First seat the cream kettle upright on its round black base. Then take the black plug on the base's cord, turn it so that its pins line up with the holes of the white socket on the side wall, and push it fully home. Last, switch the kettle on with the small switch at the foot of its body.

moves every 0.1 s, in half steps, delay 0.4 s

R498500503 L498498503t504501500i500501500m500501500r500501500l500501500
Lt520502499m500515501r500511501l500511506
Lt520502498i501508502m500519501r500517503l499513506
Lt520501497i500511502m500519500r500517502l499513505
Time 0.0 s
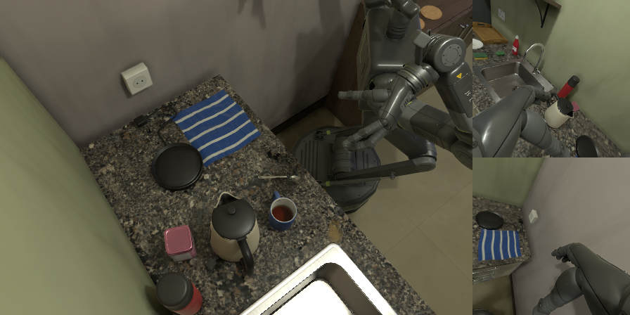C562 R547649477500600500401500514096t515488623i521606624m504606625r487607622l472604602e601649528 L560656360416553510501482598096t515512623i521394624m504394625r487393622l472396602e649683357

Lt518500496i500512502m500514499r500513500l498502501
Li500509501m500508499r500508499l498495498
Lt510500498i500508500r500506498
Lt511500497i500507500r500504499l500497499
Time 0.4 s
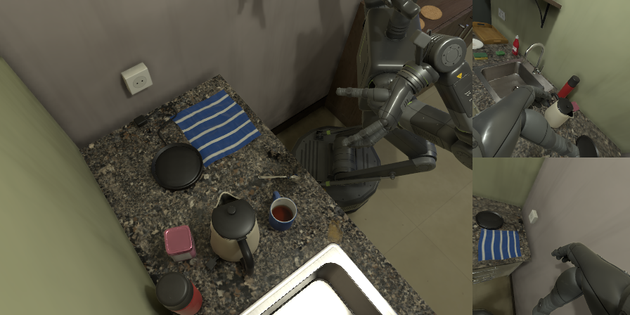C562 R547649477500600500401500514096t515488623i521606624m504606625r487607622l472604602e601649528 L560656360416553510501482598092t536514621i522402626m504412626r487408624l472411609e649683357

Lt514499495i500506499r500503499l499497499
Lt517498494i500506499
Lt517498493l500500499
Lt516498492l501501500
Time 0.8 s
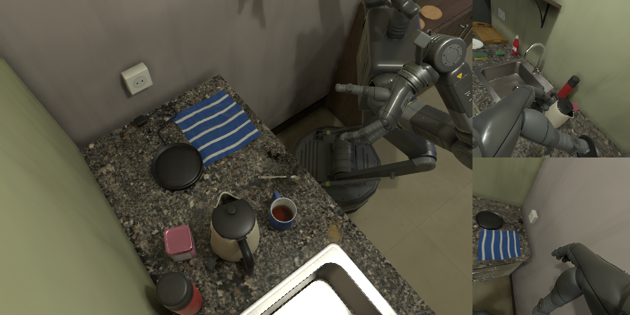C562 R547649477500600500401500514096t515488623i521606624m504606625r487607622l472604602e601649528 L560656360416553510501482598083t552514618i521413627m504419625r488418622l470409609e649683357

Lt516497490l501503501
Lt516496489i500501500l502507501
Lt515496489l501506501
Lt513496490
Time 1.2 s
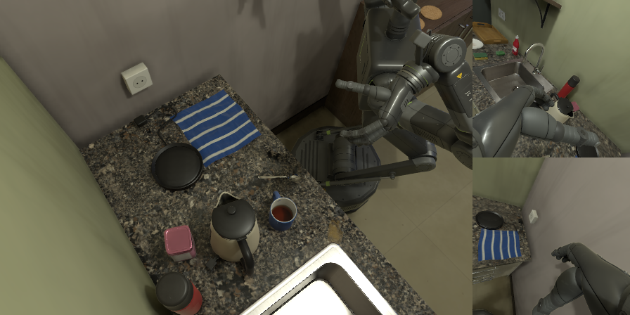C562 R547649477500600500401500514096t515488623i521606624m504606625r487607622l472604602e601649528 L560656360416553510501482598078t573512609i521419626m504419625r488419622l470407608e649683357

L494496506t510496492l501504500
hold
hold
Lt501500499
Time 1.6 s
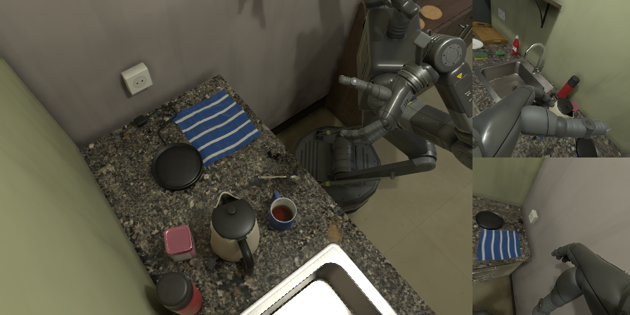C562 R547649477500600500401500514096t515488623i521606624m504606625r487607622l472604602e601649528 L560656360416553510501482598073t592507596i521420626m504419625r488419622l472414609e649683357

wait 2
L495498504500502500500
L484498507499508497500
L471498511500516493500
L455500513501524491500
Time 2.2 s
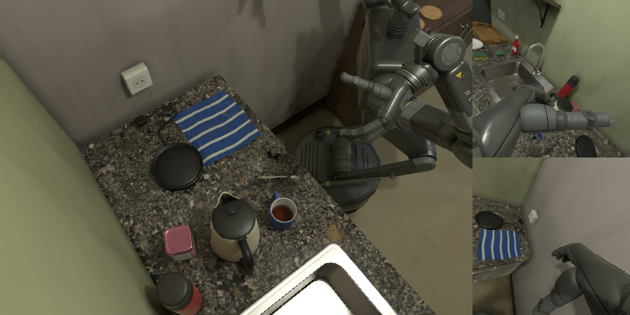C562 R547649477500600500401500514096t515488623i521606624m504606625r487607622l472604602e601649528 L559656360416553510501482598070t598504591i521420626m504419625r488419622l473417609e649683358

L444500514502534492500
L430502513502542492500
L422504511504548493500e431510476
L417508508507552495500e424518475
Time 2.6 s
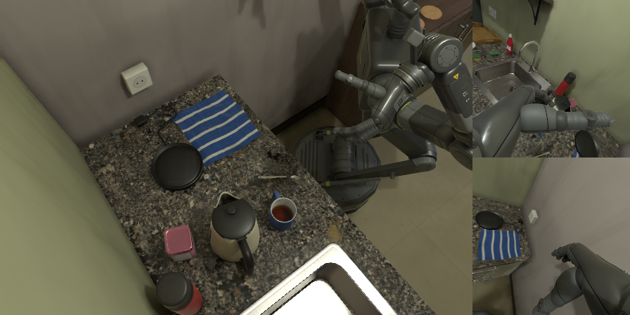C562 R547649477500600500401500514096t515488623i521606624m504606625r487607622l472604602e601649528 L554656362420557519511482598070t598504590i521420626m504420625r488419622l473417609e645682357

L410516499510554499500e420526475
L408524484510552506500e422536476
L408532468512550511500e423546477
L412544449515544518500e428556477
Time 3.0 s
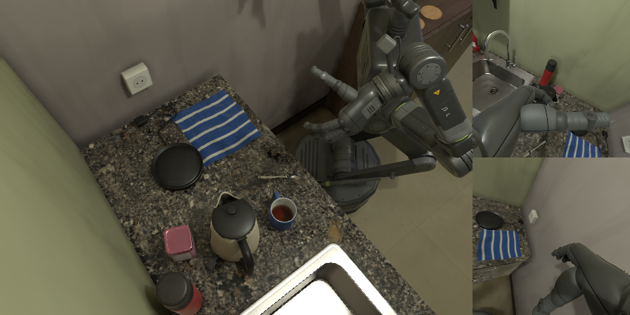C562 R547649477500600500401500514096t515488623i521606624m504606625r487607622l472604602e601649528 L539657365435560547542477588070t598504590i521420626m504420625r488419622l473417609e631683352

L418556430517534523500e439566478
L427572410516524528500e451572481
L440588392514514529500e461576484
L456600376511502529500e467578485
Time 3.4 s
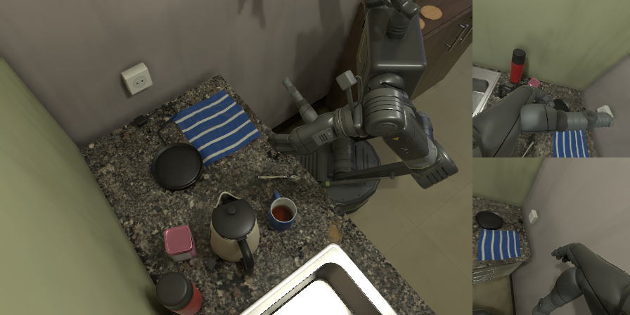C562 R546649477500600500401500514096t515488623i521606624m504606625r487607622l472604602e601649528 L520664359454550573573474563070t598504590i521420626m504420625r488419622l473417609e614692348

L476610369510490527500
L494622363507482525500
L510620370501478519500
L527618377498474515500
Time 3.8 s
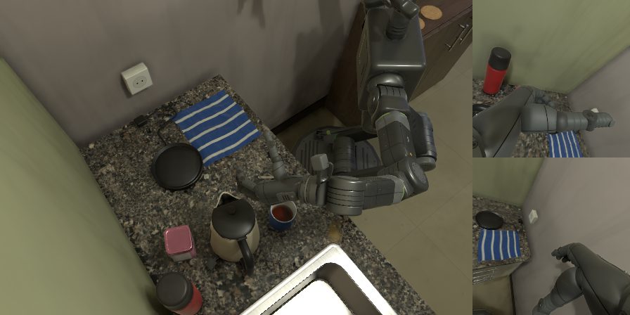C562 R546649477500600500401500514096t515488623i521606624m504606625r487607622l472604602e601649528 L507682336455532583584484552070t598504590i521420626m504420625r488419622l473417609e605707344

L539604393496474511500
Re501500491 L543594409494474506500e515540497
L543574430495478501500
L539560444495482501500
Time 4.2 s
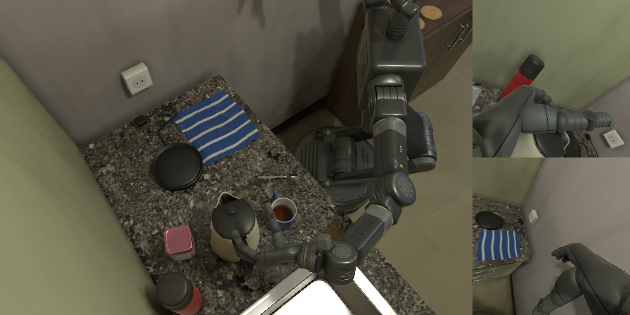C562 R546649477500600500401500514096t515488623i521606624m504606625r487607622l472604602e601649528 L508708307439522576577495564070t598504590i521420626m504420625r488419622l473417609e605721342

L526536467497488501500
L508508493
L502500504
hold
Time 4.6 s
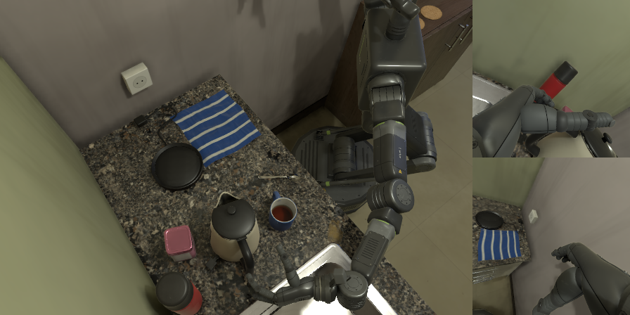C562 R547649477500600500401500514096t515488623i521606624m504606625r487607622l472604602e602649528 L516726289427522564566499575070t598504591i521420626m504420625r488419622l473417609e608728342

hold
hold
hold
L495500513
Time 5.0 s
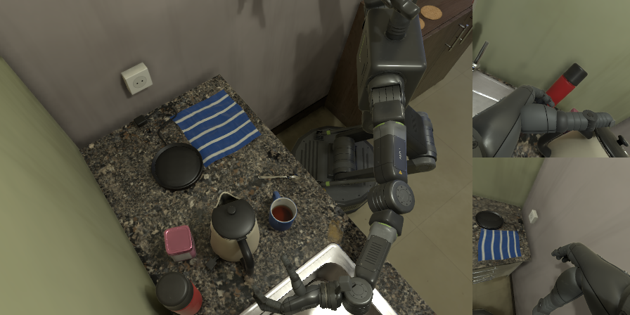C562 R546649477500600500401500514096t515488623i521606624m504606625r487607622l472604602e602649528 L517727287426523563564500576070t598504590i521420626m504420625r488419622l473417609e608728342

L484502523
L471506534501502503500
L460510542502504504500
L464512539504506505500
L472510532504508505500
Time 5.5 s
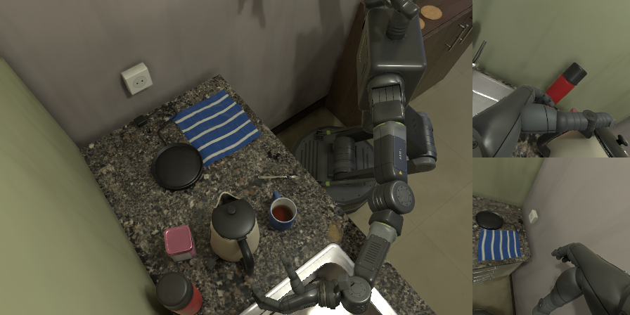C562 R547649477500600500401500514096t515488623i521606624m504606625r487607622l472604602e602649528 L515728289426523563564500576070t598504590i521420626m504420625r488419622l473417609e609730342

L478510526504508505500
L483508522504508505500
L488504516504506505500
L492500514502506504500e483502506
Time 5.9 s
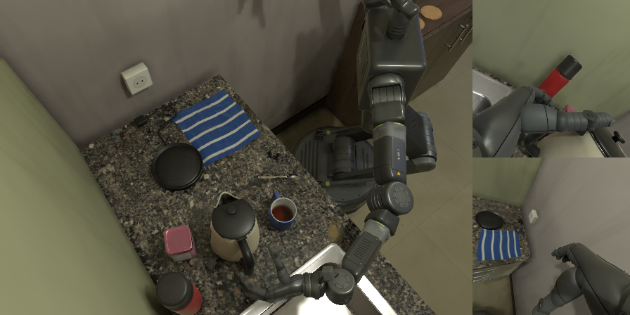C562 R546649477500600500401500514096t515488623i521606624m504606625r487607622l472604602e602649528 L507730296428518567568500573070t598504590i521420626m504420625r488419622l473417609e608731342

Re498502492 L493502517e481516505
L493500517502506501500e481518505
R501498503 L491500520502508501500
L490504522502508501500
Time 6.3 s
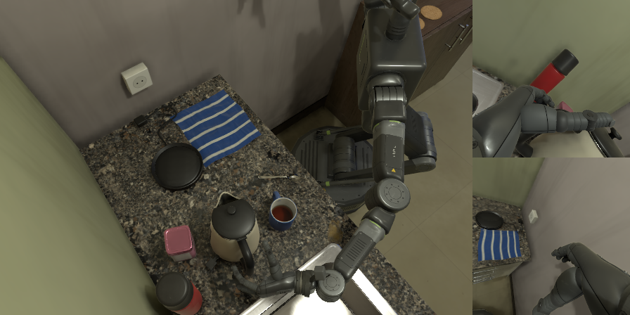C562 R546649477500600500401500514096t515488623i521606624m504606625r487607622l472604602e602650528 L504732299431514571571500570070t598504590i521420626m504420625r488419622l473417609e604728343

L488500521
L495498513500502500500
hold
hold
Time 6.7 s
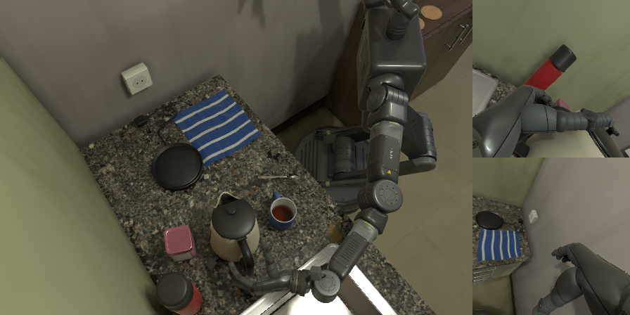C562 R546649477500600500401500514096t515488623i521606624m504606625r487607622l472604602e601649528 L501733303435512575575500566070t598504590i521420626m504420625r488419622l473417609e600732344

hold
hold
Li500504500m500504500r500504500l500504500
Li500510501m500510502r499512501l499517501
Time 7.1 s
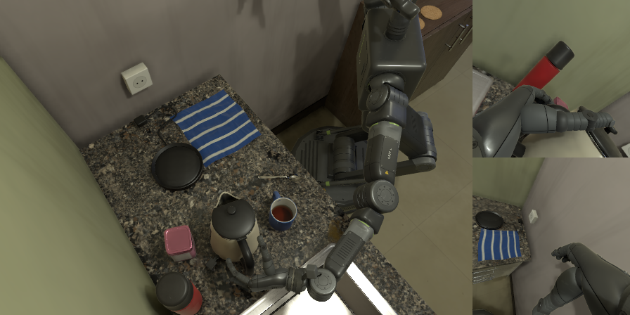C562 R546649477500600500401500514096t515488623i521606624m504606625r487607622l472604602e601649528 L501733303435512575575500566070t598504590i521420626m504420625r488419622l473417609e599732344

Li501518497m500517495r499517496l499517500
Li501518496m500517494r500517496l500516499
Li500518495m501517493r501517494l503515497
Li499517493m501515491r502515493l504514496
Li498516492m501515491r502515492l505513495
Li498515491m500514490r502514491l505513494
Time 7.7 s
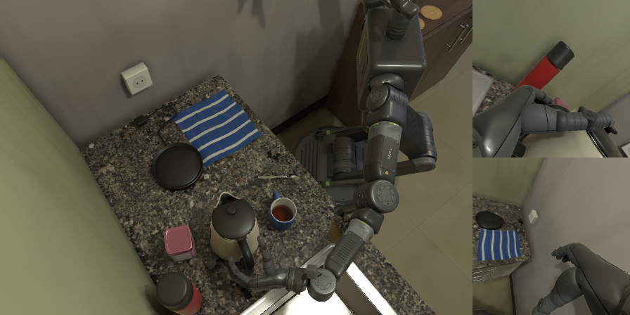C562 R546649477500600500401500514096t515488623i521606624m504606625r487607622l472604602e601649528 L501733303435512575575500566056t598504590i522434625m504433623r487433620l472433609e599732344

Li498514490m500512489r502513490l505512493
Li499511491m500511488r502512489l505512492
Li499507492m500510487r502511488l505511491
Li500503494m500509487r501510488l505510490
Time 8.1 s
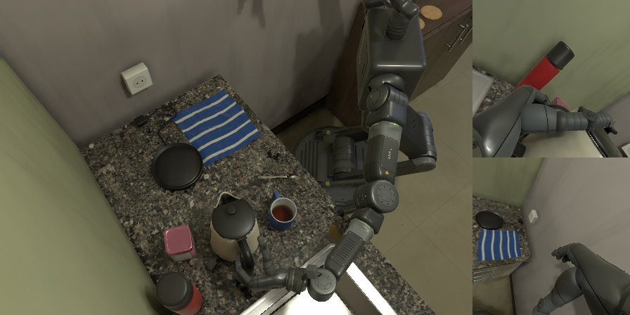C562 R546649477500600500401500514096t515488623i521606624m504606625r487607622l472604602e601649528 L501733303435512575575500566036t598505590i521455616m505452613r489453611l476450604e599732344

L504496505i500502495m500508487r501509487l506509490
Li500502495m500505489r501508487l506508489
Li500501494m501503490r500505489l505507489
Li500501495m501502490r500502492
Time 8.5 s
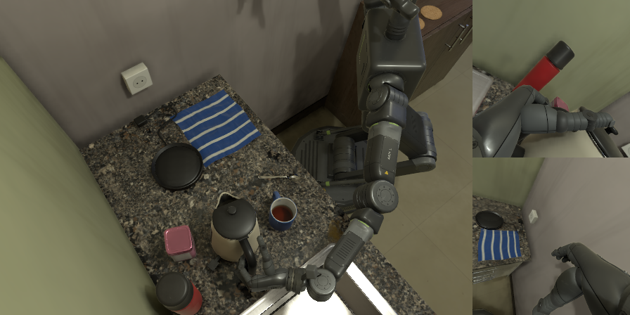C562 R546649477500600500401500514096t515488623i521606624m504606625r487607622l472604602e601649528 L500733303435512575576500566022t598504591i519468605m505467598r491468598l480464596e599733344

Li500501495m501501491r500500494l503501494
L503496506i500501494m501500492r500499495l503499496
L500496512500502500500m500498495r500498495l502498497
L495498516i500500495m500496498r499498495l502499496
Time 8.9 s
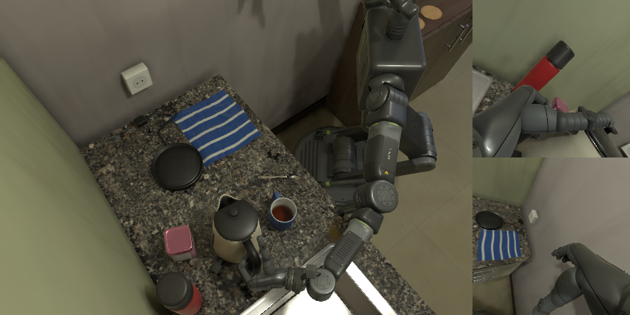C562 R546649477500600500401500514096t515488623i521606624m504606625r487607622l472604602e601649528 L500733304435512575575500566018t598505590i519470598m505473584r492477583l482473585e599733344

L493498519498502499500i500500495m499494500r499498495l502499496
L492500521498502499500i500499495m499495499r499498495l502499495e497514501
L491498520i500499495m500497496r499498495l502499495
L493500517500502500500i500499495m500498494r499497496l502499495
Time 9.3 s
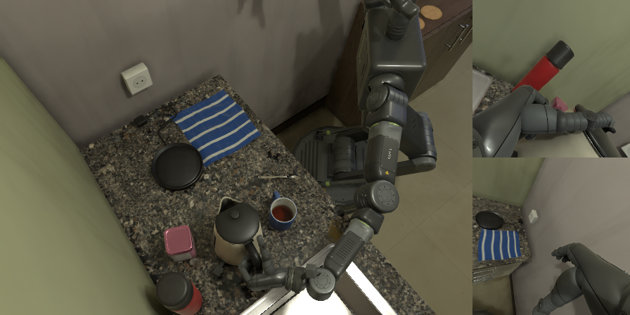C562 R546649477500600500401500514096t515488623i521606624m504606625r487607622l472604602e601649528 L500733304435512575576500565018t598505590i519471591m506473576r492475576l482474579e599733344

L496500511t499500501i500499495m500498495r499497496l502499495
Li500499495m500497495r499497496l502499495
Lt498500501i500498495m500497496r499497496l501498495
Lt499500499i500498495m500496496r499497496l501498496
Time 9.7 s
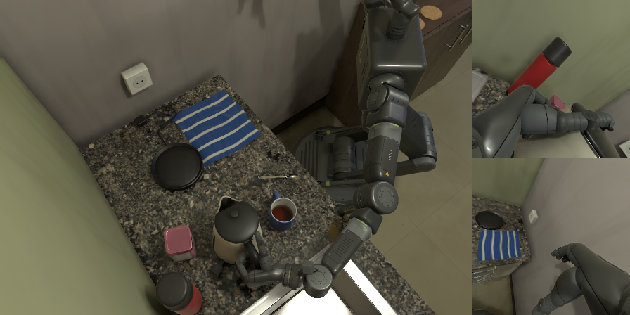C562 R547649477500600500401500514096t515488623i521606624m504606625r487607622l472604602e601649528 L498733307436512576577500564021t598504590i519470584m505467573r492473570l482473573e599735344

Lt502498496i500500506m500500508r500500509l501495511
L501500503t503495498i500501506m500498511r500498511l501496510
Lt503491500m500498511r500499509l501496509
Lt503491500i500500505m500501506r500502505l501498505
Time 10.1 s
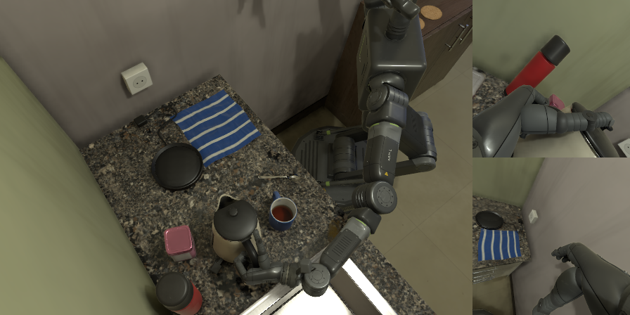C562 R547649477500600500401500514096t515488623i521606624m504606625r487607622l472604602e601649528 L498733308437512577577500564023t597503591i519468578m505463567r491470567l482471568e599735345

Lt500491502m500504503
Lt498494503i500500504m500505501r500504502
Lt497499503m500504502r500503503
Lt498503501m500503504
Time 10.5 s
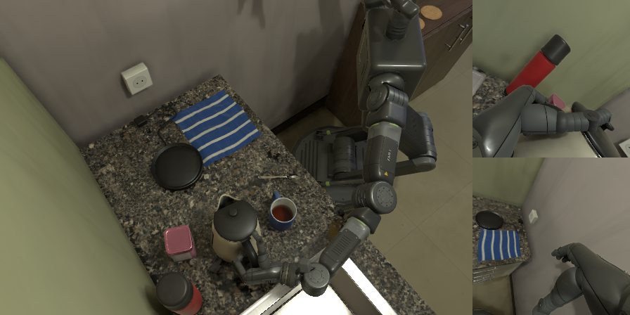C562 R546649477500600500401500514096t515488623i521606624m504606625r487607622l472604602e601649528 L498733308436512576577500564016t601496588i519469584m505462578r491468577l481467579e599735345

Lt499507499m500502504r500501502
Lt501506497m500501503
Lt499509500
Lr500499500
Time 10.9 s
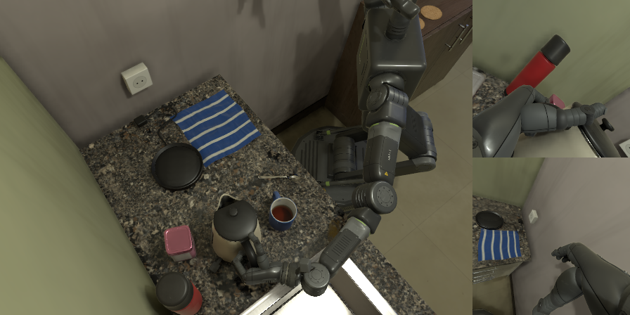C562 R546649477500600500401500514096t515488623i521606624m504606625r487607622l472604602e601649528 L498733308436512576577500564009t599492591i519469588m505467581r492472580l480467582e599735345

Lt498506502m500499500r499498501
Lt499503501r499498501
Lr499498501
L509496505
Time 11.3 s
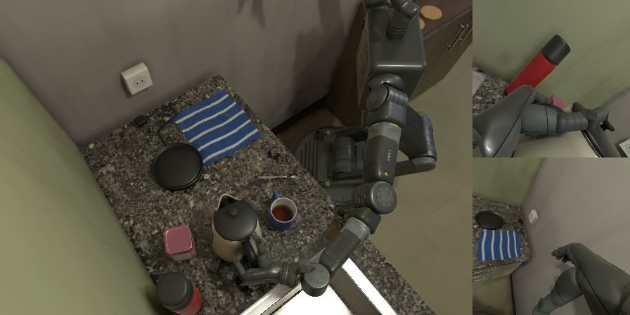C562 R546649477500600500401500514096t515488623i521606624m504606625r487607622l472604602e601649528 L498733308437512576577500564017t599500590i519469588m505468585r492473581l480467582e599735345

L516496509m500499500e522504494
L519494511r500499501
L517496510
L511494509
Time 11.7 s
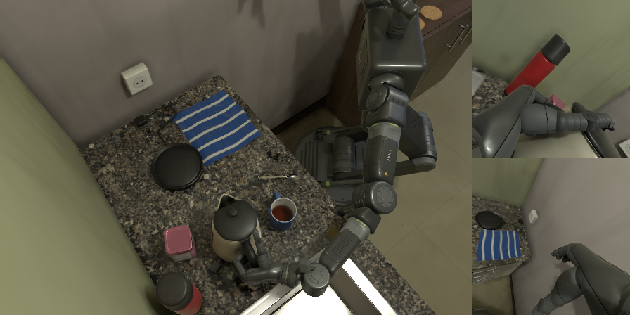C562 R546649477500600500401500514096t515488623i521606624m504606625r487607622l472604602e601649528 L498733308437512576577500564022t597505591i519469588m505468585r491471581l480467582e600735344

Ll502500498
Ll503501497
Ll503501496
hold
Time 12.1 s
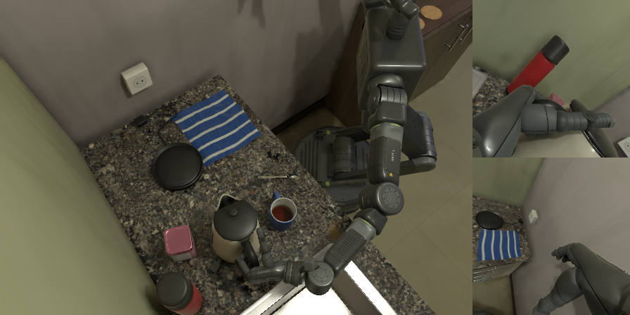C562 R546649477500600500401500514096t515488623i521606624m504606625r487607622l472604602e601649528 L501733309437512576577500564022t597505591i519469588m505467585r491470581l480467582e605735343

Ll503501497
Li500500494m500502490r500502490l503504490
Lr500503489l502504489
Li500500494m500501491r500502490l501504489
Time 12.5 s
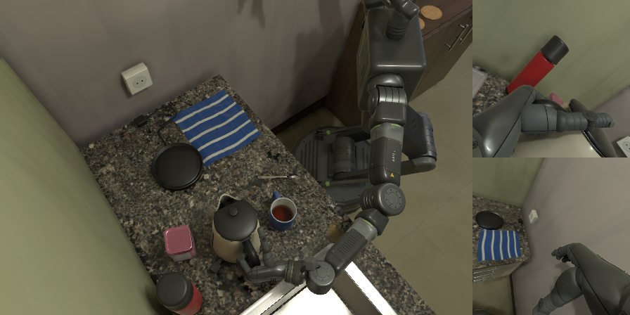C562 R546649477500600500401500514096t515488623i521606624m504606625r487607622l472604602e601649528 L501733309437512576577500564022t597505591i519469588m505467585r491470581l481467580e605735343

Li500499495m500498494r499499494l501503489
L504496505500500500500i500499495m500497495r499497496l502501489
Li500499495m500497495r499497496l503499491
Li500498495m500497496r500497496
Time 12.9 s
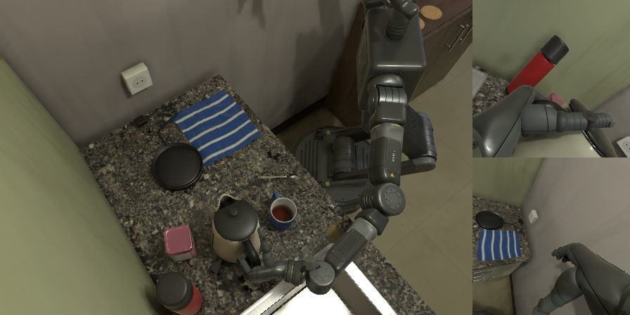C562 R546649477500600500401500514096t515488623i521606624m504606625r487607622l472604602e601649528 L501733309437512576577500564021t597505591i519469582m505468576r492473572l481471570e605735343

Li500498496m500497496r500497496
Li500498496m500496496r499497496
Li500497496m500496496r499497497
Li501497496r499496497
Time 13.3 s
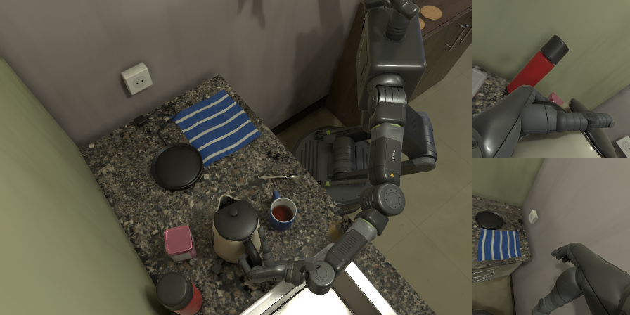C562 R546649477500600500401500514096t515488623i521606624m504606625r487607622l472604602e601649528 L501733309437512577577500564024t597505591i519467575m505465569r491470565l482472559e605736343

Li501497496m500496496r499496497
Li501497496
L502496504i500497496r498497497
Li500497496m501496496r498497496
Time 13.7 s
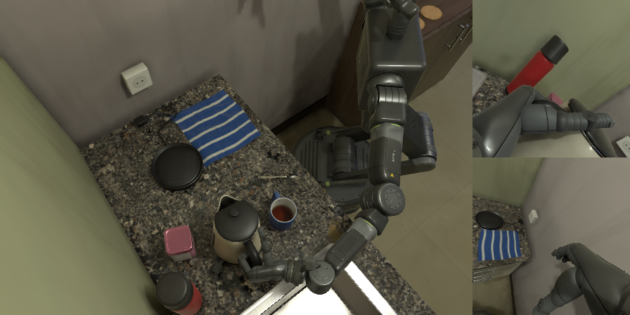C562 R546649477500600500401500514096t515488623i521606624m504606625r487607622l472604602e601649528 L501733309437512576577501564027t597505591i519464571m505462566r491467563l482472558e605736343

R503490502e497494494 L504486505i500497496e493506505
R505474503e495482493 L505470503e485506510
R508456502499500502500e499468490 L507448504502500501500e480492511
R507446504e501462482 L508434507i501497497m499500500r500496497e480476511
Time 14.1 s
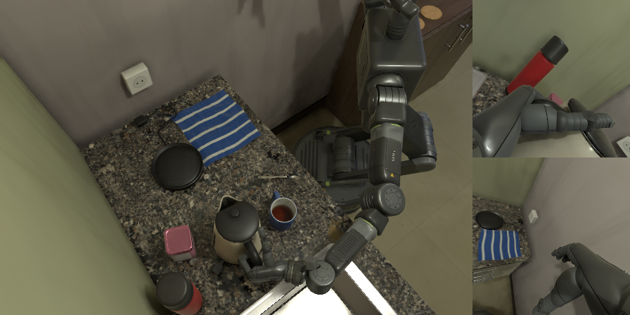C562 R546649477500600500401500514096t515488623i521606624m504606625r487607622l472604602e601649528 L501733309437512576577501564029t597505591i520461567m505461565r491466562l482472558e605736343

R505444507e502462476 L507428508i502498495m499500499e478466510
R504454509e499462481 L505434507i503499493m499500498r501496498e479460509
R503460506e499464486 L505446507i504500492m500499496e481460510
R500462504e500462484 L503452506i504500491m501499495r500496497e481460510
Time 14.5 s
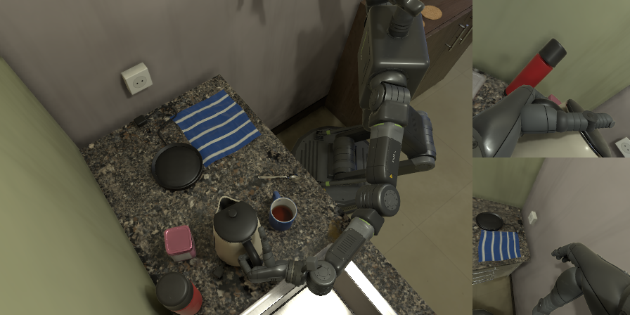C562 R547642476500600500401500514096t515488623i521606624m504606625r487607622l472604602e601643527 L501728308437512576577501564030t597505591i519460568m506460565r490466561l481472557e602735346

R498462503e500464484 L501452505504500500500i503500491m501498494e481460510
R500466504500500500500e497466489 L503458506e480462511
R501478505e492470502 L503470506e479468513
R500492507 L503486506504500498500i498496498m500499501r498496497e481484512
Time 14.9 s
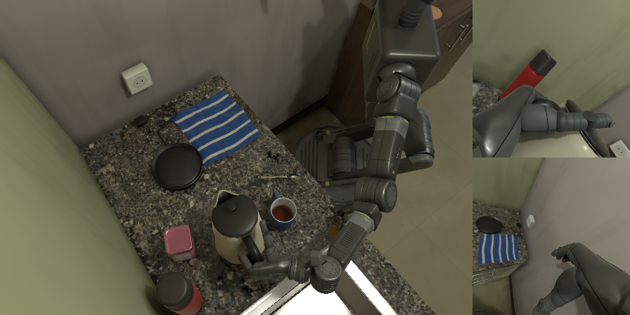C562 R547631477500600500401500514096t515488623i521606624m504606625r487607622l472604602e602635525 L501715309437512576577502564030t597505591i521461567m505460564r491465561l483472558e598728348

Lm500498501r497497497e489494507
R502500504 Li498496498
Li499498495r497497496
R507498504500500500500 Li501500492m500499496r499497496
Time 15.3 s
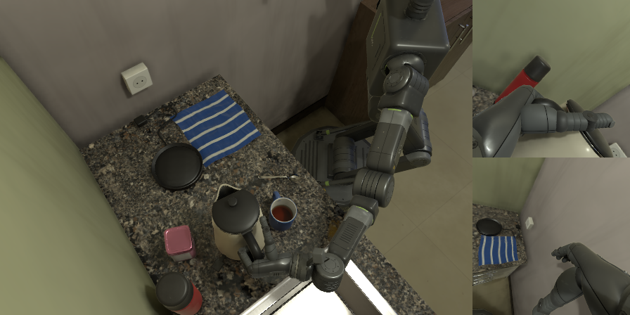C562 R546626477500600500401500514096t515488623i521606624m504606625r487607622l472604602e600629527 L501710309437512577577501564029t597505591i521461566m506460564r491465561l483472558e595723350

L506486510503498502500i503501491m500499494
L503482518505494503500
L499478530506490506500
L494474543508482509500i502498496m501500499r501496497
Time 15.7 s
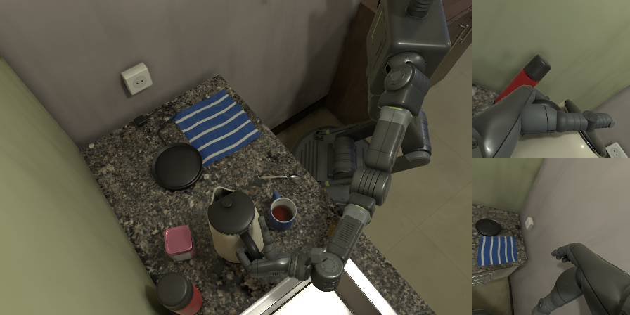C562 R546626476500600500401500514096t515488623i521606624m504606625r487607622l472604602e600629527 L500711309437512577577500564031t597505591i518459569m505459566r489465561l481472558e594723350

L490468557509474512500m501499499r502496498e538576522
R505498503 L483466569509468512500i502498495
L478468578507466511500i502499494m501498497r501496497
L472476583507466508500i502500492m500498496r500496497
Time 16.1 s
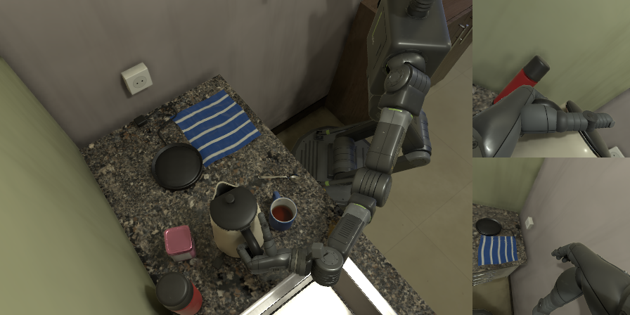C562 R546626477500600500401500514096t515488623i521606624m504606625r487607622l472604602e600629527 L499709312432510573573501568030t597505591i520461567m505460564r490465560l481472558e598733353

L469484586506468506500i502500491m500498495r499497496
L468486583504472505500
L466486579504472505500
L464488581504470505500
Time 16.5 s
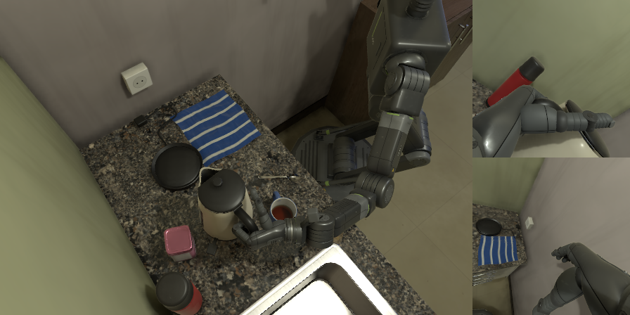C562 R546626477500600500401500514096t515488623i521606624m504606625r487607622l472604602e600629526 L494705326417503555555503583030t597505591i520460568m506460565r492465561l483472558e606745357

L461490586504466505500i500497497m499500500r499496498
L460490588502466504500r498496498
L461494586503468502500i499496497
L464502581503470502500m500499498r498496497
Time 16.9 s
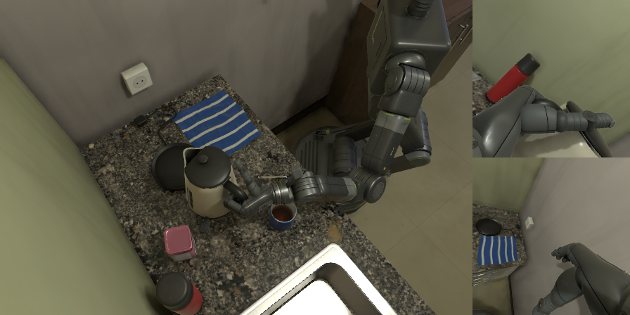C562 R546626477500600500401500514096t515488623i521606624m504606625r487607622l472604602e600629526 L486705342407502536536504593029t597505591i521461567m506460564r491465560l483472557e596756371

L466508575502472504500i501499494m500499496e453506621
L468514567502476504500i503500492m501498495r499497496e473502586
L473516558502478504500e487500550
L475518555502480504500e489498531
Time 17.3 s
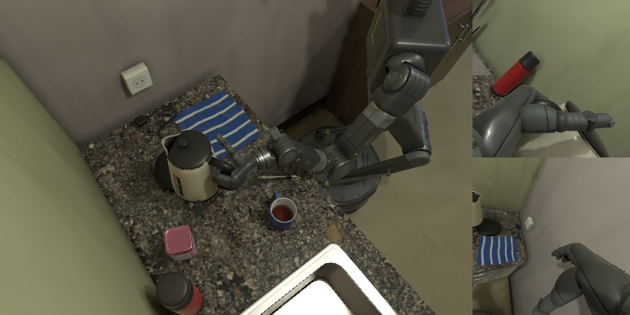C562 R546626477500600500401500514096t515488623i521606624m504606625r487607622l472604602e600629526 L477706359401502512512503599030t597505591i519460569m505460566r490465561l482472558e579763399

L475518555501480505500e488494521
L473518554501480505500i501497496m500500499r500497498e486488513
L473516554502480504500r501496497e481482505
L480512546502484504500i501498495m500500498e481482501
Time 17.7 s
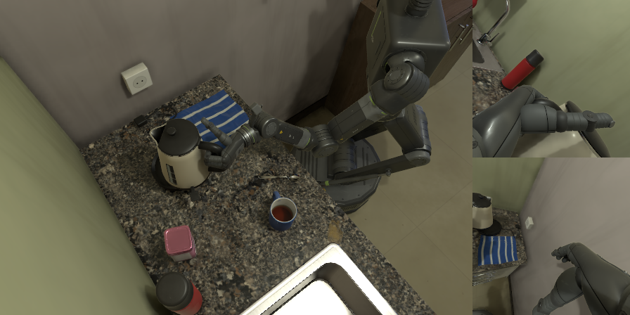C562 R546626477500600500401500514096t515488623i521606624m504606625r487607622l472604602e601629526 L469711371400502495495503600030t597505591i520461568m506460565r490465561l482472558e574763412

L487508534502488504500i501499493m500499497e482484499
L495498520501492505500i502500491m500498496e489488498
Li502500491m500498495
L504488500502500504500
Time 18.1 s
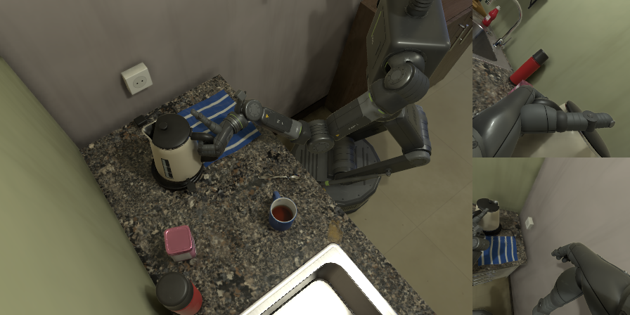C562 R546626477500600500401500514096t515488623i521606624m504606625r487607622l472604602e601629526 L463718382402502480481504598030t597505591i520460569m505460565r491465561l482472558e571760414

hold
hold
L504490505501500505500
hold
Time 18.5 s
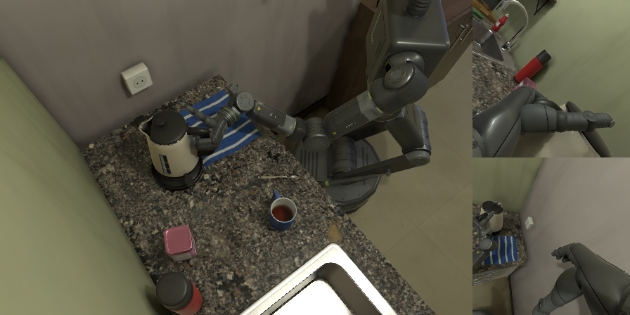C562 R546626477500600500401500514096t515488623i521606624m504606625r487607622l472604602e601629526 L461719385403501476476504597029t597505591i520461567m505460564r491465561l482472558e569758414

L503494502
L504502498499500506500
L503510495
L503512495497500505500
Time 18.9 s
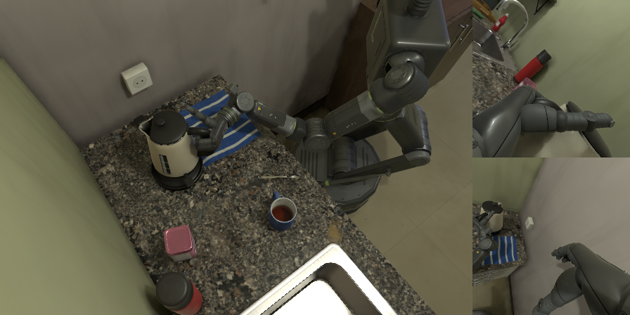C562 R546626477500600500401500514096t515488623i521606624m504606625r487607622l472604602e601629526 L461719385403501476476503597029t597505591i520461567m505460564r491465561l482472557e569758414

L503512495i500497497m500499500r499497498
L504510498500500504500r498496497
L503508499i500496497
L503504502i501498495m500499497r498496497
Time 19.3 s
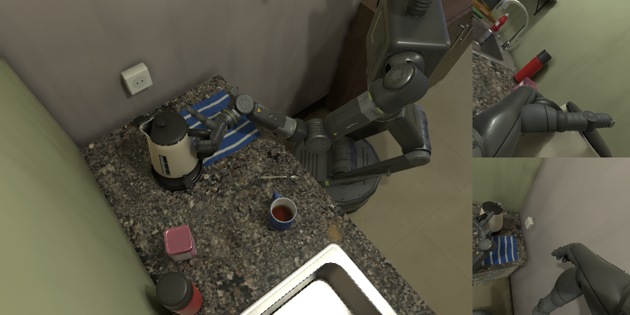C562 R546626477500600500401500514096t515488623i521606624m504606625r487607622l472604602e601629526 L461722384403500476476505597029t597505591i520461567m505460564r491465561l482472557e571759413

L503502502501500503500i502499493m500499495
L502502504i504500492m500499494
L502500504502500501500
L502500504502500501500
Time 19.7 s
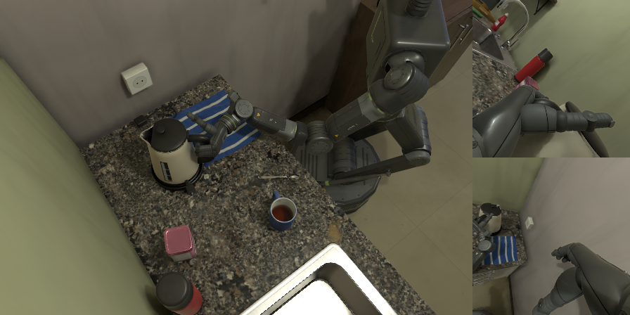C562 R546626477500600500401500514096t515488623i521606624m504606625r487607622l472604602e601629526 L461726383403499476476506597030t597505591i519460569m505460566r490465561l482472558e572760412

hold
hold
hold
Li500503505m500501508r500500509l501499509
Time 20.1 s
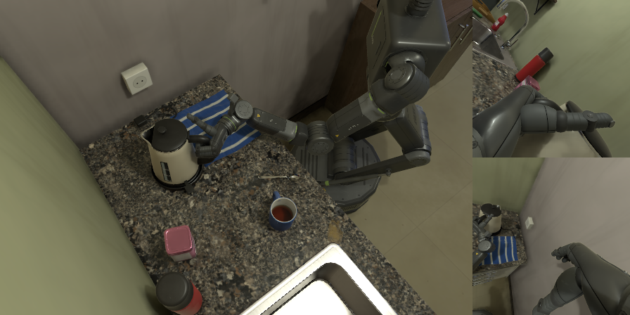C562 R546626477500600500401500514096t515488623i521606624m504606625r487607622l472604602e600629526 L461727383403501476476507597029t597505591i521461567m505460564r490465561l482472558e572760412

Li500502506m501499510r500499510l501498510
Li501500507m501499510r500499510l501497510
L503498502i501500507m500497511r500497511l500496510
Li501501506m500499508r500499508l500497509
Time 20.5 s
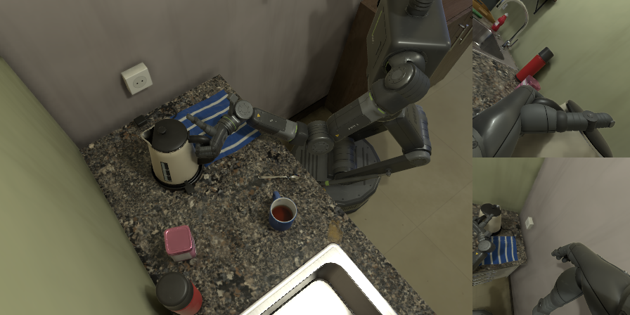C562 R546626477500600500401500514096t515488623i521606624m504606625r487607622l472604602e600629525 L461727383403501476476507597029t597505591i521461567m505460564r490465561l482472558e572760412

Li501502504m500501506r500501506l500499507
Li500504502m500503504r500502504l501500505
Li499505500m500503504r500502504l501500504
Li497506499m500503504r500502504l501500504
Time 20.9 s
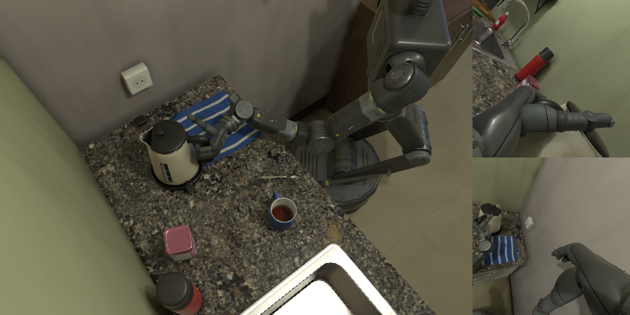C562 R546626477500600500401500514096t515488623i521606624m504606625r487607622l472604602e600629525 L461727383403500476476506597029t597505591i522463576m506459578r490463575l481469572e572760412

Li496505500m500502505r500502505l501500504
Li497503502m500501505r500501505l501500504
Li499500507m500501506r500501505l501499504
L502502501498500496500i501498509m500501506r500500505l500498506
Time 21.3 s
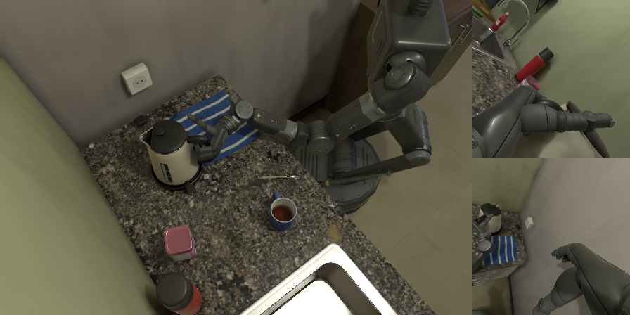C562 R546626477500600500401500514096t515488623i521606624m504606625r487607622l472604602e600629525 L461727383403499476476506597025t597505591i522467579m506462584r490464581l481469579e572760412

L508502502i501498509m499500506r500500505l499495507
L519500504i501498507m499500506r500500505l498494508
L528498504i500499506m500499506r500500505l498493508
L532498505i500499506m500499506r500499505l499494506
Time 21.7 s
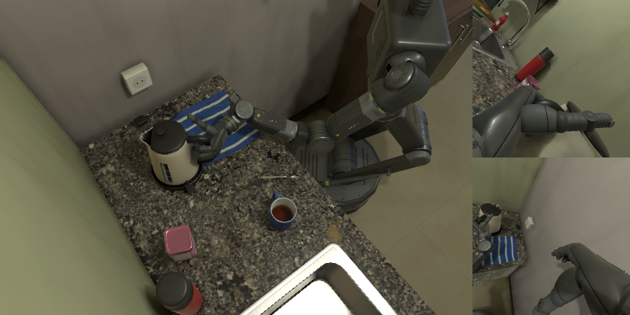C562 R546626477500600500401500514096t515488623i521606624m504606625r487607622l472604602e600629525 L461728383403501476476507597023t597505591i519470585m506464592r490466589l480469585e572760412

L530498504498500499500i500499505m500499506r500499505l499495505
L523498504i500499505m500499505r500499505
L514498504i500499505
Li500500504l499501500
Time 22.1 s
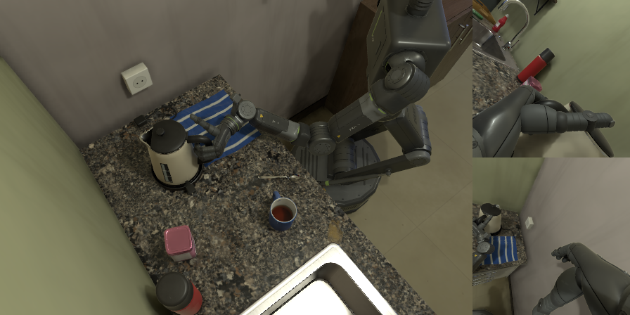C562 R546626477500600500401500514096t515488623i521606624m504606625r487607622l472604602e600629525 L465728384403501476476507597024t597505591i519469592m506463599r490465595l479463593e576763412

Li500500504r500500501
Li501501504l500502500
Lt487501512i501481517m499484512r498484512l494485512
Lt457501528i501442522m498449519r498449520l501435501
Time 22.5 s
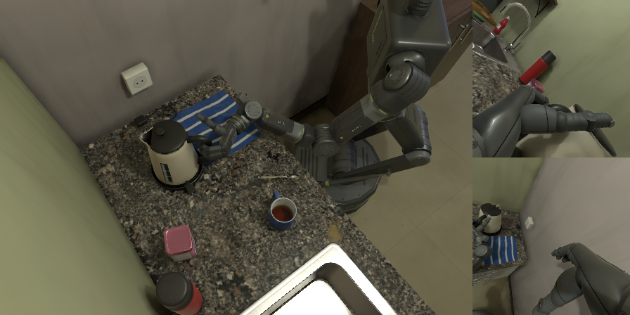C562 R546626477500600500401500514096t515488623i521606624m504606625r487607622l472604602e600629525 L468729384403502476476508597025t597505591i519467600m506462605r490464601l478458598e578765412

L503496502t425500531i501437518m499448518r498440517l501437499
L513494505t437505520i501452506m500457509r499451508l502460494
L524492510t462506505i500478498m500474500r500473500l499489495
L538490518i500490497m500484499l498499500
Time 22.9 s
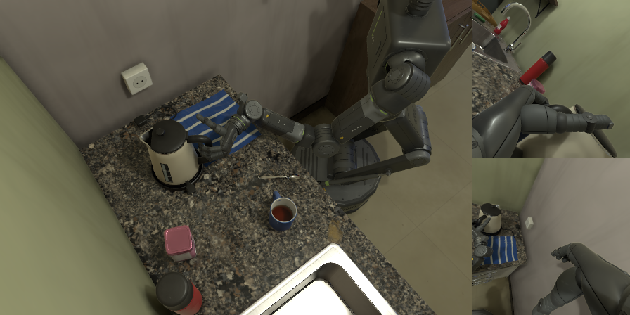C562 R546626477500600500401500514096t515488623i521606624m504606625r487607622l472604602e600629525 L469729384403502476476508597060t571507611i520431625m504432622r488433620l470420610e578765412

L551486523501500503500t493502499r500495499e529518489
L558484524e530516476
L556486523e528514479
L545488519e523512492
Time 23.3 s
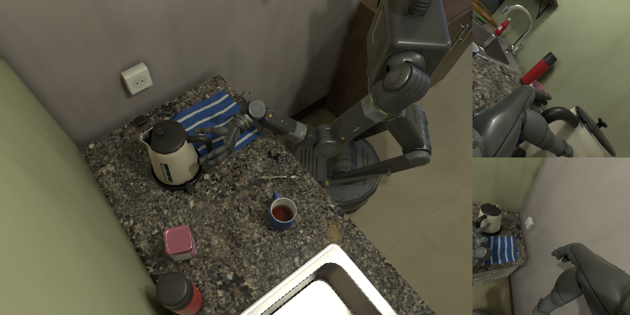C562 R546626477500600500401500514096t515488623i521606624m504606625r487607622l472604602e600629525 L473728386403502476476508597096t520512623i521399626m504397625r488395622l472396602e581767412

L529492514
L516494509
hold
hold
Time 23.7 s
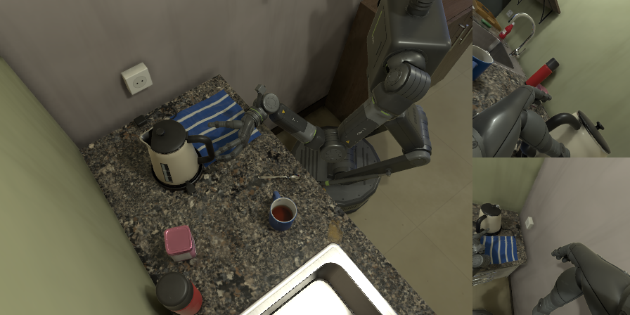C562 R546626477500600500401500514096t515488623i521606624m504606625r487607622l472604602e600630525 L484725390403501476476507597096t515512623i521398625m504394625r487394622l472396602e587771409

hold
hold
hold
R502498504 L503496502
hold
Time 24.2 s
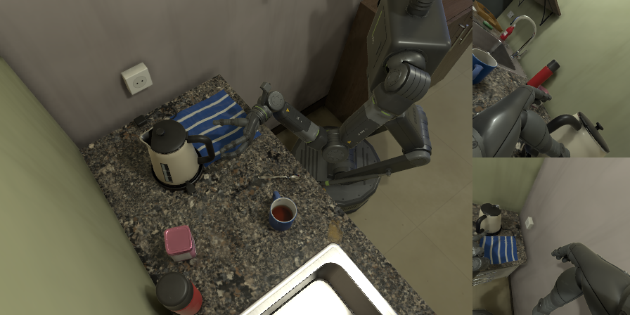C562 R546626477500600500401500514096t515488623i521606624m504606625r487607622l472604602e600629525 L486725391403501476476507597096t515512623i521398625m504394625r487394622l472396602e588771409

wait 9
Li500496499
hold
hold
hold
hold
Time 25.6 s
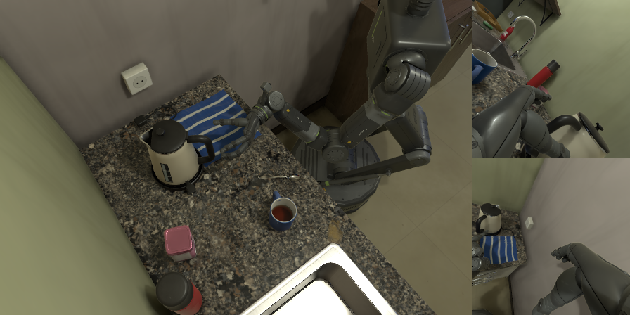C562 R546626477500600500401500514096t515488623i521606624m504606625r487607622l472604602e600629525 L486725391403501476476507597096t515512623i521396625m504394625r487394622l472396602e588771409

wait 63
L501490503495502497500t500489501i500508501m500506500r500505500l500503502
L500482504489502491500t500483501i500513501m500511500r500511500l500508504
L498470508479504485500t500483501i500514500m500513500r500512500l500508504
L496462511469508477500t500487500i500512500m500513500r500512500l500508504
L489456515462512473500t500493500i500505500m500512500r500512500l500505503
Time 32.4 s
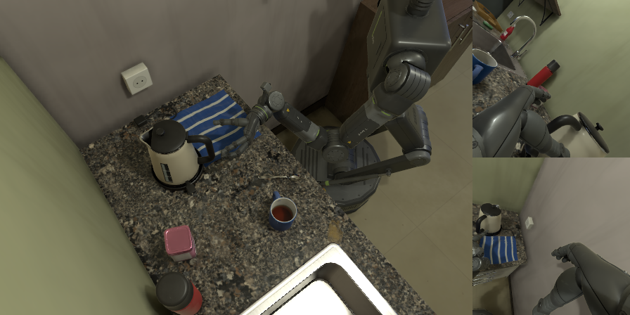C562 R546626477500600500401500514096t515488623i521606624m504606625r487607622l472604602e600629525 L486725391403501476476508597096t515512623i521395624m504394625r487394622l472396602e588771409

L483454518460512470500i500506500m500505500r500505500l500509503e478472455
L475456523458514469500m500505500r500505500l500508502e472466453
L472462525458516469500t500493500i500504500m500501500r500503500e471466458
L465468528457518470500t500499500m500502500r500502500e470462460
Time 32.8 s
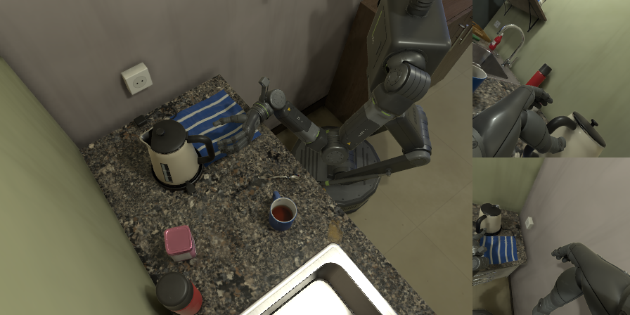C562 R546626477500600500401500514096t515488623i521606624m504606625r487607622l472604602e600629525 L485718393403512480485532594064t515491624i521413625m504412625r488410622l472406607e586768403

L459472531457518470500m500501500r500501500e468458463
L456476532458520469500e466452467
L453478533458520469500m500501500r500501500e465450468
L453478533459520471500e465448473
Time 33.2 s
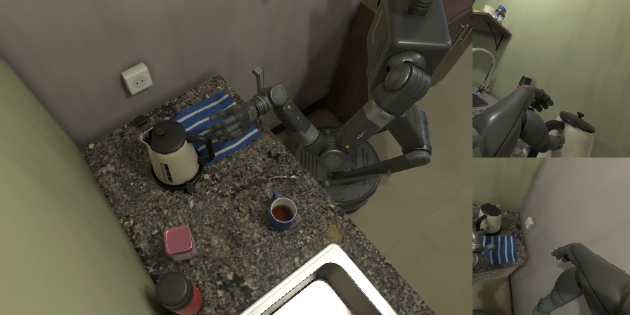C562 R546626477500600500401500514096t515488623i521606624m504606625r487607622l472604602e600630525 L479711397405527484503557582057t515488624i521416625m504415625r488415622l472414609e579761394

L453482533460522472500e467446476
L452482535460524472500e468444479
L454482536458524473500e466440483
L456484532458524473500e467440485
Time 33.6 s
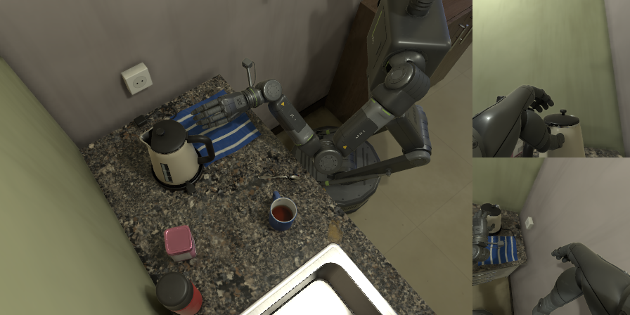C562 R546626477500600500401500514096t515488623i521606624m504606625r487607622l472604602e600629525 L469707404411543486528576558058t515489624i521417625m504416625r488416622l472414609e571750388

L458484533459524474500e469438489
L459484531458524476500
L460484532458526476500
L462486533458528476500
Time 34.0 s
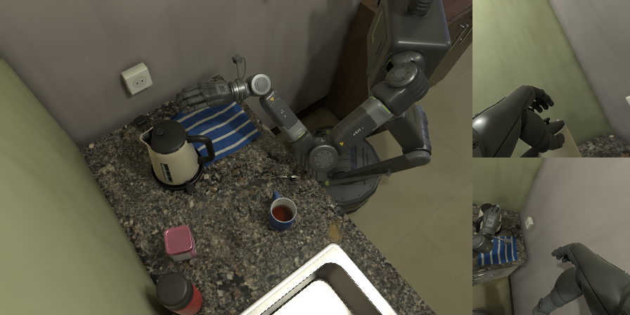C562 R546626477500600500401500514096t515488623i521606624m504606625r487607622l472604602e600629525 L459705411419557485552581527058t515489624i521417625m504416625r488416622l472414609e564738385

L465486533460528477500
L464486534460528477500
L466486535460528477500
L468486535459530479500
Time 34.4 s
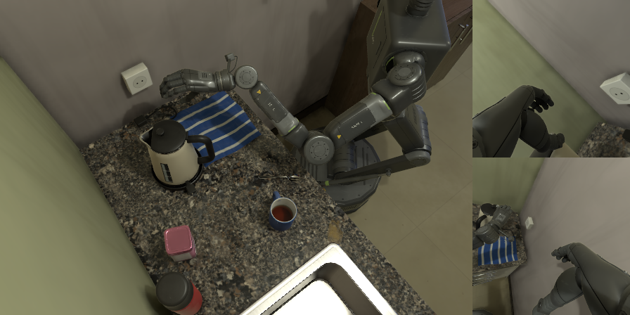C562 R546626477500600500401500514096t515488623i521606624m504606625r487607622l472604602e600629525 L450702417428566480568572492058t515489624i521417625m504416625r488416622l472414609e558724385

L469486533459530479500
L472486532459530479500
L475486532461530480500
L478488526463528483500
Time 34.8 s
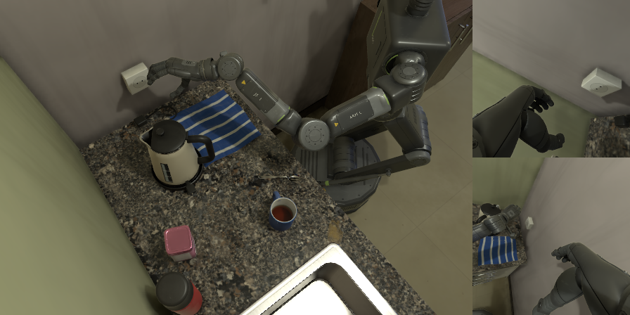C562 R546626477500600500401500514096t515488623i521606624m504606625r487607622l472604602e600629525 L442700423435571473574552458058t515489624i521417625m504416625r488416622l472414609e551710391

L481490524467526485500
L487492518477520489500
L495492513483512493500
L500496504
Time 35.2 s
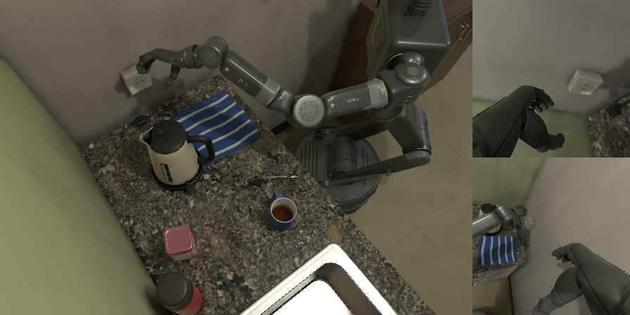C562 R546626477500600500401500514096t515488623i521606624m504606625r487607622l472604602e601629525 L436698429439572466568524430058t515489624i521417625m504416625r488416622l472414609e547696404

L502496501498502499500
hold
L503496502
L503498502
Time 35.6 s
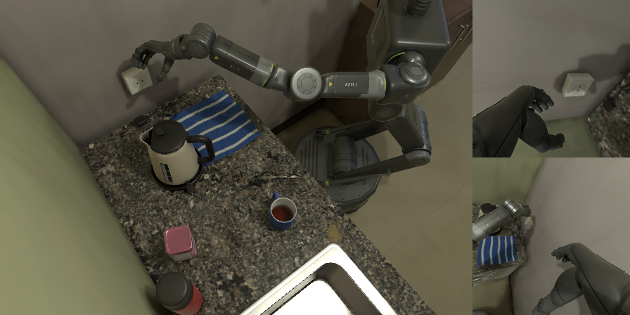C562 R546626477500600500401500514096t515488623i521606624m504606625r487607622l472604602e601629525 L433697432440570462560507420058t515489624i521417625m504416625r488416622l472414609e546688415

R502508504e496510500 L503508502e497514501
R500522504e491524499 L502522504e495534501
R498538503e488540500 L501540503e491556499
R499548502e487548506 L499552502498500499500e489570496
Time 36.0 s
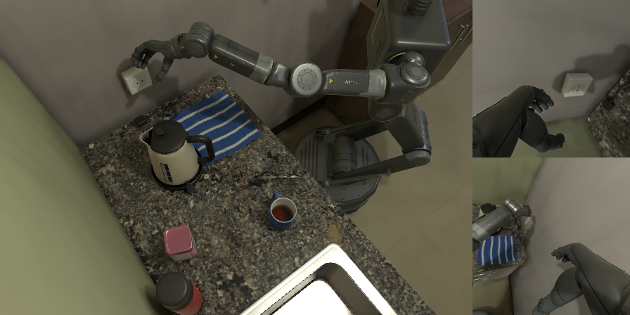C562 R546626477500600500401500514096t515488623i521606624m504606625r487607622l472604602e601629525 L433697432440571462559507420058t515489624i521417625m504416625r488416622l472414609e546687415

R501556503498500499500e483550513 L500558500e487578490
R502552504e485548510 L503550502e487574490
R502546504e488546505 L503546502e489568491
R505542503e488546500 L503540502e488564493
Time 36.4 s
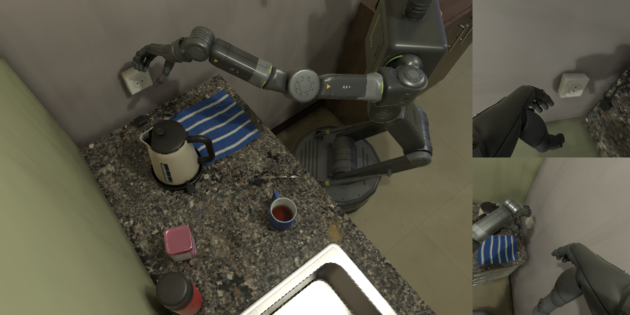C562 R545634477500600500401500514096t515488623i521606624m504606625r487607622l472604602e598637526 L432706432441571462559506420058t515489624i521417625m504416625r488416622l472414609e544698415

R505540503e489546498 L503540502e487564495
R503542502e490544501 L503540502e487566495
R503540502e493542500 L503538502e487564495
R508532502e499538495 L506530501e486560496
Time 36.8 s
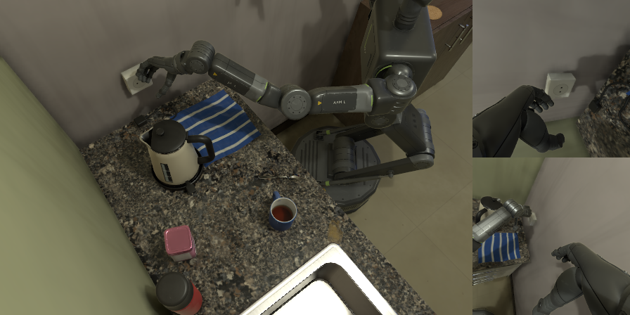C562 R545644477501600499401501514096t515488623i521606624m504606625r487607622l472604602e595647529 L432716432441571462559506420058t515489624i521417625m504416625r488416622l472414609e541714412

R511520502502500501500e505532487 L506512501e487546499
R512506500 L506496501501500503500e492522502
hold
R507496504 L505492503
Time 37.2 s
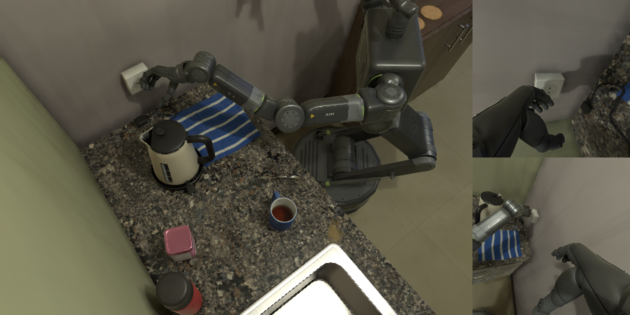C562 R545653477501600499401501514096t515488623i521606624m504606625r487607622l472604602e594656529 L432726432441571462559506420058t515489624i521417625m504416625r488416622l472414609e538728411

hold
hold
R499500502
Le502492489
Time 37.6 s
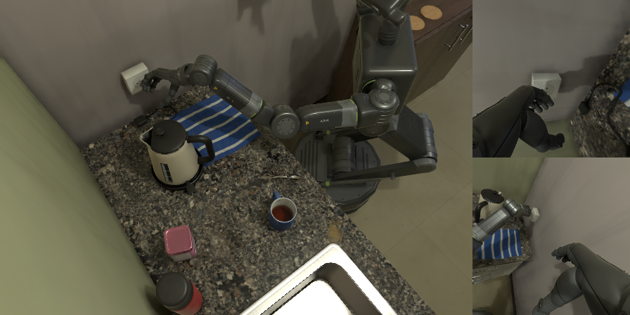C562 R546655477500600500401500514096t515488623i521606624m504606625r487607622l472604602e595658528 L433725432440570462559507420058t515489624i521417625m504416625r488416622l472414609e537731411

Le504482477
Le505474471
Le506472473
Le506472478
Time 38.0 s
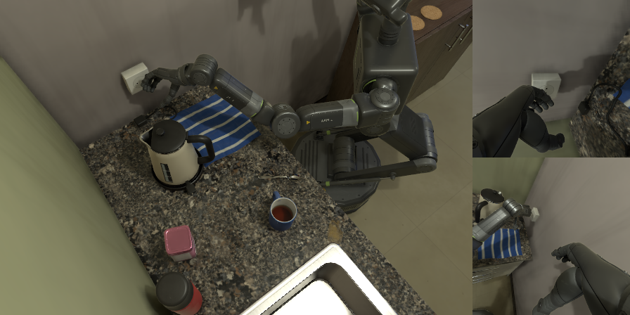C562 R546655477501600500401501514096t515488623i521606624m504606625r487607622l472604602e595658528 L433726432440570462559507420058t515489624i521417625m504416625r488416622l472414609e537731410

Le506470481
Le509470480
Le507468483
Le507468488
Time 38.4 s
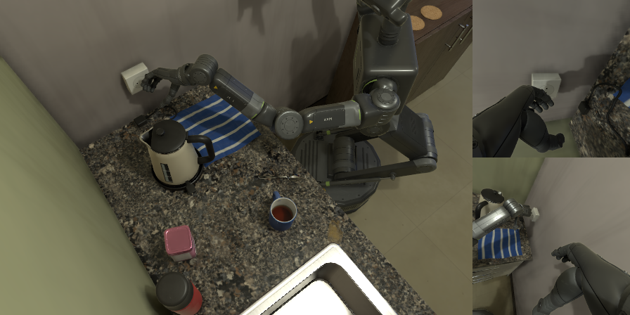C562 R546655477500600500401500514096t515488623i521606624m504606625r487607622l472604602e595658528 L433726432440570462559507420058t515489624i521417625m504416625r488416622l472414609e539725404

Le508468491
Le509468492
Le507468495
Le508466498
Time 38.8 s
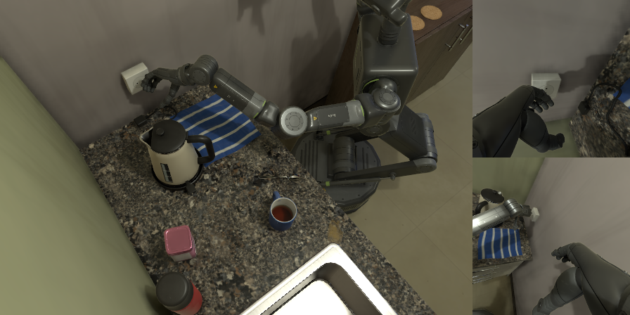C562 R546655477501600500401500514096t515488623i521606624m504606625r487607622l472604602e595658528 L433726432440570462559507420058t515489624i521417625m504416625r488416622l472414609e541718400

Le510468499
Le508466502
Le507468504
Le508470509
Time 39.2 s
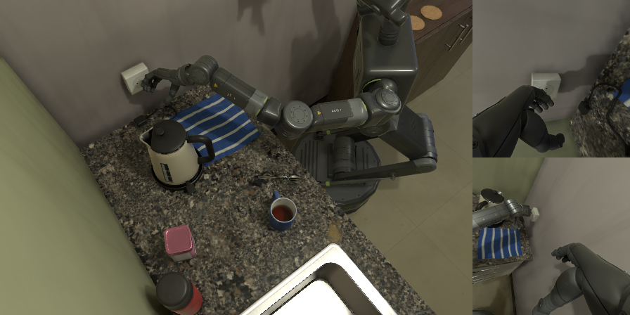C562 R546655477501600500401501514096t515488623i521606624m504606625r487607622l472604602e595658528 L433726432440570462559507420058t515489624i521417625m504416625r488416622l472414609e543711399

Le507468511
Le506470513
hold
hold
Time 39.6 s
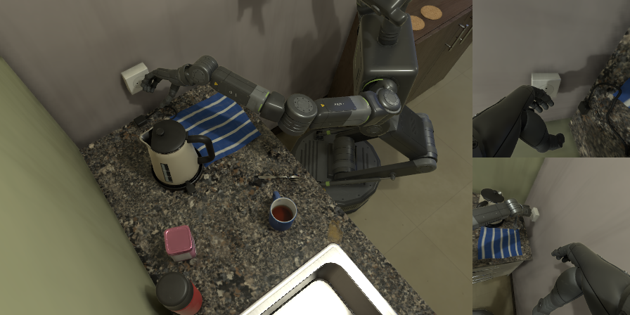C562 R546655477500600500401500514096t515488623i521606624m504606625r487607622l472604602e595658528 L433726432440570462559507420058t515489624i521417625m504416625r488416622l472414609e545703399

hold
hold
hold
hold
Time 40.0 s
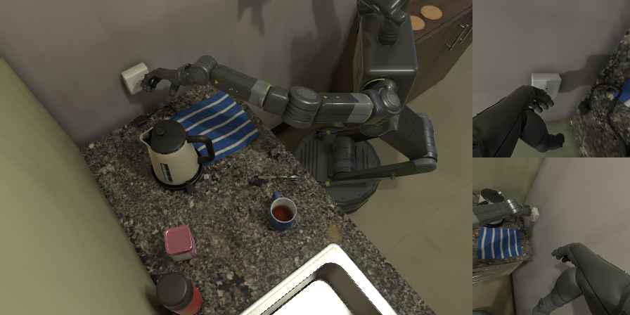C562 R546655477500600500401500514096t515488623i521606624m504606625r487607622l472604602e595658528 L433726432440570462559507420058t515489624i521417625m504416625r488416622l472414609e546699401

R502502504 L504494500
R501510503e496512500 Le499502502
R499518502e495522497 L503494502e499508502
R498526503e495530497 Le495518501
R500530504498500499500e496532500 L503490502e496520500
R502536504e495536501 Le494524499
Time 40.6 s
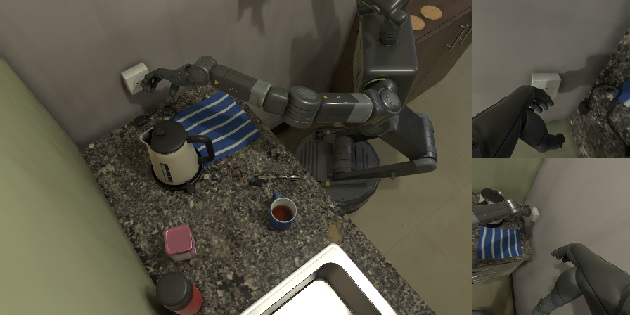C562 R546656477500600500401500514096t515488623i521606624m504606625r487607622l472604602e595659528 L433725432440570462559507420058t515489624i521417625m504416625r488416622l472414609e546699400

R503536502500500500500e496538500 Le494524499
R504536500e495538497 Le493526501
R504536500e497538498 L503496502e492528502
R498540503e491540500 Le491528504
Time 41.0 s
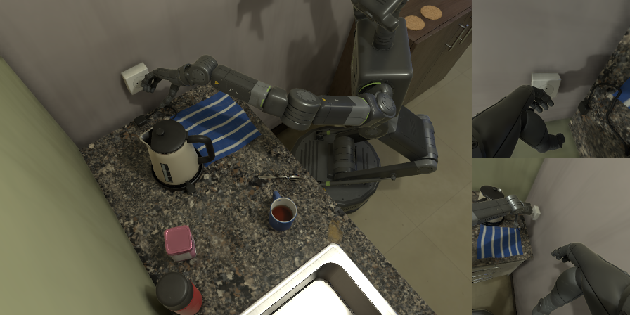C562 R545663477501600500401501514096t515488623i521606624m504606625r487607622l472604602e593666529 L433726432440571462559507420058t515489624i521417625m504416625r488416622l472414609e545703400

R484542507499500497500e478540502 L503498504e491526504
R478540506498500495500e474536501 L503498504e491522504
R482532504498500495500e478528499 L502498501e494516503
R492518502e487518499 Le495510504
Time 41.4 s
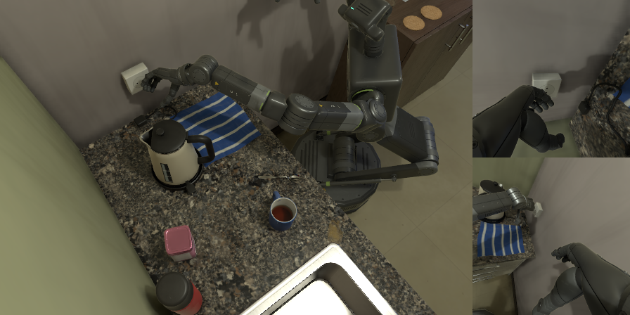C562 R545671477501600500401501514096t515488623i521606624m504606625r487607622l472604602e592674529 L433726432440571462559507420058t515489624i521417625m504416625r488416622l472414609e544709400

hold
hold
hold
hold
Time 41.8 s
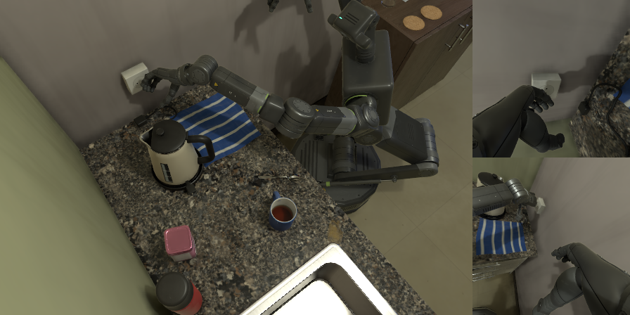C562 R540679478504600499401504514096t515488623i521606624m504606625r487607622l472604602e588680529 L433726432440570462559507420058t515489624i521417625m504416625r488416622l472414609e543712400

hold
L495514502
L487530499503498504500
L475552495505498507500
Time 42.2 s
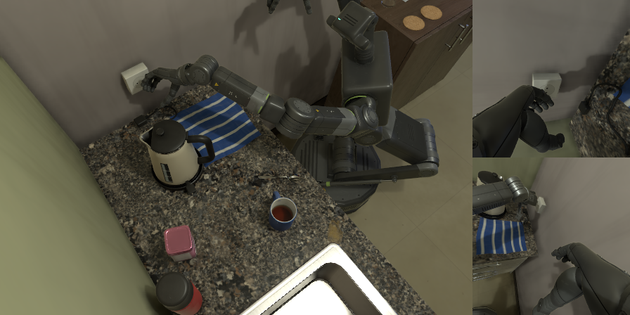C562 R541679478504600499401504514096t515488623i521606624m504606625r487607622l472604602e588680529 L433726432440570462559507420058t515489624i521417625m504416625r488416622l472414609e543712400

L464568494508498511500
L456582492508496511500
L453584494508496511500
L453570499508498511500e474546518
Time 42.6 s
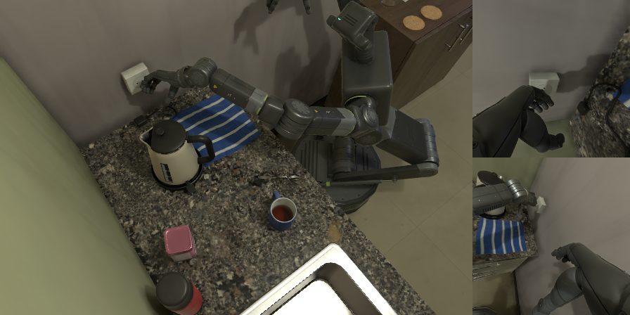C562 R540679478504600499401504514096t515488623i521606624m504606625r487607622l472604602e588680529 L430730432439570462560509420058t515489624i521417625m504416625r488416622l472414609e541715399

L456556505507500508500
L463542509501500503500
L469536510495500497500
L482528513487500490500
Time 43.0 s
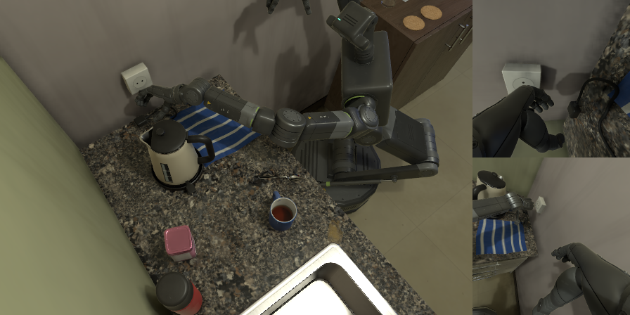C562 R540679478504600499401504514096t515488623i521606624m504606625r487607622l472604602e588680529 L420748430435567465561518422058t515489624i521417625m504416625r488416622l472414609e536725399

L491524511482500488500
L499512511485500490500
L503506506489500491500
hold
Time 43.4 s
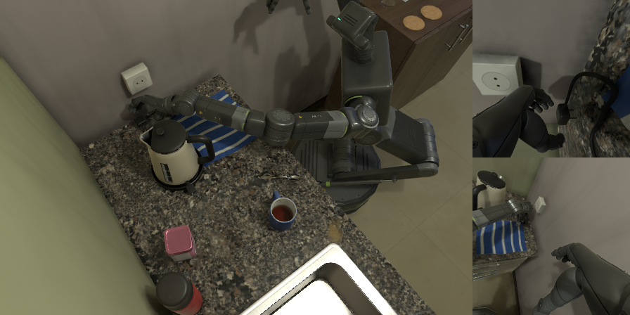C562 R540679478504600499401504514096t515488623i521606624m504606625r487607622l472604602e588680530 L412757431435567464560518422058t515489624i521417625m504416625r488416622l472414609e531734410

hold
L504498500
hold
hold
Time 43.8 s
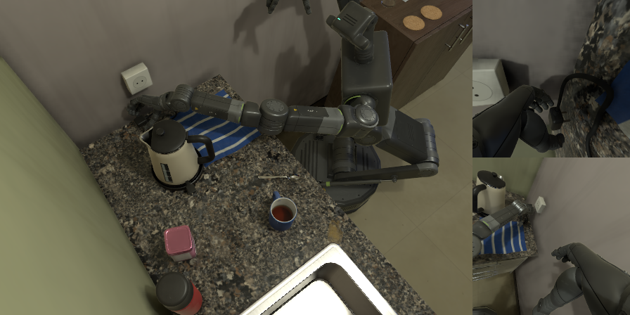C562 R540679478504600499401504514096t515488623i521606624m504606625r487607622l472604602e588680529 L411760433440568458561505421058t515489624i521417625m504416625r488416622l472414609e529737420

hold
hold
Lt500494500i500505500m500505500r500505500l500504500
hold
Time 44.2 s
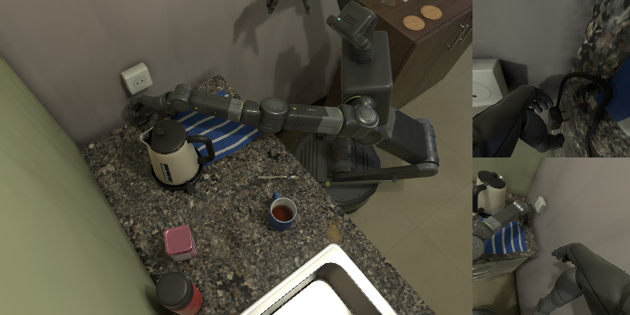C562 R540679478504600499401504514096t515488623i521606624m504606625r487607622l472604602e588680529 L411761433440568458561505421058t515489624i521417625m504416625r488416622l472414609e529737421

Li500505500m500505500r500505500l500504500
Lt500496500i500505500m500505500r500505500l500504500
Lt500497500i500505500m500505500r500505500l500504500
Lt500497500i500505500m500505500r500505500l500504500
Lt500497500i500505500m500505500r500505500l500504500
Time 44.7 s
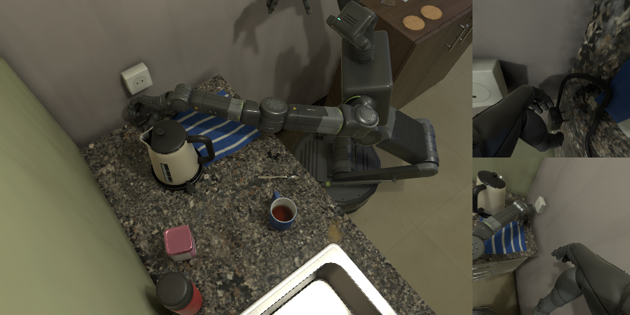C562 R540679478504600499401504514096t515488623i521606624m504606625r487607622l472604602e588680529 L411761433440568458561505421049t515485624i521421625m504421625r488420622l472418609e529737421

Lt500497500i500505500m500505500r500505500l500504500
Lt500497500i500505500m500505500r500505500l500504500
Lt500497500i500505500m500505500r500505500l501505500
Lt500501500i500501500m499500500r500505500l501505500
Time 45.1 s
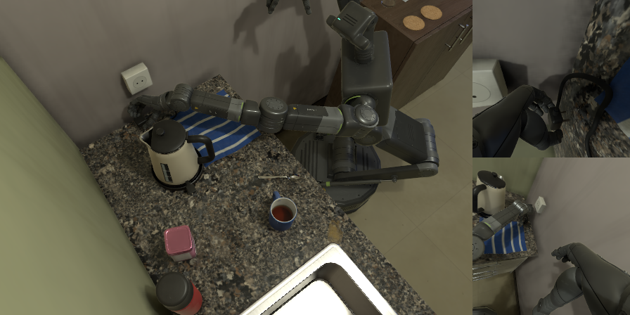C562 R540679478504600499401504514096t515488623i521606624m504606625r487607622l472604602e588680529 L411761433440568458561505421040t515481624i521427625m504426625r488426622l472422609e529737421

Lt501484497i500508498m500503499l500506500
Lt503467490i500516495m500507497
Lt505457482i500522492m501512496
Li499523492
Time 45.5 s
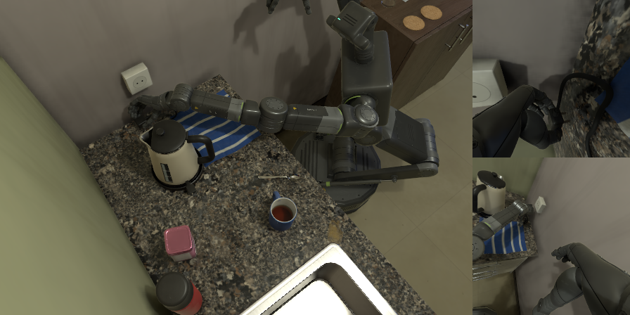C562 R540679478504600499401504514096t515488623i521606624m504606625r487607622l472604602e588680529 L411761433440568458561505421034t515480624i521431626m504431626r488432622l472428609e529737421

Lt505459482i499526491m501516495r500503500l500503500
Lm500516494
Li499527490
hold
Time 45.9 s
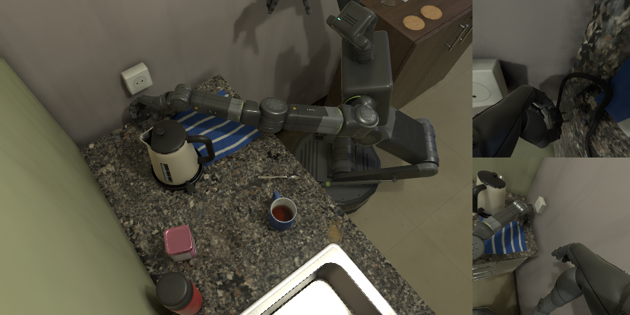C562 R540679478504600499401504514096t515488623i521606624m504606625r487607622l472604602e588680529 L411761432440568457561505421030t515475624i522431625m504430625r488435622l472433609e529737421

hold
L516488500502498501500
L527480497505496498500
L540466490514490499500
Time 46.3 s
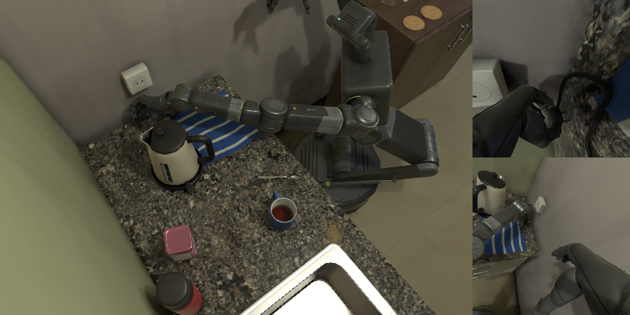C562 R540679478504600499401504514096t515488623i521606624m504606625r487607622l472604602e588680529 L411761433440568458561505421030t515475624i522431626m504430626r488438622l472436609e529737421

L545460493523484496500
L539458496534476496500
L526464503542472494500e514472487
L520466504547468494500
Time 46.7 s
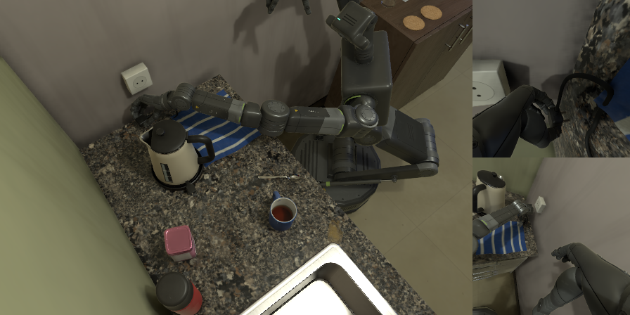C562 R540679478504600499401504514096t515488623i521606624m504606625r487607622l472604602e588680529 L414758432441569458563507423030t515475624i522431626m504430626r488438622l472436609e532731410

L520466504547468494500
L521466503547468494500
L521466503547468494500
L520464504547468494500
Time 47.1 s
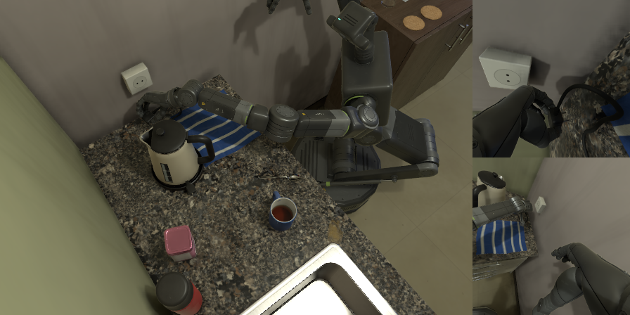C562 R540679478504600499401504514096t515488623i521606624m504606625r487607622l472604602e588680530 L421751431451581468576523440030t515475624i522431626m504430626r488438622l472436609e536723404

L519466503547468494500e508480498
L513464505547468494500
L510466508545468493500
L504464509547468494500
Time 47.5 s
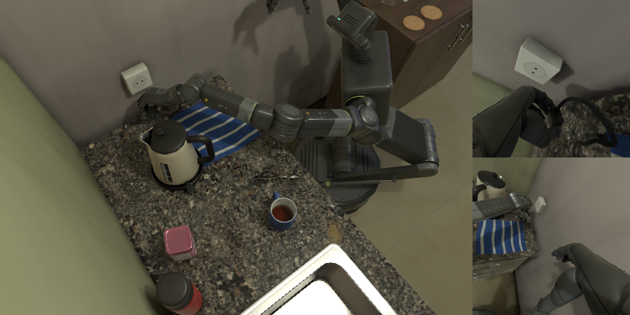C562 R540679478504600499401504514096t515488623i521606624m504606625r487607622l472604602e588680530 L425745432460591488589535470030t515475624i522431626m504430625r488438622l472436609e538720401

L500464509547468494500
L499464506547468494500
L500464509547468494500
L501464510546468496500
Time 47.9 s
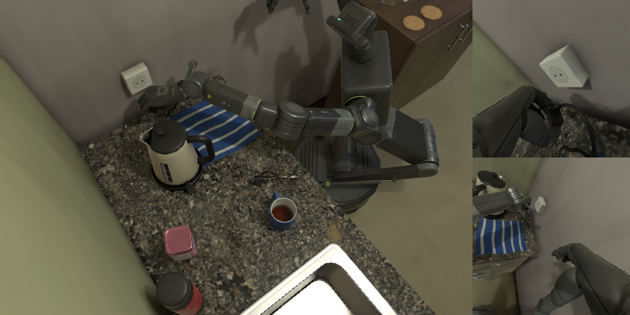C562 R540679478504600499401504514096t515488623i521606624m504606625r487607622l472604602e588680530 L427739434464593510593535504030t515475624i522431626m504430626r488438622l472436609e540716402

L501466510544468495500t508460482e500492521
L496470511541470495500e495496529
L494476515537476495500e488504534
L492488514527482497500
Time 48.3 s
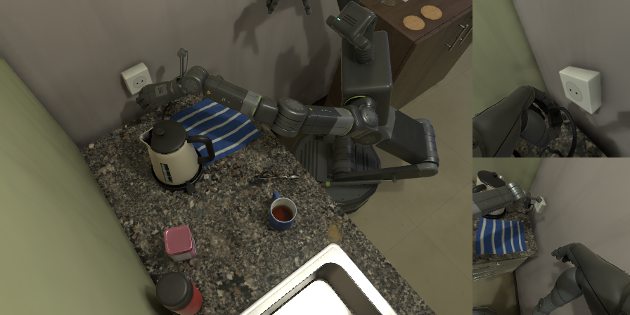C562 R540679478504600499401504514096t515488623i521606624m504606625r487607622l472604602e588680529 L426732436463586534590524537030t514475624i522431625m504430626r488438622l472436609e539716405

L493490512517488498500t506456480i498528490m501518494r500503500l500503500
L500492509508494498500
hold
hold
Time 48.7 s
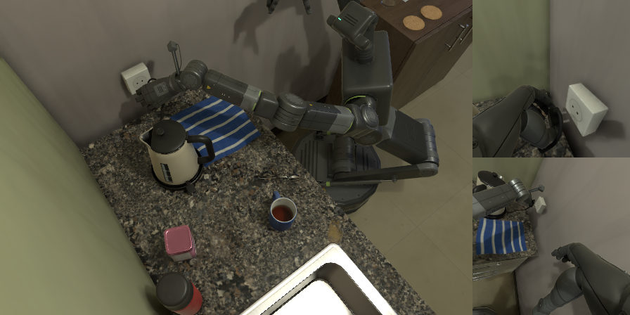C562 R540679478504600499401504514096t515488623i521606624m504606625r487607622l472604602e588681530 L424727439457576550581507559030t514475624i522431625m504430626r488438622l472436609e538715410

hold
L503494504501496498500
L500494504500494496500t511456480i498528490m499520493r500501500l501501500
L498492508501490494500
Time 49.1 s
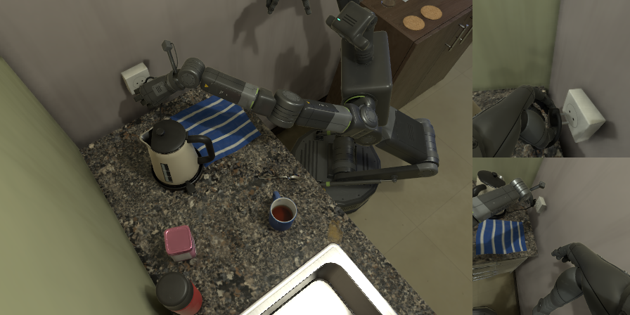C562 R540679478504600499401504514096t515488623i521606624m504606625r487607622l472604602e588680530 L423726440456573552578503562029t509475624i522432626m505429626r488441622l472438609e537716412

L501494510503490490500
L506498510502492492500t512455480m500521493r500501500l500502500
L510502508
L510498503501498498500
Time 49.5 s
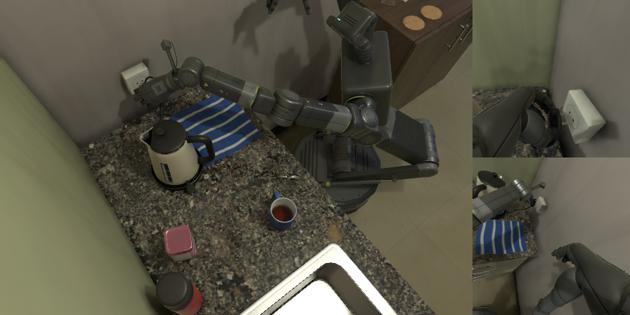C562 R540679477504600499401504514096t515488623i521606624m504606625r487607622l472604602e588680530 L422726440456574551577501564029t508475623i524433626m505428627r488441622l472439609e536717418

hold
hold
hold
L506496506502498501500t514457481r500501500e503494483
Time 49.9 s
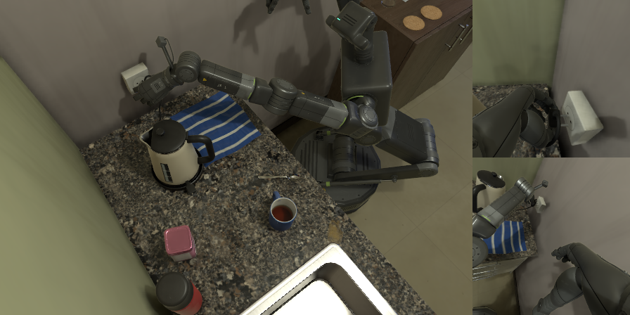C562 R540679478504600499401504514096t515488623i521606624m504606625r487607622l472604602e588680529 L421726441457575550574497568028t505475623i525435626m506428627r488442622l473441609e534720427

L507496504503498502500t513460484i495523491m498521493
L509496500505498503500t513462486i495522492m498520494
L508498502503498502500t513464487i495521493
L507496504502498501500t513464488i496521493m499519494
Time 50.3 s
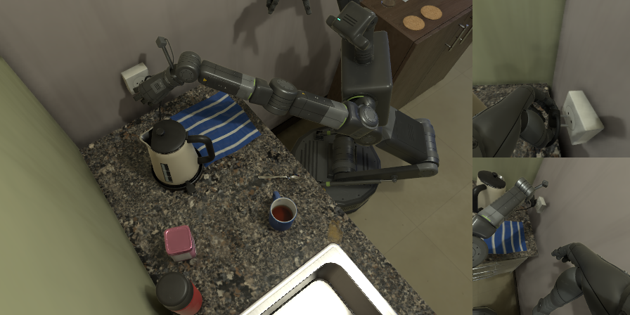C562 R540679478504600499401504514096t515488623i521606624m504606625r487607622l472604602e588680530 L421726441456575551573497568028t505475623i525435626m506428627r488443622l473441609e534720426

Lt512464488r500501500l500501500
Lt512464488
Lt512464488
hold
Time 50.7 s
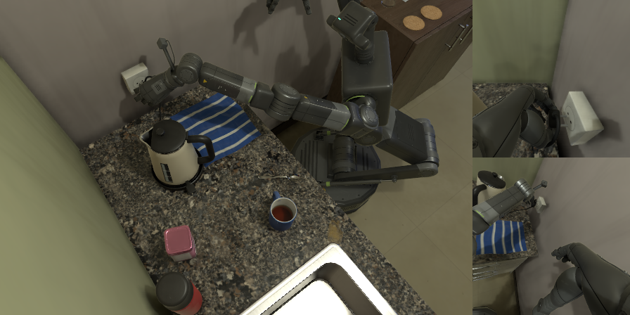C562 R540679477504600499401504514096t515488623i521606624m504606625r487607622l472604602e588680530 L421726441454572552573496569029t506476624i522434626m504429627r488443622l473441609e536718420

L507494504502496501500t512465488i499520493
L505494503503490502500t512465489
L505494503503488502500
L504492505503490502500
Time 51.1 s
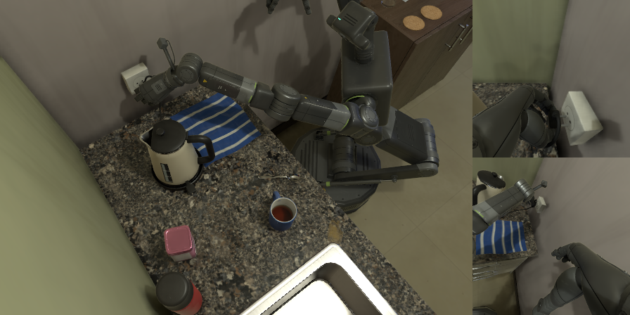C562 R540679478504600499401504514096t515488623i521606624m504606625r487607622l472604602e588680530 L421726441454572552573497569030t506477624i521435626m503430627r488444622l472442609e536717419

hold
hold
L507494504500498500500
hold
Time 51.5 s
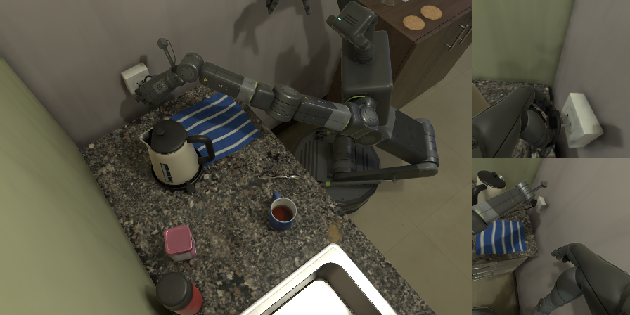C562 R540679478504600499401504514096t515488623i521606624m504606625r487607622l472604602e588680530 L421726441449570551568496573030t506477624i520435626m503430627r488444622l472442609e536716418

hold
hold
hold
L506494506502500497500
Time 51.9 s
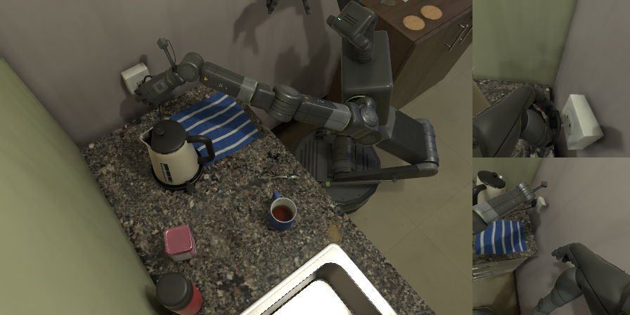C562 R540679478504600499401504514096t515488623i521606624m504606625r487607622l472604602e588680530 L421726441448569550567496574030t506477624i520435626m503430627r488444622l472442609e537716418

L506494506504500493500
L507496508504498493500
L507494508503498495500
L507494508
L508496511
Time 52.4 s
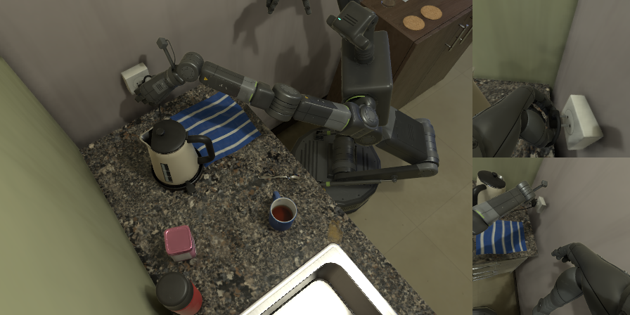C562 R540679477504600499401504514096t515488623i521606624m504606625r487607622l472604602e588680530 L420726441450570551567494574030t506477624i520435626m503430627r488444622l472442609e536718421

L509498509
hold
L510498508501500498500
L509498509
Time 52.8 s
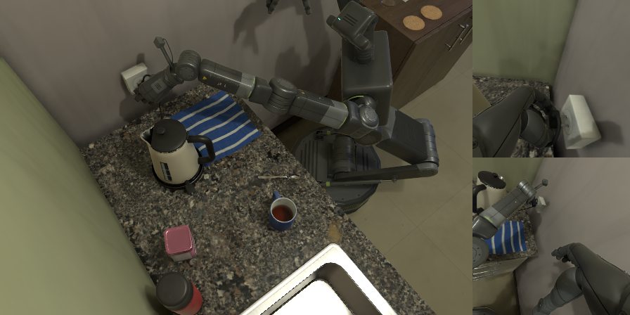C562 R540679478504600499401504514096t515488623i521606624m504606625r487607622l472604602e588680530 L420726442451570552567492574030t506477624i520435626m503430627r488444622l472442609e534721429

hold
hold
L507496508500502500500e499500493
L505496512496504503500e500496484
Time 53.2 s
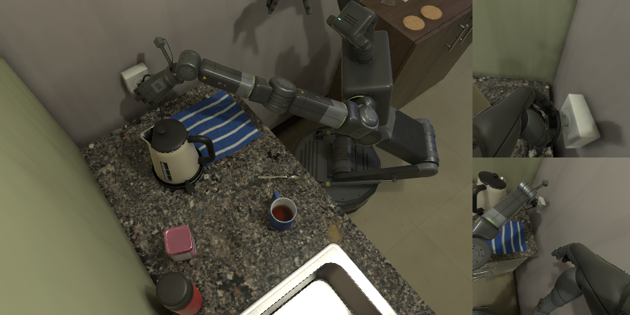C562 R540679477504600499401504514096t515488623i521606624m504606625r487607622l472604602e588680530 L420726442451570552567492574030t506477624i520435626m503430627r488444622l472442609e534721430

L503494515495506504500
L502494517495508504500
L500496521494508506500
L498496524493510508500
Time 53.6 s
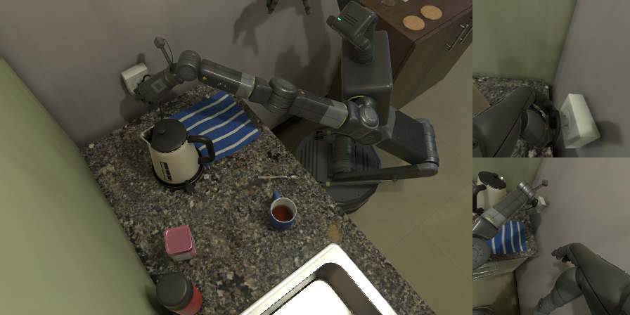C562 R540679477504600499401504514096t515488623i521606624m504606625r487607622l472604602e588680530 L420726442451570552568493573030t506477624i520434626m503430627r488444622l472442609e534721428

L498496529493510508500
L497496530493510508500
L502496505500500500500
hold
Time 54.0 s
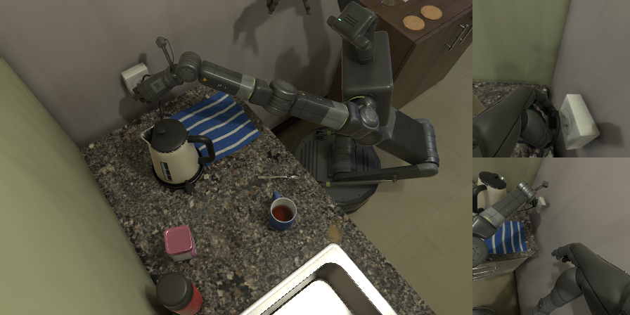C562 R541679477504600500401504514096t515488623i521606624m504606625r487607622l472604602e588680530 L419725442451570552572499570030t505477624i520434626m503430627r488444622l472442609e534720426

hold
R505498498 L504496509
hold
hold
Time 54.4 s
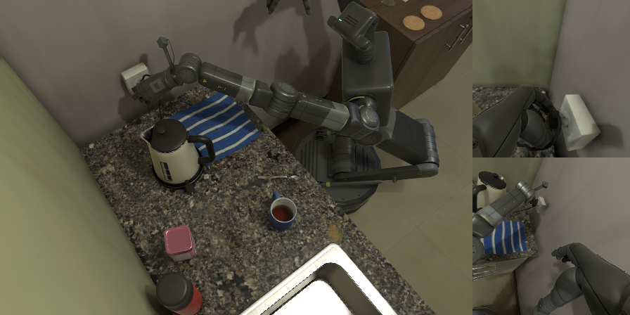C562 R540679478504600499401504514096t515488623i521606624m504606625r487607622l472604602e588680530 L419725442451571551573500569029t503477624i520435626m503430627r488444622l472442609e534721426

hold
L504498509505498498500
L505500507513496498500
L505502507515494497500
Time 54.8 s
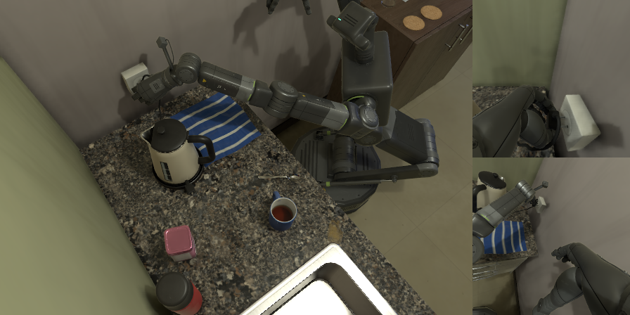C562 R540679477504600499401504514096t515488623i521606624m504606625r487607622l472604602e588680530 L419725442451571551573500569029t503477624i520435626m503430627r488444622l472442609e534720425

L506500506515494497500
L507500508514494496500
L506498510514492496500
L506498510510488499500
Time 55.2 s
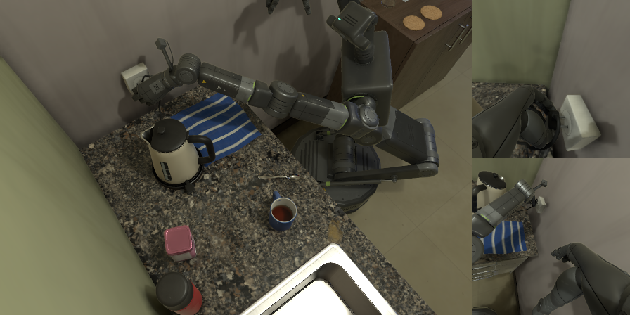C562 R540679477504600499401504514096t515488623i521606624m504606625r487607622l472604602e588680530 L419726442451568555571494570029t503477624i520435626m503430627r488444622l472442609e534720423

L507498513504486500500
L506496515502490501500
L503496515502494501500
L502496517
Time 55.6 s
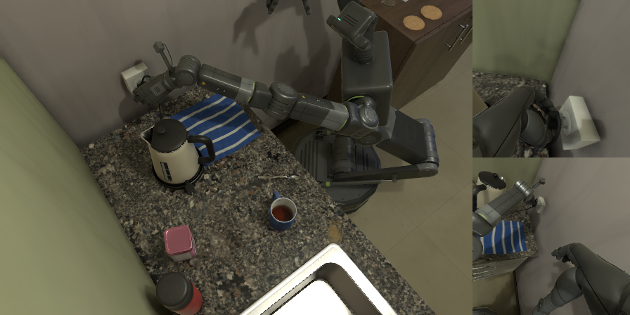C562 R540679477504600499401504514096t515488623i521606624m504606625r487607622l472604602e588680530 L419726442449564558567486573029t503477624i520435626m503430627r488444622l472442609e534720422

L499496518502498501500
R503498504 L499496518
L501498519
L503498504500500500500
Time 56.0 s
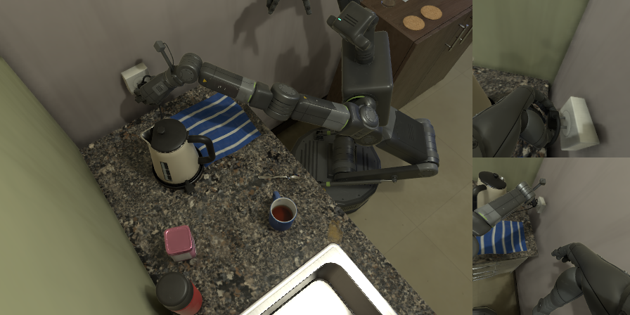C562 R540679477504600499401504514096t515488623i521606624m504606625r487607622l472604602e588680530 L419726442446563556563486576029t502476623i520435626m503430627r488444622l472442609e535719422

hold
hold
hold
R503498502 L502496508
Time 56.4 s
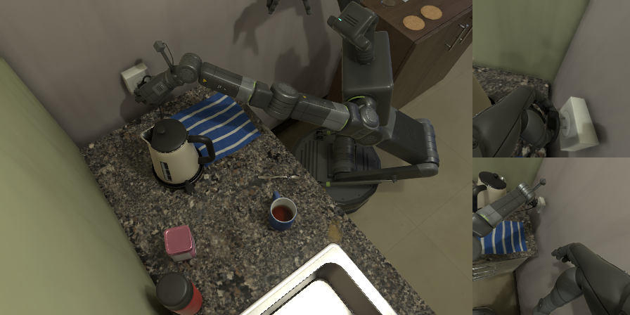C562 R540679477504600499401504514096t515488623i521606624m504606625r487607622l472604602e588680530 L419726442447563556563485576029t502476623i520436626m503430627r488444622l472442609e535720423

hold
hold
hold
hold
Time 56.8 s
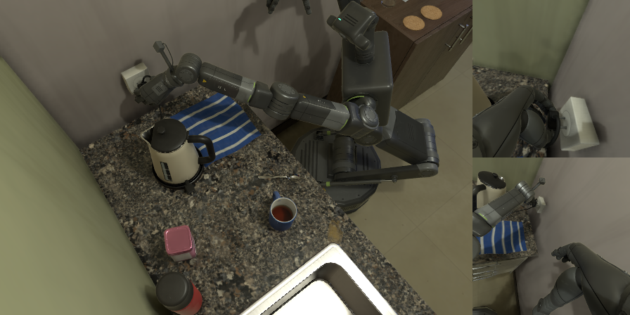C562 R540679478504600499401504514096t515488623i521606624m504606625r487607622l472604602e588680530 L419726442447563557563485576029t502477623i520436626m503430627r488444622l472442609e534720423

hold
L503496506
hold
hold
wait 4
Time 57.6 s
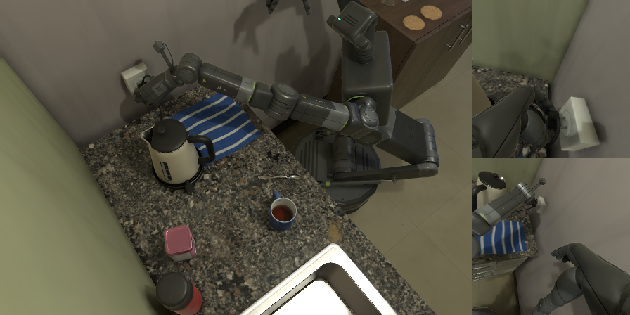C562 R540679478504600499401504514096t515488623i521606624m504606625r487607622l472604602e588680530 L419726442447563557563485576029t502477623i520436626m503430627r488444622l472442609e535720422

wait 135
L502494508
L502492508
L504492509
L504492509501498503500
L503490511503498504500
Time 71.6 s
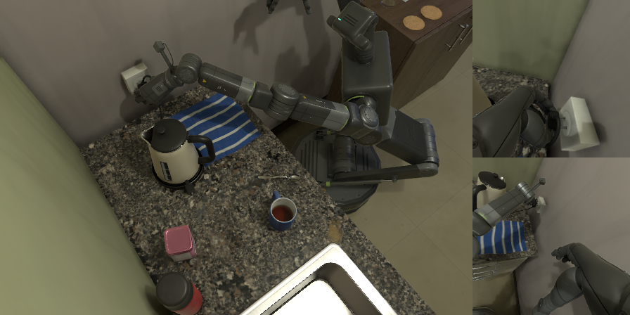C562 R540679478504600499401504514096t515488623i521606624m504606625r487607622l472604602e588680530 L419726442447563556563485576029t502477623i520436626m503430627r488444622l472442609e535720422

L502488513
R503500504 L501490514503500502500
L500490516
L500490516
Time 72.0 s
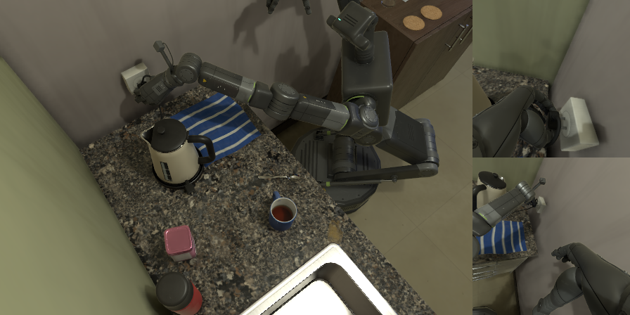C562 R540679477504600499401504514096t515488623i521606624m504606625r487607622l472604602e588680530 L419726442446563556563485576029t501477623i520436626m503430627r488444622l472442609e535719421

L502490517503498504500
L502490517
R503498504
hold
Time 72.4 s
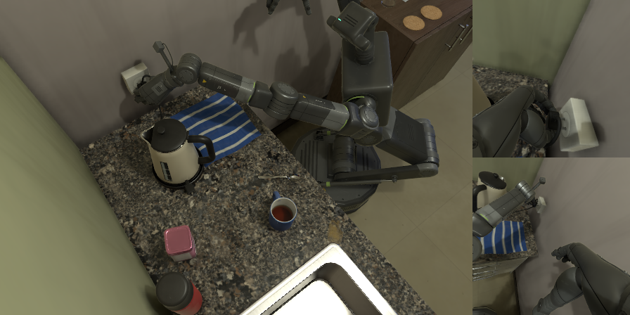C562 R540679477504600500401504514096t515488623i521606624m504606625r487607622l472604602e588680530 L419725442447563557563484576029t501477623i520436626m503430627r487444622l472442609e534720424

hold
L503492515506498501500
L506494515510494499500
L507496513511492497500
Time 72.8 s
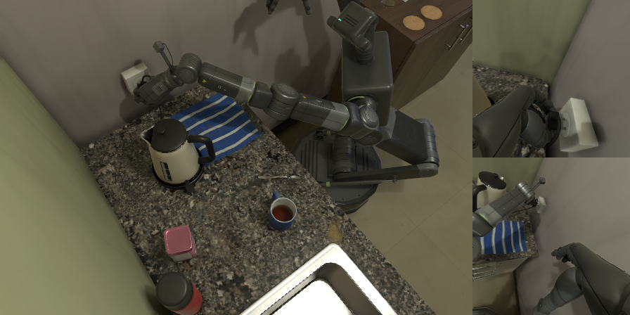C562 R540679477504600499401504514096t515488623i521606624m504606625r487607622l472604602e588680530 L419725442446562557563484576029t500476623i520436626m503430627r487444622l472442609e534720423

L508494511511492497500
L508494511508494498500
R505498503 L507494513
L505494516504500502500
L504494518503500502500
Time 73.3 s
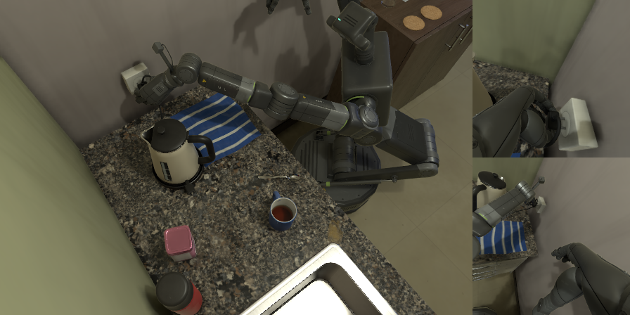C562 R540679478504600499401504514096t515488623i521606624m504606625r487607622l472604602e588680530 L419726442446560558560479577029t501476623i520436626m503430627r488444622l472442609e534720423

L503494520
L501494523503500502500
hold
hold
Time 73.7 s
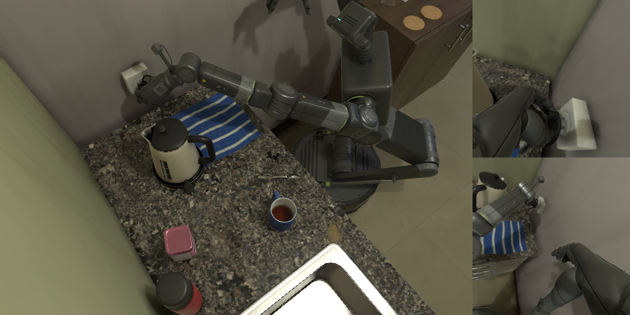C562 R540679477504600499401504514096t515488623i521606624m504606625r487607622l472604602e588680530 L419726442445559559558476578029t501476623i520436626m503430627r488444622l472442609e534720423

L504494514
L506496510
L506496510
R504498500 L507496508
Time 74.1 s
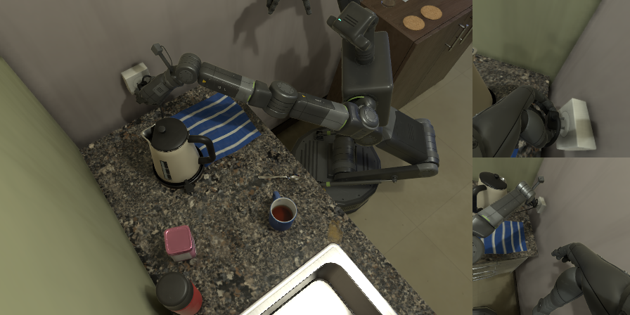C562 R540679477504600500401504514096t515488623i521606624m504606625r487607622l472604602e588680530 L419726442445559560558476578029t500476623i520436626m503429627r487444622l472442609e534721425

hold
L505496512
R504498505 L505494512t511489499i501501499m501500498r500494500l501494500
Lt508499501i501500500m501499499r501494499l499489501
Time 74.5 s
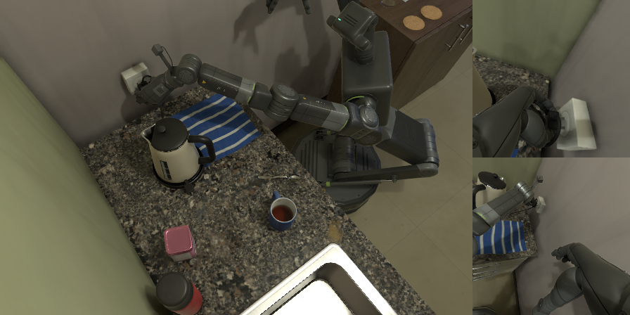C562 R540679478504600499401504514096t515488623i521606624m504606625r487607622l472604602e588680530 L419726442445558560559476577029t501476623i520436626m503430627r488444622l472442609e535719420

Lr502494499l500489501
Li500503499m500503499r502494500l500489501
Lr500492501l501489500
R503498502 L505496507r499491501l501489499
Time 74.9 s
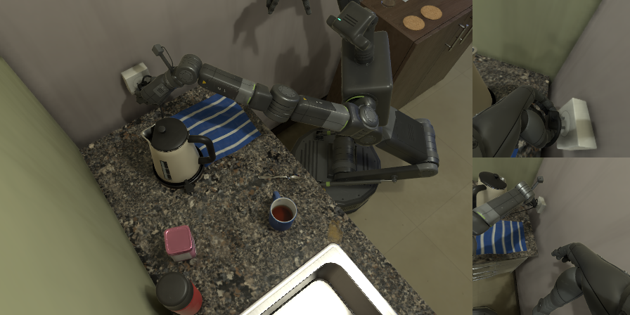C562 R540679478504600499401504514096t515488623i521606624m504606625r487607622l472604602e588680530 L419726443445558560559476577030t501476623i521434626m504428627r488442622l473439610e535719420

Li500502500m500501500r499491501l500489499
Li500501499m500500499r499491500l500492499
hold
hold
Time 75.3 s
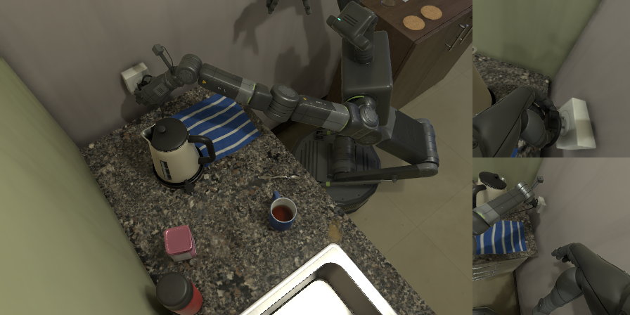C562 R540679478504600499401504514096t515488623i521606624m504606625r487607622l472604602e588680530 L419726443445558560559476577032t501477623i521434626m504427626r489433622l473424611e535719420

Lr500493500
hold
Li500501499m500500499
L503496506502498501500
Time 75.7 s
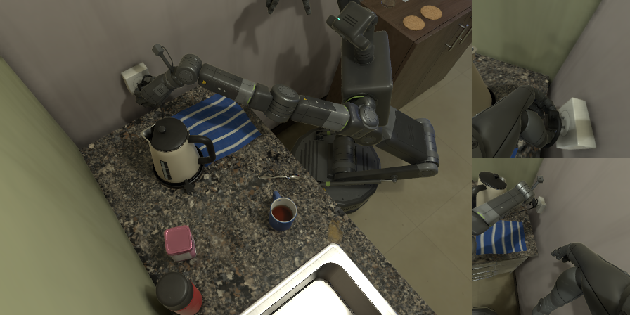C562 R540679478504600499401504514096t515488623i521606624m504606625r487607622l472604602e588680530 L419726443445558560559476577032t501476623i521433625m504426626r488423622l473415609e535719420

L504496505505502507500
L505496503509504517500i500501500m500500499
L505498503512506523500
L505500503515506527500e516498434
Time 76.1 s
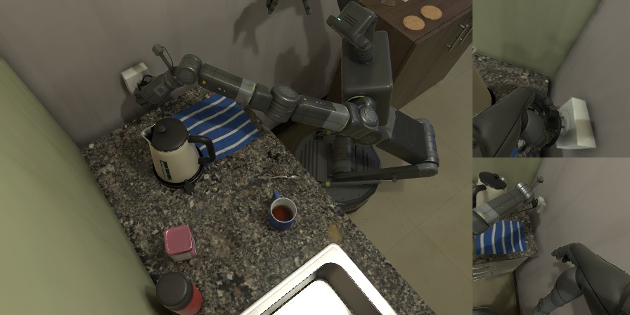C562 R540679478504600499401504514096t515488623i521606624m504606625r487607622l472604602e588680530 L419726443445557561559475577032t501476623i521433625m504426625r488417622l473415609e535719419

L505500503513506526500
L503500504512504520500
L503496504507502513500
hold
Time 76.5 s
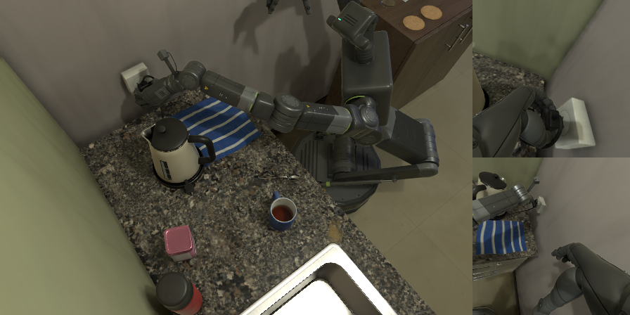C562 R540679477504600499401504514096t515488623i521606624m504606625r487607622l472604602e588680530 L420726443441545567565478573033t503477624i521432625m504426624r488417622l473415609e538718404

hold
hold
Lt510484500i501505501m499506502
hold
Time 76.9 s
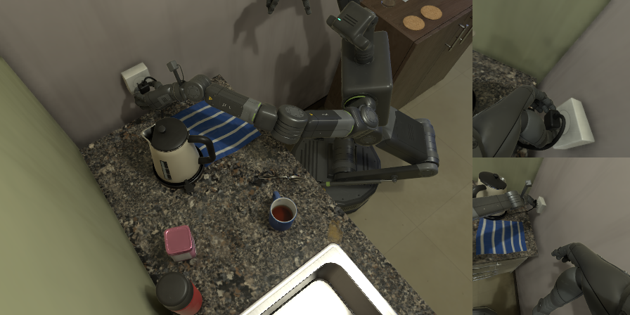C562 R540679478504600499401504514096t515488623i521606624m504606625r487607622l472604602e588680530 L420726443438534571569481569033t504477624i521432625m504426624r488417622l473415609e540718398

Li500506500
Li500507498m500506501
hold
hold
hold
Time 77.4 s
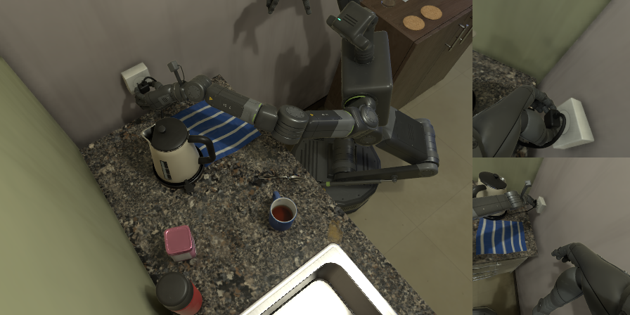C562 R540679478504600499401504514096t515488623i521606624m504606625r487607622l472604602e588680530 L420726443438534571569481569031t505475625i522431627m503427627r488417622l473415609e540718398

hold
hold
L499490506495500497500
L498486508489502491500
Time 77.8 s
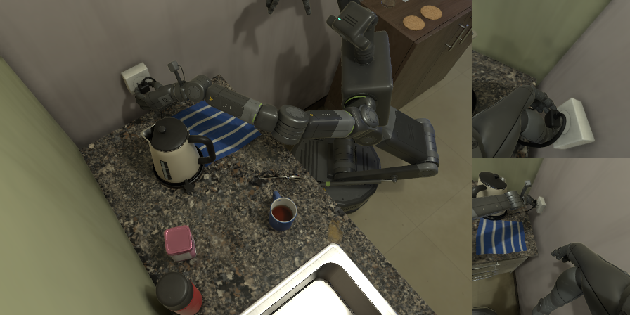C562 R540679477504600499401504514096t515488623i521606624m504606625r487607622l472604602e588680530 L420726442438534571569481569031t505475625i522432626m503427628r488417622l473415609e540718398

L497484510486502488500
L498482512487500490500
L497484514490500494500
L497488519493500496500
L496490520
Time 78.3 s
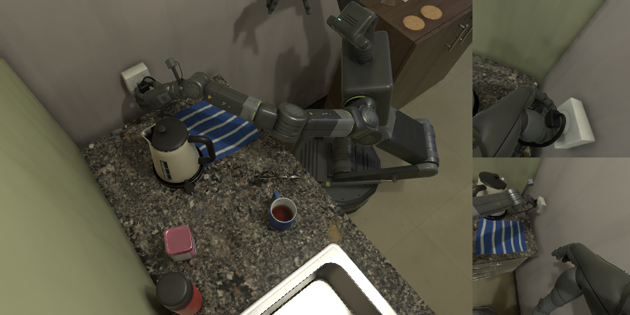C562 R540679477504600499401504514096t515488623i521606624m504606625r487607622l472604602e588680530 L420726443441542569569481570031t504475625i522432626m503428628r488417622l473415609e539718402

L495492522
L497494519500500500500
hold
hold
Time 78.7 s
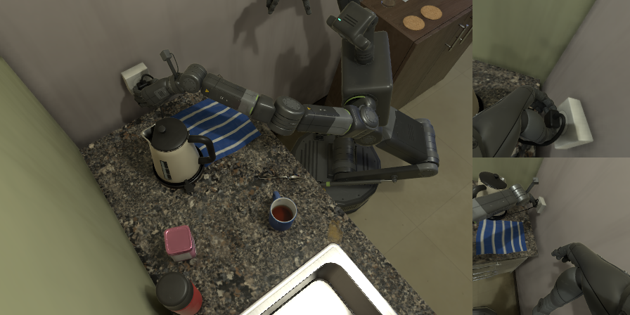C562 R540679477504600500401504514096t515488623i521606624m504606625r487607622l472604602e588680530 L419725443443549566568483571030t503475625i522432626m503427628r488417622l473415609e537718408

L502492517500494500500
L504490518498490499500
L502490522498490499500
L498490524
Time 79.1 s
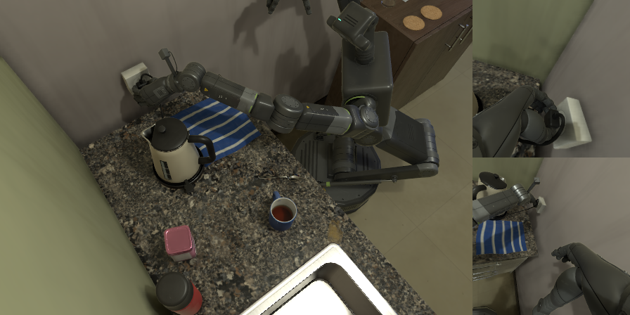C562 R540679477504600499401504514096t515488623i521606624m504606625r487607622l472604602e588680530 L419725444444549566568482571030t502474625i522432626m503427628r488417622l473415609e537719410

L497490526
L496492528
hold
hold
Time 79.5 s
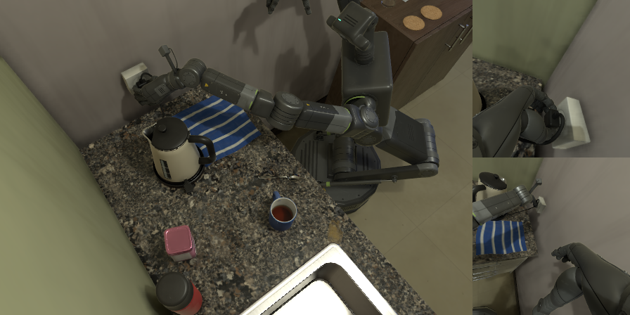C562 R540679478504600499401504514096t515488623i521606624m504606625r487607622l472604602e588680530 L419724445441551563564482575030t502474625i522431626m503426628r488417622l473415609e537718412

hold
L500492516
L504492509
hold
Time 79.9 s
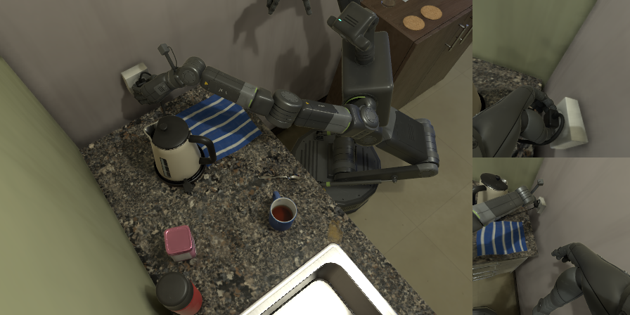C562 R540679477504600500401504514096t515488623i521606624m504606625r487607622l472604602e588680530 L418724445441551562563482575030t501473625i522431626m503426628r488417622l473415609e536718414

hold
L504492514
hold
hold
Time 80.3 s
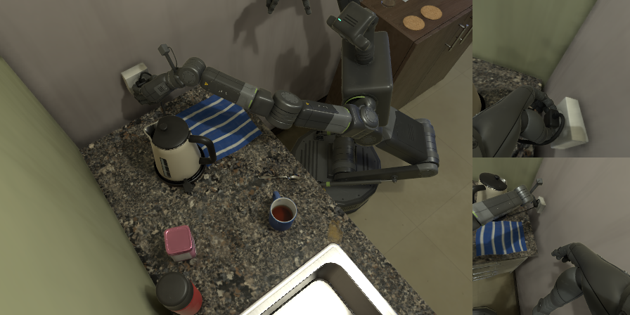C562 R540679478504600499401504514096t515488623i521606624m504606625r487607622l472604602e588680530 L418724445441551563564482575030t502473625i522431626m503426628r488417622l473415609e536718413

L502492513t506508501i500492500m500493500
Lt504523499i500487500m500487500
Lt504525498i500487500m500485500
Lt505521498i500491500m500492500
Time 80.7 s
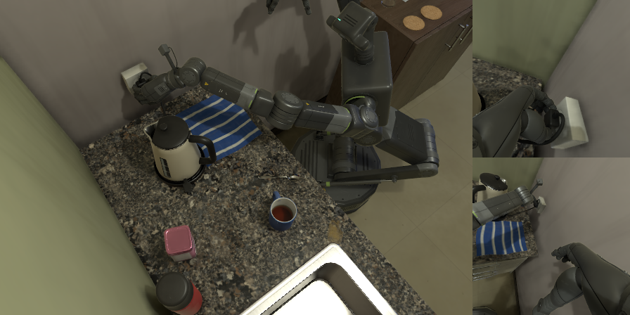C562 R540679477504600499401504514096t515488623i521606624m504606625r487607622l472604602e588680530 L419724445441551563564482575030t502473625i522431626m503425629r488417622l473415609e537717412

Lt506506499i499499499m500501498
Lt507498501i499502499m501504498
Lt507496501i499503499m501504497r499500500
Lt507498501
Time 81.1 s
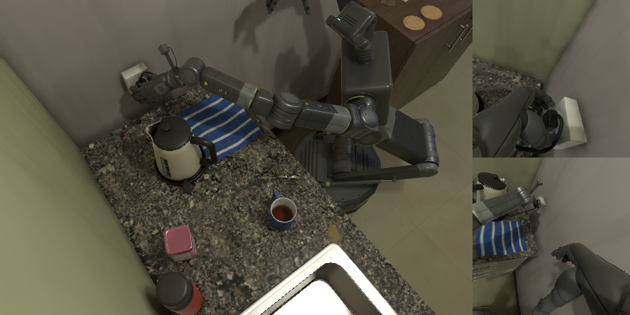C562 R540679478504600499401504514096t515488623i521606624m504606625r487607622l472604602e588680530 L418724445441550563564482575058t503487623i522417627m503411629r488417622l473415609e536718412

Lm500500499
hold
Lt505504501
Lt506507501
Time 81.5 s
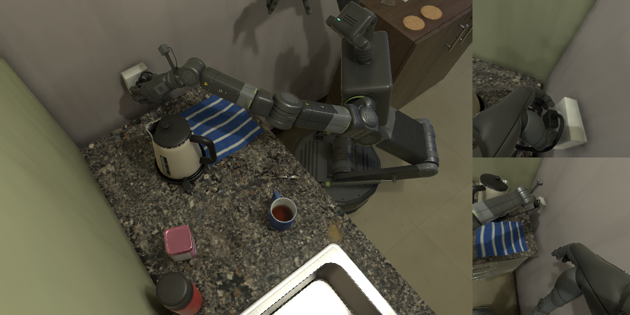C562 R540679477504600499401504514096t515488623i521606624m504606625r487607622l472604602e588680530 L418724446441550563564482575045t506478623i521420625m504416626r487417622l473415609e537717412

Lt508510502
L505494507t509513501
L508494502501496503500t506507501
L514494496504494505500t507507501
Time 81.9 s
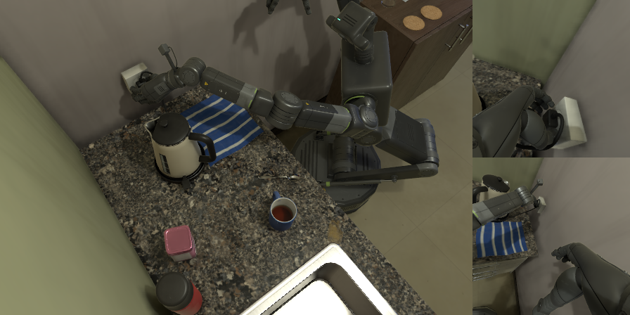C562 R540679477504600499401504514096t515488623i521606624m504606625r487607622l472604602e588680530 L418724446440550563564482575045t507477623i521420625m504416625r487417622l473415609e537718412

L519494486507490508500t506505501e517480466
L523494479510488510500t503502500e522480457
L528494474511484513500t501500500e522486453
L532494472515480515500t499500500e522494448
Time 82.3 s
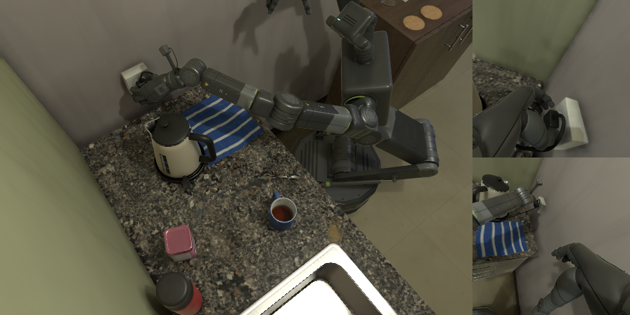C562 R540679478504600499401504514096t515488623i521606624m504606625r487607622l472604602e588680530 L419724444438548562563483576048t510481624i521420625m504416625r487417622l473415609e538716409

L530492471515480515500t499501500e516502454
L529490473512482516500t499503500e514508458
L522494480509486512500t499501500e506514469
L513496489507492508500e502514480
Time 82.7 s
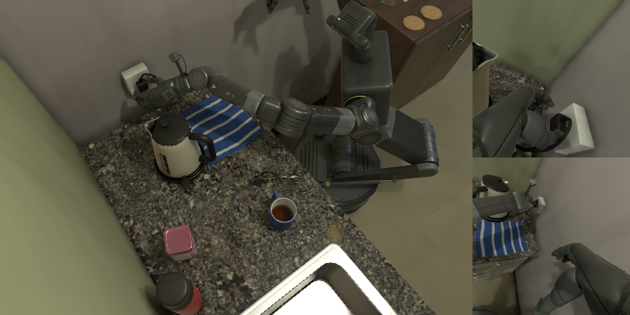C562 R540679478504600499401504514096t515488623i521606624m504606625r487607622l472604602e588680530 L423723439428536559556482581046t513479624i521420625m504416625r487417622l473415609e543713399

L506498494504496505500
hold
hold
hold
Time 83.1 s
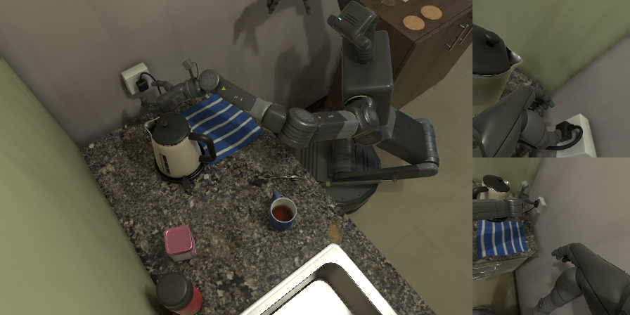C562 R540679477504600499401504514096t515488623i521606624m504606625r487607622l472604602e588680530 L427722434419525553549480585048t512481624i521420625m504416625r487417622l473415609e545714391

hold
hold
L502500501
hold
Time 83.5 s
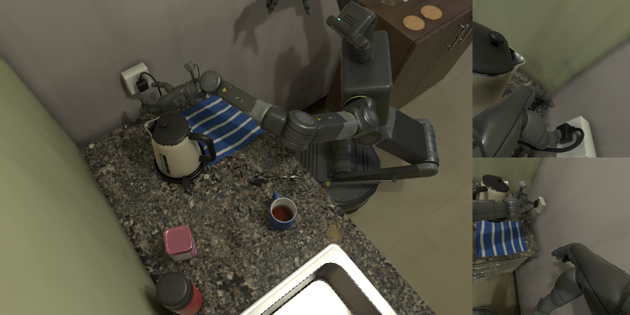C562 R540679478504600499401504514096t515488623i521606624m504606625r487607622l472604602e588681529 L427722434418524553549480585048t512481624i521420625m504416625r487417622l473415609e545715391

L503498502
hold
hold
Li500499500
Lt516493501i500489500m500496501r500499500
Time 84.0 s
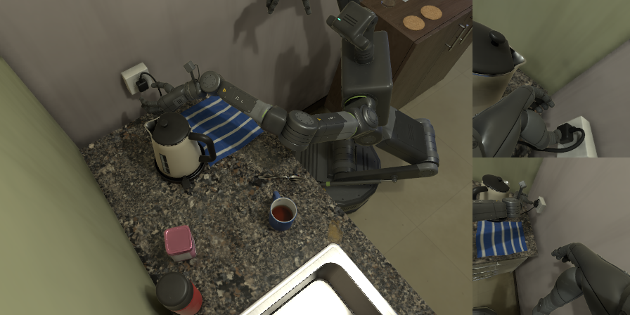C562 R540679478504600499401504514096t515488623i521606624m504606625r487607622l472604602e588681529 L427722434419524553549480585048t512481624i521420625m504416625r487417622l473415609e545715391

Lt541475494i502471495m500484501r500489500l498497499
Lt554454479i504452484m500459496r498468496l494485495
Lt541439462i505451475m500445484r496450484l491475488
Lt506437455i503470481m501454481r496456480l490470480
Lt489457467i502488489m501476485r498476485
Lt491482486i500495495m500490491r499490492
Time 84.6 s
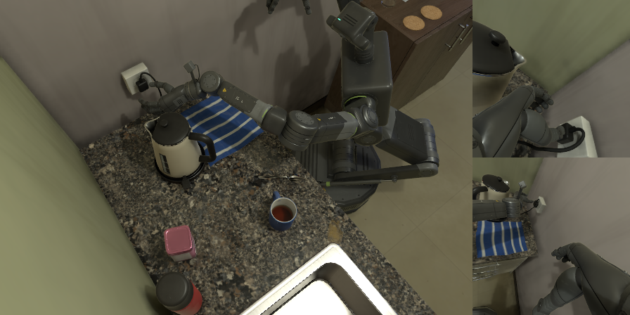C562 R540679478504600499401504514096t515488623i521606624m504606625r487607622l472604602e588681529 L427722434419524553549480585050t540468624i522400624m504406627r487410622l472413609e545715391

Lt497500500i497507507m500501501r499496496l499495494
Lt498514510i491537524m499543518r500517511l500505504
Lt488527513i491571527m500590503r504570514l505540517
Lt475539508i495579515m502595466r507596482l514575499
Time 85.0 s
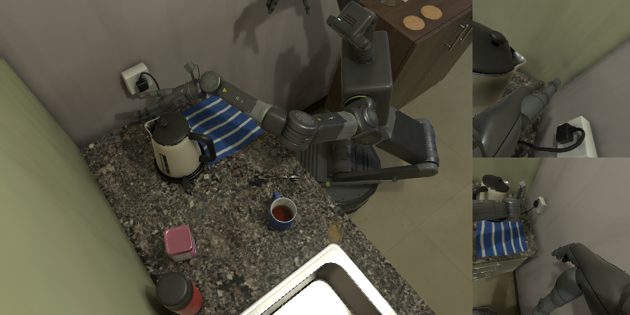C562 R540679478504600499401504514096t515488623i521606624m504606625r487607622l472604602e588681529 L427722434419524553549480585028t562400577i526361602m504353609r483362604l461382590e545715391

Lt467542496i499553502m503560453r506577455l515571471
Lt474531492i501525497m502519468r504533455l506542460
Lt486517494i499506499l504511474
Lt493506496m500501494r501501493l504501492
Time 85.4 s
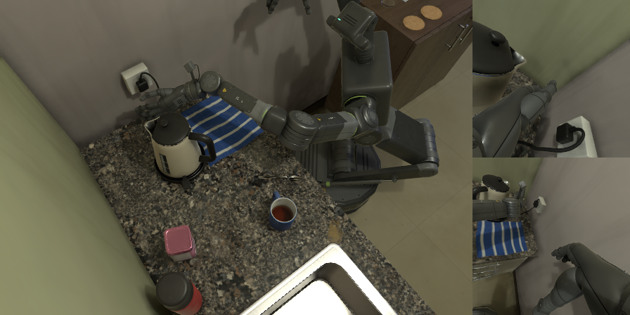C562 R540679478504600499401504514096t515488623i521606624m504606625r487607622l472604602e588681529 L427722434419524553549480585000t553417588i517410628m503420622r485405620l465403602e545715391

L503498504t497503498i500505498m500500495r500500495l502500495
L500504512l501499496e490510506
L496512523e481522510
L492518530i501504499
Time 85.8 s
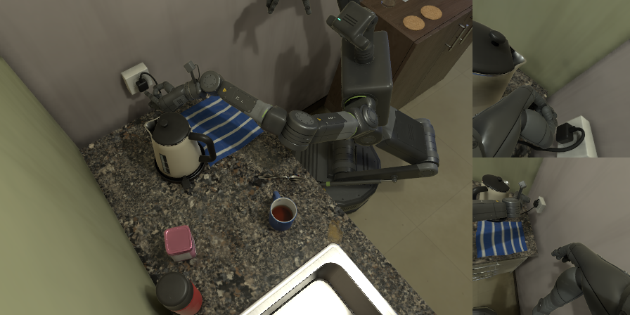C562 R540679478504600499401504514096t515488623i521606624m504606625r487607622l472604602e588681529 L427722434419524553549480585000t524454582i517447626m506457579r490460571l476462564e545715391

L491518534l500500499
L491510529i500502500
L494502519i499498501
L498498508
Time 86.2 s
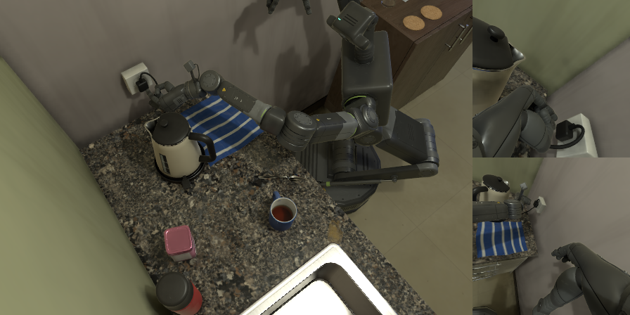C562 R540679478504600499401504514096t515488623i521606624m504606625r487607622l472604602e588680530 L426724437419524553549480585000t521456580i517452624m506457575r490460567l478461560e543718392

hold
hold
L503496504
hold
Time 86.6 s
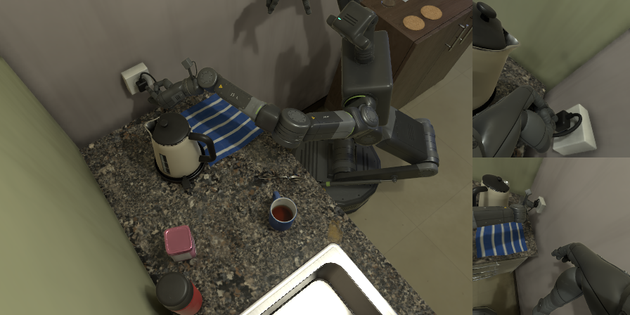C562 R540679478504600499401504514096t515488623i521606624m504606625r487607622l472604602e588680530 L424727442419524553549480585000t521456580i517452624m506457575r490460567l478461559e541719396

L502498508
L500498512
L498498515
L497498519i500501500
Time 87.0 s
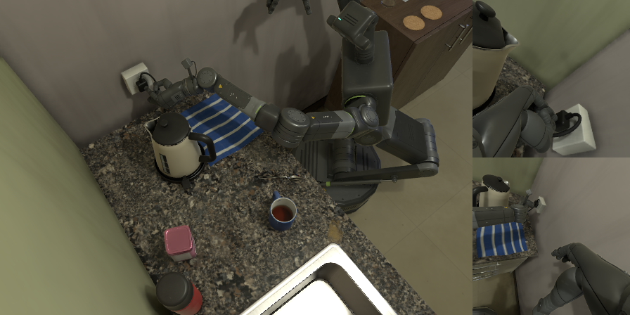C562 R540679478504600499401504514096t515488623i521606624m504606625r487607622l472604602e588680530 L424727442419524553549480585000t521456580i517452625m506457575r490460567l478461559e541719396

L496500523
L494502527
L493502533
L491504536
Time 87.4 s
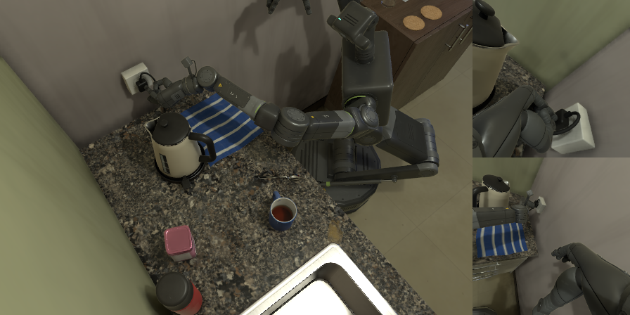C562 R541679477504600499401504514096t515488623i521606624m504606625r487607622l472604602e588680530 L424727442418524552548480585000t521456580i517451625m506457575r490460567l478461559e540719397

L492504539
L491504541i501503499
L490506543i501504499
L489506540i501505499
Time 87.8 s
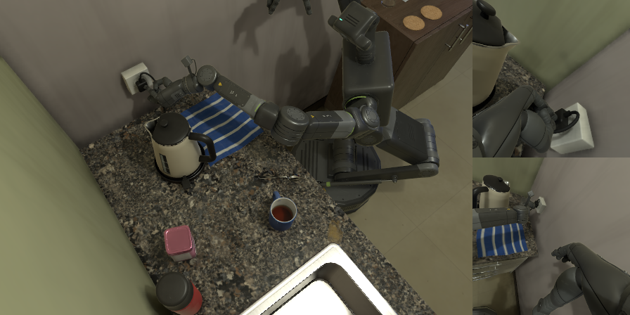C562 R541679477504600500401504514096t515488623i521606624m504606625r487607622l472604602e588680530 L424727443417524551547480586000t521456580i517450625m506457575r490460567l478461559e539719399

L490508538498506499500i501505499
Li501508498
hold
L489508535i501510497
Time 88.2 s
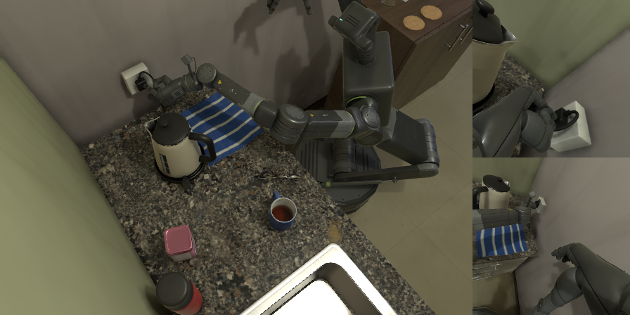C562 R541679477504600499401504514096t515488623i521606624m504606625r487607622l472604602e588680531 L423726444417524550547480586000t521456580i517448626m506457575r490460567l478461559e539719401

hold
L491508529
L502500508500504500500i502512496
L517490486498500499500i502513495
L539476471496500495500i502513495e520498452
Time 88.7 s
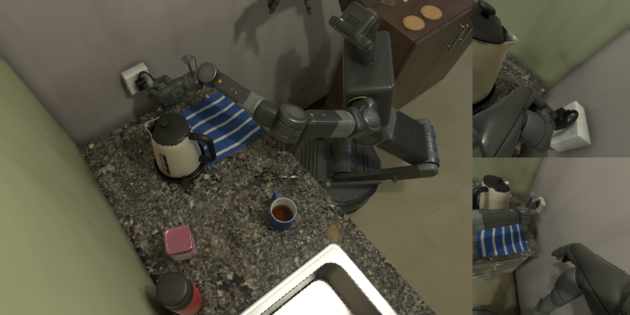C562 R541679477504600500401504514096t515488623i521606624m504606625r487607622l472604602e588680531 L423726444417524550546480587000t521456580i516447626m506457575r490460567l478461559e539719401

L562460461493502492500
L580452455489504487500i499496502
L590450460486504483500i499493503
L589452467484506480500e549466456
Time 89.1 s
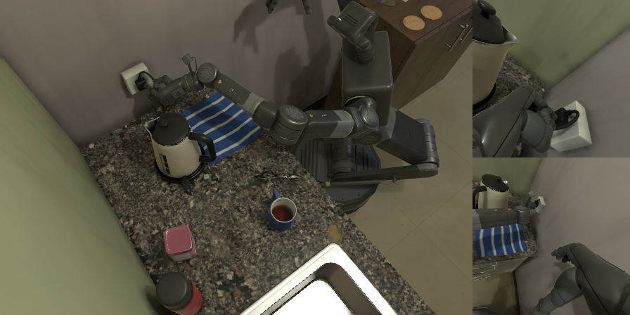C562 R539680479505600499401505514096t515488623i521606624m504606625r487607622l472604602e588681530 L426725443417526550546481587000t521456580i518459622m506457575r490460567l478461559e541719396

L583454470482508479500i499496501e548470463
L579454461481510480500e548476463
L571458450480510482500e542490462
L563458432479512484500i500501500e532508458
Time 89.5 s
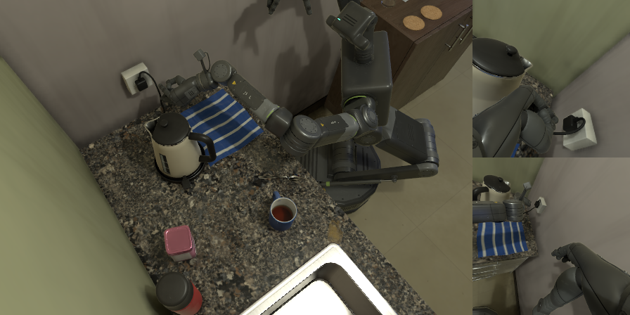C562 R541679477504600500401504513096t515488623i521606624m504606625r487607622l472604602e588680529 L442717434421537549546484587000t521456580i518455624m506457575r490460567l478461559e551713383

L554464423481514485500e523524458
L541472413480514487500i500501500e520530461
L532478410481516489500i500499500e517528466
L526484404481516489500e517526469
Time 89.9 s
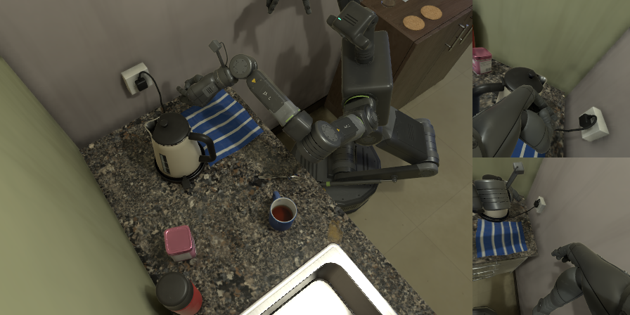C562 R540679478504600499401504514096t515488623i521606624m504606625r487607622l472604602e588680530 L460707422432556547551490585000t521456580i517452624m506457575r490460567l478461559e561711374

L522494402481516489500
L515504403482518488500i500498501
L508518404482518488500i500498501
L496538413482520488500
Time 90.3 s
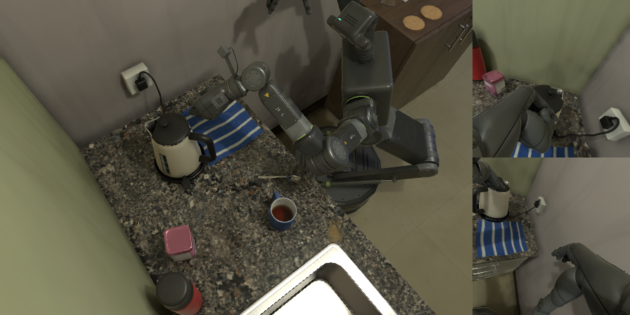C562 R540679478504600499401504514096t515488623i521606624m504606625r487607622l472604602e588681530 L468703401443568546560497580000t521456580i518454624m506457575r490460567l478461559e565717366

L486554422483524486500
L478570437484526484500
L473580453485526485500
L469586465487524486500e484518505
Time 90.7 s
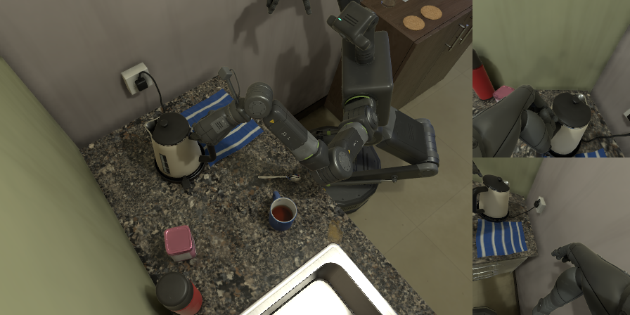C562 R540679478504600499401504514096t515488623i521606624m504606625r487607622l472604602e588680530 L470706383454578544569500572000t521456580i518453624m506457575r490460567l478461559e567721362

L468586471487524486500
L472578476489522487500
L478568478491520491500
L484550484494514494500
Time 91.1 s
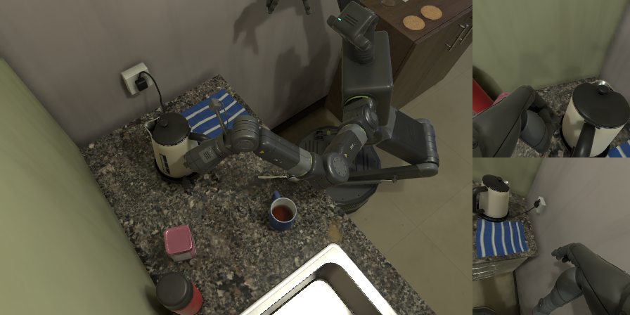C562 R540679478504600499401504514096t515488623i521606624m504606625r487607622l472604602e588681530 L465723370472586542582498558000t521456580i518452624m506457575r490460567l478461559e564726362

L490532490495508497500
L497512496497504498500
L502500501
hold
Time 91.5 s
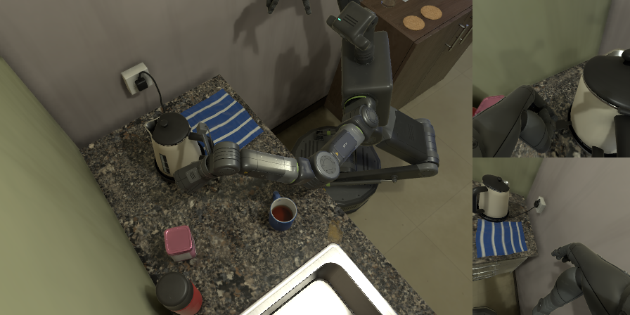C562 R540679478504600499401504514096t515488623i521606624m504606625r487607622l472604602e588681530 L459740364486591539589494544000t521456580i518452624m506457575r490460567l478461559e558729365

hold
L500510504502500497500
L499522506507500492500
L497536510509500489500
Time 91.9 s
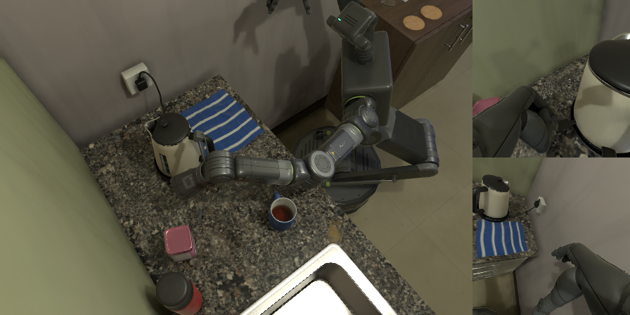C562 R540679478504600499401504514096t515488623i521606624m504606625r487607622l472604602e588680530 L458743363489592538591494542000t521456580i518452624m506457575r490460567l478461559e557730366

L497542510509500489500
L498542508508500490500
L500534504
L503526504501500498500
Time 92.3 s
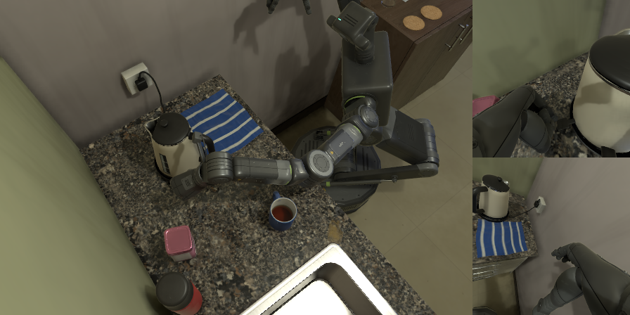C562 R540679478504600499401504514096t515488623i521606624m504606625r487607622l472604602e588681530 L458747364492591541590489542000t521456580i518452624m506457575r490460567l478461559e555731368

L503520504
L503516504
L503518502i499499500
L502510501
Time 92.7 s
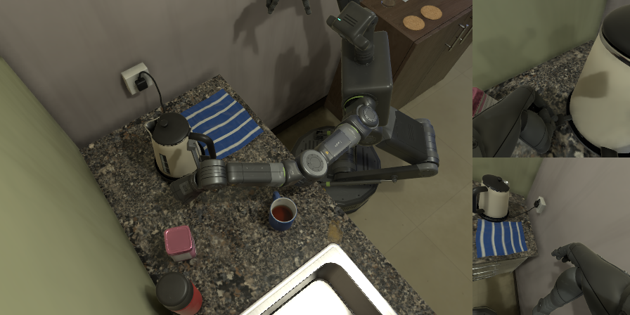C562 R540679478504600499401504514096t515488623i521606624m504606625r487607622l472604602e588681530 L457756365498590544589482541000t521456580i518452624m506457575r490460567l478461559e553734368

hold
Li500500501
hold
L503498502
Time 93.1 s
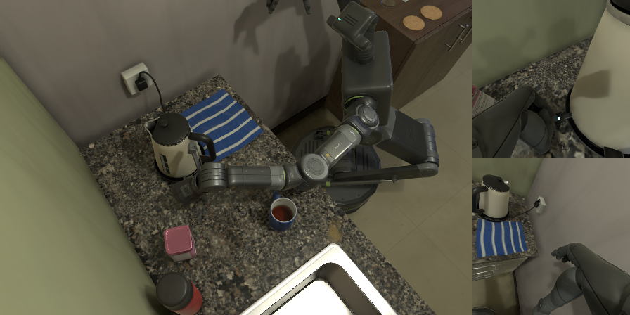C562 R540679478504600499401504514096t515488623i521606624m504606625r487607622l472604602e588681530 L457759365498589545589482541000t521456580i518454624m506457575r490460567l478461559e554736366

L503488502i499497501
L503474502
L504456505
L507442504e492468523
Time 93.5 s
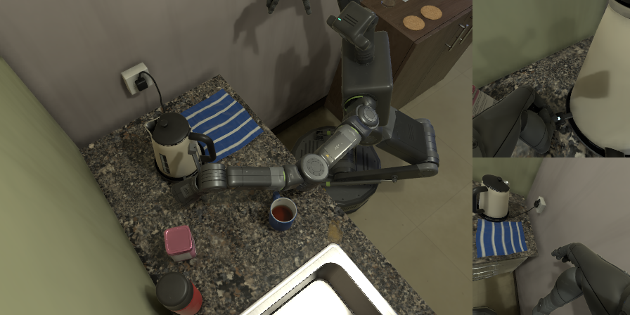C562 R540679478504600499401504514096t515488623i521606624m504606625r487607622l472604602e588681530 L457760365498589545589482541000t521456580i518455624m506457575r490460567l478461559e554736366

Re499500497 L513432501495500504500e503466511
L522426501492500510500e522472494
L531424497490500515500
L538410498488500518500
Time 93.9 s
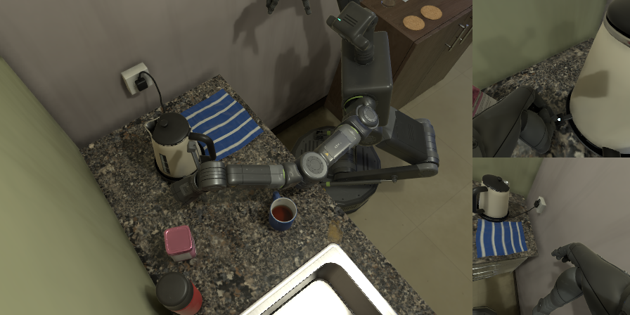C562 R540679478504600500401504514096t515488623i521606624m504606625r487607622l472604602e588680530 L457752365498589545589482541000t521456580i517452625m506457575r490460567l478461559e553732369

L538420498488500518500
L532432500490500515500
L524448502491500511500
L515466502494500506500
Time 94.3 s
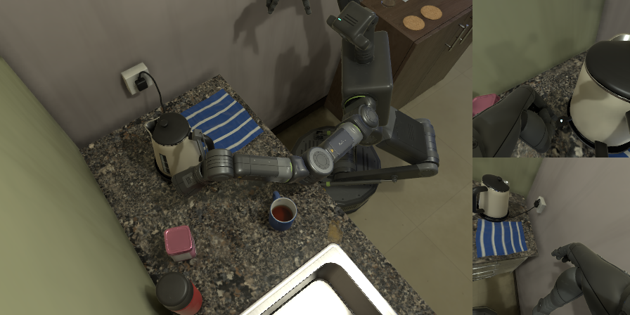C562 R540679478504600499401504514096t515488623i521606624m504606625r487607622l472604602e588680530 L461738364490592539591492542000t521456580i517452625m506457575r490460567l478461559e560727365

L509482500498500503500
hold
hold
hold
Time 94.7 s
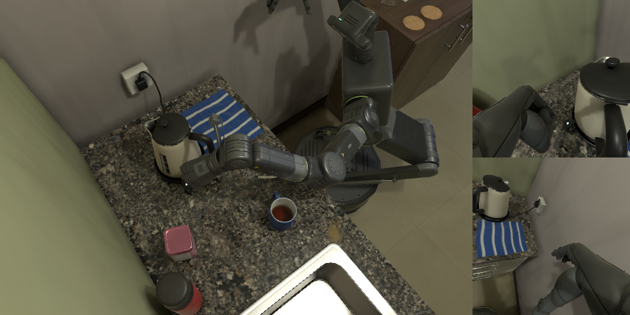C562 R540679478504600499401504514096t515488623i521606624m504606625r487607622l472604602e588680530 L467725364481593532591504542000t521456580i517452625m506457575r490460567l478461559e564725362

hold
hold
L503496504
hold
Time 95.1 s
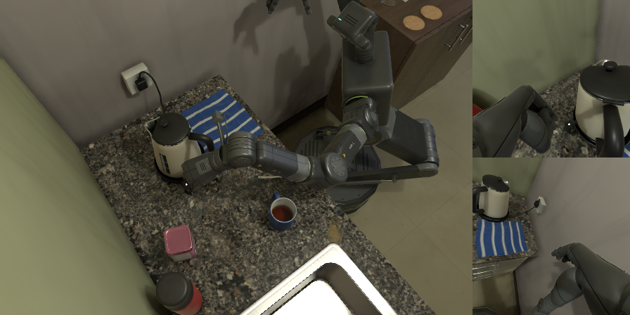C562 R540679478504600499401504514096t515488623i521606624m504606625r487607622l472604602e588680530 L467724363480593532591505542000t521456580i517452625m506457575r490460567l478461559e564725362

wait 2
L503496502t500499502i500497501
Lt499501516i499483504m500499511r500501504l500500501
Lt497518537i500468504m498487533r499498526l501503514
Lt495546541i501451499m498456547r498471551l499490539
Lt496551527i503463498m498443538r497443549l494458547
Li504477497m500450517r499442528l493437529
Lt499518498i503486497m500479502r500460506l495445505
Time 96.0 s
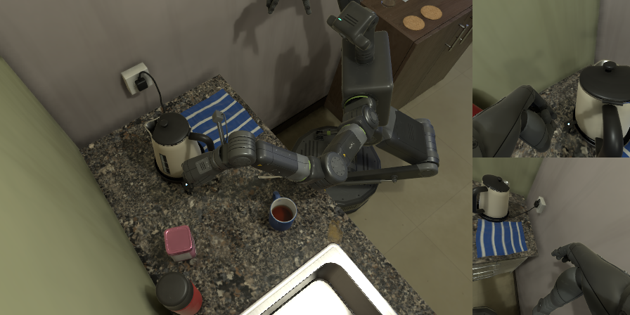C562 R540679478504600499401504514096t515488623i521606624m504606625r487607622l472604602e588680530 L468724364480593532591505542000t520458597i516437628m506456588r490462574l478463563e564725362

Lt499507498m500490499r500482499l499472493
Lr500491498l501489495
Ll501496498
Lr500498499l500499500
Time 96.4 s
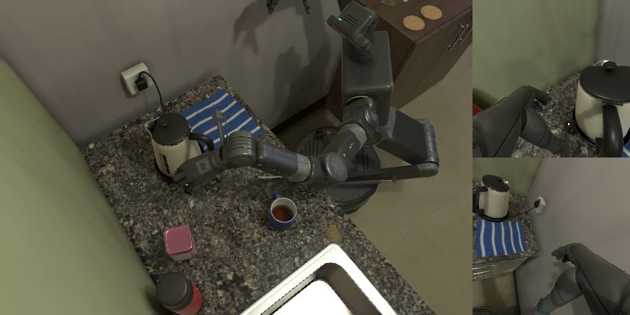C562 R540679478504600499401504514096t515488623i521606624m504606625r487607622l472604602e588680530 L468724363480593532591505542095t516508624i520399626m504398626r488402623l471406607e564725362

Ll500499500
hold
hold
hold
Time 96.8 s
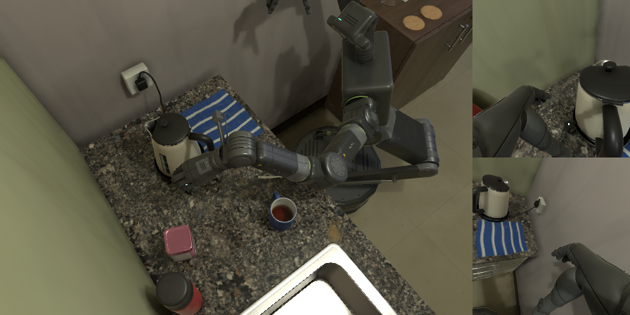C562 R540679478504600499401504514096t515488623i521606624m504606625r487607622l472604602e588680530 L468724363480593532591505542096t515512623i521396625m504394625r488393621l472396603e564725362

hold
hold
hold
hold
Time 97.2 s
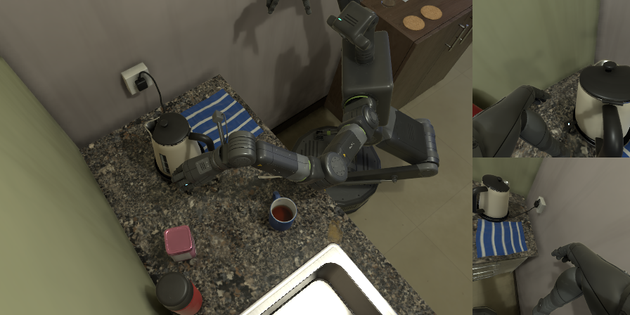C562 R540679478504600499401504514096t515488623i521606624m504606625r487607622l472604602e588680530 L468724363480593532591505542096t515512623i521396625m504394625r488393621l472397603e564725362

hold
hold
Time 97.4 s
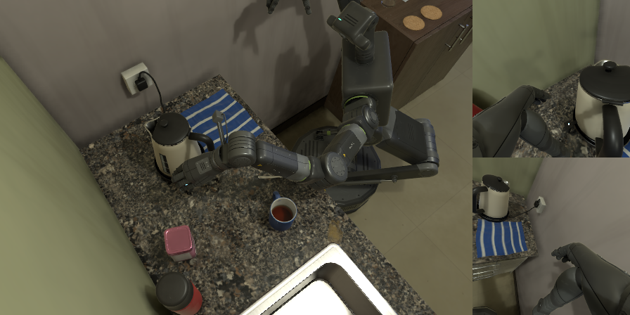C562 R540679478504600499401504514096t515488623i521606624m504606625r487607622l472604602e588680530 L468724363480593532591505542096t515512623i521396625m504394625r488393621l472397603e564725362

hold
hold
hold
hold
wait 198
done
